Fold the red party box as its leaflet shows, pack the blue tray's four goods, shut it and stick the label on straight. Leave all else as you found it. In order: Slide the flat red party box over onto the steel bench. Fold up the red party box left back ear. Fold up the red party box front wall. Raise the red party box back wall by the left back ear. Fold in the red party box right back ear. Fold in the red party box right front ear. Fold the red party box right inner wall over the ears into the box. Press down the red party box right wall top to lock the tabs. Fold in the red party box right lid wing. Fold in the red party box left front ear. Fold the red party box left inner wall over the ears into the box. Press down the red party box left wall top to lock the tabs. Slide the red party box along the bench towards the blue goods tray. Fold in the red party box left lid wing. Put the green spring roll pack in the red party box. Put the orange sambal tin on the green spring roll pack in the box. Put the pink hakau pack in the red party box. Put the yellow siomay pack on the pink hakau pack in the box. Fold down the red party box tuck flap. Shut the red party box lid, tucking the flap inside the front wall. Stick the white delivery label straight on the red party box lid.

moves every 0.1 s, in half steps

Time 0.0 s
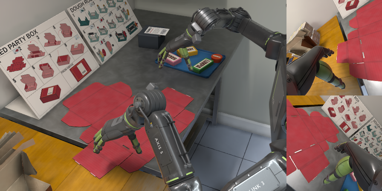C537 R522666509501600499403501526096t515488623i521606624m504606625r487607622l472604602e590644561 L473671411499600500596500474096t515512623i521394624m504394625r487393622l472396602e526664347

R501498499 L501498499
R503494500 L501494499
R503482500e500484500 L501482499e500484500
R503468500e500468500 L503466500e500468500
R501454499e500458500 L503454500e499458501
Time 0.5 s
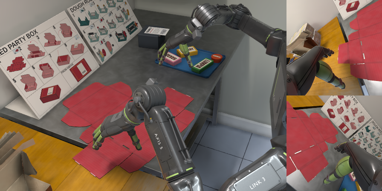C537 R522661509501600499403501526096t515488623i521606624m504606625r487607622l472604602e589640561 L473666411500600500596500474096t515512623i521394624m504394625r487393622l472396602e526660347

R501450499e496458498 L501450499e497458503
R500454500e497462500 L501454499e497460503
R501462501e500466500 L501462501e499464501
R503468500e500468500 L501468501e500468500
R501464499e500466500 L503464500e501468501
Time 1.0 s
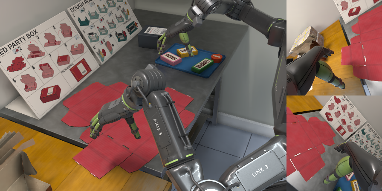C537 R522651509501600500403501526096t515488623i521606624m504606625r487607622l472604602e589630561 L473656411500600500596500474096t515512623i521394624m504394625r487393622l472396602e526650348

R501460499e500462500 L503460500e500462500
R503462500e500464500 L501462499e500462500
R503462500e500464500 L501462499e500464500
R501462499e500464500 L503462500e500464500
R501468499e500466500 L503466500e501468499
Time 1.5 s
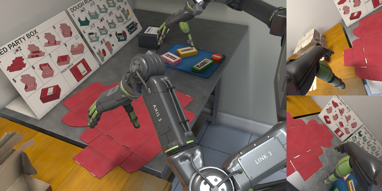C537 R522640509501600499403501526096t515488623i521606624m504606625r487607622l472604602e589619561 L473645412500600500596500474096t515512623i521394624m504394625r487393622l472396602e526639347

R503482500e501476501 L501480499e503478497
L501494499
hold
hold
hold
hold
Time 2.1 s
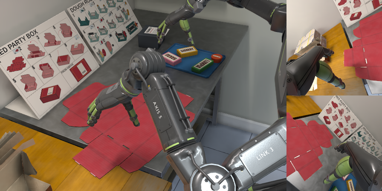C537 R522639509501600499403501526096t515488623i521606624m504606625r487607622l472604602e590617561 L473644411500600500596500474096t515512623i521394624m504394625r487393622l472396602e526637347

R501496499 B495502494
B484507479
B470514461
B460520448
B456522444
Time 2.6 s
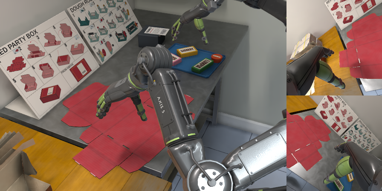C537 R540639511501600499407501536096t515488623i521606624m504606625r487607622l472604602e613616555 L481644419500600500593500464096t515512623i521394624m504394625r487393622l472396602e527636348

B459520448
B469515461
B485508479
hold
hold
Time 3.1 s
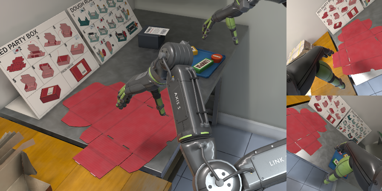C537 R561638508500600500412500547096t515488623i521606624m504606625r487607622l472604602e638617544 L491644424499600500588501453096t515512623i521394624m504394625r487393622l472396602e529637351

hold
hold
hold
hold
hold
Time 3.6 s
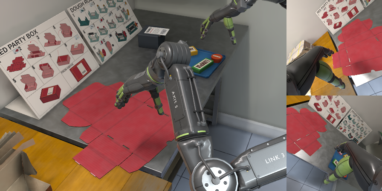C537 R561638509500600499412501547096t515488623i521606624m504606625r487607622l472604602e638616545 L491644425499600500588501453096t515512623i521394624m504394625r487393622l472396602e528637350

hold
hold
hold
L500496500
L491494505504502502500
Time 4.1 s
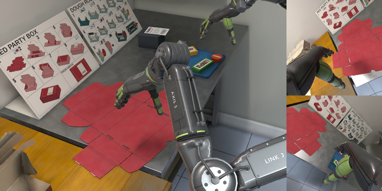C537 R560639509501600499412501547096t515488623i521606624m504606625r487607622l472604602e638616545 L490644425500600500588500453096t515512623i521394624m504394625r487393622l472396602e528637351

L475490518510504505500
L457484530515506508500e498514524
L439480538519506512500e497520535
L424482541522506515500e499524540
L412486541525506518500e498524545
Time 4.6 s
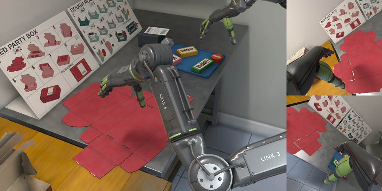C537 R560639509501600499412501547096t515488623i521606624m504606625r487607622l472604602e638616545 L476640434492599515585515449096t515512623i521394624m504394625r487393622l472396602e528640358

L403494536525504521500e503530550
L394506530522502523500e505532555
L394524525518500525500e510534554
L400546516512496524500e512536557
L411564510508494523500e515536554
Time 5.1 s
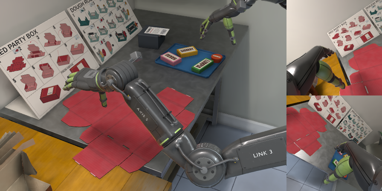C537 R560639509500600499412501547096t515488623i521606624m504606625r487607622l472604602e638616545 L447645443474591532579539453096t515512623i521394624m504394625r487393622l472396602e529648372

L426580509504494521500e515532551
L442588508499494517500e520528547
L460592507497494514500e518526546
L477588508494496511500e518524540
L488576508493498510500e516518532
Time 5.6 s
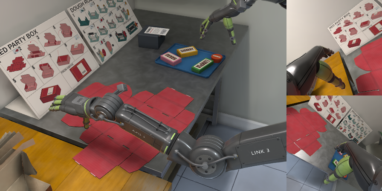C537 R560639509500600499412501547096t515488623i521606624m504606625r487607622l472604602e638616545 L432669445461587530575549455096t515512623i521394624m504394625r487393622l472396602e534655385

L494556505493498507500e511510523
L500532503e505504514
L500512500
L501500499
hold
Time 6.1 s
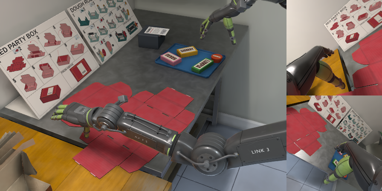C537 R560639509500600499412501547096t515488623i521606624m504606625r487607622l472604602e638616545 L431677447458587526574550454096t515512623i521394624m504394625r487393622l472396602e536657388

hold
hold
hold
L503496497
L504494496
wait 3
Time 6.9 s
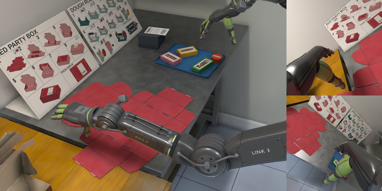C537 R560639509500600499412501547096t515488623i521606624m504606625r487607622l472604602e638616545 L431677446458587526574550454096t515512623i521394624m504394625r487393622l472396602e536657387

R497498497
R482496495500494506500
R456492491500488511500e473522495
R430488486499482517500e457536489 Le499498501
R406488481499476523500e445546483
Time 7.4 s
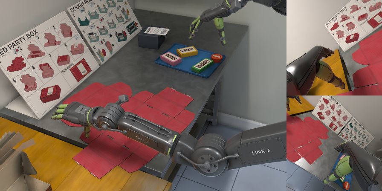C537 R551637508493600499408494539096t515488623i521606624m504606625r487607622l472604602e632620543 L431677446458587526574550454096t515512623i521394624m504394625r487393622l472396602e536657387

R390490482499474528500e443560477
R380496486499474534500e437578465 L501496499
R378504496502478537500e439588456
R381522507504482537500e447598446
R388542517507488534500e454604436
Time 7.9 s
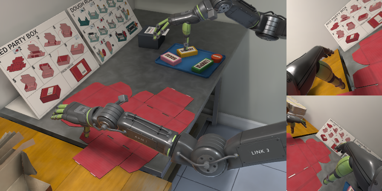C537 R514640506462592495408464517096t515488623i521606624m504606625r487607622l472604602e616641533 L431677446458587526574550454096t515512623i521394624m504394625r487393622l472396602e536657387

R401566529508496529500e464606427
R422588534509502522500e474602423
R442606535511506515500e487594422
R459614530512506507500e494580423
R477608522513506505500e499564432
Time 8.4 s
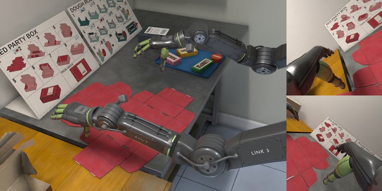C537 R496666515450587503414450514096t515488623i521606624m504606625r487607622l472604602e610666513 L431677446458587526574550454096t515512623i521394624m504394625r487393622l472396602e536657387

R488592514510506502500e502550446
R497566508507504499500e501532463
R501534504
hold
hold
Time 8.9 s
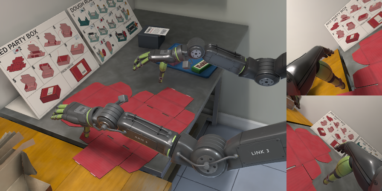C537 R495678517451587508415450514096t515488623i521606624m504606625r487607622l472604602e611674505 L431677446458587526574550454096t515512623i521394624m504394625r487393622l472396602e536657387

hold
hold
hold
R503494500
R504494499
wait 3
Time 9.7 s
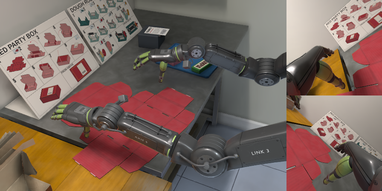C537 R495678517451587508415450514096t515488623i521606624m504606625r487607622l472604602e611674505 L431677446458587526574550454096t515512623i521394624m504394625r487393622l472396602e536657387

R500518500t500508501i500493501m500492500r500492500l500494503e504500504 L503518500t500492501i500507501m500508500r500508500l500506503
R501538499t500512501i500488501m500488500r500488500l500491505e511502509 L504538499t500489501i500512501m500512500r500512500l500509505
R503546500t500513501i500486501m500488500r500488500e513504505 L504546499t500486501i500514501m500512500r500512500
R503538503t500512500i500489500m500488500r500488500l501494503e507506499 L503538500t500488500i500511500m500512500r500512500l501506503
R503522500t500512500i500489500m500488500r500488500l501491503e502506496 L503522500t500488500i500511500m500512500r500512500l501509503
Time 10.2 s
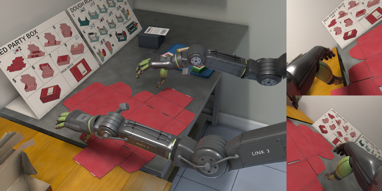C537 R495687517451587508415450514073t515503625i521590626m504592625r488592622l472595607e613675506 L431686446458587527574550454073t515497625i521410626m504408625r488408622l472405607e537659388

Rt500510500i500490500m500489500r500489500l501490502e500502497 Lt500494500i500504500m500507500r500507500l500509502
Rt500509500i500496500m500498500r500495500l500492501 Lt500490500i500504500m500502500r500505500l500508501
Rt500503500i500497500m500496500r500497500l499500499 Lt500496500i500504500m500504500r500504500l499500499
Rt500508499i500495499l499500498 Lt500492500i500505500m500503500l499500498
Rt501519497i500488499m500492499 Lt501480497i500512499m500508499
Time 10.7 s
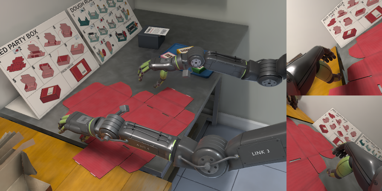C537 R495688517451587508415450514050t515515624i521580625m504581625r488581622l473583611e614675506 L431687446458587527574550454052t515485625i521419626m504418625r488418622l473417611e537659388

R501504499t500498500i500501500m500499500l499500499 L500502494t500495500i500504500m500502500
R501516499l499501499 L495514489t500507500i500498500
R501524499 L491522484t499513501i500494500
R500522500i500502500 L489522483500498500500
R501518499 L493516487
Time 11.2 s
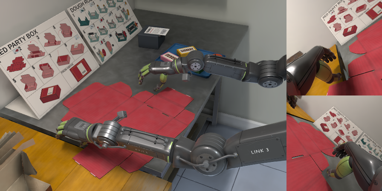C537 R495692517451587508415450514051t515514624i521580625m504580625r488581622l472582609e614676505 L429691443458587526574550455051t515486624i521420625m504420625r488419622l472417609e535656388

R504510499 L502510493
R504504499
L504502499
hold
hold
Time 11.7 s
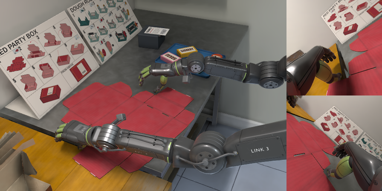C537 R495694516451587508415450514050t515515624i521580625m504580625r488581622l472582609e614677504 L428693442458587526574550455050t515485624i521420625m504420625r488419622l472417609e535655388

R506500495t500497500 L510500496t500503500
R510498493 L516498493
R516498499t500496501 L524498497500502500500
R520498506500498500500 L532498503500506500500
R520500509500496500500 L535498508500516500500t500504500
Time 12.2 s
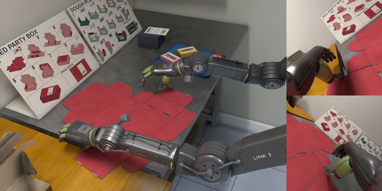C537 R497694516451587508415450514050t515514624i521580625m504580625r488581622l472582609e617678505 L431693442458587527574550454050t515485624i521420625m504420625r488419622l472417609e538662384

R517500509t500496500 L532498511500526500500
R515500508500498500500 L529498511500528500500
R515500508500496500500 L528498509501528501500
R517500509t499495500 L532498511501530501500t500503501
R518500511500496500500 L536498510500530500500
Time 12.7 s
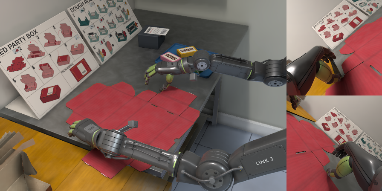C537 R501694518451587506414450511051t516514625i521580625m504580625r488581622l472582609e621678509 L440693445466587536558550436052t513487624i521420625m504420625r488419622l472417609e538663379

R520500509 L539498513501528499500
R521500511500496500500 L539498515501528499500t505501500
R521500511 L542498516501526499500t509500501
R519500512500496500500t499495499 L543496517501524499500t514498501
R521502511500496500500 L545498518503524497500t518496501
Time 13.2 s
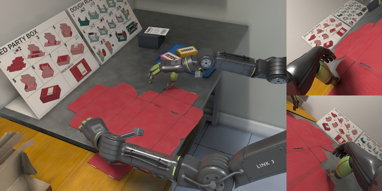C537 R506694521451587505414450508052t515513624i521580625m504580625r488581622l472582609e625677513 L450693447475587543540550423058t501493623i521420625m504420625r488419622l472417609e538664377

R522500512500496500500 L547498519502522496500t521493501
R529500514500494500500t499496500 L559500519503510494500t524490502
R538500517500492500500 L570500519503498494500t527485502
R542500518499492501500 L578498522506492495500t532483502
R542500518499492501500t499497501 L580496527507490493500t537480503
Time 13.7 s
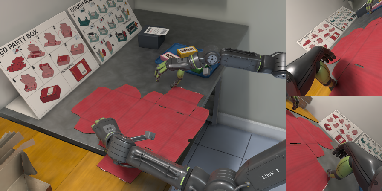C537 R513694524450587502413450503052t515513624i521580625m504580625r488581622l472582609e634676519 L461693445477587543533549419062t489497619i521420625m504420625r488419622l472417609e544672370

R540500520500490500500 L582496532506490492500t546478502
R540500520500492500500 L585496535506490492500t550475502
R535500517500492500500 L555498506503486497500t505497499
R528500507500492500500 L547498497503490497500t489509502
R525500507500494500500 L541498497504492499500t486511503
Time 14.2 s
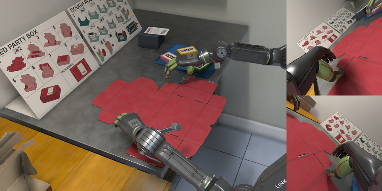C537 R524694529450587498413450497051t515514625i521580625m504580625r488581622l472582609e643672526 L479693450476587543541549423044t527479623i521420625m504420625r488419622l472417609e555682364

R525500507500494500500t500496500 L541498500503494500500t489507501
R522500509500494500500 L537500501500496500500t492505500
R518500508 L530500502t494505500
R511500503500498500500 L517500501499498499500
Lt499505501
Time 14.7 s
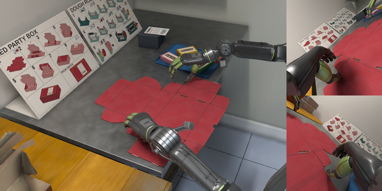C537 R528694531450587496413450494051t515513625i521580625m504580625r488581622l472582609e648670528 L487692450475587543544550425049t513484624i521420625m504420625r488419622l472417609e561686362

L501502499500500500500t500506501
Lt501506501
R499500499 L499500499t501507500
R492498500500504500500 L497488500t502507500
R486496502501508501500 L491476503500502500500t502507500
R483494502501510501500 L476478509500506500500t501502500
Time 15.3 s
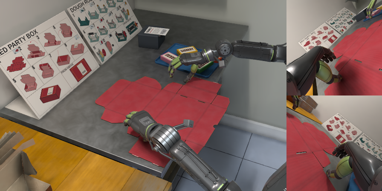C537 R527693531450587498413450496054t515511625i521580625m504580625r488581622l472582609e646670528 L486690451475587543544550425055t515490624i521420625m504420625r488419622l472417609e559685363

R486494502500510500500 L461490514500508500500t500497500
R490494501 L460496513501508501500t500496500
Rt500502500 L470496509501508501500
Rt500503500 L486496505
R503496497
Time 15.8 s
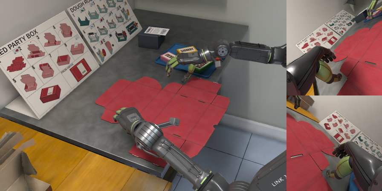C537 R525693532451587500413451500054t515511625i521580625m504580625r488581622l472582609e644671526 L478689454478587545538550422052t515487624i521420625m504420625r488419622l472417609e552680366

hold
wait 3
R500498497
hold
R500498497
L500500500
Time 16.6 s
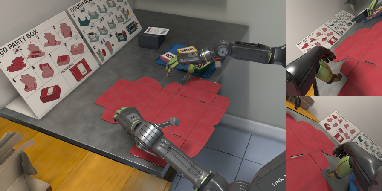C537 R525693531450587500413450500052t515513625i521580625m504580625r488581622l472582609e644672526 L478689454478587545539550422052t515487624i521420625m504420625r488419622l472417609e552680367

hold
R501498499 L501498499
R503500497 L503502497
R504502496 L504514496
R504504496 L504518496
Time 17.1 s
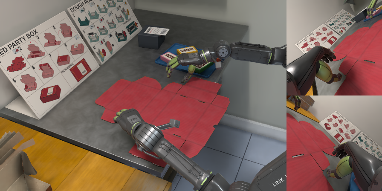C537 R525694531450587500413450500052t515513625i521580625m504580625r488581622l472582609e644672526 L478692454478587545539550422052t515487624i521420625m504420625r488419622l472417609e552680366

R504504499 L504512499
R506506497 L506506497
R510504493 L510502493
R512502492 L512502492
R507500496500498500500t501497500 L510500493500498500500
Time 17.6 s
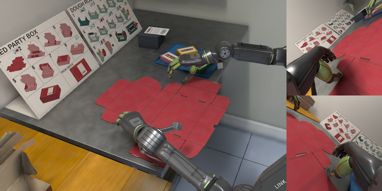C537 R526694530450587500413450500049t514516624i521580625m504580625r488581622l472582609e646672526 L480693453478587545539550422050t515485624i521420625m504420625r488419622l472417609e554681365

Rt501496500 L511500495t501503500
R503500500500496500500t501495500 L513500493500496500500
R503500497500494500500 L516500491500494500500t501504500
Rt501494500 L517500489
R503500494500496500500t500494500 L515500489500496500500
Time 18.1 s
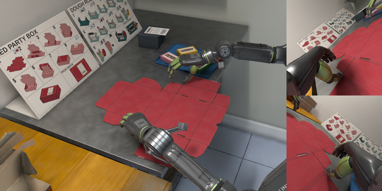C537 R527694530450587498413450496050t515515624i521580625m504580625r488581622l472582609e646671527 L484693451476587544542550424050t515485624i521420625m504420625r488419622l472417609e557684363

R503500494500494500500 L513500491500496500500t500505501
L513500491500496500500
R503502497500498500500 L512500492500496500500
R502502496500498500500 L507500493t500506500
Rt501495500
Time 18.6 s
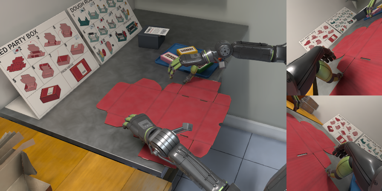C537 R527694529450587496414450494051t515514624i521580625m504580625r488581622l472583609e646670528 L486693449474587543544550425051t515486625i521420625m504420625r488419622l472417609e560685361

L501502499
Rt501495501
hold
Re497510491 Lt500506500
R501502499e494528476
Re489540461
Re485542454
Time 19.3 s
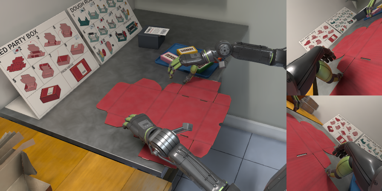C537 R527694529450587496414450494052t515513625i521580625m504580625r488581622l472583609e645675523 L486693449474587543544550425051t515486624i521420625m504420625r488419622l472417609e560686361

Re482540451
Re479540448 Lt500506500
Re475536447
Rt501496500e478528453 Lt501507500
hold
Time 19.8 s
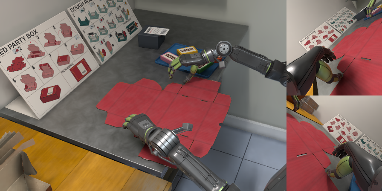C537 R527694529450586496414450494052t515513625i521580625m504580625r488581622l472582609e639684511 L486693449474587543544550425052t515486624i521420625m504420625r488419622l472417609e560685361

Rt501496499
hold
Lt500507500
hold
R502492496t500499501i500499500m500499500r500499500l500499500 L501500499500504500500t500509500i500498500m500498500r500498500l500498500
R499472493500498494500 L499494499504508502500
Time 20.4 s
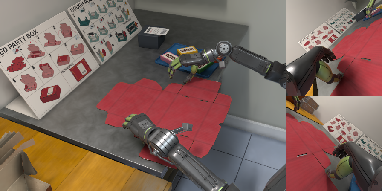C537 R527693529451587496413451493053t515511624i521580625m504580625r488581622l472582609e639684510 L486692449475586544542550425055t515489624i521419625m504419625r488418622l472416609e560685360

R502462476502494493500t500501501 L493488498506516503500
R515472445502492493500t500502500 L490484495508522503500
R530488420500490494500t500502500 L490484495511526503500t499501499
R538496409502488496500e525524474 L493488496511530503500t500496500
R540500408502488496500 L494494497511530503500t500494500
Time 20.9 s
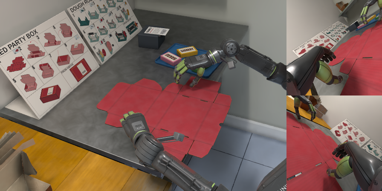C537 R533688511456590493412456485051t515514625i521579625m504579625r488580622l472582609e641686508 L484690449485582556523558422060t515493624i521418625m504418625r488417622l472415609e554680359

R538500409500490494500 L497498497513530502500
R538500409500488494500 L497496500513530502500
R537502411500488494500 L497496500511528503500
R537500411500488494500 L499498499508524503500
R538500412500490494500 L499498499507518502500
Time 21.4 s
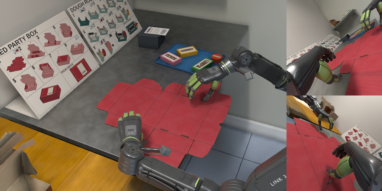C537 R544689486462592490411461475050t515514625i521579625m504579625r488580622l472582609e647691501 L483689449499575566502566425056t515489624i521418625m504418625r488417622l472415609e548676365

R534504422502490496500 L500496500504510502500
R525510439500490497500 L501498499501504501500
R517518457499490499500e512508481
R512528472499490499500e515506486
R508532482500490500500e514502495
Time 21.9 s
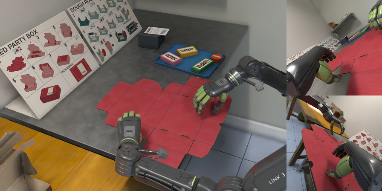C537 R549693473465593487413462468050t515514625i521579625m504579625r488580622l472582609e651693496 L483689449500574567499567426056t515489624i521418625m504418625r488417622l472415609e546675367

R506532486500490500500e513500499
R505526490500492500500
R502512496
L503498506
L506498519503502500500
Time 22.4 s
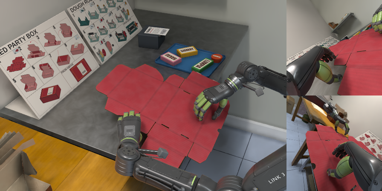C537 R549698471466593485415463463050t515514625i521579625m504579625r488580622l472582609e653694496 L483689450501574567499567426056t515489624i521418625m504418625r488417622l472415609e547675367

L512498530506504500500
Rt501500499 L514500536506504500500
R497490503500498497500t501488499i500511500m500511500r500510500l501507500 L513500534504502499500
R486474505503494492500t501484499i500513500m500513500r500513500l501510499 L510500529504502499500
R476462512506488489500t500483499 L508498520
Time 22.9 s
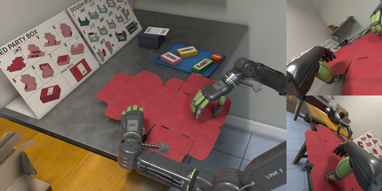C537 R547695471470594486415467460073t516502624i521590626m504590625r488591622l473590608e649693498 L486690458503571570498570429056t515489624i521418625m504418625r488417622l472415609e547675373

R470456520510480488500 L505498511501502501500
R469464529515474486500t499497500r500501500
R475480535516472488500t499503501
R479492539514470492500t500505501 Lt500499500
R480496540516470493500t500504501
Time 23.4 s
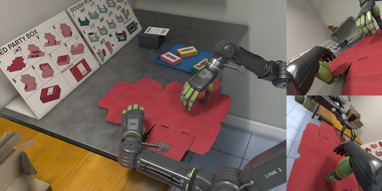C537 R540690481483598493425483436077t515500624i521592625m504592625r488593622l473591608e631682510 L486690459503571571497571429056t515489624i521418625m504418625r488417622l472415609e547675374

R479498539516472493500
R479498539514472492500t500501500
R480498538514472492500 Lt500498500
R482498533513474493500
R486506526510480496500
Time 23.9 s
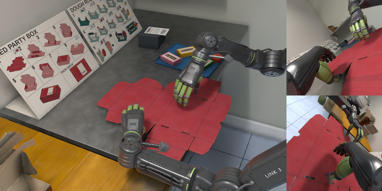C537 R534690491491599503444497417076t515501624i521592625m504592625r488593622l473591608e619671516 L486690459503571571497571429056t514489624i521418625m504418625r488417622l472415609e547675374

R491520517509488497500
R495530510504494499500
R497534506 Lt501499501
R497536503
R499534501
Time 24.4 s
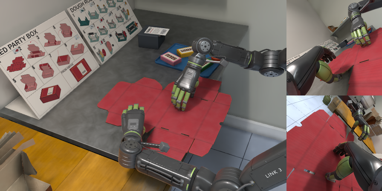C537 R532697493490599504448499415075t515501624i522592625m504592625r488593622l473591608e618671515 L487690459503571571497571429056t515489625i521418625m504418625r488417622l472415609e547675374

R500534503 Lt501499500
hold
R501534504
Ri499502500 Lt501499499
hold
Rt500502501i498503500
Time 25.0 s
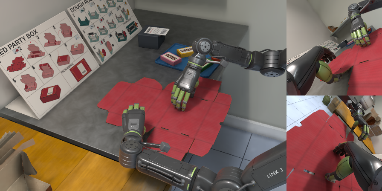C537 R532697493490599504448498415076t515500624i522591625m504592625r488593622l473591608e617671515 L487689459503571571496571429055t515488624i521418625m504418625r488417622l472415609e547675374

hold
L494502503
Rt500502500
Ri498504500
Rt500503500 Lt499500500
hold
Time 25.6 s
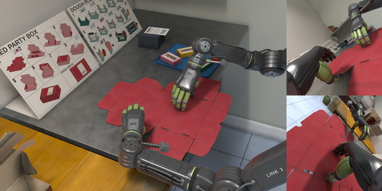C537 R532697493490599504448498414076t515500624i521591625m504592625r488593622l473591608e617671515 L487690459503571571496571429056t516489624i521418625m504418625r488417622l472415609e547675375

Ri498504500 Li500502500m500502500r500502500l500504500
L498490510494502500500i500505500m500505500r500505500l500506500
Ri497505500 L502472523487504501500i500505500m500505500r500505500
L511462541482504501500t500497500i500501500m500499500r500505500l500504500
L521466557479502501500t500487500i500503500m500500499
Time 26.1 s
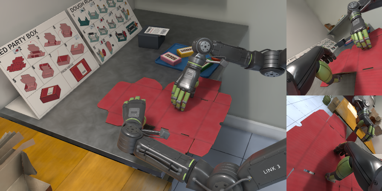C537 R532697493490599504448499415077t515501624i520593626m504592625r488593622l473591608e617671515 L489684465504578563495563423052t515489624i521422625m504421625r488423622l472422609e544672376

R501534504t499503501 L527482567479500501500t501475497i500509499m500504499r500502500
Ri500502500 L530500570479500501500t503466492i500515497m500508498
Rt499504501 L525516562482500501500t500504501i500497501m500500501r500499500l500499500
Ri501502500l499503499 L518528549484500501500t499517503i500493501m500498501r500499500
Rt499506500i501499500m500499500 L513534534490500501500t498525504
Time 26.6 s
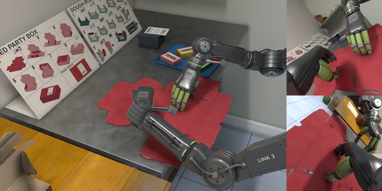C537 R532697493490599505448499415077t516501625i520595626m504592625r488593622l472593607e617671515 L496687480503587549494549413040t515480624i521425625m504424625r488423622l472422609e543668385

Rt499511501i501495501m500497500 L510536526494500500500t499515501i500498500
Rt500516500i501492501m500496500 L507528516t500509500
Rt500514501m500498500
Rt499512501i501493501 L504492493t501502500
Rt499509501i501494501m500501500 L513476479503498500500t501501500
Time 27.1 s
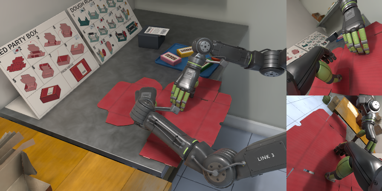C537 R532697493490599505447499415076t516502625i520596625m504589625r488593622l472594607e617671515 L498689481503588547494547412051t514490625i521424625m504424625r488423622l472422609e544669387

Rt499507500i501495500m500502500 L528458463506494500500t501498500e508524438
L546448449507494499500t501497500
Rt499507500 L566462444510494499500t501495500
Rt499506501i500496501 L580488445513494499500t500495500
Rt499505501m500502500 L585502445513494499500
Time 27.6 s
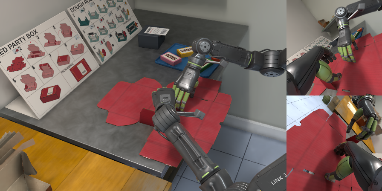C537 R532697493490599505447499415077t516500624i520595625m504590625r488593622l472594607e617671515 L515680467500583555499555417046t515485625i521424625m504424625r488423622l472422609e551679366

Rt499504501 L588506445513494499500
Rt499503500i501497500 L590506446516494499500t500499500
Rt499504500 L588506448516494499500
Rt499505501i501497501 L589514452513492499500
Rt499505501 L589524458514490500500e608520434
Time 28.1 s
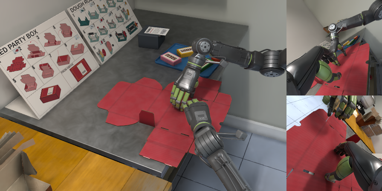C537 R532697493490599505447499415078t516500624i520595625m504591625r488593622l472594607e617671515 L539683452495575566505566425044t515483625i521424625m504424625r488423622l472422609e573688344

Rt499504501 L586536466514488500500e621516445
L581550476514486500500e622506452
Rt499508500i501496500m500499500 L554552496511488500500
Rt499510501i501494501 L518550519508492500500
L486542535504500499500
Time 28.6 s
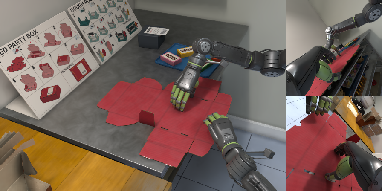C537 R532697493490599506447499415077t515501624i520595625m504591625r488593622l472594607e617671515 L553695450487567573512574434044t515483625i521424625m504424625r488423622l472422609e598690335

Rt500507501i501495501 L466528543500504500500
Rt500506500 L466496534497504500500
Rt500507500 L478460520493502498500t498497499
L478442518490500498500
Rt499505501i502496501m500501500 L471442519487500498500t497493499
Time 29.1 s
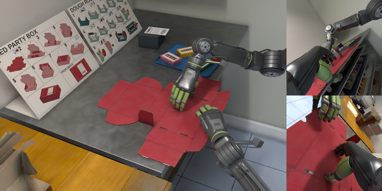C537 R532697493490599506447499415077t516500624i519595625m504591625r488593622l472594607e617671515 L547689457489571570511571430048t517487624i521424625m504424625r488423622l472422609e590693344

Rt499504501i502497501 L461450523484500498500t497492500e459508555
L452460528484500498500t497492500e448504559
L447476531487500498500t497492500
Rt499505500i502496500 L442490532487500498500t496490499
Rt500507500m500499500 L444506531487500498500t495490499
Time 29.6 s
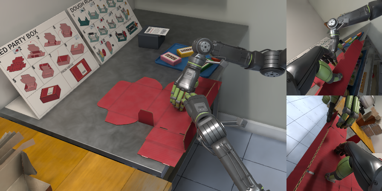C537 R532697493490599506447499415078t515500624i518595625m504591625r488593622l472594607e617671515 L537683463491579561512562422048t517487625i521424625m504424625r488423622l472422609e577693357

L448516527489498500500t495489499
Rt500506501 L460524521t494489499
Rt500505501m501500500 L468528516497500500500
Rt500504501i502497501 L480526511t493494499
Rt500504500i503498501m500501500 Lt494494499i500502500m500502500r500502500l500504500
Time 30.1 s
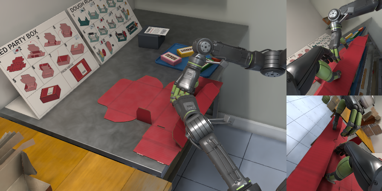C537 R532697493489599506447499415078t514500624i518594625m504591625r488593622l472594607e617671515 L529686466491582557513557419038t517477624i521424625m504424625r488423622l472422609e570691362

Rt501504500 L493506501496502501500t497494500i500509500m500509500r500509500l500508500
Rt501503501 L496488490492506500500t498493499i500505500m500502500r500506500l500505500
Rt501503501 L496462479489510500500t499481495i500511498m500505499r500505500l501504500
L495444469483514499500t501470489i499516495m500508497r500504500l501504500e446468495
L482450475479520501500t501474489i499515495m500509497r500504500
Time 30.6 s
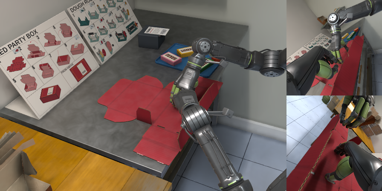C537 R532697493490599506447499415078t515499624i518594625m504592625r488593622l472594607e617671515 L528678461496588548505548412000t518452617i520441622m504435623r488432622l473431609e562687361

L464468487476524501500t501484493i500510497m500508498r500504500l500503500
Rt500503500 L448484500476524503500t500496499i500506499m500504500
L440492509477524505500t498521508i501492503m500495503
L437496512479524504500t498522508i500494503m500496503
L439498514479524504500t498517506i500495502
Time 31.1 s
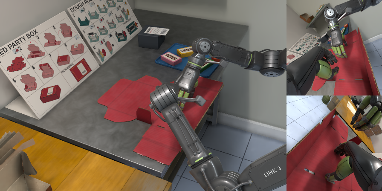C537 R532697493490599505447499415078t515499624i519594625m504592625r488593622l472594607e617671515 L515675461501595530485530406014t516464623i521436625m504435625r488435622l473433609e544672369

L440500512479524504500
L439498511479524504500
L439498511477524505500
L443500512480522505500
Ri502499501 L454500510484518504500
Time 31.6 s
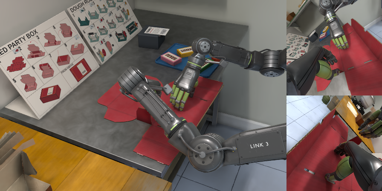C537 R532697493490599505447499415078t515499624i519594625m504592625r488593622l472594607e617671515 L498675463502600508461508408020t515470624i521435625m504435625r488435622l473433609e533653386

L467500506487514504500
L480500502
L492500500497502500500
hold
hold
hold
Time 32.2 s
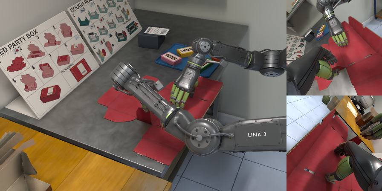C537 R532697494490599505447499415078t515500624i519594625m504592625r488593622l472594607e617671515 L495675463502600503456504410020t515470624i521435625m504435625r488435622l473433609e531645392

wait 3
L501500501
hold
hold
L497512506500502500500
L494526511500506500500
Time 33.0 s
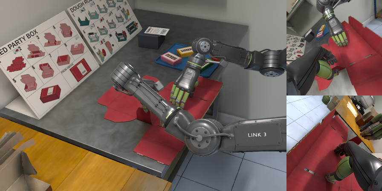C537 R532697494490599505447499415078t515500624i519594625m504592625r488593622l472594607e617671515 L495676464502600503456504411020t515470624i521435625m504435625r488435622l473433609e532645393

L492532515500506500500
L491532514500506500500
L492530515500506500500
L493524512499506501500
L496514507
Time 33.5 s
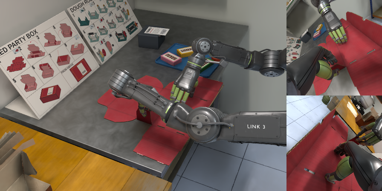C537 R532697494490599505447499415078t515500624i519594625m504592625r488593622l472594607e617671515 L493684468502600503450503413020t515470624i521435625m504435625r488435622l473433609e533641400

hold
hold
Lt500494500i500505500m500505500r500505500l500505500
hold
Lt500495500i500506500m500505500r500505500l500504500
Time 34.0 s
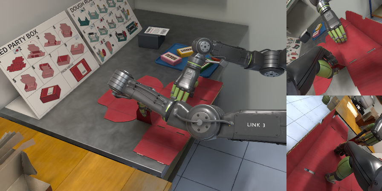C537 R532697494490599505447499415078t515500624i519594625m504592625r488593622l472594607e617671515 L493685468502600503450503414011t515466625i521440626m504440625r488440622l472437609e533641401

Lt500495500i500506500m500505500r500505500l500504500
Lt500495500i500506500m500505500r500505500l500504500
Lt500495500i500506500m500505500r500505500l500504500
Lt500495500i500506500m500505500r500506500l500505500
Lt500497499i500502499m500501500r500506500l500508500
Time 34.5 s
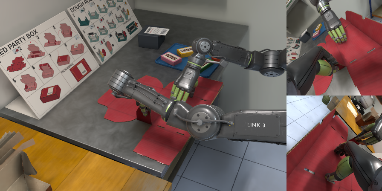C537 R532697494490599505447499415078t515500624i519594625m504592625r488593622l472594607e617671515 L493684468502600503450503414000t515462625i521447626m504446626r487447622l472444609e533641401

Lt501485494i500507497m500502498r500502499
Lt503472487i499512494m500505497r501504498
L500500500501500501500t505465482i499517492m501508496r501506497
L503500500504500504500t504467483m501508496r501506497
L506498497507500510500i501518492l500501500
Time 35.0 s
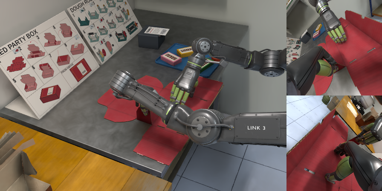C537 R532697494490599505447499415078t515500624i519594625m504592625r488593622l472594607e617671515 L493685468499600505449503414000t514459624i516447625m505447625r487447622l472449609e533643399

L510498493511500520500
L516498491515498527500
L520498489516498529500t506468483i503518492
L523500489517500530500
L523502489517500530500
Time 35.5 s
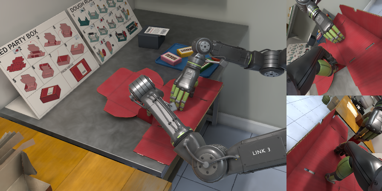C537 R532697494490599505447499415078t515500624i519594625m504592625r488593622l472594607e617671515 L497684466473594519449502414000t515459624i520447625m505446625r487447622l472450609e536659382

L524504488516500532500
L524508488517500533500
L523510489519500532500
L523512489517500530500
L523514489516498532500
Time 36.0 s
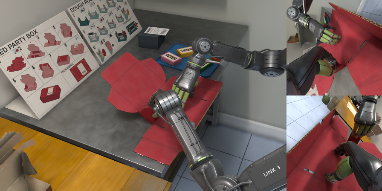C537 R532697494490599505447499415078t515500624i519594625m504592625r488593622l472594607e617671515 L501685463446577533449501414000t515459624i520447625m505446625r487447622l472450609e543671367

L520516489516498529500
L519518491513498526500
L524526491507496516500
L529536492501492507500
L527548494497490500500
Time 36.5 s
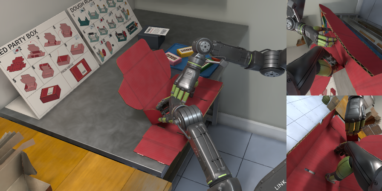C537 R532697493489599505447499415078t515500624i519594625m504592625r488593622l472594607e617671515 L507689461432563537453500412000t514459624i520447625m505447624r487447622l472450609e552679358

L521556496496490493500
L511556498495492491500
L504558496495494491500r501505498l502501500
L499562496
L496566496
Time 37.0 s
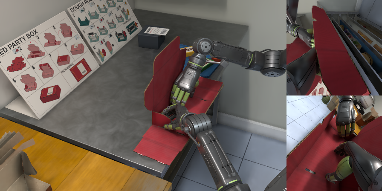C537 R532697493489599505447499415078t514500624i518595625m504592625r488593622l472594607e617671515 L511696460430563534457501410000t512460624i520448625m505448624r488448621l469448610e558683356

L490546498
hold
hold
R503508500
R504484502499500496500t502505501i503497500m500497500r500493500l501494502
R517470512493512496500t501510501i503494501m500495500
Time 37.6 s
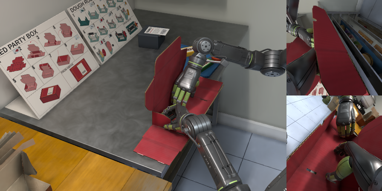C537 R533697493491599505447500415076t514502624i519594625m504592625r488593622l472594607e617670515 L511696460431563535457502410000t512460624i519449625m505448624r488448621l469448610e559683356

R532464522488524493500t501515500i501493500m500494500l500495502
R543474531483530491500t501518499i500491500m500494500r500497500l500497501
R541482535482532492500t500505500i500492500m500491501r500490500l500488500
R537486542482532492500t499509500i500489500m500488500r500488500e546514511
R529486549482532495500t499508500i500488500m500488500r500488500l500491499
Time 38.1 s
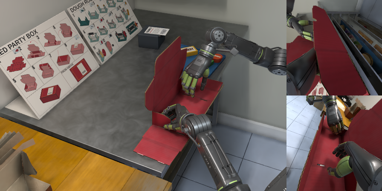C537 R544689501497600492426492434045t515519625i521580626m504578626r488578622l473578609e629673520 L511696460431563534457502410000t512460624i519449625m505448624r488448621l470448610e559683356

R522490559482532498500i500488500m500488500r500489500l500491500
R519492567480532499500t500502500i500494500m500495500r500494500l500495500
R518492569479530501500t500499500i500497500r500496500l500495500
R518492569482530501500t501506499i500496499m500498499
R516492567482532501500t500501500i500497500m500498500
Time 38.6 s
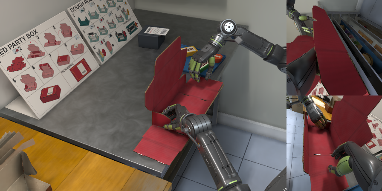C537 R551686518492597475410482461026t515527624i521568625m504568625r488568622l473570609e640674523 L511696460431563534457502410000t512460624i519449625m505448624r488448621l470448610e559683356

R510494567482532501500t500505499i500496499m500498500
R485498558486530502500t500498500i500501500m500501500
R456502544493526504500i501500500m500499500
R434506532498524504500i500501500
R427510522501522504500m500499500
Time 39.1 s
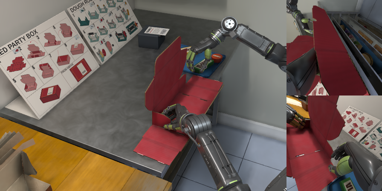C537 R547685531482593468404476487024t515528624i521567625m504567625r488567622l473569609e639673523 L511696460431563534457502410000t512460624i519449625m505448624r488448621l470448610e559683356

R442522494503518503500
R467536465506516503500
R499530446505518506500
R523516440505520511500
R526508434502524514500e561556443
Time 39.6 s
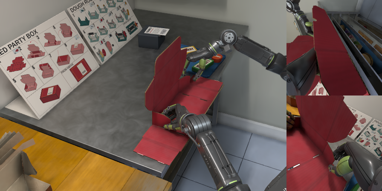C537 R540690523470592476405470505024t515527624i521567625m504566625r488567622l473569609e643681515 L511696460431563534457502410000t512460624i519449625m505448624r488448621l470448610e559683356

R515508428501528516500
R497508432504530516500i501500501
R482506437504532516500i501500501
R472504444504532516500
R468502451505528514500e486528406
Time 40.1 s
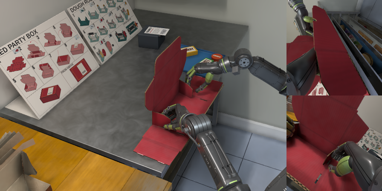C537 R539691507450586491416455531024t515527624i521566626m504566625r488567622l473569609e649695492 L511696460431563534457502410000t512460624i519449625m505448624r488448621l470448610e559683356

R463500463507526513500e485516432
R461500473508522512500e483510447
R467502482507518510500i500501500e483506456
R472502488505514509500e487504463
R480502494i500501500
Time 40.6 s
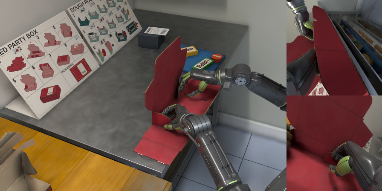C537 R532690500441581505428445543023t515527624i521566626m504565625r488567622l473569609e644697477 L511696460431563535457502410000t512460624i519449625m505448624r488448621l470448610e559683356

R490500498t500494501i500507500m500508501r500506500l500506500
R501490504500494494500t500487501i500513500m500516501r500511500l500511500e503494538
R507478507499486490500t500488500m500518500r500511500l500510500e506486579
R514466512498478486500m500514499l500507500e501476598
R519460512498474483500m500509499e497470596
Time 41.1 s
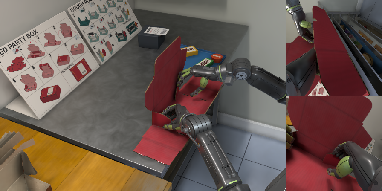C537 R533685500445584501423449537050t515515624i521579626m504582625r488579622l472580609e644695490 L511696460431563535457502410000t512460624i519449625m505448624r488448621l470448610e559683356

R531458510501470480500
R546464509502468482500m500498500
R569480507505470487500m500494501
R588496503509472492500m500494501
R598504502511472495500m500496500
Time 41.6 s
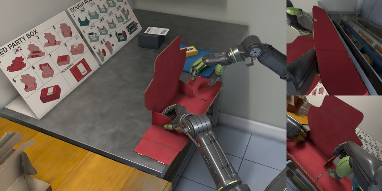C537 R550678501458590492410459512051t515514624i521579626m504581625r488579622l472582609e655686511 L511696460431563535457502410000t512460624i519449625m505448624r488448621l470448610e559683356

R598506502510472496500m500498500
R598506502510472496500
R596506500511474498500e621438521
R585514497510480502500e618448494
R569524495507488507500e609462467
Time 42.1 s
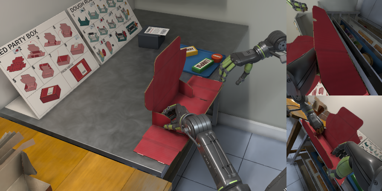C537 R578680501460591492410459486050t515514624i521579626m504579625r488579622l472582609e687672517 L511696460431563534457502410000t512460624i519449625m505448624r488448621l470448610e559683356

R541538494501502516500
R514550492496516523500
R502554490496522525500
R498554489496522525500
R496554490493522525500
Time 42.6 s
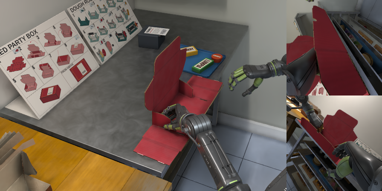C537 R584692499441581497419441497050t515514624i521579626m504579625r488579622l472582609e704676494 L511696460431563534457502410000t512460624i519449625m505448624r488448621l470448610e558683356

R490548495492520524500
R470526509489508518500
R445500524485496511500
R434484529484490504500
R431478520485488495500
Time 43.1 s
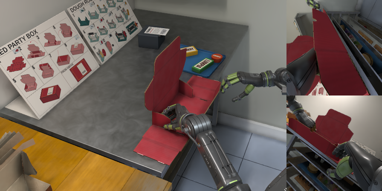C537 R576697501430571493429430508050t515514624i521579626m504579625r488579622l472582609e698677500 L511696460431563534457502410000t512460624i519449625m505448624r488448621l470448610e558683356

R429474500488492484500
R434474479491498476500t500505500i500495500m500495500r500495500l500496500
R448480461498508472500i500495500m500495500
R461486449508516471500t500505500i500495500m500495500r500495500l500496500
R469490444511520471500t500504500i500496500m500495500r500494500l500496500
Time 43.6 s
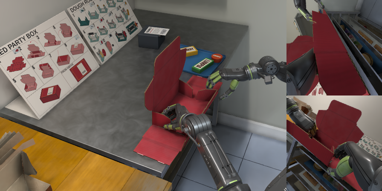C537 R561691497444582487417445512040t515518624i521572625m504574625r488575622l472578609e674693489 L511696460431563534457502410000t512460624i519449625m505448624r488448621l470448610e559683356

R476494448511518473500t500504500i500496500m500495500r500494500l500495500e426528438
R483496458511514479500t500504500i500501500m500495500r500494500l500495500e446514468
R488498473508508485500t500504500m500495500r500494500l500495500e464506487
R493500487503504492500t500504500m500495500r500494500l500495500e482502495
R496500496t500504500m500496500r500497500l500495500
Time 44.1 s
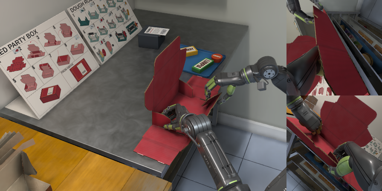C537 R557690486460592501410461520029t516524624i521571625m504565625r488565622l472570609e660698480 L511696460431563535457502410000t512460624i519449625m505448624r488448621l470448610e559683356

Rt499504500l500496500
R496502501t499504500
Rt500501500r500498500l500497500
Rt501505499i500497500m500498500
Rt501510497i500493499m500497499
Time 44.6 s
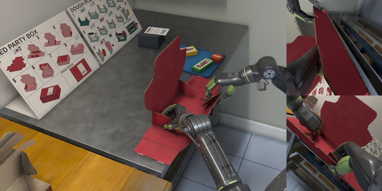C537 R557690486460592501410461519023t515529624i521571625m504563625r488562622l472565609e660698480 L511696460431563534457502410000t512460624i519449625m505448624r488448621l470448610e559683356

Rt501514495i500491498m500496498
Rt501509498i500495499m500498499
R496498501t500503500m500498500r500499500l500498500
R499482499503492500500t500498501i500501501m500501501l500499500
R500466497504484499500t500495501i500503501m500503501r500501500l500502500
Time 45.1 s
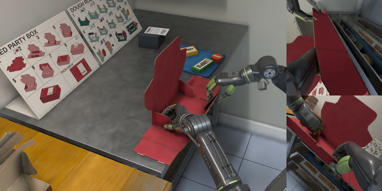C537 R557688485460592501410460517011t516536623i521566625m504559624r488561622l472563609e659697482 L511696460431563535457502410000t512460624i519449625m505448624r488448621l470448610e559683356

R503454497507478499500t500494500i500505500m500505500r500504500l500505500
R508452500507476499500t500494500i500506500m500506500r500507500l500507500
R529472517506474503500t499480501i500517500m500520500r500516500l500517500
R550498538500474508500t500480501i500513500l500516500
R566520553495476513500t500485501m500514500r500511500l501511500e636460543
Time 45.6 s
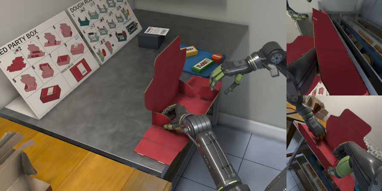C537 R563679487458591497409458496041t515521624i521579625m504575625r488573622l472577610e665692497 L511696460431563535457502410000t512460624i519449625m505448624r488448621l470448610e559683356

R572532562494478514500r500508499l501506499e649444530
R573536563493480512500e642428526
R563532559493482512500r500503500e613428518
R537520537e563456506
R508506512497498503500
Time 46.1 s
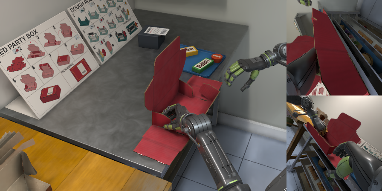C537 R582687503449584484417447483058t515510624i521583625m504583625r488584622l473586609e696677503 L511696460431563534457501410000t512460624i519449625m505448624r488448621l470448610e558683356

hold
hold
hold
hold
R493502501
R490504501
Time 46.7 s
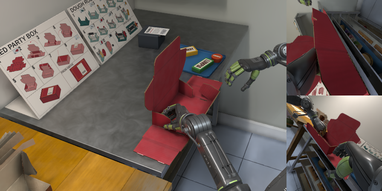C537 R582687503448584484417446483058t515511624i521583625m504583625r488584622l473586609e696677503 L511696460431563534457502410000t512460624i519449625m505448624r488448621l470448610e558683356

hold
hold
hold
R509508513499496501500
R522514523498492504500
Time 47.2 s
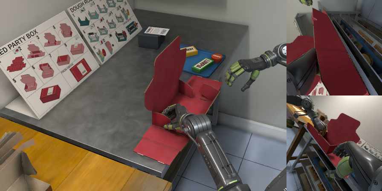C537 R583688504448584483418446482058t515511624i521583625m504583625r488584622l473586609e697676503 L511696460431563534457502410000t512460624i519449625m505448624r488448621l470448610e559683356

R515510519
hold
hold
hold
R497520503496504504500
R497542506490510510500
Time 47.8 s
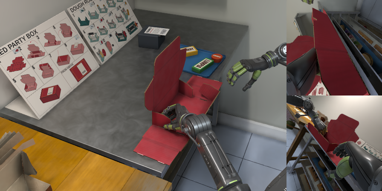C537 R586691506446582481420443482058t515511624i521583625m504583625r488584622l473586609e699676501 L511696460431563534457502410000t512460624i519449625m505448624r488448621l470448610e559683356

R497562508485516514500
R495576513481518518500
R495586513481520521500
R494584511481522521500
R485570514482520516500
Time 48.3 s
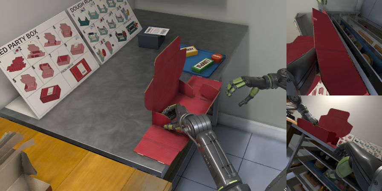C537 R585710509429567479430429507058t515511624i521583625m504583625r488584622l473586609e694688477 L511696460431563534457502410000t512460624i519449625m505448624r488448621l470448610e558683356

R474554519484518512500
R461532526486514508500
R451512529487512504500
R454488527489508500500
R467468520490506498500
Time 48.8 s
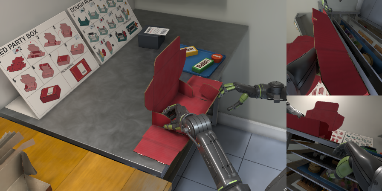C537 R575717515422559480438426525058t515511624i521583625m504583625r488584622l473586609e681694474 L511696460431563534457502410000t512460624i519449625m505448624r488448621l470448610e558683356

R484450515496502496500
R495438510e535480544
R497432503500498494500e541474549
R492432494499498493500e538472552
R488432487500498492500
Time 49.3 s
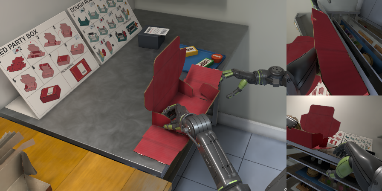C537 R573700517424562479435429527057t515511624i521582625m504583625r488584622l473586609e689689486 L511696460431563534457502410000t512460624i519449625m505448624r488448621l470449610e558683356

R485434481500496492500i501501500
R482436475499496490500
R478442471499496490500e500476547
R476450468499496490500i500502501
R476460468499496490500
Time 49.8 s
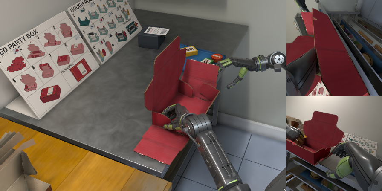C537 R570684510431568476428435524057t515511624i521583625m504583625r488584622l473586609e691682500 L511696460431563534457502410000t512460624i519449625m505448624r488448621l470449610e558683356

R478466471499498490500
R481472477500498492500i501502500
R485484484500498494500
R492496491t500494500i503511499m500505500r500505500l500505500
R507508504500500494500t500487500i504522499m500513501r500513500l500510498
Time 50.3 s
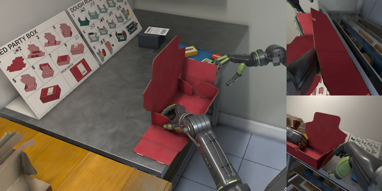C537 R567678506435572475424440524058t515509625i519580626m504585625r488585622l473588609e685685500 L511696460431563534457502410000t512461624i519449625m505448624r488449621l471450610e558683356

R521520519500504489500i504525498m500512500
R534532537498508483500i504521497l500505498
R544540552496512479500i503512497
R543536561497514476500i502505498
R539528562497514473500i501500500
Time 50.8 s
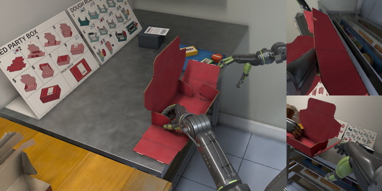C537 R578687516445581479418453532089t515497624i524607623m504597625r488597622l472597606e693680501 L511696460430563534457501410000t512460624i519449625m505448624r488448621l471449610e558683356

R529522552497512476500i498492502
R520516536498510483500i497490502
R508508517 L493544496
R500502506500502497500i499496501
R496500501
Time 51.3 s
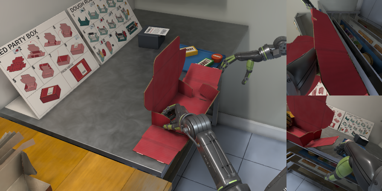C537 R584690525454587480415464539084t515497624i521598625m504597625r488597622l472597606e695677504 L511696460430563534457501410000t512460624i519449625m505448624r488448621l471449610e558683356

hold
L493542496
L494532497495500494500
L496522498496500496500
L497510500497500497500
L499500501500500500500
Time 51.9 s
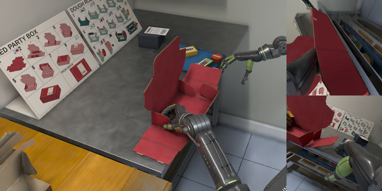C537 R584690525455587481415465539084t515497624i521596626m504597625r488597622l472597606e695677504 L511696460430563534457501410000t512460624i520449625m505448624r488448621l471449610e558683356

L500500500
L503500497500498497500
L509502495500496497500
L512502492501494499500
L513502491
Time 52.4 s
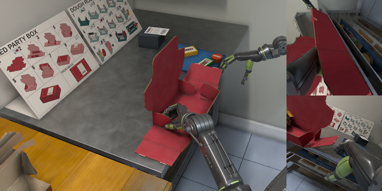C537 R584690525455587480415465539084t515497624i521596626m504597625r488597622l472597606e696677504 L512695459429563533459501409000t512460624i520448625m505448624r488448621l471448610e560684355

L513502491500496500500
L510502493500496500500
L507502496500496497500
hold
hold
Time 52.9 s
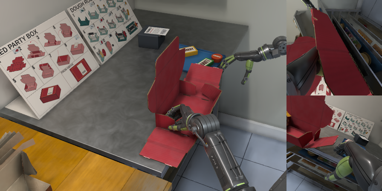C537 R584690525455587480415465539084t515497624i521596626m504597625r488597622l472597606e696677504 L515695458429563531462501408000t513460624i520448625m505448624r488448621l471448610e562686355

L499502499500500500500t506467484i499518491m500507496l502502499
hold
R496498501 L500504497
R483500514500496500500 L500512497500500497500
R465498524500492500500e465500536 L497518497497500494500
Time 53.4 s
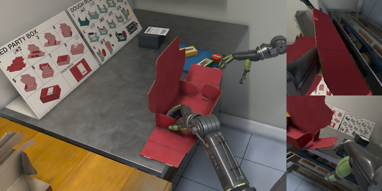C537 R581691527455587480414465537084t515497624i521596626m504597625r488597622l472597606e694677506 L515695458429563531461502408000t513460624i523448625m505448624r488448621l472448610e563686355

R456492517501494501500 L494526497495498494500
R453486497500496503500 L496534496493498493500
R459482470501500504500 L495542494492500491500
R462478451503504506500 L493548493490500490500
R465476442501506507500 L493548493
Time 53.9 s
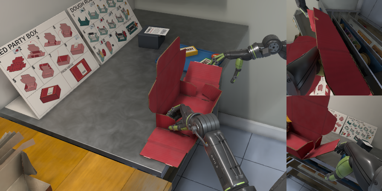C537 R571686521452585480416461536084t515497624i521596626m504597625r488597622l472597606e684681509 L515695458430565530462502408000t512460624i522449625m505448624r488448621l472448610e562685355

R465478442501506507500
R467482444503506506500
R469486447503506506500
R471492448501506504500
R469498449501506504500t500505500i500496500m500495500r500496500l500496502
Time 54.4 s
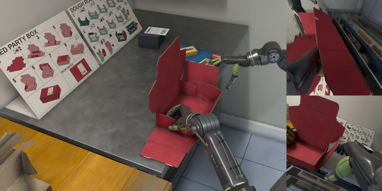C537 R563681506446582485421455541084t515498624i521596625m504596625r488597622l472597606e674690498 L515695458430565530462502408000t512460624i522449625m505448624r488448621l472448610e562685355

R470498457501506504500
R474500464500504503500t500505500i500495500m500495500r500496500l500496502
R477500472501504501500t500501500i501499500m500499500r500496500
R478500479500504500500t500507500i501496500m500498500r500494500l500496501
R481502482500502497500t500519500i500490501m500495500r500495500l500497501
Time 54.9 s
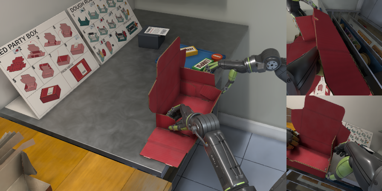C537 R558681498443581488424453544070t513505624i520590625m504590625r488588622l473588609e667695488 L515695458430565530462502408000t512460624i522449625m505448624r488448621l472449610e562685355

R484506480t502531497i500484500m500491500r500496500l500498500
R487510480500500494500t505534494i500480499m500488499r500496500l500499499
R487512480500498492500t506527493i501479498m500488499r500493500l499497499
R479510487505494490500t506516496m500490499r500489500l499492499
R472510491507492490500t506506499i502490499m500496500r500490500l499492499
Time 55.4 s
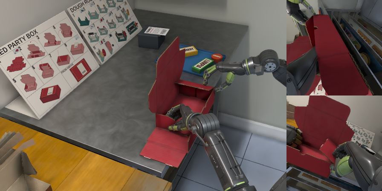C537 R556682495447584491421455542030t512529622i520575625m504574624r488577622l473579610e662696486 L515695458430565530462501407000t512460624i522449625m505448623r488449621l472449610e562685355

R473508495510490488500t504498501i501497500m500500501 L495548494
R475508493515486486500t504494502i501502500m500503501
R476510492518484484500
R480512491519480482500t502498501i500503501
R485514490520476481500t501499500i500503501
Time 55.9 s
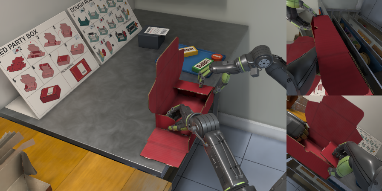C537 R552682493458591498411460523043t514519624i521577625m503577624r488573622l472576610e654694495 L515695458430565530462501407000t512460624i522449625m505448623r488449621l472449609e562685356

R486516488519476479500t501499500m501501501
R486520488512474475500t501499500m501501501
R488524490507472472500i500501500
R495526494502468476500t501500500
R502528496501464480500e499482531
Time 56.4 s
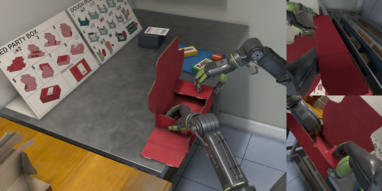C537 R552683491474596501404474495047t515516624i521579626m504578625r487574621l472576610e645688506 L515695458430565530462502407000t512460624i522449625m505448623r488449621l472449609e562685356

R508528500499464484500
R513528505498464486500t500501500i500499500m500498500r500498501l500498500
R510524507498462489500t500499500i500500499m500499500r500499501l500500499
R505518511499462490500t500498500i500501500m500502500r500501500l500504500
R500514514499464490500t500497500i500502500m500503500r500503500l500507500
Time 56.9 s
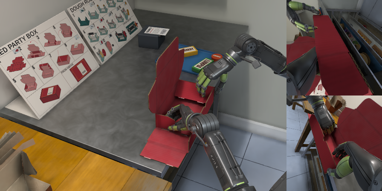C537 R554686492482598495409481462048t515515624i521579625m504578625r487579622l472578609e647683514 L515695458430565530462502407000t512460624i522449625m505448623r488449621l472449609e562685355

R492512515499464490500r500503500
R490510515500464492500t500498500r500502500l500503500
R490510515502464493500t500501500l500496500
R487510518503464494500t498510499i500496500m500498500r500499500l500494500
R482510519504464493500t496512499i500495500
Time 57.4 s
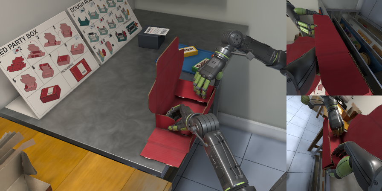C537 R553688494489599492425486436050t517515624i521579625m504581625r487582622l472578609e640677520 L515695458430565530462502407000t512460624i522449625m505448623r488449621l472449609e562685355

R478510518504466493500t499508499i500497500
R474510519506466495500r500499500
R472510520506466495500
R474510519507468493500r500499500
R477514513512478492500t500503500i500496500m500496500r500499500l500498500
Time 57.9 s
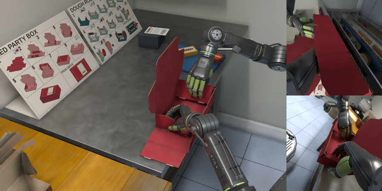C537 R547691499497600496451495413040t516523623i521577626m504579625r487580622l472576609e627670522 L515695458430565530462502407000t512460624i522449625m505448623r488449621l472449609e562685355

R483518508516488491500
R490514504t500503500m500496500r500499500l500497500
R496508501504498499500t500503500i500496499m500497500l501497500
R496504501501500499500t500503500i500496499m500497500r500499500l501497500
hold
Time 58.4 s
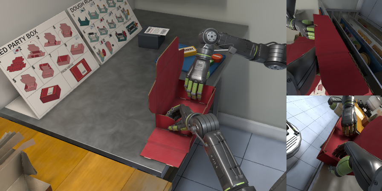C537 R546693500501600502454502411031t516527623i521573625m504574625r487579622l473572609e623667522 L515695458430565530462502407000t512460624i522449625m505448623r488449621l472449609e562685355

Rt500502500i500496500m500498500r500499500l500498500
Rt500502500m500497500r500499500l500498500 L496502501500500500500
Ri500496500
Rt500502500i500496500m500497500r500499500l500498500
Rt500505499i500496500r500499500l500498500
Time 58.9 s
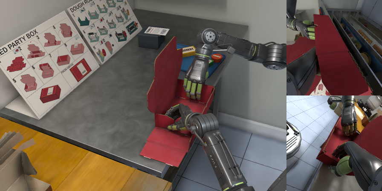C537 R545693501501600502454503411027t516528624i521570625m504571625r487578622l473569609e623667522 L514695458429564530462502407000t513460624i523448625m505448624r488448621l472448610e562685355

Rt500507498i500496499m500497499r500498500l500498500
R503502497501500499500t500508498i500495499m500497499l500498500 L500512497497500497500
R504508496507500496500t500509498i499495499m500497499r500498500 L502534493493500493500
R504510496510498496500t501509498i499495499r500498500 L503550489490500490500
R503508494507498496500t502507499i500496499m500498500l500499500 L503552489490500490500
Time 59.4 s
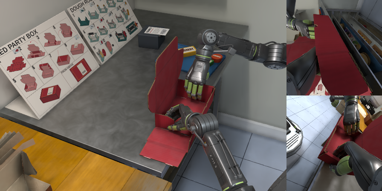C537 R546694501503600507454508411021t514532623i520567625m504568624r488575622l473567609e623667522 L515695458430565530462502407000t512460624i522448625m505448624r488448621l472448610e561685355

R500506497503500497500t502505499r500498500
Rt502503500i500498500
Rt503508498i500496499m500498500r500498499
Rt503514495i500492498m500497499r500497499
R500506497497500500500t503515495
R501506501490500504500t503517495i500491498m500495499l500499500
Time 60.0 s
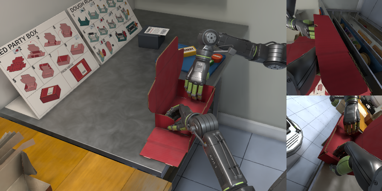C537 R547694501502600506454507412019t515532623i521566625m504568625r488571621l473566609e623667522 L515695458430565530462502408000t512460624i521448625m505448624r488448621l472448610e561685355

R503506503484498507500t504517494i500490498r500499500
R503506503483498508500t504518494r500498500
R503506503481500509500t504518494i500487497m500493498l500499500
R504506504480500508500t504519493i500486496r500498500
R504504504481500506500t504519493i499486496m500492498r500498500l500498500
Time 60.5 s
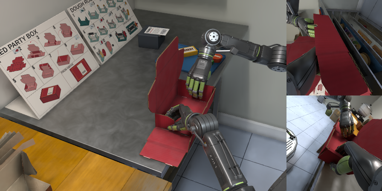C537 R547694502494599489454488412012t515538622i521565625m504566625r488569621l472565610e628670522 L515695458430565530462502408000t512460624i521448625m505448624r488448621l472448610e561685355

R503504503481500509500t504519493i499485495m500492497r500498500l500497499
R500502503483500508500t504518493m500492497r500498500l500496499
R500502500490500504500t504518493i500487496r500498500
Rt504517493i500488496m500495499r500498500l500496499
Rt504519492i500487496m501495499r500498500
Rt504520491i500486495m501494498r500497500
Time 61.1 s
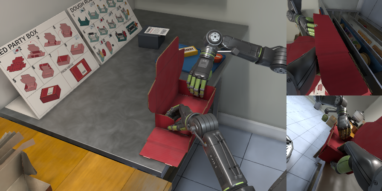C537 R548695502489597480455478413004t515541621i521560625m504561624r488565621l472564609e630672521 L515695458430565530462502408000t512460624i521449625m505448624r488448621l472448610e561685355

Rt505522490i499485494m501493498
Rr500497500l501496499
hold
Rm500493497r500497499
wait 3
Rt503515494i500490496m500496498r500499500l500497500
Rt501503499i500498500m500499500l500499500
Rt500499500i500502500m500502500r500502500l500502500
Rt500497500i500503500m500503500r500503500l500503500
R496502498
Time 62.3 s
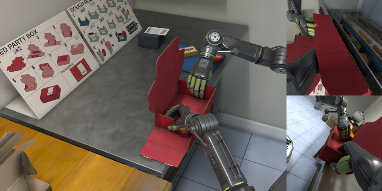C537 R548695502489597480455478413008t515539622i520562625m504563625r487564621l472566609e630672521 L515695458430565530462502408000t512460624i521449625m505448624r488448621l472448610e561685355

Rr500501500
R496494498i500499500m500499500r500498500
R496476498499500501500m500499500
R497456500t501501500
R497442500503500497500
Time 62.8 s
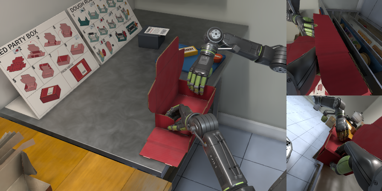C537 R548690502489597480455477414010t515537622i520562625m504563625r487563621l472567609e630671522 L515695458430565530462502408000t512460624i521449625m505448624r488448621l472448610e561685355

R494438500510500493500
R496444501517500489500
R498458504522500488500t500501500
R501480510519500491500t499496501i500501500m500501500r500501500
R502498511513500493500t499493501i501502500
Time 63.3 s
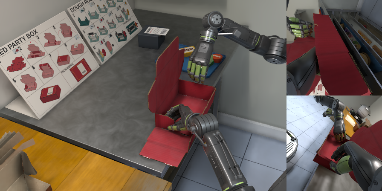C537 R548677504496600494454493411010t516538622i520562625m504563625r487563621l472567609e624663526 L515695458430565530462502408000t512460624i521448625m505448624r488448621l472448610e561685355

R501504507t499493502
Rr500501501
Rt500497501i500501501
Rm500501501
R494504500
R492518500
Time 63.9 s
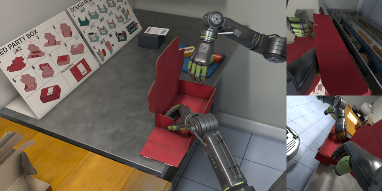C537 R549678505498600497454496411019t515530624i521564626m504564625r487565622l472567609e624662526 L515695458430565530462502408000t512460624i521449625m505448624r488448621l472448610e561685355

R490530501
R493526501
R497526503
R496530504i500501500
R497532506m499503502
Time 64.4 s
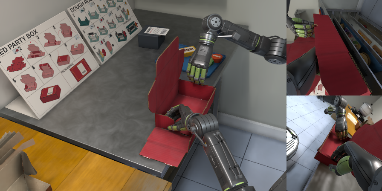C537 R548680504496600496455494411017t515530624i521562625m504562623r487565622l472567609e624663526 L515695458430565530462502408000t512460624i521448625m505448624r488448621l472448610e561685355

R497534506i500503500
R498534507i500503501m499505503
R498534507i500504502m499506504
hold
Ri500505502m499507505
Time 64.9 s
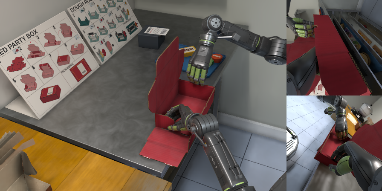C537 R548681504496600495455494411017t515530624i521562624m504561623r487565622l472567609e624664526 L515695458430565530462502408000t512460624i521448625m505448624r488448621l472448610e561685355

Ri500506502m499508506
R497522508502502496500t500501500i500504501m500507504r500497500l500497500
R495486518496508498500t501510498i500498500m500503502
R495460535490516501500t502521493i500491497m500498500
R498462565484522498500t504530487i499483494m500491497
R504482589482526495500t503521491i499488496
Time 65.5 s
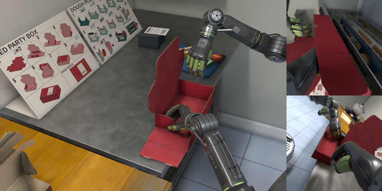C537 R548675512495599488446488417000t516548619i521557623m504560623r487562622l472564609e626661528 L515695458430565530462502408000t512460624i521448625m505448624r488448621l472448610e561685355

R506494604483530494500t499486505i500507502m500503501
R502500602483528494500t499482506i501505502m500504503
R481502594483528494500i501504502
R454502571483526494500t500493502i500500501
R424500527487518498500t500498501
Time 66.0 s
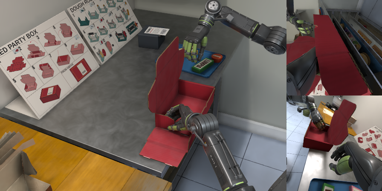C537 R545675537496596472425478437014t515532624i521562626m504562626r487562622l472564609e623654531 L515695458430565530462502407000t512460624i521449625m505448624r488448621l472448610e561685355

R414500487494512500500
R439500453500508500500
R475500438503510500500
R516502447504516502500
R538500459506522503500
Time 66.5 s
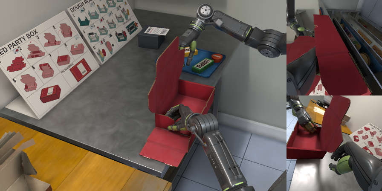C537 R535675527492595471418477447014t515532625i521561625m504562626r487562622l472564609e620657528 L515695458430565530462502408000t512460624i521449625m505448624r488448621l472448610e561685355

R541500459507528502500
R534500452507532499500
R526500449507532499500i501501500
R519500447508532500500
R513500449508534500500
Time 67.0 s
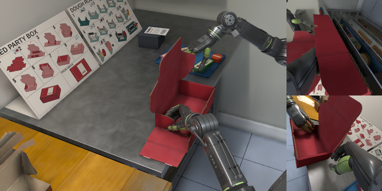C537 R544675516484597482406480472014t515532625i521561625m504562626r487562622l472564609e638668527 L515695458430565530462502408000t512460624i521449625m505448624r488448621l472448610e561685355

R506502451507534499500
R494506453507534499500
R483508453509534497500
R478508453507534496500
R475508455507534496500
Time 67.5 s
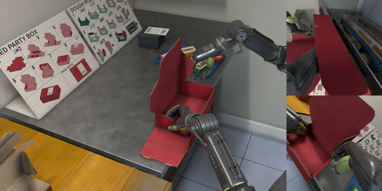C537 R543676504482598495402482503014t515532625i521561625m504562626r487562622l472564609e637674522 L515695458430565530462502408000t512460624i521449625m505448624r488448621l472448610e561685355

R472510464507534496500
R468510469509536495500i500501500
R467512476509536495500
R464514482507534493500
R465512486507532493500
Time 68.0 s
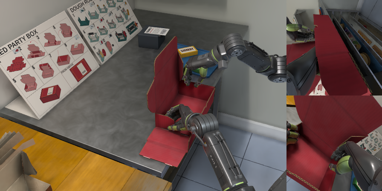C537 R537678497484599506406483531014t515532625i521561625m504562626r487562622l472564609e624677512 L515695458430565530462502408000t512460624i521449625m505448624r488448621l472448610e561685355

R464510490506528495500
R462506500503520494500
R460504507503514494500i500499500
R460502513503512497500
R466502510503510497500
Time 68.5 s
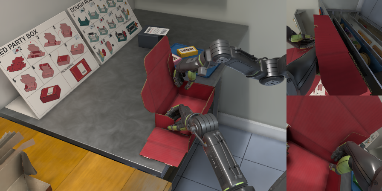C537 R527680497491599513415485551013t515532625i521561625m504559625r487562622l472564609e613675506 L515695458430565530462502408000t512460624i521448625m505448624r488448621l471448610e561685355

R479502506m499504500
hold
R494500505m499505501
R501500501499498499500t500493500i500508500m500513501r500508500l500508500
R520500489499494499500t500484500i500516500m500521501r500513500l500512501
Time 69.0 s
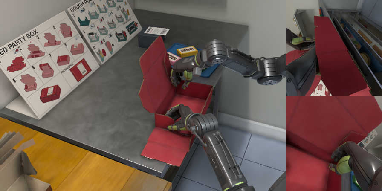C537 R526680497491599514416485552016t515531625i521563625m504561625r487564622l472566609e611674505 L515695458430565530462502407000t512460624i521448625m505448624r488448621l471448610e561685355

R538500476499492499500m500521500l500512500
R552498465499490499500m501520499r500509500l500509499e529516508
R556498461499486499500m501513499
R548502466499478496500m501507499
R531506474497472494500m501501500
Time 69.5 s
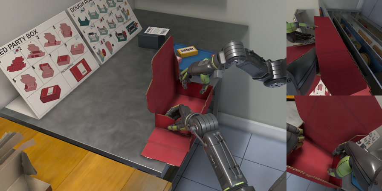C537 R539679489490599512410486542051t515516625i521577625m504588624r487578622l472580609e619678507 L515695458430565530462502407000t512460624i521448625m505448624r488448621l471448610e562685355

R510508485495468494500
R496508493493464493500m500492501
R490508495493464493500m499490501
R489510497492464494500
R490518498493464493500
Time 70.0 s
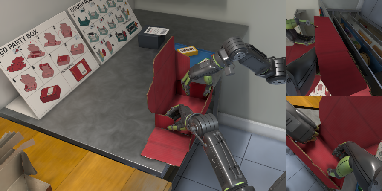C537 R540681486492600504401492515047t515516625i521577625m504580625r487578622l472580609e623677511 L515695458430565530462502407000t512460624i521448625m505448624r488448621l472448610e562685355

R492524500495464494500
R493532501497468494500
R493540504499472496500
R494542505500472497500
R494542505502472496500
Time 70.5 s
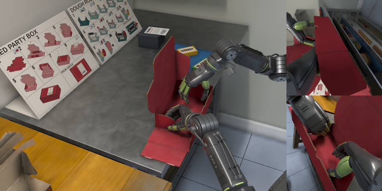C537 R539690486497600500402497482046t515516625i521577625m504578625r487578622l472580609e627676515 L515695458430565530462502407000t512460624i521448625m505448624r488448621l472448610e562685355

R496542504502474496500
R496538504500476497500
R496534504500480497500
R494524503500484497500
R497524503
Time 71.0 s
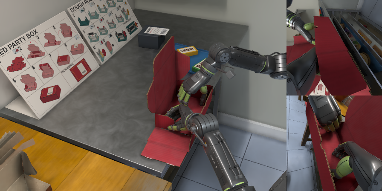C537 R538697487500600500408500461047t517515625i521577625m504578625r487578622l472580609e627675516 L515695458430565530462502407000t512460624i521448625m505448624r488448621l472448610e562685355

Rt498502500i500499500
Rt498507499i500497500m500499500
R500524503t498512499i500495500m500497500
Rt498513499i500494500 L500544492t504477490i499511495m500504498r500502499l501502499
R500526503t498511499i500495500 L502524496495500494500t501494498i500503499m500501499r500501500l500501500
R500530503t498507500i500497500 L501502499497498497500t500502500i500499500m500499500r500498500l500498500
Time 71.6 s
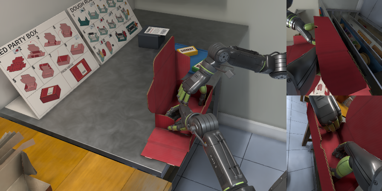C537 R538697487499600500408499460041t517519624i521576625m504575625r487578622l472580609e627675516 L515695458430565530462502407000t512460624i521447625m504447624r488448621l471448610e561685355

R501532501502500496500t499503500i500499500m500501500 L499478501496496493500t500503500i500497500m500497500r500496500l500496500
R503534503t499502500 L496454507495492489500t501507499i500492500m500493500r500497499l501494500
Rt499501500i500501500 L491438511493488487500t502519499i500481500m500486500r500485500l501481500e471488549
R506536503m500501500 L493436507492486483500t502523500i500479500m500481501r500480501l500475500e470486553
Rt498501500 L499440499495486480500t502517500i500483500l500481499
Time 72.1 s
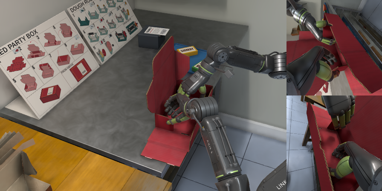C537 R537697487500600500408500460042t517518624i521574625m504575625r487578622l472580609e627675516 L514686458434572522469501405025t513474624i521433625m504436624r487437621l472434610e556683364

Rt498500500i500502500m500501500 L508454485499486476500t501507500m500488501r500489500l501489499
L517474465507488472500r500493500
L526490451511490468500
L532498446512492469500r500498500
L532500446512492469500
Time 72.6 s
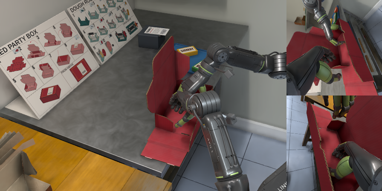C537 R537697487500600500408500460042t517518624i521575624m504576624r487578622l472580609e626675516 L521677448455587520482514403050t514486624i521421625m504421625r487420622l473418609e557683360

Rt498500501m500502501 L529500446514490468500
L529500446514490468500e540514455
L532500446512492469500e543514455
L530502447512492469500e545510455
L529502446512490466500
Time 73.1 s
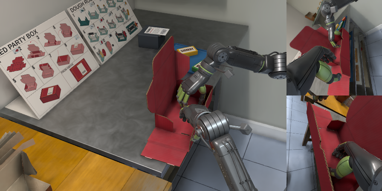C537 R538697487500600500408500460042t517518624i521575624m504576625r487578622l472580609e626675516 L531677432480593530497530405050t514486624i521421625m504421625r487420622l473418609e568686346

L530508450514490468500
L530524459515486475500
L529542470519482482500
L526558487520478489500e628526490
L513562502520478495500
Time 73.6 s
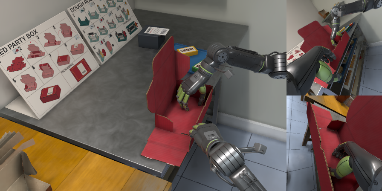C537 R538697487500600500408500460042t517518624i521575624m504576625r487578622l472580609e626675516 L539684422494590543516543411050t514486624i521421625m504421625r487420622l473418609e593691337

L484548518519484494500
L458530528517490492500
R503536503 L442516535516496491500
L438506542510500488500
L446498553499504484500e426506550
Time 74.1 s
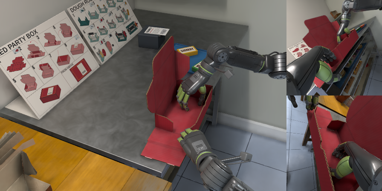C537 R538697487500600500408500460042t517518624i521575624m504576625r487578622l472580609e626675516 L532693429495582557529555422050t514486624i521421625m504421625r488420622l473418609e594694345

L460494562488508484500
L481490562478510491500m499499500
L499486558470512498500
L514486553467512500500i500498500
L522488547467512503500
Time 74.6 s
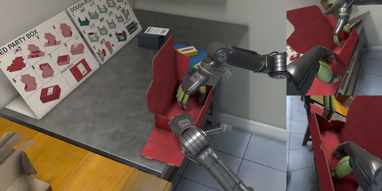C537 R537697487500600500408500460042t517518624i521575624m504575625r487578622l472580609e626675516 L527690445508592538525535410049t515486624i521423625m504420625r488420622l473418609e573691358

L531490542467510506500i500497500
L537492534471508508500
L536492521479506506500
L528494512484502504500
L514498506491500503500
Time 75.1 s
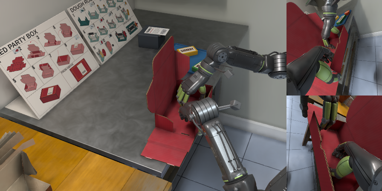C537 R537697487500600500408500460042t517518624i521575624m504575625r487578622l472580609e626675516 L536688451504599515518514403051t515486624i520420625m504420625r488420622l473418609e564688366

L504496504499502501500t500504500i501495500m500496500r500496500l500496500
L500480508501506501500i502494500
L498464513504508504500
L495454515504508504500
L495456510507506504500e484490518
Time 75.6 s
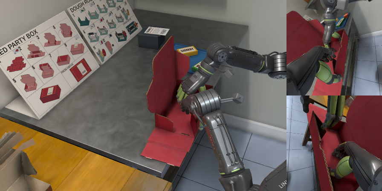C537 R537697487500600500408500460042t517518624i521575624m504575625r487578622l472580609e626675516 L536681453501599516513515402059t514489624i522414625m504417625r487416622l473414609e560686370

L496468490511502506500i499502500e504502493
L500486465515496505500
L505510435521488502500
L508528415527484502500
L510534408528482504500e623528391
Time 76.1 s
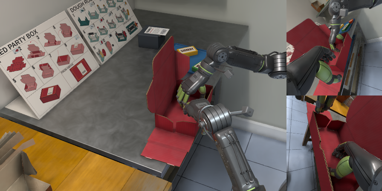C537 R537697487500600500408500460042t517518624i521575624m504575625r487578622l472580609e626675516 L537679441495594533519533407058t514490624i521416625m504416625r487416622l473414609e572690355

L510532411527482502500e632512404
L510532414525484501500e634496415
L507530422521486502500
L505524444516488502500
L501518463511492500500
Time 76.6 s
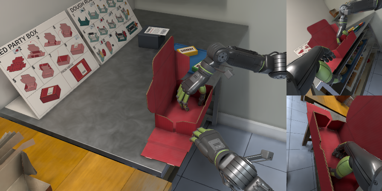C537 R537697487500600500408500460042t517518624i521575624m504576625r487578622l472580609e626675516 L540686419486584552530553421058t514490624i521416625m504416625r487416622l473414609e605690334

L499510484
hold
hold
hold
hold
L498500504
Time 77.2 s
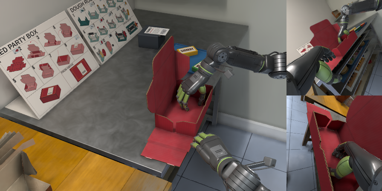C537 R537697487500600500408500460042t517518624i521575624m504576625r487578622l472580609e626675516 L540688417486583554531555422058t514490624i521416625m504416625r488416622l473414609e608689332

L497500506
hold
hold
L496526498507498499500
L493554493514496500500
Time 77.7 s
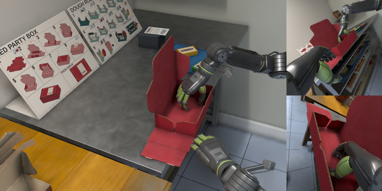C537 R537697487500600500408500460042t517518624i521575624m504575625r487578622l472580609e626675516 L540691417486581557532558425058t514490624i521416625m504416625r487416622l473414609e610689333

L492574488521494502500e559500516
L492584486524494502500e556506530
L492590486524494502500e543508537
L490588490524494502500e520508528
L477568502518494502500e492510521
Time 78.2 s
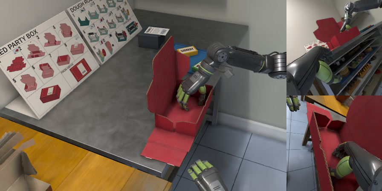C537 R537697487500600500408500460042t517518624i521575624m504576625r487578622l472580609e626675516 L538714414481566572534574442058t514490624i521416625m504416625r487416622l473414609e622690339

L464546514513494502500e470514515
L454526527507494502500e460516518
L452510531503496500500
L464478526499498501500
L481450515494502500500
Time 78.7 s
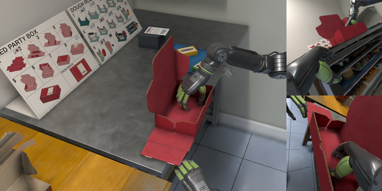C537 R537697487500600500408500460042t517518624i521575624m504575625r487578622l472580609e626675516 L527715420478563575535577446058t514490624i521416625m504417625r487416622l473414609e612694344

L490432507493504498500
L491428503492504500500
L486432502491506505500
L480436505490506512500
L478436512488504514500m501499500
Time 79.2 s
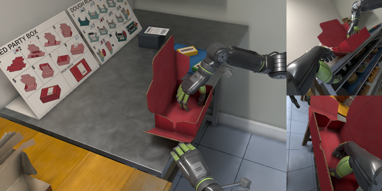C537 R537697487500600500408500460042t517518624i521575624m504575625r487578622l472580609e626675516 L524696420477568570528573438058t514490624i521416625m504417625r487416622l473414609e603689333

L484436521487502509500
L496438531486500502500
L507442540486500497500
L508450550485508495500
L507460557485518495500m499500500
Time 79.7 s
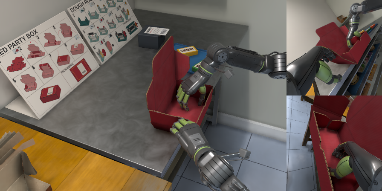C537 R537697487500600500408500460042t517518624i521575624m504575625r487578622l472580609e626675516 L525681430480577561524564427058t514490624i521417625m505416625r488416622l473414609e587686330

L502468558487526495500i501499500
L500476555487530495500
L493486542489534497500
L485494528493536498500
L481500518494536500500
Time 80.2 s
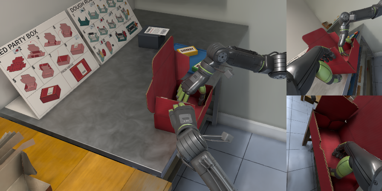C537 R537697487500600500408500460042t517518624i521574624m504575625r487578622l472580609e626675516 L524677440500583556501556417058t514490624i521418625m504416625r488416622l473414609e565681339

L481502518496536501500i500498500
L480502519497536500500
L480502519496536498500
L480502519494536500500i499497500
L484502521493534501500i499497501
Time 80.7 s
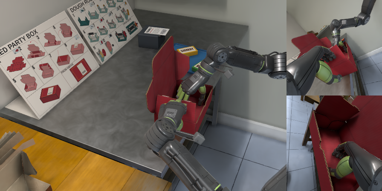C537 R537697487500600500408500460042t517517624i521574624m504575625r487578622l472580609e626675516 L520677444518585550472553420058t514490624i521418625m504416625r488416622l473414609e551675351

L492504527487522504500
L503506535481512506500t501494500i500504500m500505500r500505500l500504500
L511510541476504509500
L514514544470500512500m500505500r500505500l500504500
L516520540467498514500t500496500i500502500m501500500l500503500
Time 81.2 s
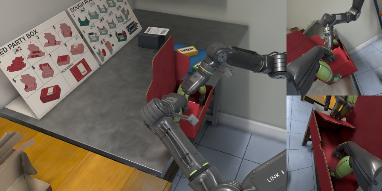C537 R537697487500600500408500460042t517517624i521574624m504575625r487578622l472580609e626675516 L522679452515595529461533414046t515484624i521423625m504423625r488422622l473419609e542669361

L513524534468498516500t500490499i500505500m500501500
L509526524473500512500t500500501i500499500m500499501
L504526516478500509500t500501500i500499500r500501500l500501500
L501528510484500507500t500504500i500497500m500501500
L498530504490500504500
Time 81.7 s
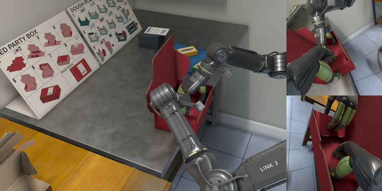C537 R537697487500600500408500460042t517518624i521575624m504575625r487578622l472580609e626675516 L524685456505599509459511409044t515482624i521424625m504423625r488423622l473421609e539666368

L494532497490500504500t500501500
L493534493490500504500t500495501i500504501m500499501r500506500l500504500
L494530497487500507500i500501501
L497530500483500508500i500499500r500506500l500504500
L497524503483500508500t500499500i500502500m500501500r500501500l500504500
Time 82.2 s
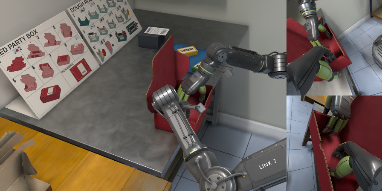C537 R537697487500600500408500460042t517518624i521575624m504575625r487578622l472580609e626675516 L523693454500600499459499409040t515478625i521424626m504422626r488428622l473425609e539666370

L498520504484500507500t500493498i500507499m500503499r500502500l500504500
L497510503490500504500
Lt500494499i500506499m500503500l500502500
Lm500502500r500502499
Lt500497499m500502500l500502500
L499502501t500495499i499506499m500502500
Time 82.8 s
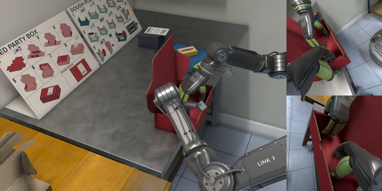C537 R537697487500600500408500460042t517518624i521575624m504575625r487578622l472580609e626675516 L523695454497600492459491409028t515471623i521429625m504427625r488430621l473430609e538665372

L499502501501500499500t500494499i499507499m500502500l500502500
L496500498507498496500t501493499m500502500
L495500494514498492500t501491498i500507499m500502500
L495500494517500492500t501490497i500509498m500503499l500502500
L495500494520500492500t501490497i500510498m500504499
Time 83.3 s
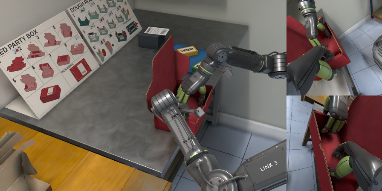C537 R537697487500600500408500460042t517518624i521575624m504575625r487578622l472580609e626675516 L522695454502600503459503409024t515468623i521430625m504429625r488430621l473432609e540667368

L495500494520500492500t501490498i500511498m500504499r500502500
L495500494519500491500t501490497i499512497m500504499
L495500494519500491500t501489497i499513497m500505499r500503500l500501500
L495500494517500492500t501488496i499514496m500506498r500504499
Lt502487496i500515496
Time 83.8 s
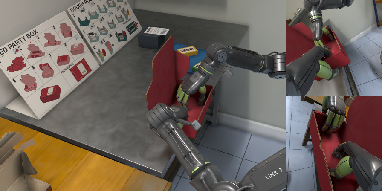C537 R537697487500600500408500460042t517518624i521575624m504575625r487578622l472580609e626675516 L522695453510598519459522411021t515466622i521431626m504430625r487430622l473432610e544671363

L494500497503498497500t502487496r500504499l500502499
L496500498t502486496i499515496m501506499
Lt502485495i499515496m500505499r501504499l500502500
L497500500500500500500t502484495i499515496m500505499l500502500
Lt502483494i500515495m500506498r500504499
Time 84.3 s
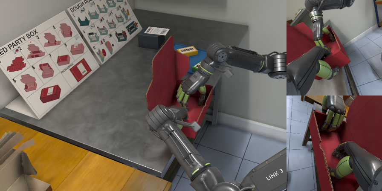C537 R537697487500600500408500460042t517518624i521575624m504575625r487578622l472580609e626675516 L522695452510598520460522411015t515464622i521434625m504433625r488433621l473433609e544671363

Lt502482493i499516495l500503500
Lt502481492i499516494m500506498
hold
Lt503480492i500516495r500503500l500503499
L498498504t503479491m500504499l500503499
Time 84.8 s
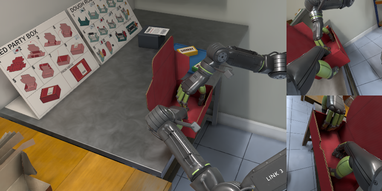C537 R537697487500600500408500460042t517517624i521574624m504575625r487578622l472580609e626675516 L522695452510598520460522411008t515461622i521439624m504437623r487436621l473436609e544671363

Lt503478490i499516495m500504499
Lt503476489m500504499r500502500l500502500
Li499515494r500502500
Lt503476489m501504499l500501500
L500500503500500500500i499515494m501505499r501502500
Lr501503499
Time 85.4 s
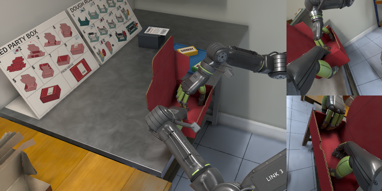C537 R537697487500600500408500460042t517517624i521574624m504575625r487578622l472580609e626675516 L522695452510598520460522411004t515459622i521441624m504440624r488439621l473437609e544671362

Li499516494
L498500504r500503499
L499500501
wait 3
Lt503478490i499515494m500505498
Lt501489496i499507498m500502499r500501500l500501500
Lt500501500i500499500m500499500r500499500l500499500
Lt500502500i500498500m500498500r500498500l500497500
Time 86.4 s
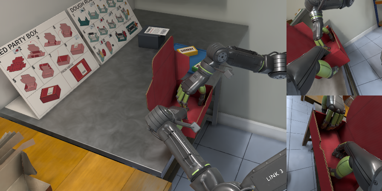C537 R537697487500600500408500460042t517517624i521574624m504575625r487578622l472580609e626675516 L522695452510598520460522411007t515461622i521440625m504439624r488438621l473436609e544671362

Lt500503500i500497500m500497500r500497500l500497500
hold
Lr500499500
L498488504t500503501m500501501
L498466507501500499500t500505501i500499500m500500501
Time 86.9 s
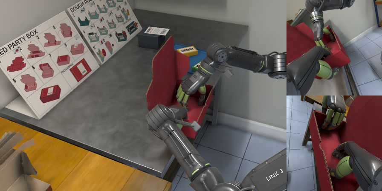C537 R537697487500600500408500460042t517517624i521574624m504575625r487578622l472580609e626675516 L522694452510598520460522411012t515464623i521437625m504436624r488436621l473434609e544671362

L497448506500500500500t500506501
L497440503494500503500t500505501
L496440501486500505500i500499500m500499500r500499500
L496446501480500508500
L494466497480500508500
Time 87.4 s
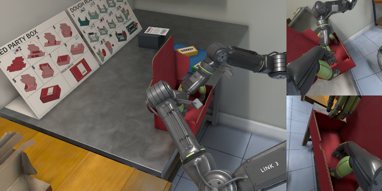C537 R537697487500600500408500460042t517517624i521574624m504575625r487578622l472580609e626675516 L521678451505599510459511409019t515470624i521436625m504436625r488435621l473434609e537663366

L492490491483500508500
L493502490489500505500
hold
hold
hold
L497510503
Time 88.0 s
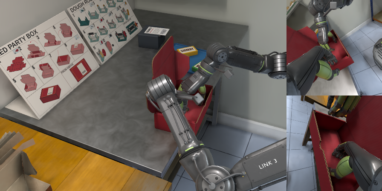C537 R537697487500600500408500460042t517517624i521574624m504575625r487578622l472580609e626675516 L520678449502600503459503409019t515470624i521436625m504436625r488435621l473434609e536660366

L497526503
L500530503
L500528500
L499532499i500498501m499497502
L497534497m499496503
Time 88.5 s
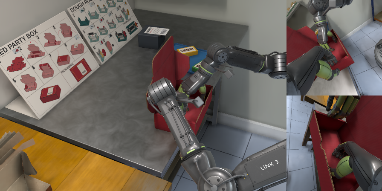C537 R538697487500600500408500460042t517518624i521575624m504576625r487578622l472580609e626675516 L520680450502600505459505409017t515470624i521438624m504439623r488435621l473434609e536662366

L497536497i500496502
L496538496m500494504
L496538496i501495502m500493505
Li501494503
Li501493503m500492506
Lm499491506
Lt500502500i501491502m499489506r500499500l500498500
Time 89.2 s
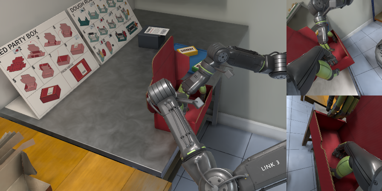C537 R538697487500600500408500460042t517518624i521575624m504576625r487578622l472580609e626675516 L520680450502600506459506409016t515470624i521439625m504439623r488435621l473434609e537662366

R503526503t498498501i500502501 L496528498i501490502m499488506
R503510503r500501500 L497510503i501490502m499487506l500499500
R503502503t498496501i500503501m500502501l500501500 L500502511492502500500i500491501m499487506
Rt499496500r500501500 L504504521490502501500i499502499
Ri500504500m500503500 L508514520491500503500i499505499m500495502
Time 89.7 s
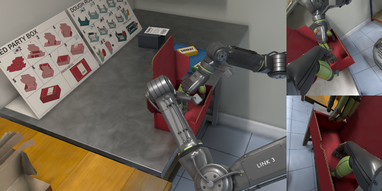C537 R537697487501600500408501460045t515516625i521576625m504577625r487579622l472581609e626675516 L520680452502600501458502409029t515472624i521429626m503427629r488434621l473432609e536661369

Ri499504500 L507520507i500506499m500506497
Ri499504500m500503500 L504522499m500508496
Lm500506497
Ri500503501
Rm500501501 Li500502500m500502500l500501500
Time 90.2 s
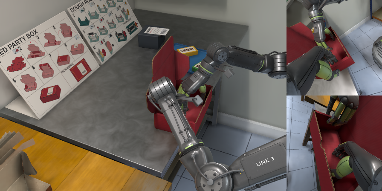C537 R538697487501600500408500460049t515515625i521578625m504580625r487579622l472581609e627675517 L521684453501600499459500409023t515472624i521435625m504434626r488434621l473432609e536662370

Ri500504501 Lt500497501i500505500m500506500r500504500l500504500
Rm500499500 Li500505500l500504500
Lt500496500i500506500m500506499r500504500l500505500
Lt500494500i500506500m500506500r500504500l500504500
Lt500494500i500506500m500506500r500504500l500504500
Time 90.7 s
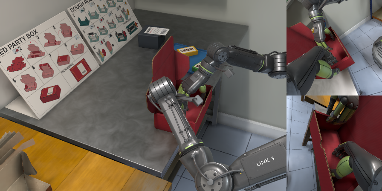C537 R538697487500600500408500460049t515515625i521578626m504579625r487579622l472581609e627675517 L521684453501600499459500409011t515468625i521442626m504442625r488439621l473438609e536662370

Ri500504500 Lt500495500i500506500m500505500r500504500l500504500
Lt500498499i500503499m501502499r500506500l500506500
Lt502485494i499508496m501505497r500509500l500508500
Lt503473488i498514493m501507496
Lt504466483i498518491m500509495r501505498
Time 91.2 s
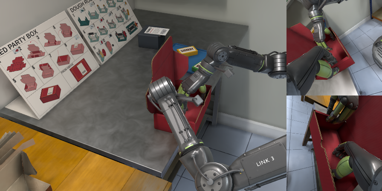C537 R538697487500600500408500460050t515515625i521581625m504579625r487579622l472581609e627675517 L521684453501600499458500409004t515465624i520445625m504445625r487446623l473448609e536662370

Lt504467484i499517492r501507497
Ri500501500
Ri500499500 Lr501506498l500501500
hold
Ri501498500 Lr501506497
hold
Ri501497500
L503496497
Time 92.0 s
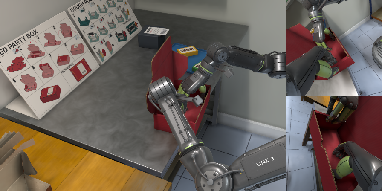C537 R538697487500600500408500460050t515514625i521581625m504579625r487579622l472581609e627675517 L521684453501600499458500409004t515464624i520445625m503445625r487446622l472448609e536662370

Ri501497500
L503496497
Ri500496500
Rt500501500
hold
Ri500496500 Lt503468485i500517493m501507497l500501500 B505496502
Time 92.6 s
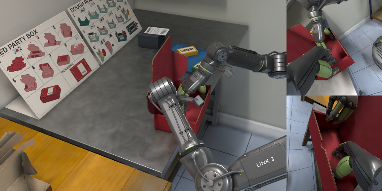C537 R538697487500600500408500460050t515514625i521580625m504579625r487579622l472581609e627675516 L521684453501600499458500409004t515464624i520445625m503445625r487446622l472449609e537662369

B514486506
Ri500496500 B525475511
Ri499497500 B534467514
Ri499498500 B539463516
Ri499499500 B540462517
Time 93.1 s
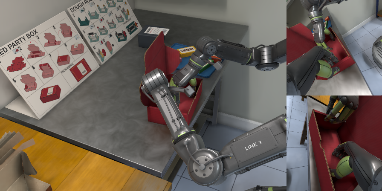C537 R529697502500600500410500456047t515515625i521576625m504579625r487579622l472581609e616675535 L513684467500600499462500407004t516465624i526446625m504446625r487446622l473449609e532662384

Ri499501500 B536465516
Lt501468485i494515493r502507497l500501499 B529472512
R507502496t499500500i499502500 B520481508
hold
Ri500502500
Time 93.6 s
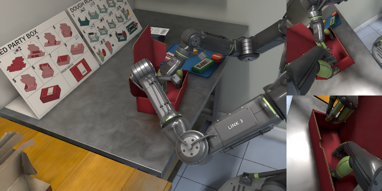C537 R519697516501600499412500452047t515515624i520577625m504579625r487579622l472581609e605675552 L505684480501600499466499406004t516464624i522446625m504445625r488446622l473449609e527662397

Rt500499500i500503501
hold
Li498517493l502501500
Ri501501500
hold
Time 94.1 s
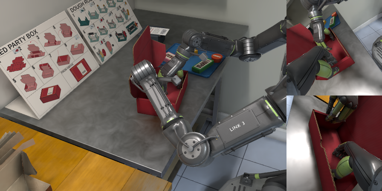C537 R519697515500600500412500453049t515515624i520579626m504579625r487579622l472581609e606675551 L505684479501600499466500406004t515464624i520446626m504445625r488446622l474449609e528662397

hold
Ri501500500
Lm501506497r500507496l499500500
R501498499500500500500 L501498499500500500500t501474489i500513494m501505498r500506497
R501502499 Lt500490497i500505498m500502499r500502499l500501500
R503508500 L501494499t500501500i500499500m500499500r501499500l500499500
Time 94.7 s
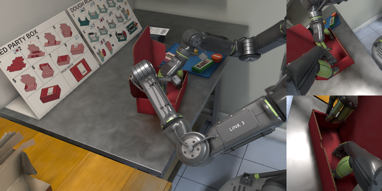C537 R519697515500600500412500453049t515514624i521579625m504579625r487579622l472581609e606675551 L505684479501600500465500406005t515465624i521445626m504445625r487446622l473449609e528662397

R503512500 L500476494503496500500t500503500i499497500m500497500r500497500l501497500
R503518500 L496454487506494500500t500500499i499500500m500500499r501500500l501499500
R503522500 L486452467511486498500t500502500i500499500m500499500r501499500l501498500
R503526500t500501500 L475466447517478492500i500496500m500496500r501494500l500491500
Ri500501500 L456482429516480488500r500494500l498490500
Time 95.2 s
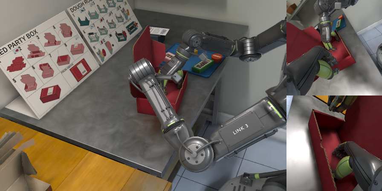C537 R519697515499600500412499453050t515513624i521578625m504579625r487579622l472581609e606675551 L503675472503600508476509403011t515468624i520442626m504442625r488442622l474445609e528661389

L436494420512484483500i501497500l499492500
R504528502t500502500 L428500417508486482500l499496500
Rt500503500 L426502421506486480500r499499500
L418502456506484483500
Rt500504501 L412502500506484486500t500499500
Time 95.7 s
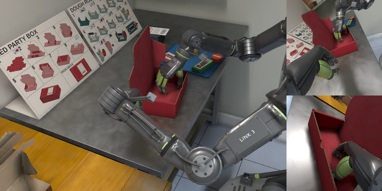C537 R519697515499600500412499453050t515513624i521578625m504578625r487579622l472581609e606675551 L484674453517597519493521402015t515468624i521439626m504439625r488438622l472436609e528658382

Ri500503501m500501501 L432500544505488490500
Rt500505501 L462500577503492494500
L503500571500490500500
Ri500504500m500502500 L537498545498484504500
Rt500505500 L558498515497476506500
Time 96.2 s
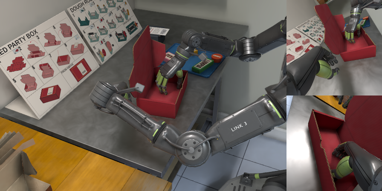C537 R519697515500600500412500453050t515513625i521578625m504579625r487579622l472581609e605675551 L478675466519595524505523403013t515467624i521439626m504439625r487438622l472436609e525657392

Rt500505500 L562498499497472506500
L561500503497468506500
Rt500506500i500504501m500502501 L556500513497466506500i500498500
L552498520494464505500
L549500523494464505500i500497500
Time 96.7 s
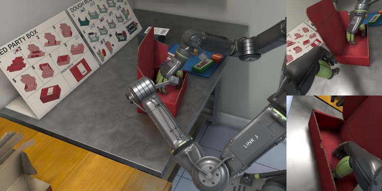C537 R519697515500600500412500453050t515514625i521578625m504579625r487579622l472581609e605675551 L493675467506597524534521408013t515467624i521440625m504439625r487438622l472436609e535665378

R504528502i500504501 L543502525494464505500
L536502530494464505500i501498500
Rt500506499i500504500 L527504535493464504500
L520506542493464504500i501500500
L515508546491464505500
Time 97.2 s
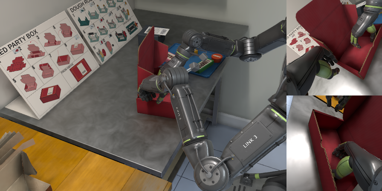C537 R519697515499600500412499453050t515514624i521579625m504580625r487579622l472581609e606675551 L502675475494598519563519424014t515467624i521438625m504439625r487438622l472436609e537670384

Rt501506500m500500501 L513508546490464504500
L509508541491462503500
L503510541491462503500
L494512538490464501500i500501500
Rt501507500 L490512534490464501500
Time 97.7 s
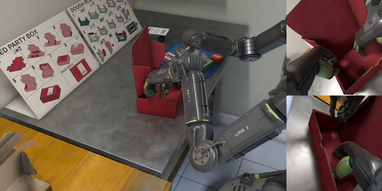C537 R519697515499600500412499453050t515514624i521579625m504580625r487579622l472581609e606675551 L504678485486599509585517449014t515467624i522438625m504439625r487438622l472436609e536674403

L486512532490464501500
L486512532489466500500
Rm500499501 L476508528492474500500m500499500
L467504523494482500500
Rm500499500 L464502520496486498500
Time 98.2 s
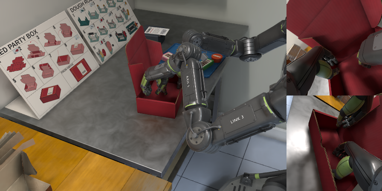C537 R519697515499600500412499452050t515515624i521580625m504580625r487579622l472581609e606675551 L499679492484599499595515474013t515467624i521439625m504440625r487438622l472436609e536672419

L466502516496488498500m501498500
Ri499501501m500498500 L476500509497492500500
L487500504m500497501
hold
Rt500506500 L499500499m500496501
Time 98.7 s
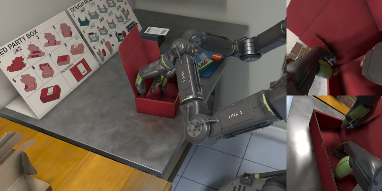C537 R519697515499600500412499453049t515515624i520581626m504578625r487579622l472581609e606675551 L494680495484599496597514479013t515467624i521439625m504440625r487438622l472436609e536669423

Ri500499500m500501500 L514498495500502500500m500496501
Ri501499500 L534496490500506500500
L551496488500508497500
Ri501498500 L561494486500510497500e506512486
Rt500506500 L564492484499512499500
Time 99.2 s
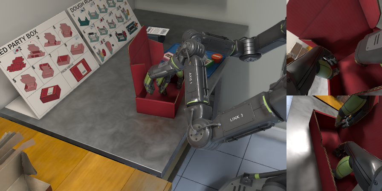C537 R519697515499600500412499453050t515515624i521581626m504579625r487579622l472581609e606675551 L505678492484599497596515475015t515467624i521439625m504436626r487438622l472436609e537672421

L563492479499516499500m500501500
L553494481499518499500m500502500
Ri500497500 L539496483499516499500
L522498491
Ri500497499 Lm500501499
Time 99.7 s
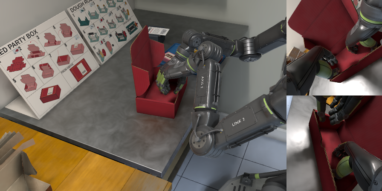C537 R519697515499600500412499453050t515515624i521580626m504579625r487579622l472581609e605675551 L517677488484599499592514463014t515467624i521439625m504438626r487438622l472436609e539675416

Ri501496499 L500500500
hold
hold
hold
L497500500
Rt499505500i499500501 L496502501
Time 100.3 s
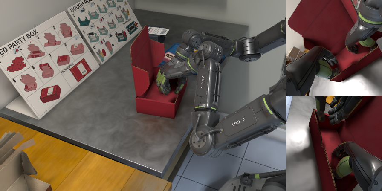C537 R519697515500600500412500453048t515515624i522577625m504579625r487579622l472581609e605675551 L517677488485599499592514463014t515467624i521439625m504439625r487438622l472436609e539675416

hold
Ri499501501
hold
hold
R503524500t500505500i500502500 L497498500
R503516500e511496498 L497488500e497486497
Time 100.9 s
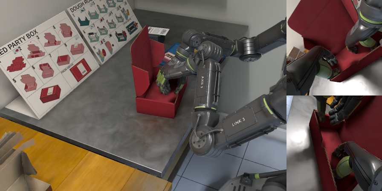C537 R519697515500600500412500453048t515515624i521577625m504579625r487579622l472581609e605675551 L517677488485599498592514463014t515467624i521439625m504439625r487438622l472436609e539675416

R503500500i500503500e511480498 L497472500e499470496
R503478500e509466497 L499458499e499458499
R501454499t501500500e501458499 L501450499e499456501
R501444499t500496500i500499500e499456501 L503446497e498454504
R503450497i500499500e499458501 L504452499e499458501
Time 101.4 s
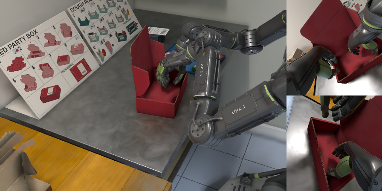C537 R519688515500600500412500453047t515517624i521579625m504579625r487579622l472581609e606666551 L517664488485599498592514463014t515467624i521439625m504439625r487438622l472436609e538664417

R501456499t500497500e500460500 L501458499e501460499
R501456499e500458500 L501458499e501460499
R501456499e500458500 L501456499e500458500
R501458499e500460500 L501458499e499460499
R501460499e499462499 L501462499e500462497
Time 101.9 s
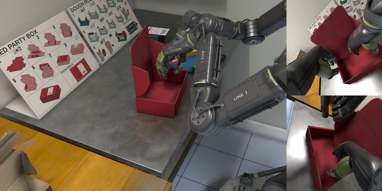C537 R519677515500600500412500453049t515515624i521579625m504579625r487579622l472581609e606654551 L517653488485599499592514463014t515467624i521439625m504439625r487438622l472436609e538653417

R501460499e499460499 L503462497e500462497
R500464497e501462499 L503466497e503464494
R501476499e503468497 L501474499e504470493
R503490497e503484497
hold
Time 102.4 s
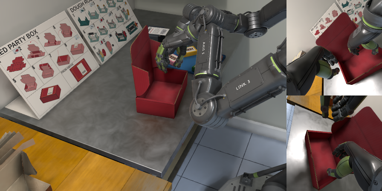C537 R519671515500600500412500453049t515515624i521579625m504579625r487579622l472581609e607646551 L517647488485599498592514463014t515467624i521439625m504439625r487438622l472436609e539644416

R501498499
hold
hold
R523490498500504500500 L496500487501508501500t500499500i500501500r500503500l500503500
R544484500501510501500 L492504474503516500500t501492498i499503499m500501500
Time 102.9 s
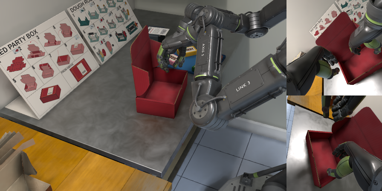C537 R522670515500600500411500455049t515515624i521579625m504579625r487579622l472581609e608646551 L516647487484599500590514459013t515467624i521439625m504439625r487439622l472438609e539645414

R561486509501520507500 L486508461504524499500t500497500i500503500m500503500
R566492518498528513500t500494500i500506500m500505500r500506500l500506500 L482512454504530499500t501491497i500504498m500502499
R560500526498532513500t500492500i500507500m500507500r500508500l501504501 L480512450504532499500t499502501i500500501m500502501
R551508531500534511500t500494500 L479512448504534499500t500494498i500502499m500501499
R543512534503534509500l501501500 L479514448504534499500t501488496i499506498m500503499
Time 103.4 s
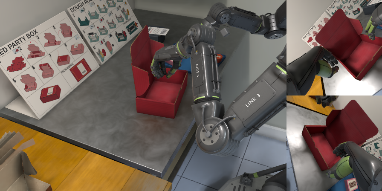C537 R537670522490599501402490482062t515508624i521586625m504586625r487586622l473585610e629650554 L510651474487599507575515435001t515459623i521444624m504442624r487441622l472439609e539645391

R536514535504534507500l500503500 L478516450504534499500t500504501i500499500m499500500
R533516535505534506500 L473516454504534499500m500499501
R530516535504534504500 L466520461504532499500
R526516536504534502500 L456528470504532499500i500499501
R523518536504534499500l499501500 L443536483504532499500
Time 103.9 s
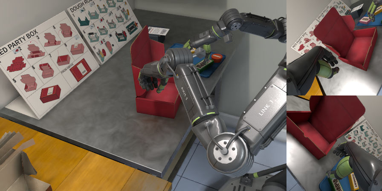C537 R545674533488599509402486514063t515508624i521586625m504586625r487587622l473589609e643653551 L501658464491599514551516415008t515465624i521441625m504442625r487441622l472439609e542639370

R521520538504534496500 L431542499503530500500
R521520538503534494500 L423548514501526501500
R521520540503534492500 L423550523501522501500
R521522543502534490500 L423548526501522501500
R521524546499536490500 L427546524501522501500
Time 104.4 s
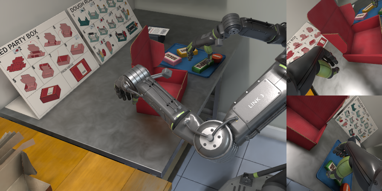C537 R550680543497599513409492541063t515508624i521586625m504586625r487587622l472589609e645656546 L481670469495598517532517407008t515465624i521442625m504442625r487441622l472439609e536637379

R521524549498536489500 L430544522500520503500
R522526553498534489500 L446536515499514501500
R522526556499530490500 L463524510499510501500
R521522549500522494500 L483510505
R517516536501512499500 L497500500501502501500
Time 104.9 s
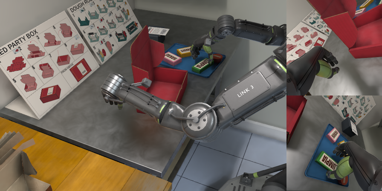C537 R557688558510599510426500567063t515508624i521586625m504586625r487587622l472589609e645658544 L468679473497598517520518404008t515465624i521442625m504442625r487441622l472439609e530635394

R511508517
hold
hold
R500498500
hold
hold
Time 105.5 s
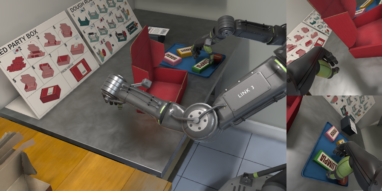C537 R557689560509599510426500568063t515508624i521586625m504586625r487587622l472589609e646657544 L468679473496598518520518404008t515465624i521442625m504442625r487441622l472439609e530635394

R504496499 L504496499
R507496499 L506496497
L506496497
hold
hold
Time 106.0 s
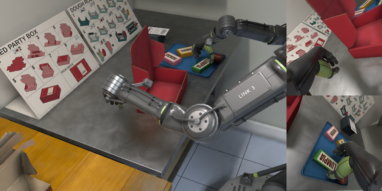C537 R558689560509599510426500567063t515508624i521586625m504586625r487587622l472589609e647657544 L469679473496598518519518404008t515465624i521442625m504442625r487441622l472439609e530635393

R497514497500502500500
R495528494
R496530496
R499524499
R501514499
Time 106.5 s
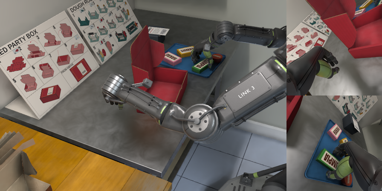C537 R557695559510599510427500568063t515508624i521586625m504586625r487587622l472589609e647658542 L469679473496598518520518404008t515465624i521442625m504442625r487441622l472439609e530635393

hold
hold
Rt500506500i500494500m500494500r500495500l500496500
Rt500512500i500488500m500488500r500489500l500489500
Rt500511500i500488500m500488500r500488500
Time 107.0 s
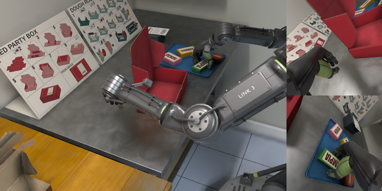C537 R557696559510599510427500568046t515516625i521577625m504577625r487579622l473580611e647658542 L469679473496598518520518404008t515465624i521442625m504442625r487441622l472439609e530635393

Rt500510500i500489500m500489500r500488500
Rt500497500i500499500m500495500r500494500l500493499
Rt500502499i500499499m500500499r500496500
Rt501508498i500498499r500498499
Rt501514498i500495499m500500499
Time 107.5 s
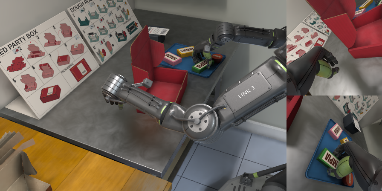C537 R557696559510599510427500568042t516517624i521574625m504574625r487572622l473572609e647658542 L469679473496598518520518404008t515465624i521442625m504442625r487441622l472439609e530635393

R501496499t500512498m500498499
R501484499i500493499m500496499r501499500l500498500
R501470499
R501466499
R501472499m500497500
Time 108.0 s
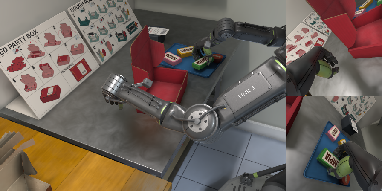C537 R557690559509599510427500568040t516518624i521574625m504573625r488572622l473570609e646658543 L469679473496598518520518404008t515465624i521442625m504442625r487441622l472439609e530635393

R503482500
hold
hold
hold
R499486482
R497474462500496500500
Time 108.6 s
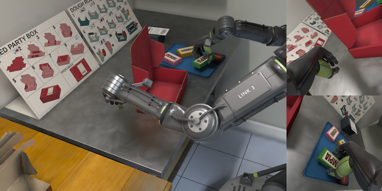C537 R557688558509599510427500568040t516518624i521574625m504573625r488572622l473570609e645658543 L469679473496598518520518404008t515465624i521442625m504442625r487441622l472439609e530635393

R491468437500484500500
R484466419500474500500e477504496
R480454423500468500500
R477440437500464500500
R475434452500464500500
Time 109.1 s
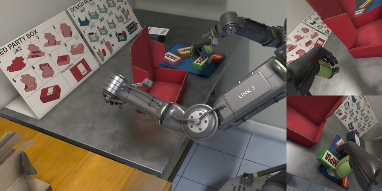C537 R552677539506599513412499548040t516518624i521574625m504573625r488572622l473570609e638659543 L469679472496598518520518404008t515465624i521442625m504442625r487441622l472439609e530635393

R474432464499464499500t499511499r500498499
R474434469499464499500
R475438474500464500500
R475440474500464500500
R472440476499464501500r500499500
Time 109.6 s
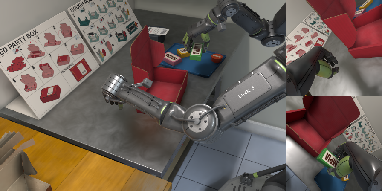C537 R544660531502599514401500516040t515518624i521573625m504573625r488572622l473570609e624654547 L469679473496598518519518404008t515465624i521442625m504442625r487441622l472439609e530635393

R470444476499464501500
R468450475500464500500
R466456472500464500500
R461462470500466500500
R457472466500466500500
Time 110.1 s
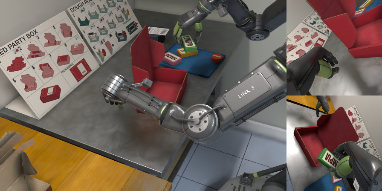C537 R534647524497599514402500481040t515518624i521573625m504573625r488573622l473570609e609648550 L468679473496598518520518404008t515465624i521442625m504442625r487441622l472439609e531635393

R456484465499464501500
R456500462499464501500
R457514463500464500500
R462528465500464500500
R467536468499466501500
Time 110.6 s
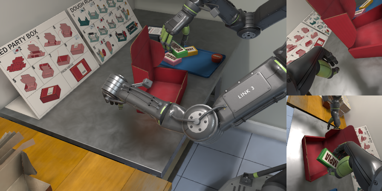C537 R522649514493599513414501449040t515518624i521573625m504573625r488573622l473570609e600644547 L468679472496598518520518404008t515465624i521442625m504442625r487441622l472439609e531635393

R470546468499464501500
R473552471500464500500
R474556472500464500500
R477560472499464501500
R480564472499464501500
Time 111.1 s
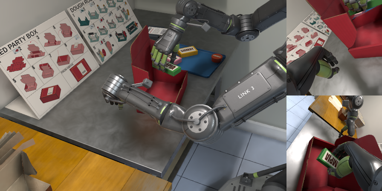C537 R513664505490599509436500423040t515518624i521573625m504573625r488573622l473570609e597645543 L468679472496598518520518404008t515465624i521442625m504442625r487441622l472439609e531635393

R481570474500464500500
R482576478501466501500
R485578478500468503500
R489568483499474501500
R493556487500482500500
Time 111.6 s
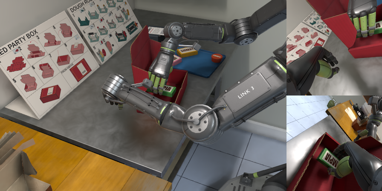C537 R508683499487599505461500408040t515518624i521573625m504573625r488573622l473570609e593646537 L468679472496598518520518404008t515465624i521442625m504442625r487441622l472439609e531635393

R497542494501490501500
R500532497500494503500
R501526499
R501524499500498500500t501509499i500495500r500499500
R501514499t500503500i500498500m500499500
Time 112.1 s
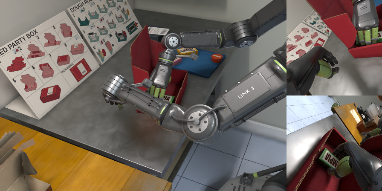C537 R507695497487599505468500405040t515518625i521574625m504573625r488573622l473570609e592647534 L468679472496598518520518404008t515465624i521442625m504442625r487441622l472439609e531635393

Rt500499500i500501500m500501500r500501500l500501500
Rt500497500i500503500m500504500r500504500l500504500
Rt500496500i500505500m500506500r500506500l500506500
Rt500495500i500507500m500507500r500508500l500510500
Rt500497500i500505500
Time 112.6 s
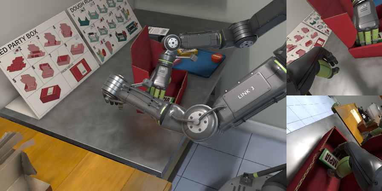C537 R507696497487599505468500405051t515513625i521579625m504579625r487579622l473577609e592647533 L468679472496598518520518404008t515465624i521442625m504442625r487441622l472439609e531635393

Rt500499500l500506500
Rl500504500
Rl500502500
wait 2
R512478510
R525456521500502500500t500494500i500506500m500506500r500506500l500506500
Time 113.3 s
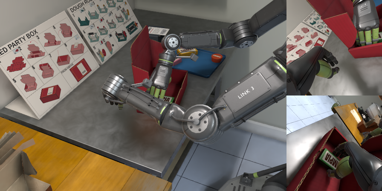C537 R508694498487599505468500405055t515512625i521581625m504582625r487582622l473584609e592647534 L468679472496598518520518404008t515465624i521442625m504442625r487441622l472439609e531635393

R540442534499508499500t500493500i500508500m500508500r500508500l500505500
R552436547497514497500
R560436556497518497500l500503499
R563444562497520497500
R566454567497522497500
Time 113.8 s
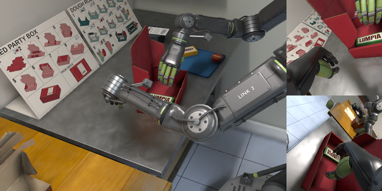C537 R522678511489599505456499410069t515505625i521589625m504589625r487590622l473591608e606647548 L469679472496598518520518404008t515465624i521442625m504442625r487441622l472439609e531635393

R568464570497524497500
R568476573496524496500e574498538
R570486577496526496500
R570496577497526494500
R568506579497526494500
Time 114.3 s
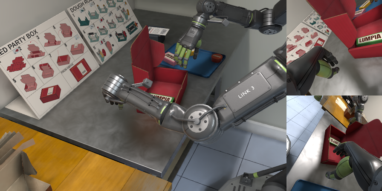C537 R540673532493600504436498424069t515505625i521589625m504589625r487590622l473592608e628646559 L469679473496598518520518404008t515465624i521442625m504442625r487441622l472439609e531635393

R565514579496528496500
R564520577497526497500
R563526576499524496500e578484510
R564530574499524496500e571484502
R563532573497522497500
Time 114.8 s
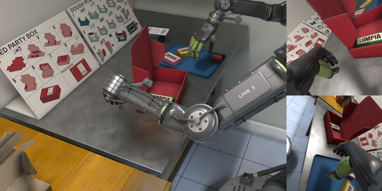C537 R556678551497600502420499440069t515505625i521589625m504589625r487590622l473592608e651641563 L469679473496598518520518404008t515465624i521442625m504442625r487441622l472439609e531635393

R561532574497520497500
R561532571499518496500
R559528566500514497500
R548520551499508499500
R534512537500504500500
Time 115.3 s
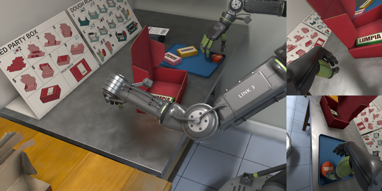C537 R574687572499600499411499455069t515505625i521589625m504589625r487590622l473592608e665636562 L469678473496598518520518404008t515465624i521442625m504442625r487441622l472439609e530635393

R518506516
R506500503501500499500
hold
hold
hold
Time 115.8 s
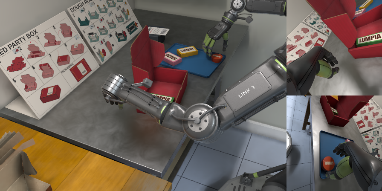C537 R576688574500600500411500455069t515505625i521589625m504589625r487590622l473592608e666635562 L469678473496598518519518404008t515465624i521442625m504442625r487441622l472439609e530635393

hold
R502498496
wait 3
R503498497500492500500
R503500497500484500500
R501500499500478500500
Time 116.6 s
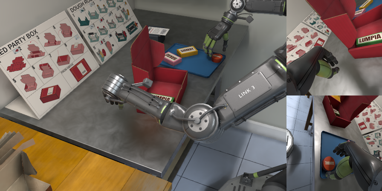C537 R576689574500600500413500450069t515505625i521589625m504589625r487590622l473592608e665635563 L469678473496598518520518404008t515465624i521442625m504442625r487441622l472439609e530635393

R501500499500474500500
R501506499500474500500
R501512499500480500500t500499500r500498500l500497501
R501516499500490500500t500504500i500498500m500499500
R501518499t500502500m500497500
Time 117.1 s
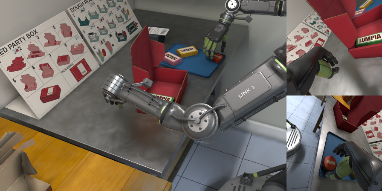C537 R576692574500600500425500434069t515505625i521589625m504589625r487588622l473590609e661636564 L469679473496598518520518404008t515465624i521442625m504442625r487441622l472439609e530635393

R502512496t500502500m500499500r500499500
R499504496t500499500
R499506496t500503500i500498500m500499500
R500510497t501508500i500495500m500498500
R500506497t501511500i500494500m500497500
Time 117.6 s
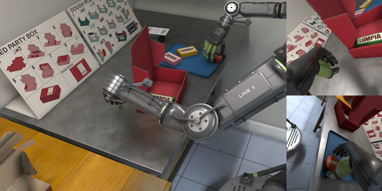C537 R576695574500600500425500434061t515510625i521585625m504587625r488587622l473589609e660637563 L469679473496598518520518404008t515465624i521442625m504442625r487441622l472439609e530635393

Rt500497500i500501500m500499500
Rm500501500
Rt499503500i500495500m500494500r500494500l500495500
Rt500509500i500488500m500488500r500488500l500488500
Rt500510500m500488500r500488500l500489500
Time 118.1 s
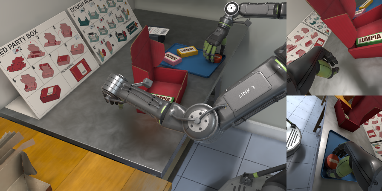C537 R576696574500600500425500434050t515514625i521579626m504580626r488581622l473582610e660638563 L469679473496598518520518404008t515465624i521442625m504442625r487441622l472439609e530635393

Rt500498500i500500499m500495500r500495500l500497500
Rt500501499i500499499m500501499r500495500l500496500
Rt501507499i500496500m500500499
Rt501512498i500494500
Rm500497500
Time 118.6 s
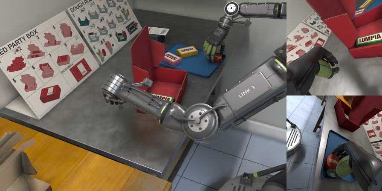C537 R576696574500600500425500434047t515515624i521577626m504577625r488572622l473574609e660638563 L469678473496598518520518404008t515465624i521442625m504442625r487441622l472439609e530635393

R501494499t500512499i499492499m500495500r500498500l500498500
R501484499m500495499
R500472497
R501468499
R501470499
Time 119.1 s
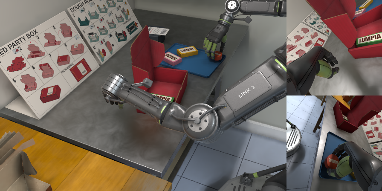C537 R576691574500600500425500434046t515515625i521577626m504576625r488570622l473573609e661636564 L469679473496598518520518404008t515465624i521442625m504442625r487441622l472439609e530635393

R502482496
R502492496
hold
hold
R485490481500498500500
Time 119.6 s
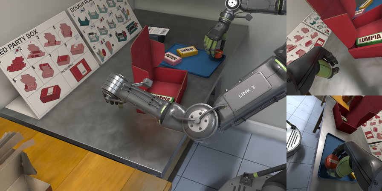C537 R576689573500600500425500434046t515515625i521577626m504576625r488570622l473573609e661635565 L469679473496598518520518404008t515465624i521442625m504442625r487441622l472439609e530635393

R467482462
R451476445501494501500
R440470430501490501500
R433466426500488500500
R432464424500486500500
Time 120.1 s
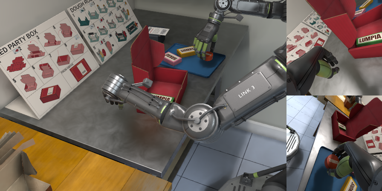C537 R560682556500600500430500428046t515515625i521577626m504576625r488570622l473573609e650639565 L469679473496598518520518404008t515465624i521442625m504442625r487441622l472439609e530635393

R433464426500484500500
R432466424500482500500
R430468425500482500500
R432470424499482501500
R432476424500482503500
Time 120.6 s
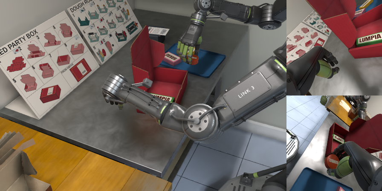C537 R541674536500600500444500417046t515515625i521577626m504576625r488570622l473573609e626643562 L468679473496598518520518404008t515465624i521442625m504442625r487441622l472439609e531635393

R430482423501480501500
R429490421500480500500
R429500421499482501500
R433514423499484501500
R437526424500484500500
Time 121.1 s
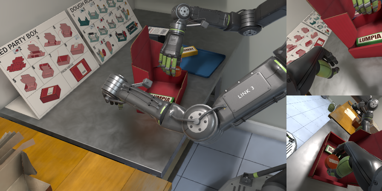C537 R523674517500600500458500409046t515515625i521577626m504576625r488570622l473573609e601643550 L468679473496598518520518404008t515465624i521442625m504442625r487441622l472439609e531635393

R443538427500486500500
R447546432500488503500
R459546445500490503500
R470540459500494503500
R480532472
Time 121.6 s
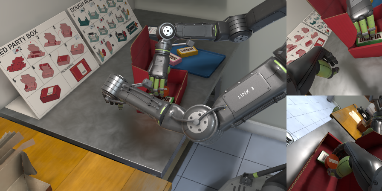C537 R508687499500600500468500405046t515515625i521577626m504576625r488570622l473573609e587642536 L468679472496598518520518404008t515465624i521442625m504442625r487441622l472439609e531635393

R487524480t500509499i500494499m500497500
R496512490500500500500t500503500i500498500m500499500
Rt500499500i500501500m500501500r500501500l500501500
Rt500497500i500503500m500503500r500504500l500504500
Rt500495500i500505500m500505500r500506500l500506500
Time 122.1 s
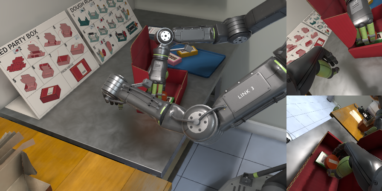C537 R507690497500600500468500405050t515513625i521579626m503578625r488573622l473575609e585642533 L468679472496598518520518404008t515465624i521442625m504442625r487441622l472439609e531635393

Rt500493500i500507500m500508500r500512500l500511500
Rt500496500i500505500r500512500
hold
Rm501501500l500504500
hold
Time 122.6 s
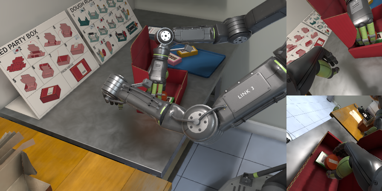C537 R507690497500600500468500405062t514508625i521585626m504585625r487586622l473587610e585642533 L468679472496598518520518404008t515465624i521442625m504442625r487441622l472439609e531635393

hold
hold
hold
R503498503
hold
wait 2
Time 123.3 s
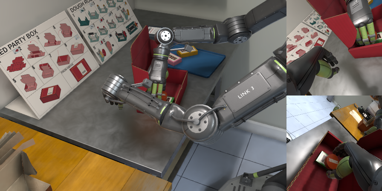C537 R507690497500600500468500405062t514508625i521585626m504585625r487586622l473588610e585642533 L468679472496598518520518404008t515465624i521442625m504442625r487441622l472439609e531635393

R515478508
R529458517500502500500t501495500i500506500m500506500r500506500l500505498
R550450533500508503500
R566450548500512503500
R576456561503514503500
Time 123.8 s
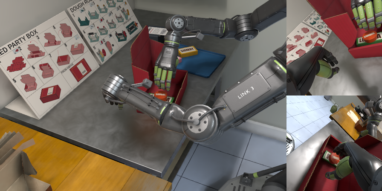C537 R519679506498600501462500407072t515504625i521590626m504591625r487591622l473593608e595644543 L468679472496598518520518404008t515465624i521442625m504442625r487441622l472439609e531635393

R574462568503518503500
R568472576503520503500e576508549
R561480583503520503500e574502543
R551488589503520503500
R542492595503522503500
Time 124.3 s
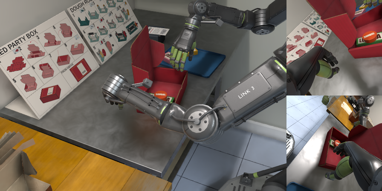C537 R535673529495600504445501417072t515503625i521591626m504591625r487591622l473593608e617645557 L469679473496598518520518404008t515465624i521442625m504442625r487441622l472439609e531635393

R532502599503522503500
R519508600503522503500
R504516601504522504500
R491522599504520504500
R480528596504518504500
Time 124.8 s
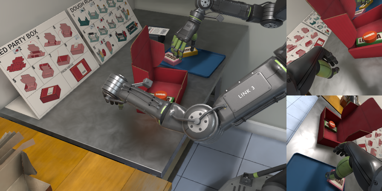C537 R537678557493599508429501429072t515503625i521591626m504591625r487591622l473593608e628642563 L469679473496598518520518404008t515465624i521442625m504442625r487441622l472439609e531635393

R469532590504518504500
R456536579503516503500
R450536569503512503500
R455532548503508503500
R468522527
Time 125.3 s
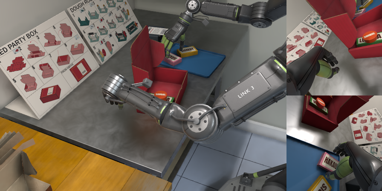C537 R525688576492599510421500438072t515503625i521591626m504591625r487591622l473593608e617640562 L468679473496598518520518404008t515465624i521442625m504442625r487441622l472439609e530635393

R483510511
hold
hold
hold
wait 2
R500498497
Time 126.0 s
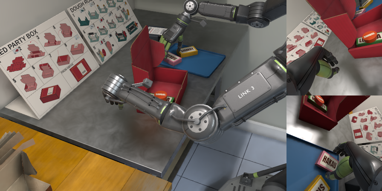C537 R524689577491599511421500438072t515503625i521591626m504591625r487591622l473593608e614640561 L469679473496598518520518404008t515465624i521442625m504442625r487441622l472439609e531635393

hold
hold
hold
R499512496
R497526494t500503500i500496500m500496500r500496500l500496502
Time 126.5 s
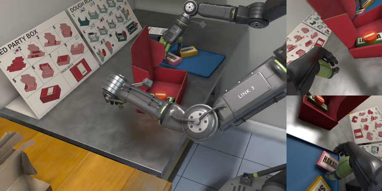C537 R523691576491599511421500438072t515503625i521590626m504591625r487591622l473593608e614640561 L469678473496598518520518404008t515465624i521442625m504442625r487441622l472439609e531635393

R500524494
R501510499t500501500i500501500m499500500
R503502500t500504500i500499500m500499500
R504500502t499502500
R507504502t500502500
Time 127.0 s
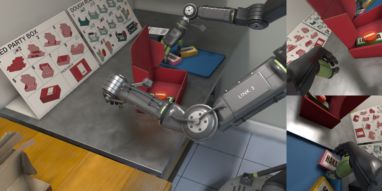C537 R523694576491599511421500438065t515507625i521587626m504587625r487588622l473589609e613641560 L469679473496598518520518404008t515465624i521442625m504442625r487441622l472439609e531635393

R506508500t500499500i500501500
R503506500t500504500i500499500m500499500
Rt500499500i500500499
Rt500504500i500497500m500499500
Rt500504500i500495500m500494500r500495500l500497500
Rt500510500i500488501m500488500r500489500l500490500
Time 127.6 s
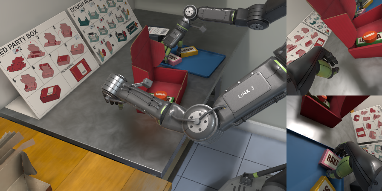C537 R524695576491599511421500438059t515511625i521584625m504585626r487586622l473587610e613641559 L469679473496598518520518404008t515465624i521442625m504442625r487441622l472439609e531635393

Rt500501500i500498500m500499500r500493500l499494500
Rt500505499i500498499m500500499r500495500l499496499
Rt500511498i500498499r500499499
Rt500511499i500496500m500498500r500498499
R501494499t500511499i500493500m500496500l500497500
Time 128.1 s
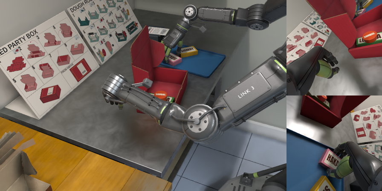C537 R524695576491599511421500438051t516515624i521581625m504582625r487581622l472580609e613641559 L469679473496598518520518404008t515465624i521442625m504442625r487441622l472439609e531635393

R503484497i500491500m500495500
R501472499t499511499
R501466499
R501468499i500493499m500497499
R503480500
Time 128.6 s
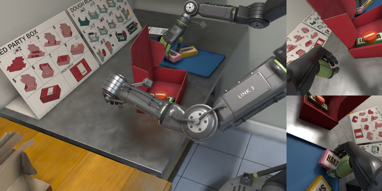C537 R524690576491599511421500438050t515514625i521579626m504580625r487580621l472577609e614640561 L469679473496598518520518404008t515465624i521442625m504442625r487441622l472439609e531635393

R501492499
hold
hold
R512484483
R525470465500504500500
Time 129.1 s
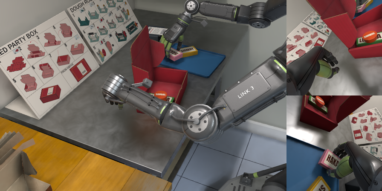C537 R525687574491599511421500438050t515514625i521579626m504580625r487580621l472577609e616640561 L468679473496598518520518404008t515465624i521442625m504442625r487441622l472439609e531635393

R536462445503512494500
R541458426506518492500
R538458415506524489500
R530462409506528489500
R523464405506532489500e495520477
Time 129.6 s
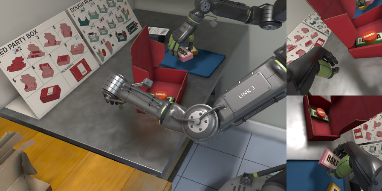C537 R535677553503598518411510456050t515514625i521579626m504580625r487580621l472577609e627643562 L469679473496598518520518404008t515465624i521442625m504442625r487441622l472439609e531635393

R516468403503534492500e478526468
R508472403502536493500
R503476401500536494500
R493478402499534499500t501512498i499494499
R482482405499534501500
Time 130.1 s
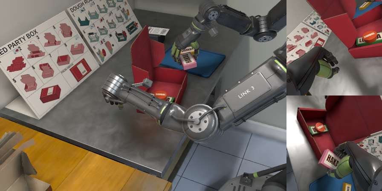C537 R535670527513598516402515488050t516514624i521579625m504580625r487580621l472577609e618651551 L469679473496598518520518404008t515465624i521442625m504442625r487441622l472439609e531635393

R465488410498534504500
R450496421498534507500
R434514447501532510500
R424532475502528511500e454492469
R436554502501524513500e478492488
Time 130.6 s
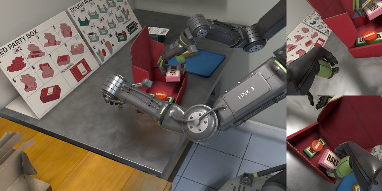C537 R520673511510599513402508516050t516514624i521579625m504580625r487580621l472577609e602653535 L468679472496598518520518404008t515465624i521442625m504442625r487441622l472439609e531635393

R454570521502522514500e502506490
R475570520502518511500
R490558515501512507500
R497544508501506504500
R501534504500502503500t499512499i500493499
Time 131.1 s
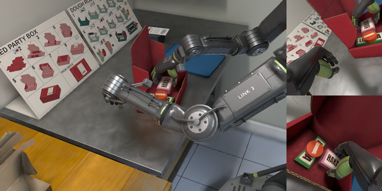C537 R512691515505599513405500530050t516514624i521579625m504580625r487580621l472577609e603655532 L469679472496598518520518404008t515465624i521442625m504442625r487441622l472439609e531635393

R501526504500502503500
R501524504t499509500i500495500m500498500
R501514501500502500500t500503500i500498500m500499500r500499500
R503502500t501499500i500501500m500501500r500501500l500501500
Rt501497500i500503500m500503500r500503500l500504500
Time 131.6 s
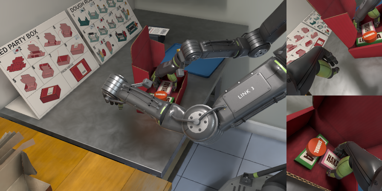C537 R512695515504599513405500531053t516512625i521580625m504581625r487581621l472577609e605656531 L468679472496598518520518404008t515465624i521442625m504442625r487441622l472439609e531635393

Rt500496500i500505500m500505500r500506500l500506500
Rt499494500i500506500m500506500l501508500
Rt499496500i500504500m500503500r500504500
hold
Rl500500501
Rl500500501
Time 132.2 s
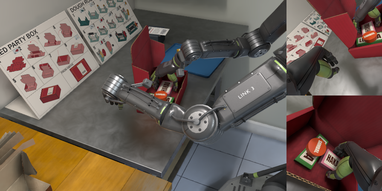C537 R512695515504599513405500531064t515507625i521586625m504586625r487587621l473587609e605657531 L468679472496598518520518404008t515465624i521442625m504442625r487441622l472439609e531635393

Rl499502500
hold
hold
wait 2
R503498503
hold
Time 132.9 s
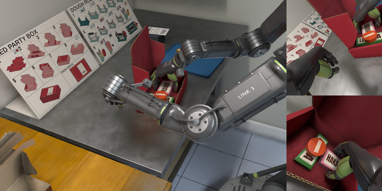C537 R512695516504599513405500531064t515507625i521586625m504586625r487587621l472589609e605656531 L468679472496598518520518404008t515465624i521442625m504442625r487441622l472439609e531635393

hold
hold
R503476497
R506448495t500496500i500504500m500505500r500504500l500504499
R509422489
R515410481500504500500
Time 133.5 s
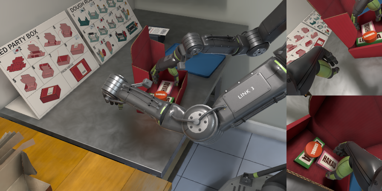C537 R513685514504599513405500531070t515504625i521589625m504590625r487590621l472592608e603655531 L468679472496598518520518404008t515465624i521442625m504442625r487441622l472439609e531635393

R528408471500510500500m500501500e473488492
R542416472500516500500i500501500l500501500
R562446499500522500500
R577478532499524499500
R571506565500526497500
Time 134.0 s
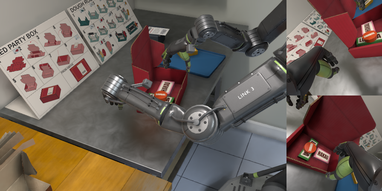C537 R526668513506599512411499546073t515503625i521591625m504591625r487591621l473592608e604656531 L468679472496598518520518404008t515465624i521442625m504442625r487441622l472439609e531635393

R555520585501528499500
R545526595500530500500
R538524596500530500500e548500537
R532524596500530500500e540496534
R529524599500532500500e534494528
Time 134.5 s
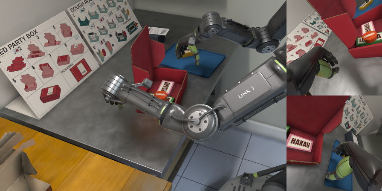C537 R538675538509599510427500569073t515503625i521591625m504591625r487591621l473592608e618657540 L468679473496598518520518404008t515465624i521442625m504442625r487441622l472439609e531635393

R526522599500532500500
R522522600501530499500
R518520601501528499500
R516520600501528501500
R514520600501526501500
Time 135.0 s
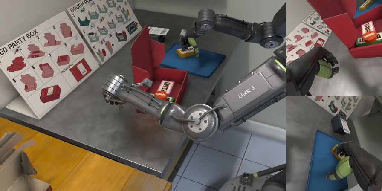C537 R544681565512599507450500587073t515503625i521591625m504591625r487591621l473592608e624655546 L468679473496598518520518404008t515465624i521442625m504442625r487441622l472439609e531635393

R511520599500524500500
R505518599500520500500e492480527
R500518591501516501500
R495516568501510501500
R490514539
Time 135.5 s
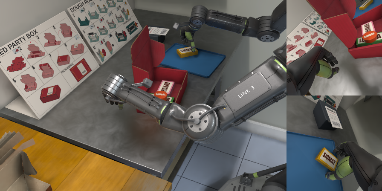C537 R544687590513599504465501594073t515503625i521591625m504591625r487591621l473592608e622651552 L469679473496598518520518404008t515465624i521442625m504442625r487441622l472439609e531635393

R491506517
R497500503
hold
hold
hold
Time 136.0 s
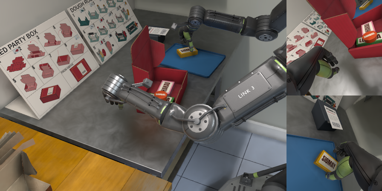C537 R543689592513599504465500594073t515503625i521591625m504591625r487591621l473592608e621650552 L469679473496598518520518404008t515465624i521442625m504442625r487441622l472439609e531635393

hold
hold
R500498497
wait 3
R501512499
R499526499
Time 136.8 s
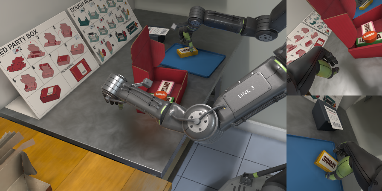C537 R543689592513599505465500594073t515503625i521591625m504591625r487591621l473592608e621651551 L469679473496598518520518404008t515465624i521442625m504442625r487441622l472439609e531635393

R499530499
R500522500
R503512500
hold
hold
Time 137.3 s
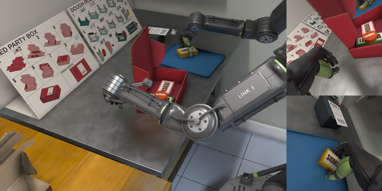C537 R543696592513599504465500594073t515503625i521591625m504591625r487591621l473592608e621652550 L469679473496598518520518404008t515465624i521442625m504442625r487441622l472439609e531635393

Rt500505500i500494500m500494500r500494500l500494501
Rt500511500i500488500m500488500r500488500l500488501
Rt500511500i500488500m500488500r500488500l500489500
Rt500510500i500490500m500489500r500494500
Rt500497500i500499500m500495500r500495500l499499499
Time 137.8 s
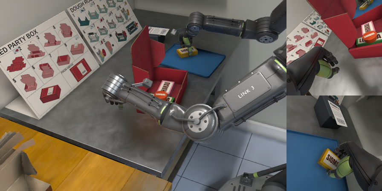C537 R543695592513599504465500594051t515512625i521579626m504578626r487578621l473578609e621652550 L469679473496598518520518404008t515465624i521442625m504442625r487441622l472439609e531635393

Rt500501500i500499500m500501500r500496500l499498500
Rt500507499i500498499m500501499
Rt500513498i500495499m500500499r500499500
R501494499t500511499m500498500r501498500
R501484499t500511499i500492500m500495500l500497500
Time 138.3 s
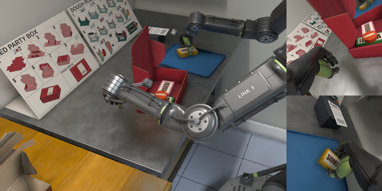C537 R543695592513599504465500594051t516513624i521579625m504578625r487577622l472577609e621652550 L469679473496598518520518404008t515465624i521442625m504442625r487441622l472439609e531635393

R501470499
R501466499i500492499r500497499
R501470499t500512499
R501482499m500497499
hold
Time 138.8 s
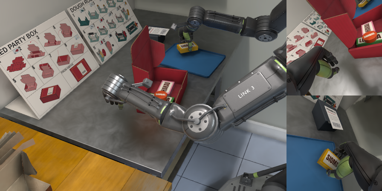C537 R543689592513599505465500594050t516512624i521577625m504577625r487576621l472574609e620651551 L469679473496598518520518404008t515465624i521442625m504442625r487441622l472439609e531635393

R501496499
hold
R500496494
R499490476500498500500
R499480455500496500500
R495474431500492500500
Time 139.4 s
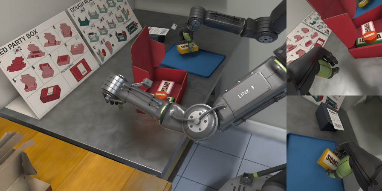C537 R542686586513599505463500593050t516512624i521577625m504577625r487576621l472574609e621652550 L469679473496598518520518404008t515465624i521442625m504442625r487441622l472439609e531635393

R494468412501486499500e500510486
R495468401501480499500e500510486
R495468401500476500500
R492470401500474500500
R492470401499474499500
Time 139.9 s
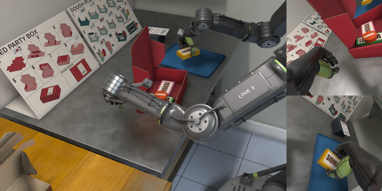C537 R540678559511599508445499583050t516512624i521577625m504577625r487576621l472574609e621655545 L469679473496598518520518404008t515465624i521442625m504442625r487441622l472439609e531635393

R491470399499472499500
R486470400500470500500
R485472402500470500500e472502482
R482474402497470500500
R478476403499470499500
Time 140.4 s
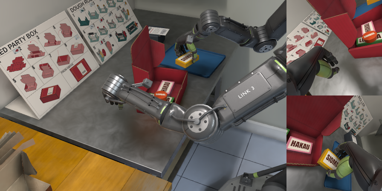C537 R535671532509599511424500565050t516512624i521577625m504577625r487576621l472574609e614656539 L469679473496598518520518404008t515465624i521442625m504442625r487441622l472439609e531635393

R472478403500470500500
R465486407500470500500
R455496416500472500500
R440518444497474500500
R433540475497476500500t499512499
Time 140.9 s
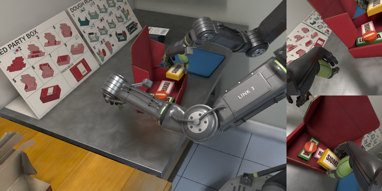C537 R523670512506599513410500544050t516512624i521577625m504577625r487576621l472574609e602655530 L468679472496598518520518404008t515465624i521442625m504442625r487441622l472439609e531635393

R445558505499480501500
R460564524500484503500e505496517
R478556526499490501500e508498517
R489544518499494501500e510500510
R497534511
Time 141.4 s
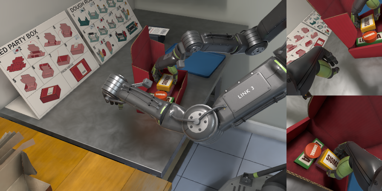C537 R513687515505599513405500531050t515512624i521577625m504577625r487576621l472574609e602655532 L468679473496598518519518404008t515465624i521442625m504442625r487441622l472439609e531635393

R501526507t499509499i500495499r500499500
R501514504t500503500i500498500m500499500
Rt500499500i500501500m500501500r500501500l500501500
Rt500497500i500503500m500504500r500503500l500504500
Rt500496500i500505500m500506500r500506500l500506500
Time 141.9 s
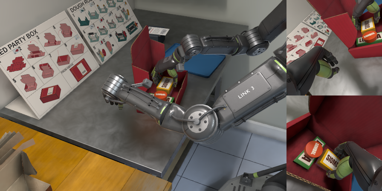C537 R512690515504599513405500531055t515509624i521580625m504580625r487578621l472577609e603655532 L468679472496598518520518404008t515465624i521442625m504442625r487441622l472439609e531635393

Rt500494500i500508500m500508500r500509500l501511500
Rt500498500i500506500
hold
Rt500502500r500502500
Rl499502500
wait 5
R503498503
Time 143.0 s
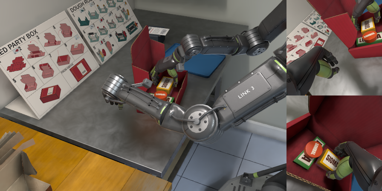C537 R512690515504599513405500532064t515507624i521586625m504586625r487587621l472588609e603655532 L468679472496598518520518404008t515465624i521442625m504442625r487441622l472439609e531635393

hold
hold
hold
R503474500
R503446500
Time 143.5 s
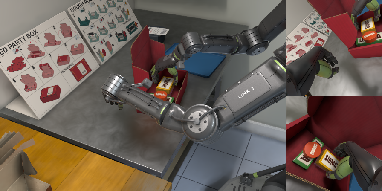C537 R512686516504599513405500532064t515507624i521586625m504586625r487587621l472588609e603655532 L468679472496598518520518404008t515465624i521442625m504442625r487441622l472439609e531635393

R501420499501500501500
R500406497501500504500t500506500i500493500m500494500r500494500l500494500e470478512
R492396494500498514500t500512500i500487500m500488500r500488500l500488500e466466529
R486396491501498524500t500512500i500488500m500488500r500488500l500489500e472468529
R481398488503498530500t500510500i500490500m500489500r500489500l500491500e477476513
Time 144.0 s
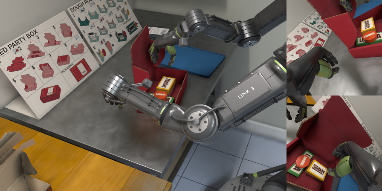C537 R509660514491599514406487530040t515519625i521574625m504574625r487575621l472576609e596649537 L468679472496598518520518404008t515465624i521442625m504442625r487441622l472439609e531635393

R478398485503498533500t500503500i500495500m500495500r500495500l500496500e479482504
R476398486502498534500t500503500i500497500m500496500r500496500l500497500
R476400486502498534500t500499500i499500500m500499500e476474512
R476404486502498534500t500507498i500496499m500498499r500499500e474464522
R475412491502498531500t500503500i500499500m500499500e475468515
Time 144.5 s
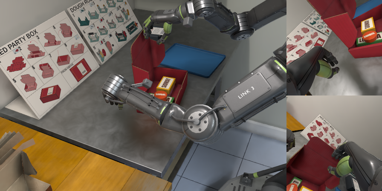C537 R501633510460590516414457528029t515524624i521568625m504569625r487570621l473572609e590642540 L468679472496598518520518404008t515465624i521442625m504442625r487441622l472439609e531635393

R463444499501498521500t500507499i500497500m500498500
R452478510501498513500t501512497i500495499m500497499
R457506513t500498500i500501500m500501500
R470522512
R486532508499500501500i500504501
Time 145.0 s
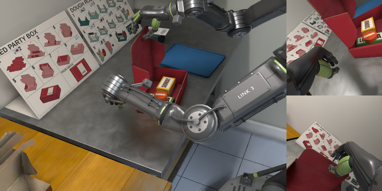C537 R490631512453587516418450527028t515526624i521568625m504569625r487570621l473572609e586639539 L468679472496598518520518404008t515465624i521442625m504442625r487441622l472439609e531635393

R494530505
R500518503
hold
hold
Rt500504500i500495500m500496500r500495500l500495500
hold
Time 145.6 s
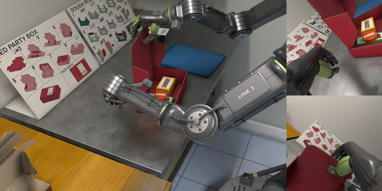C537 R489635512452587516418450527030t515524624i521569625m504569625r487570621l472572609e588641539 L468679472496598518520518404008t515465624i521442625m504442625r487441622l472439609e531635393

Ri500495500m500495500r500495500l500495500
Rt500503500i500495500m500495500r500495500l500494500
Rt500503500i500495500m500495500r500495500l500494500
Ri500495500m500495500r500495500l500494500
Rt500503500i500494500m500495500r500495500l500494500
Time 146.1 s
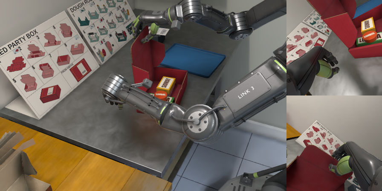C537 R489635512452587516418450527015t516530624i521560626m504560625r487560622l472562610e588641539 L468679472496598518520518404008t515465624i521442625m504442625r487441622l472439609e531635393

Rt499503500i500494500m500495500r500495500l500494500
Rt499504500i500494500m500495500r500495500l500494500
Rt500499500i500494500m500495500r500495500l500499499
Rm500495500r500496500
Rt501507498i500496498m500500499r500495500l501498499
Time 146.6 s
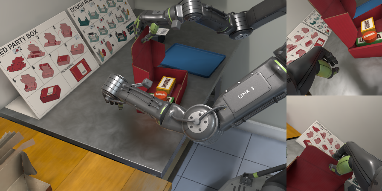C537 R489635512452587516418450527007t515530624i521553626m504553625r487552622l472557609e588640539 L468679472496598518520518404008t515465624i521442625m504442625r487441622l472439609e531635393

Rt501519495i499491496m500498498l500499500
Rt503528490i499488494m501496497
R506498500t503528489i499489495r501495498l501498499
R519500496501500507500t503527489i499488495m500496498r502493497l501497499
R534502490504500513500m500496498
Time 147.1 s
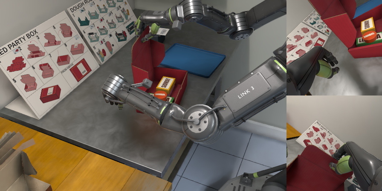C537 R490635512451586516418449527000t515535624i522549625m505551623r487550622l473557609e589642539 L468679472496598518520518404008t515465624i521442625m504442625r487441622l472439609e531635393

R544506486505500514500
R544510486505500517500e538526508
R530514491506502521500
R516520496508502526500
R506530500509500527500
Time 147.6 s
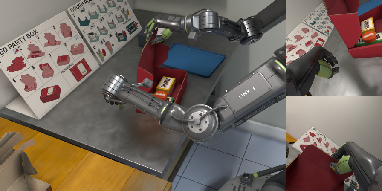C537 R498636510438576520428435524000t516536624i523549625m505550623r488550622l473556609e599649541 L469678472496598518520518404008t515465624i521442625m504442625r487441622l472439609e530635393

R499542501510500529500
R497556503509502530500t502524490i496487494m500495498r501493496
R497564503509502527500t502523490m500495498r500495497l500499500
R497558503506500521500
R497542503504500516500t502518493i497489496m500497499r500498499
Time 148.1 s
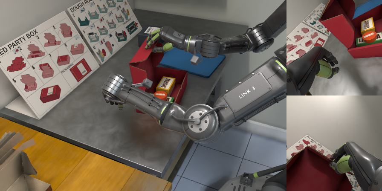C537 R498644510419552527450415516000t516537623i523551625m504551624r487550622l473555609e610656538 L468679472496598518520518404008t515465624i521442625m504442625r487441622l472439609e530635393

R500536500t501507498i499496499m500499500r501499500
R503534500t500500499i501501500m500501500r500501500l500501500e506502500
R501534501499500496500t500498499i501502499m500501499r500502500l500503500
R499534501t500497499i501502498m500502498r500503499l500505500
R499534501t500489500i501515499m500509500r501518499l500510500
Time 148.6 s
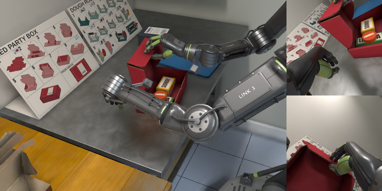C537 R497650510417549528454413515011t515531624i524557626m504558625r487555623l473558609e612657537 L469679472496598518520518404008t515465624i521442625m504442625r487441622l472439609e530635393

R499532501t500488500i499517499m501511500r500517498
R500530500t500491500i498515498m501512500r501513499l500509500
R501526501t499499500i497504499m501507499r500503500l499507500
R503522500t500503500i498497500m500501499
R503516500t500503501m500496499r500498500
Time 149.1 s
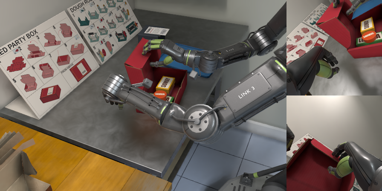C537 R497656510417549527453413516038t515522624i522575625m504577625r487571621l472571609e613658536 L469678472496598518520518404008t515465624i521442625m504442625r487441622l472439609e530635393

Ri499493501m500495500
R503504500t500493500i499501500m500503499r500507500l500508500 L501498501
R513488496499500493500i499503500m500504500
R524470494496500487500l500507500
R534454493493500484500i500501500m500500501
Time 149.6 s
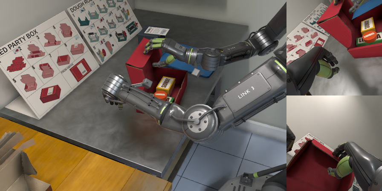C537 R500654509420553526449415517046t515517624i520577626m504579625r487577621l472579609e614658536 L468679473496598518520518404008t515465624i521442625m504442625r487441622l472439609e530635393

R536446491492500480500l500501500e492490515
R528446495492500474500e475484515
R518448499492500471500m500499500e463480510
R511452503490500469500e453476506
R507458504488500467500e448472502
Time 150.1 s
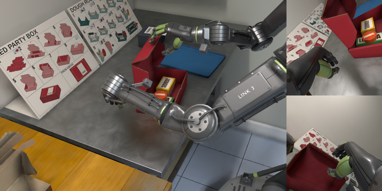C537 R507641508435573521431432523046t515517624i520578626m504578625r487577621l472580609e608654540 L468679473496598518520518404008t515465624i521442625m504442625r487441622l472439609e530635393

R503462503488500467500e442470497
R497464503490500469500e439468494
R493466504490500469500e437462494
R490468507488500467500e436450502
R486472508488500467500e439440511
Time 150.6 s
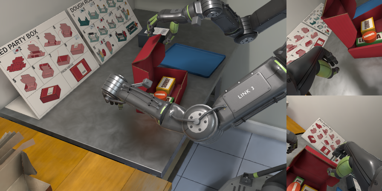C537 R506634509458590514415456528046t515517624i520578626m504577625r487577621l472580609e592644539 L468679473496598518520518404008t515465624i521442625m504442625r487441622l472439609e530635393

R481478509490500469500e444436514
R473492512490500469500e453440511
R464504514490500469500e457440507
R458510514490500469500e460442504
R458512514490500471500e465444500
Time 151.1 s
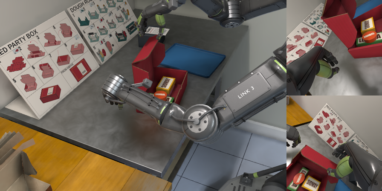C537 R498633512491600503405490531046t515517624i520578626m504577625r487577621l472580609e578627542 L468679473496598518520518404008t515465624i521442625m504442625r487441622l472439609e531635393

R468510513492500480500e473456498
R480504511493500487500e482468498
R491502505497500494500e490482498
hold
hold
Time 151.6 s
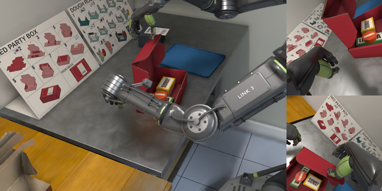C537 R493635513503600499405504531046t515517624i520578626m504577625r487577621l472580609e574619541 L468679472496598518520518404008t515465624i521442625m504442625r487441622l472439609e531635393

hold
R504514502500502500500e504500507
R508530500e509502516
R518534499e515512516
R526530495
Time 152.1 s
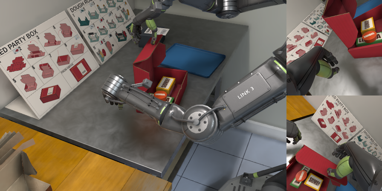C537 R494640513503600499405503532046t515517624i520578626m504577625r487577621l472580609e576621544 L468679473496598518520518404008t515465624i521442625m504442625r487441622l472439609e531635393

R527528494499500499500
R529530492
R530530491501500501500
R533530491503500506500
R539530489503500509500t499499501
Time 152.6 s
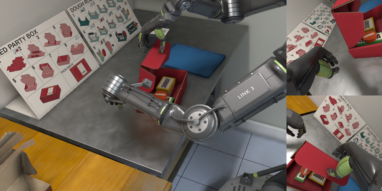C537 R502648511502600500405502532046t515517624i520578626m504577625r487577621l472580609e582628546 L468679472496598518520518404008t515465624i521442625m504442625r487441622l472439609e531635393

R543530487504500510500t499497501i501502500m500502500r500502500l500502500
R541534489503500509500
R537536490503500509500t500495500i500503500m500503500r500504500l500503500
R533542491501500507500t500495500m500502500
R529546492503500506500
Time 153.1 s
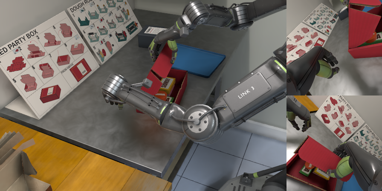C537 R511657507494600502405494532054t514512625i521581626m504581625r487581621l472583609e591636548 L468679472496598518520518404008t515465624i521442625m504442625r487441622l472439609e530635393

R521544494503500506500
R514536495503500506500
R507522499501500504500r500497500l500497500
R504508502t501509500i500497500m500498500r500494500l500495500
Rt501511500l500495500
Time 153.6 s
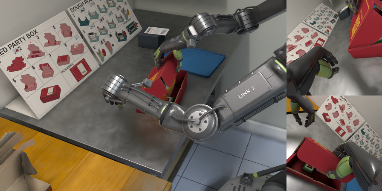C537 R515665506490599503406489532058t514508625i521581626m504581625r487579621l472580609e597641549 L469679473496598518520518404008t515465624i521442625m504442625r487441622l472439609e530635393

Ri500496500
R501502501t501507499r500499500
Ri500496499m500498499r500499500
hold
R503504500500500500500t500504500i500498500m500499500
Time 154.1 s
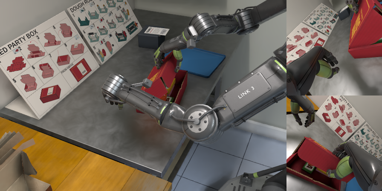C537 R514665506489599504406489532053t515512624i521580625m504580625r487578622l473578609e597641549 L468679473496598518520518404008t515465624i521442625m504442625r487441622l472439609e530635393

R508516500500500503500t500501500i500499500r500499500e510502505
R514530498503500506500t500499500i500501500m500501500r500501500l500501500e520510506
R514538498504500507500t500497500i500504500m500504500r500504500l500503500
R511540500503500506500t500501500i500502500m500501500r500502500l500502500
R508534500500500503500t500501500i500502500m500502500r500503500l500503500
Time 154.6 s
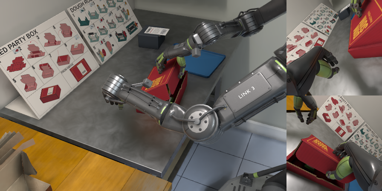C537 R517672506484598506406483531063t515506624i521584625m504584625r487580621l473580609e602644549 L469679472496598518520518404008t515465624i521442625m504442625r487441622l472439609e530635393

R508528500497500497500t500501500i500503501m500502501r500503500l500503500
R510520499496500487500
R511514498494500479500m500501501
R511510498490502471500i500503499r500503500l500505500
R513510499490502466500t500505500i500499499m500498500r500504500l500507500
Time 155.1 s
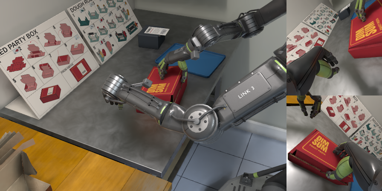C537 R520676505496600501405496532066t515507624i521587626m504589625r487584621l473584609e601644548 L468679473496598518520518404008t515465624i521442625m504442625r487441622l472439609e530635393

R510508499488500464500t500500501i500499500m500498500l500503501
R507508499488500467500t500499500i500499500m499497500l500501500
R503506500491500476500
R503506500495500483500
R503502500497500491500l499503499
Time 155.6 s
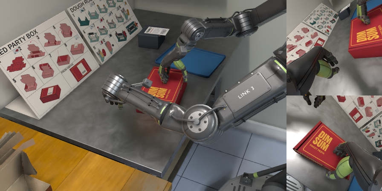C537 R521678504522597493408523531065t515507624i521588625m503586625r487587621l473586610e595642546 L468679473496598518520518404008t515465624i521442625m504442625r487441622l472439609e530635393

R504504499499500496500m501501500l499504499
hold
hold
R507486504i501498501e494488508 L505482511497506500500
R508464512t500506500i501492501m500494500r500494500l500496500 L510464526496512501500
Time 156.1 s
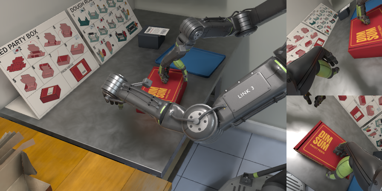C537 R522678504523597492408524531065t515507624i521588625m504587625r487587621l472590609e594641546 L469678473497598517519518403008t515465624i521442625m504442625r487441622l472439609e530635394

R510444529501500507500t500512500i500488500m500488500r500488500l500489500 L516446540496518501500
R520440545505500514500t500512500m500488500r500488500l500489500 L522440547494524500500
R528454562509500522500t500511500i500487500m500488500r500488500l500490500 L531446556493528501500
R532474572509500527500t500510500i500495500m500495500r500495500l500490500 L539462562490530501500
R533484570510500529500t500502500i500494500m500495500r500495500l500496500 L543478564492530500500
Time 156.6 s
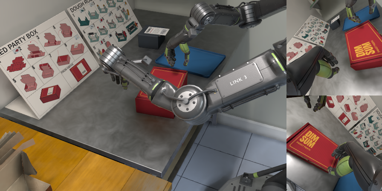C537 R527666518508600497406508532033t515523625i521570626m504571625r487571622l473574609e604638558 L475665487499599511495511401008t515465624i521442625m504442625r487441622l472439609e524627405

R530486565510500526500t500503500m500496500l500496500 L546490564493530501500
R522490550508502520500t500503499i500496499m500499499 L546498561493528501500
R516492534505502514500t501513497i500493498m500497499 L542500554493526501500
R508494514503500509500t500503500i500498500m500499500 L533500541494522500500
R503496503t501507499i500496500m500497500 L523498528497514500500
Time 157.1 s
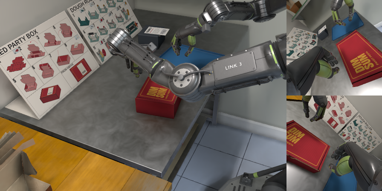C537 R531663530491600504406490533019t516532623i521564624m505567625r487568622l473570610e619636566 L486664502501600504470504405008t515465624i521442625m504442625r487441622l472439609e524623422

Rt499495502i500503501m499500501 L512498513500506500500
L504498502500502500500
Rm500501500
Rt500498500
Ri500501500
hold
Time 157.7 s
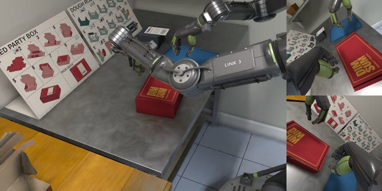C537 R531663530491600504406490533025t515527625i521567625m504567625r487568622l473570610e619636566 L488664504501600503467503406008t515465624i521442625m504442625r487441622l472439609e525622424

R502498496 L502498496
hold
hold
R500498497
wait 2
R505502523503500506500
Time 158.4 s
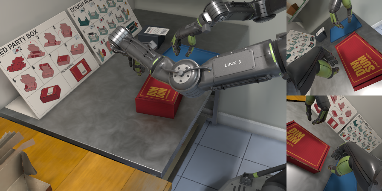C537 R531663530491600504406490533025t515527625i521567625m504567625r487568622l473570610e619636565 L488664504501600503467503406008t515465624i521442625m504442625r487441622l472439609e525622424

R508504547505500514500
R511504553508500520500e559484525
R511506550508500523500e560484520
R510506548508500523500e559488513
R507504548509500524500e556488510
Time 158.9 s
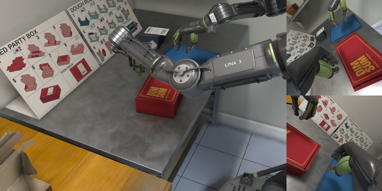C537 R533665544474596510409472532025t515527625i521567625m504567625r487568622l473570610e634633571 L488664504501600503467503406008t515465624i521442625m504442625r487441622l472439609e525622424

R507504548509500524500
R510506548508502523500
R508506550508502523500
R508508553508500523500
R509508571509500527500
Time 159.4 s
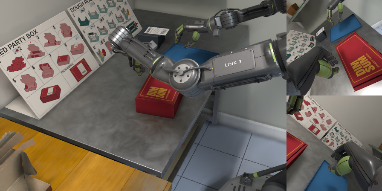C537 R534667559453587517418450529025t515527625i521567625m504567625r487568622l473570610e648630572 L488664504501600503467503406008t515465624i521442625m504442625r487441622l472439609e525622424

R512510592512502530500
R514512600510500529500
R512512601509500524500e528534468
R511512602508500517500e513546461
R509510604505502514500e496568446
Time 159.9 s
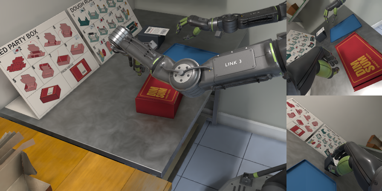C537 R536670587435572524432430524025t515527625i521567625m504567625r487568622l473570610e658637564 L488664504501600503467503406008t515465624i521442625m504442625r487441622l472439609e525622424

R509510601505502514500e473586427
R512510595507502513500e447588420
R513508575507502513500e436568431
R510508551504502510500e438544451
R503500524503500509500e461520476
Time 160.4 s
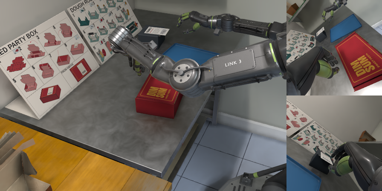C537 R538674610427563527441422522025t515527625i521567625m504567625r487568622l473570610e646656547 L488664504501600503467503406008t515465624i521442625m504442625r487441622l472439609e525622424

hold
hold
hold
hold
hold
hold
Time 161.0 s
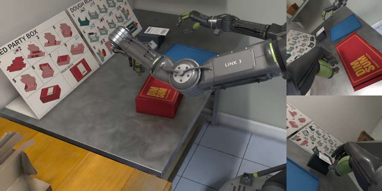C537 R538674611426562527442421522025t515527625i521567625m504567625r487568622l473570610e645656546 L488664504501600503467503406008t515465624i521442625m504442625r487441622l472439609e525622424

R500494497
hold
R500496497
hold
hold
R486504505
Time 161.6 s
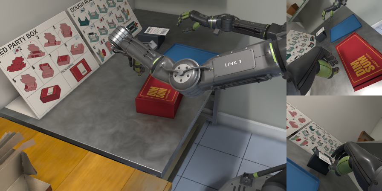C537 R538674611426562528442421522025t515527625i521567625m504567625r487568622l473570610e645656546 L488664504501600503467503406008t515465624i521442625m504442625r487441622l472439609e525622424

R468512513
R457516518
R454518521500498500500
R460514518
R468510513
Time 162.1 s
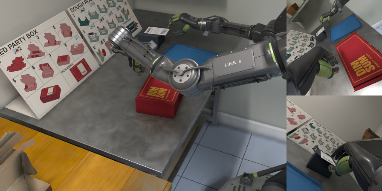C537 R526679617426561527442421521025t515527625i521567625m504567625r487568622l473570610e629655548 L488664504501600503467503406008t515465624i521442625m504442625r487441622l472439609e525622424

R474510508
R477508508
R477508508
R480506505
R487502501
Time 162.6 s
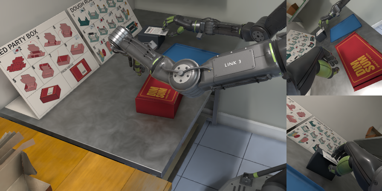C537 R520682619426561527442421521025t515527625i521567625m504567625r487568622l473570610e618651550 L488664504501600503467503406008t515465624i521442625m504442625r487441622l472439609e525622424

hold
hold
Rt500506500i500495500m500495500r500495500l500495500
hold
Rt500505500i500495500m500495500r500495500l500494500
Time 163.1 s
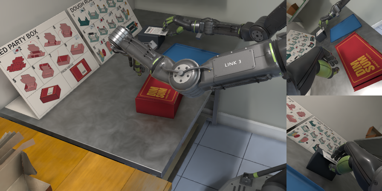C537 R519682619426561527442421521018t515531625i521564625m504564625r487564622l473566610e617651550 L488664504501600503467503406008t515465624i521442625m504442625r487441622l472439609e525622424

Rt500505500i500495500m500495500r500495500l500494500
Rt500505500i500495500m500495500r500495500l500494500
Rt500505500i500495500m500495500r500495500l500494500
Rt500505500i500494500m500495500r500495500l500494500
Rt500505500i500494500m500495500r500495500l500494500
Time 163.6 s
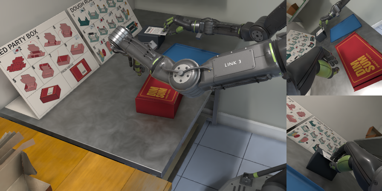C537 R520682619426561527442421521005t515537625i521556626m504557626r487556622l472556610e617651550 L488664504501600503467503406008t515465624i521442625m504442625r487441622l472439609e525622424

Rt500506500i500499500m500500499r500495500
Rt500506498i499497499m500498499r500494500l500497499
Rt501509496i499495497m500497498
Rt501509496i499493497r501498499l500499500
Rt501511496i500494498m500497499r501497499l500498500
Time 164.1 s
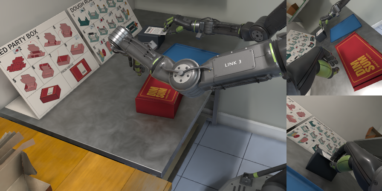C537 R519682619426561527443421521001t515538624i521554625m504555625r487552622l473552609e617651550 L488664504501600503467503406008t515465624i521442625m504442625r487441622l472439609e525622424

hold
Rt501511497i500493498m500496499
Rt501512497
R502500496t501513496i499493498r501496498
R500484497500500500500
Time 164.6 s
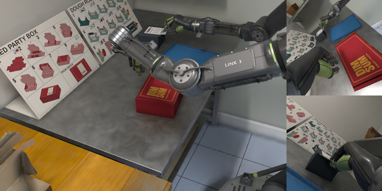C537 R520681619425561527443421521000t515541624i521554626m504555625r487552622l473550609e617651550 L488664504501600503467503406008t515465624i521442625m504442625r487441622l472439609e525622424

R499468499501500504500t501514495i499491497m500495498
R499456499503500506500
R502448496503500506500t501514495i500490496m500495498r500498499
R505444490501500507500
R507440488503500509500
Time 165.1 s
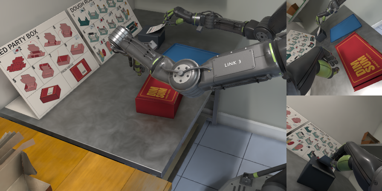C537 R519669619422556528447417520000t515543624i522553626m503554626r488548620l473550609e622652550 L488664504501600503467503406008t515465624i521442625m504442625r487441622l472439609e525622424

R512434483503500509500e526508498
R518434475503500509500e535510497
R530444459503500506500
R539458442503500503500
R537470443
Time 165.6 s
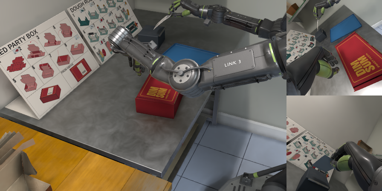C537 R527655609420552530451415518000t515543624i522553626m503554626r488548620l473550609e637654550 L488664504501600503467503406008t515465624i521442625m504442625r487441622l472439609e525622424

R528480457
R515488478
R503496492
hold
Ri498489496m501494497
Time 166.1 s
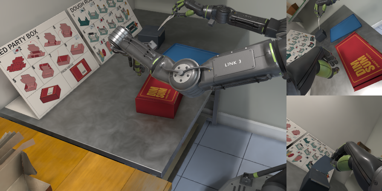C537 R529653605420552530452414518000t515543624i522553626m503554626r488548620l473550609e644654550 L488664504501600503467503406008t515465624i521442625m504442625r487441622l472439609e525622424

R502496493500498500500
R499494476
R496492455499498496500
R491490429493492490500
R487490410486486483500
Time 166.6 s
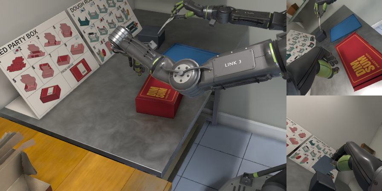C537 R528652596421555526448417518000t515543624i521553626m504554625r488548620l473550609e650647557 L488664504501600503467503406008t515465624i521442625m504442625r487441622l472439609e525622424

R488494405484484480500
R492496406484484480500
R491496402485486481500
R491494402488488481500
R489494401491492484500
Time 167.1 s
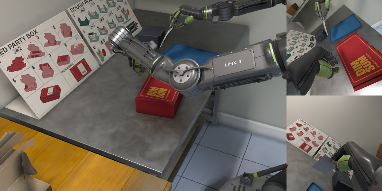C537 R525652569430571507431430521000t515543624i521553626m504554625r488548620l473550609e650623575 L488664504501600503467503406008t515465624i521442625m504442625r487441622l472439609e525622424

R489496401495496486500
R485496399499498490500e451516497
R481494397503502494500e442532488
R479496399507506496500e434550474
R477496399510508499500e426562459
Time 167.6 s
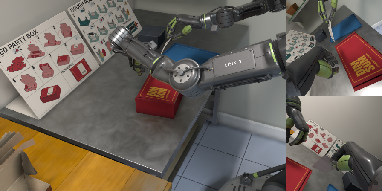C537 R520651540436577509426436522000t515543624i521553626m504554625r488548620l473550609e636629573 L488664504501600503467503406008t515465624i521442625m504442625r487441622l472439609e525622424

R474498399516510502500e418568445
R472498400517512503500e415568432
R473498404514512503500e418558426
R475498411511510500500
R478498430507504499500
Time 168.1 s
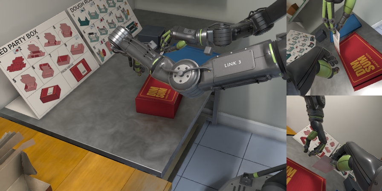C537 R513651517437574524429433520000t515543624i521553626m504554625r488548620l473550609e614645555 L488664504501600503467503406008t515465624i521442625m504442625r487441622l472439609e525622424

R486498453
R495498477
hold
R501498499
hold
R501500499
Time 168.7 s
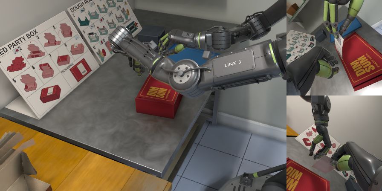C537 R510651510437574524429433520000t515543624i521553626m504554625r488548620l473550609e610648550 L488664504501600503467503406008t515465624i521442625m504442625r487441622l472439609e525622424

R504516499
R507534499t501512495i499489495
R513544496e516508496
R519544494500502500500
R526542492
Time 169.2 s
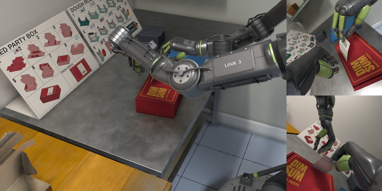C537 R513660510437574525429433520000t515542624i521553626m504554625r488548620l473550609e614650549 L488664504501600503467503406008t515465624i521442625m504442625r487441622l472439609e525622424

R529538490
R527530491t502516494i500492497m500497499
R524524491
R514512495m500496498
R506502497
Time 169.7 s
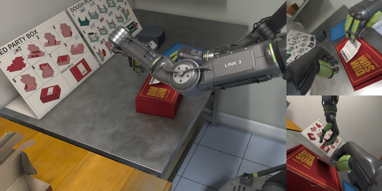C537 R519668508437574525429433520000t515543624i521553626m504554625r488548620l473550609e620653548 L488664504501600503467503406008t515465624i521442625m504442625r487441622l472439609e525622424

hold
hold
hold
hold
R503498500
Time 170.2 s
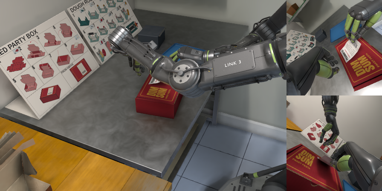C537 R519668508437574525429433520000t515543624i521553626m504554625r488548620l473550609e620653548 L488664504501600503467504406008t515465624i521442625m504442625r487441622l472439609e525622424

hold
hold
Ri499490496
hold
L504500499
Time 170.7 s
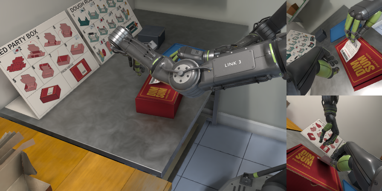C537 R519668508437574525429433520000t515543624i521553626m504554625r488548620l473550609e620653548 L488664504501600503467503406008t515465624i521442625m504442625r487441622l472439609e525622424

L517510509
R499498499 L533520521
L544528530e511518506
R499498499 L548534531
R499498496500502500500 L537536522
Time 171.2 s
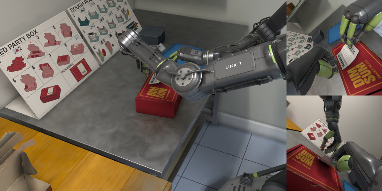C537 R519668508437574525429433520000t515543624i521553626m504554625r488548620l473550609e619653548 L495670509501600503467503406008t515465624i521442625m504442625r487441622l472439609e527626425

R499498496 L524536511
R500502497 L511530503
R500506497 L504524499
R500508497 L503520497
R501508499 L501516499
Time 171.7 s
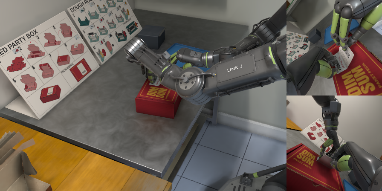C537 R518670508438574525429433521000t515543624i521553626m504553625r488548620l473550609e619654547 L499679512501600503467504406008t516465624i521442625m504442625r487441622l472439609e530630426

L501512499
hold
L500512497t499500501
hold
Rt502511496i499492497m501496498
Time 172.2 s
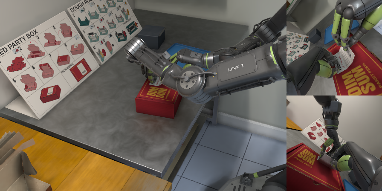C537 R518670507438574525429433521000t515543624i521553626m503554625r488548620l473550609e619654547 L499679512501600503467503406008t516464624i521442625m504442625r487441622l472439609e530630427

Rt500504499i500497499m500499499
Rt500499500i500501500m500501500r500501500l500501500 Lt498501500
Rt500497500i500503500m500503500r500504500l500504500
Rt500495500i500505500m500505500r500506500l500505500
Rt500481500i500517499m500512499r500515501l499518500 Lt497501500
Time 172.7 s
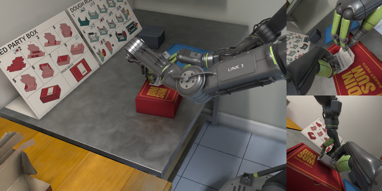C537 R518670507438574525429433521000t515540624i521555626m504556625r488551620l473552609e619654546 L499679512501600503467503406007t516464624i521442625m504442625r487441622l472439609e530629427

Rt500474500i500515500m500516500r500519501l499521501
Rt500475499i500514500m500514501 Lt497501500
Rt501483498m500508501r500511500l501510500
L503512497t496502500
hold
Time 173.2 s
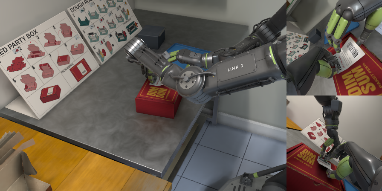C537 R518671508438574526429433521048t517511623i522574626m504574626r488574621l473576610e619654546 L499679512501600503467503406008t516465624i521442625m504442625r487441622l472439609e530630427

Rt499499500
Rt498501501 Lt496501501
Rt498503501 Lt496501501
R504500499t499506501e498494504
R519502494t500507501e507498504
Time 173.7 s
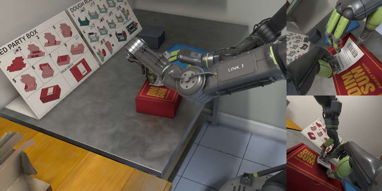C537 R518670507438574525429433521047t515512624i522574626m504574626r488574621l473577609e619654547 L499679512501600503467503406008t515465625i521442625m504442625r487441622l472439609e530629427

R537502490t500506501e521504502
R548504493496500496500t500504500e532504508
R548504504490498493500e535496517
R536504524483498488500e533482532
R524504540476498484500e530470546
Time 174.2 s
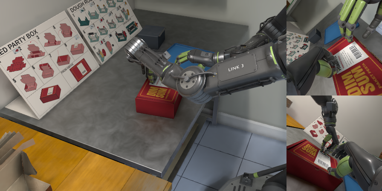C537 R530672508442579519425438525040t515519624i522574626m504574626r488574621l473577609e627652551 L499679512501600503467503406007t515464625i521442625m504442625r487441622l472439609e530629427

R518502549474496481500e528460553
R517502550472496479500e528454556
R514502550472496479500e522450553 Lt497502500
R507504546474496478500e514450547
R492506538475496477500e496454537
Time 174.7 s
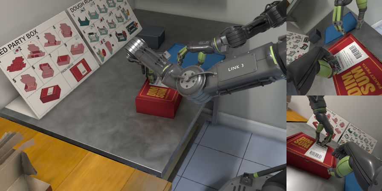C537 R534674521458591496414462535040t515520624i522574626m504574626r488574621l473577609e634640565 L499679512501600503467503406008t515465624i521442625m504442625r487441622l472439609e530629427

R479510530478494474500
R471510524481494474500
R471508519485494475500 Lt497501500
R478512512489494483500
R487516507493496490500
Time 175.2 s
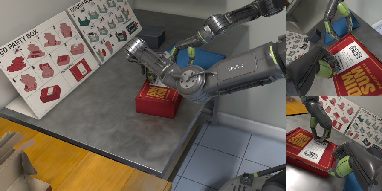C537 R528677527479595479407487534040t515520624i522574626m504574626r488574621l473577609e626632570 L499679512501600503467503406008t515465624i521442625m504442625r487441622l472439609e530629427

R494520503
R500522500
R501516499
hold
Rm500501501
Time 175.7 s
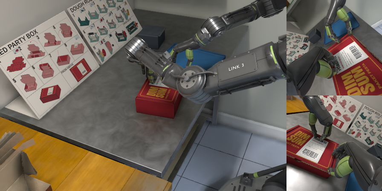C537 R527680527480595478407488534039t515520624i522574626m504574625r488574621l473577609e626633570 L499679512501600503467503406008t514465624i521442625m504442625r487441622l472439609e530629427

hold
L501512501t498504500i500497500m500497500r500497500l500497500
Rm500502501 L508506517494500503500t498505500
L517502530487500504500
Rt500499501m500502502 L527500511489500502500t499501500
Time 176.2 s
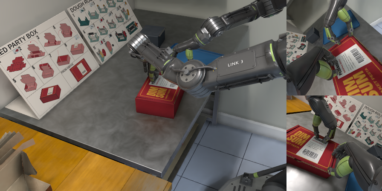C537 R527680527480595477407489534039t515519624i522574626m504573624r488574621l473577609e626633570 L502679516499600497467497406016t513470624i521440625m504439625r487438622l472436609e530628432

L532500478494500503500
L532502461t502498500
Rt499500500m499503502 L534502466i500499500
Rm499503502 L536502494t502498500
L535502517
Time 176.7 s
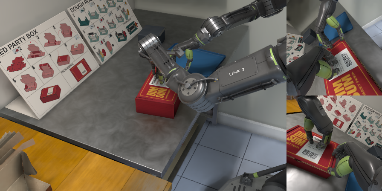C537 R527680527480595478407488534039t515519625i522574626m504574625r488574621l473577609e626633570 L510679511498600496467496406013t515468624i521440625m504440625r487438622l472436609e531633423

Rm500504502 L535502500i501498501
L531504468m499499501
L530504464m499499501
L530504480
L529504508497500500500i500499500
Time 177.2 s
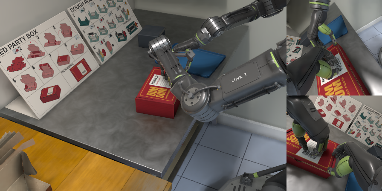C537 R527680527480595478407488534039t515519625i522574626m504574625r488574621l473577609e626633570 L518679507498600496467496406014t515468624i521439626m503439625r487438622l472436609e532637417

L525504526m501499500
L515502522
Rt500499499m500505501 L504502507i500496501
Lm500497501
hold
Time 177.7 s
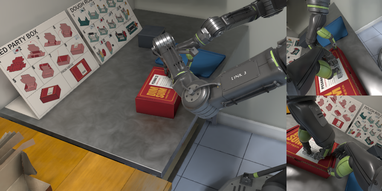C537 R527680527480595478407488534040t515519624i522574626m504574624r488574621l473577609e626633570 L522680511498600495467495406013t515468624i521440625m504440624r487438622l472436609e533637420

R503506497 L499498499i500495501
R503484497 L499478499m500497502
R506460500t500500501m499504503 L500452494i500496501
R522434515m500500501 L507432472i500501500m500501500
R546424528m500497499 L515424445i500503500
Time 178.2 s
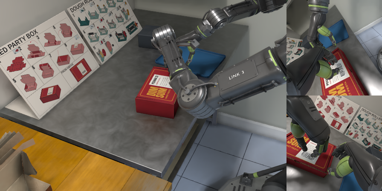C537 R530670530481596477407489534042t515519624i522574626m504578627r488574621l473577609e627629572 L522669507498600495467495406016t515468624i521436626m504437626r487438622l472436609e531635418

R561428539m500496498e557432540 L521428426
R565440543 L521440420
R551456537 L518458434
R535470525 L510470455
R518484513 L505484476
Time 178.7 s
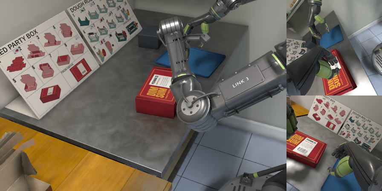C537 R544658540481595477407489534040t515519625i522574626m504575625r488574621l473577609e643613580 L526657491497600495468495406014t515468624i521438626m504438626r487438622l472436609e528633402

hold
L500498497
hold
hold
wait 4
Lt500512500i500488500m500489500r500491500l500489500
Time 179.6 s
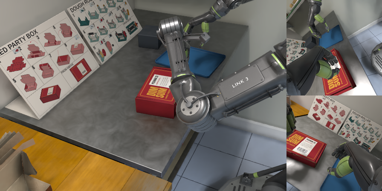C537 R544658540481596477407489534040t515519625i522574626m504575625r488574621l473577609e644612580 L526657491498600495467495406014t515468624i521438626m504438626r487438622l472436609e528633402

Lt500515500i500485500m500487500r500485500l499485500
Lt500513500m500487500l500488500
Ll500494500
hold
hold
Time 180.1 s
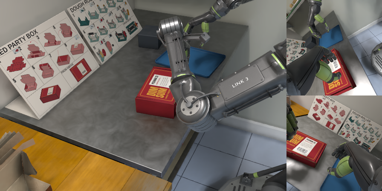C537 R544658540481596477407489534040t515519625i522574626m504575625r488574621l473577609e644612580 L526656491498600495467495406044t515483624i521424626m504423626r487423622l472421609e528633402

hold
hold
hold
hold
hold
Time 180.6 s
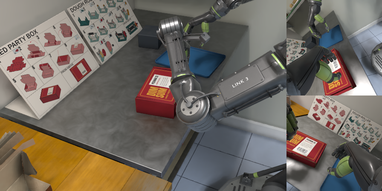C537 R544658540481596477407489534040t515519625i522574626m504575625r488574621l473577609e644612580 L526657491498600495467495406045t515483624i521424626m504423626r487423622l472421609e528633402

hold
hold
hold
hold
hold
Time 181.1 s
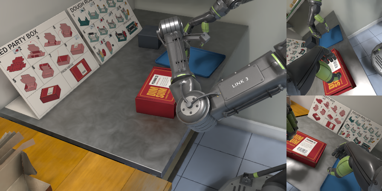C537 R544658540481596477407489534040t515519625i522574626m504575625r488574621l473577609e644612580 L526657491498600495467495406045t515483624i521424626m504423626r487423622l472421609e528633402

done
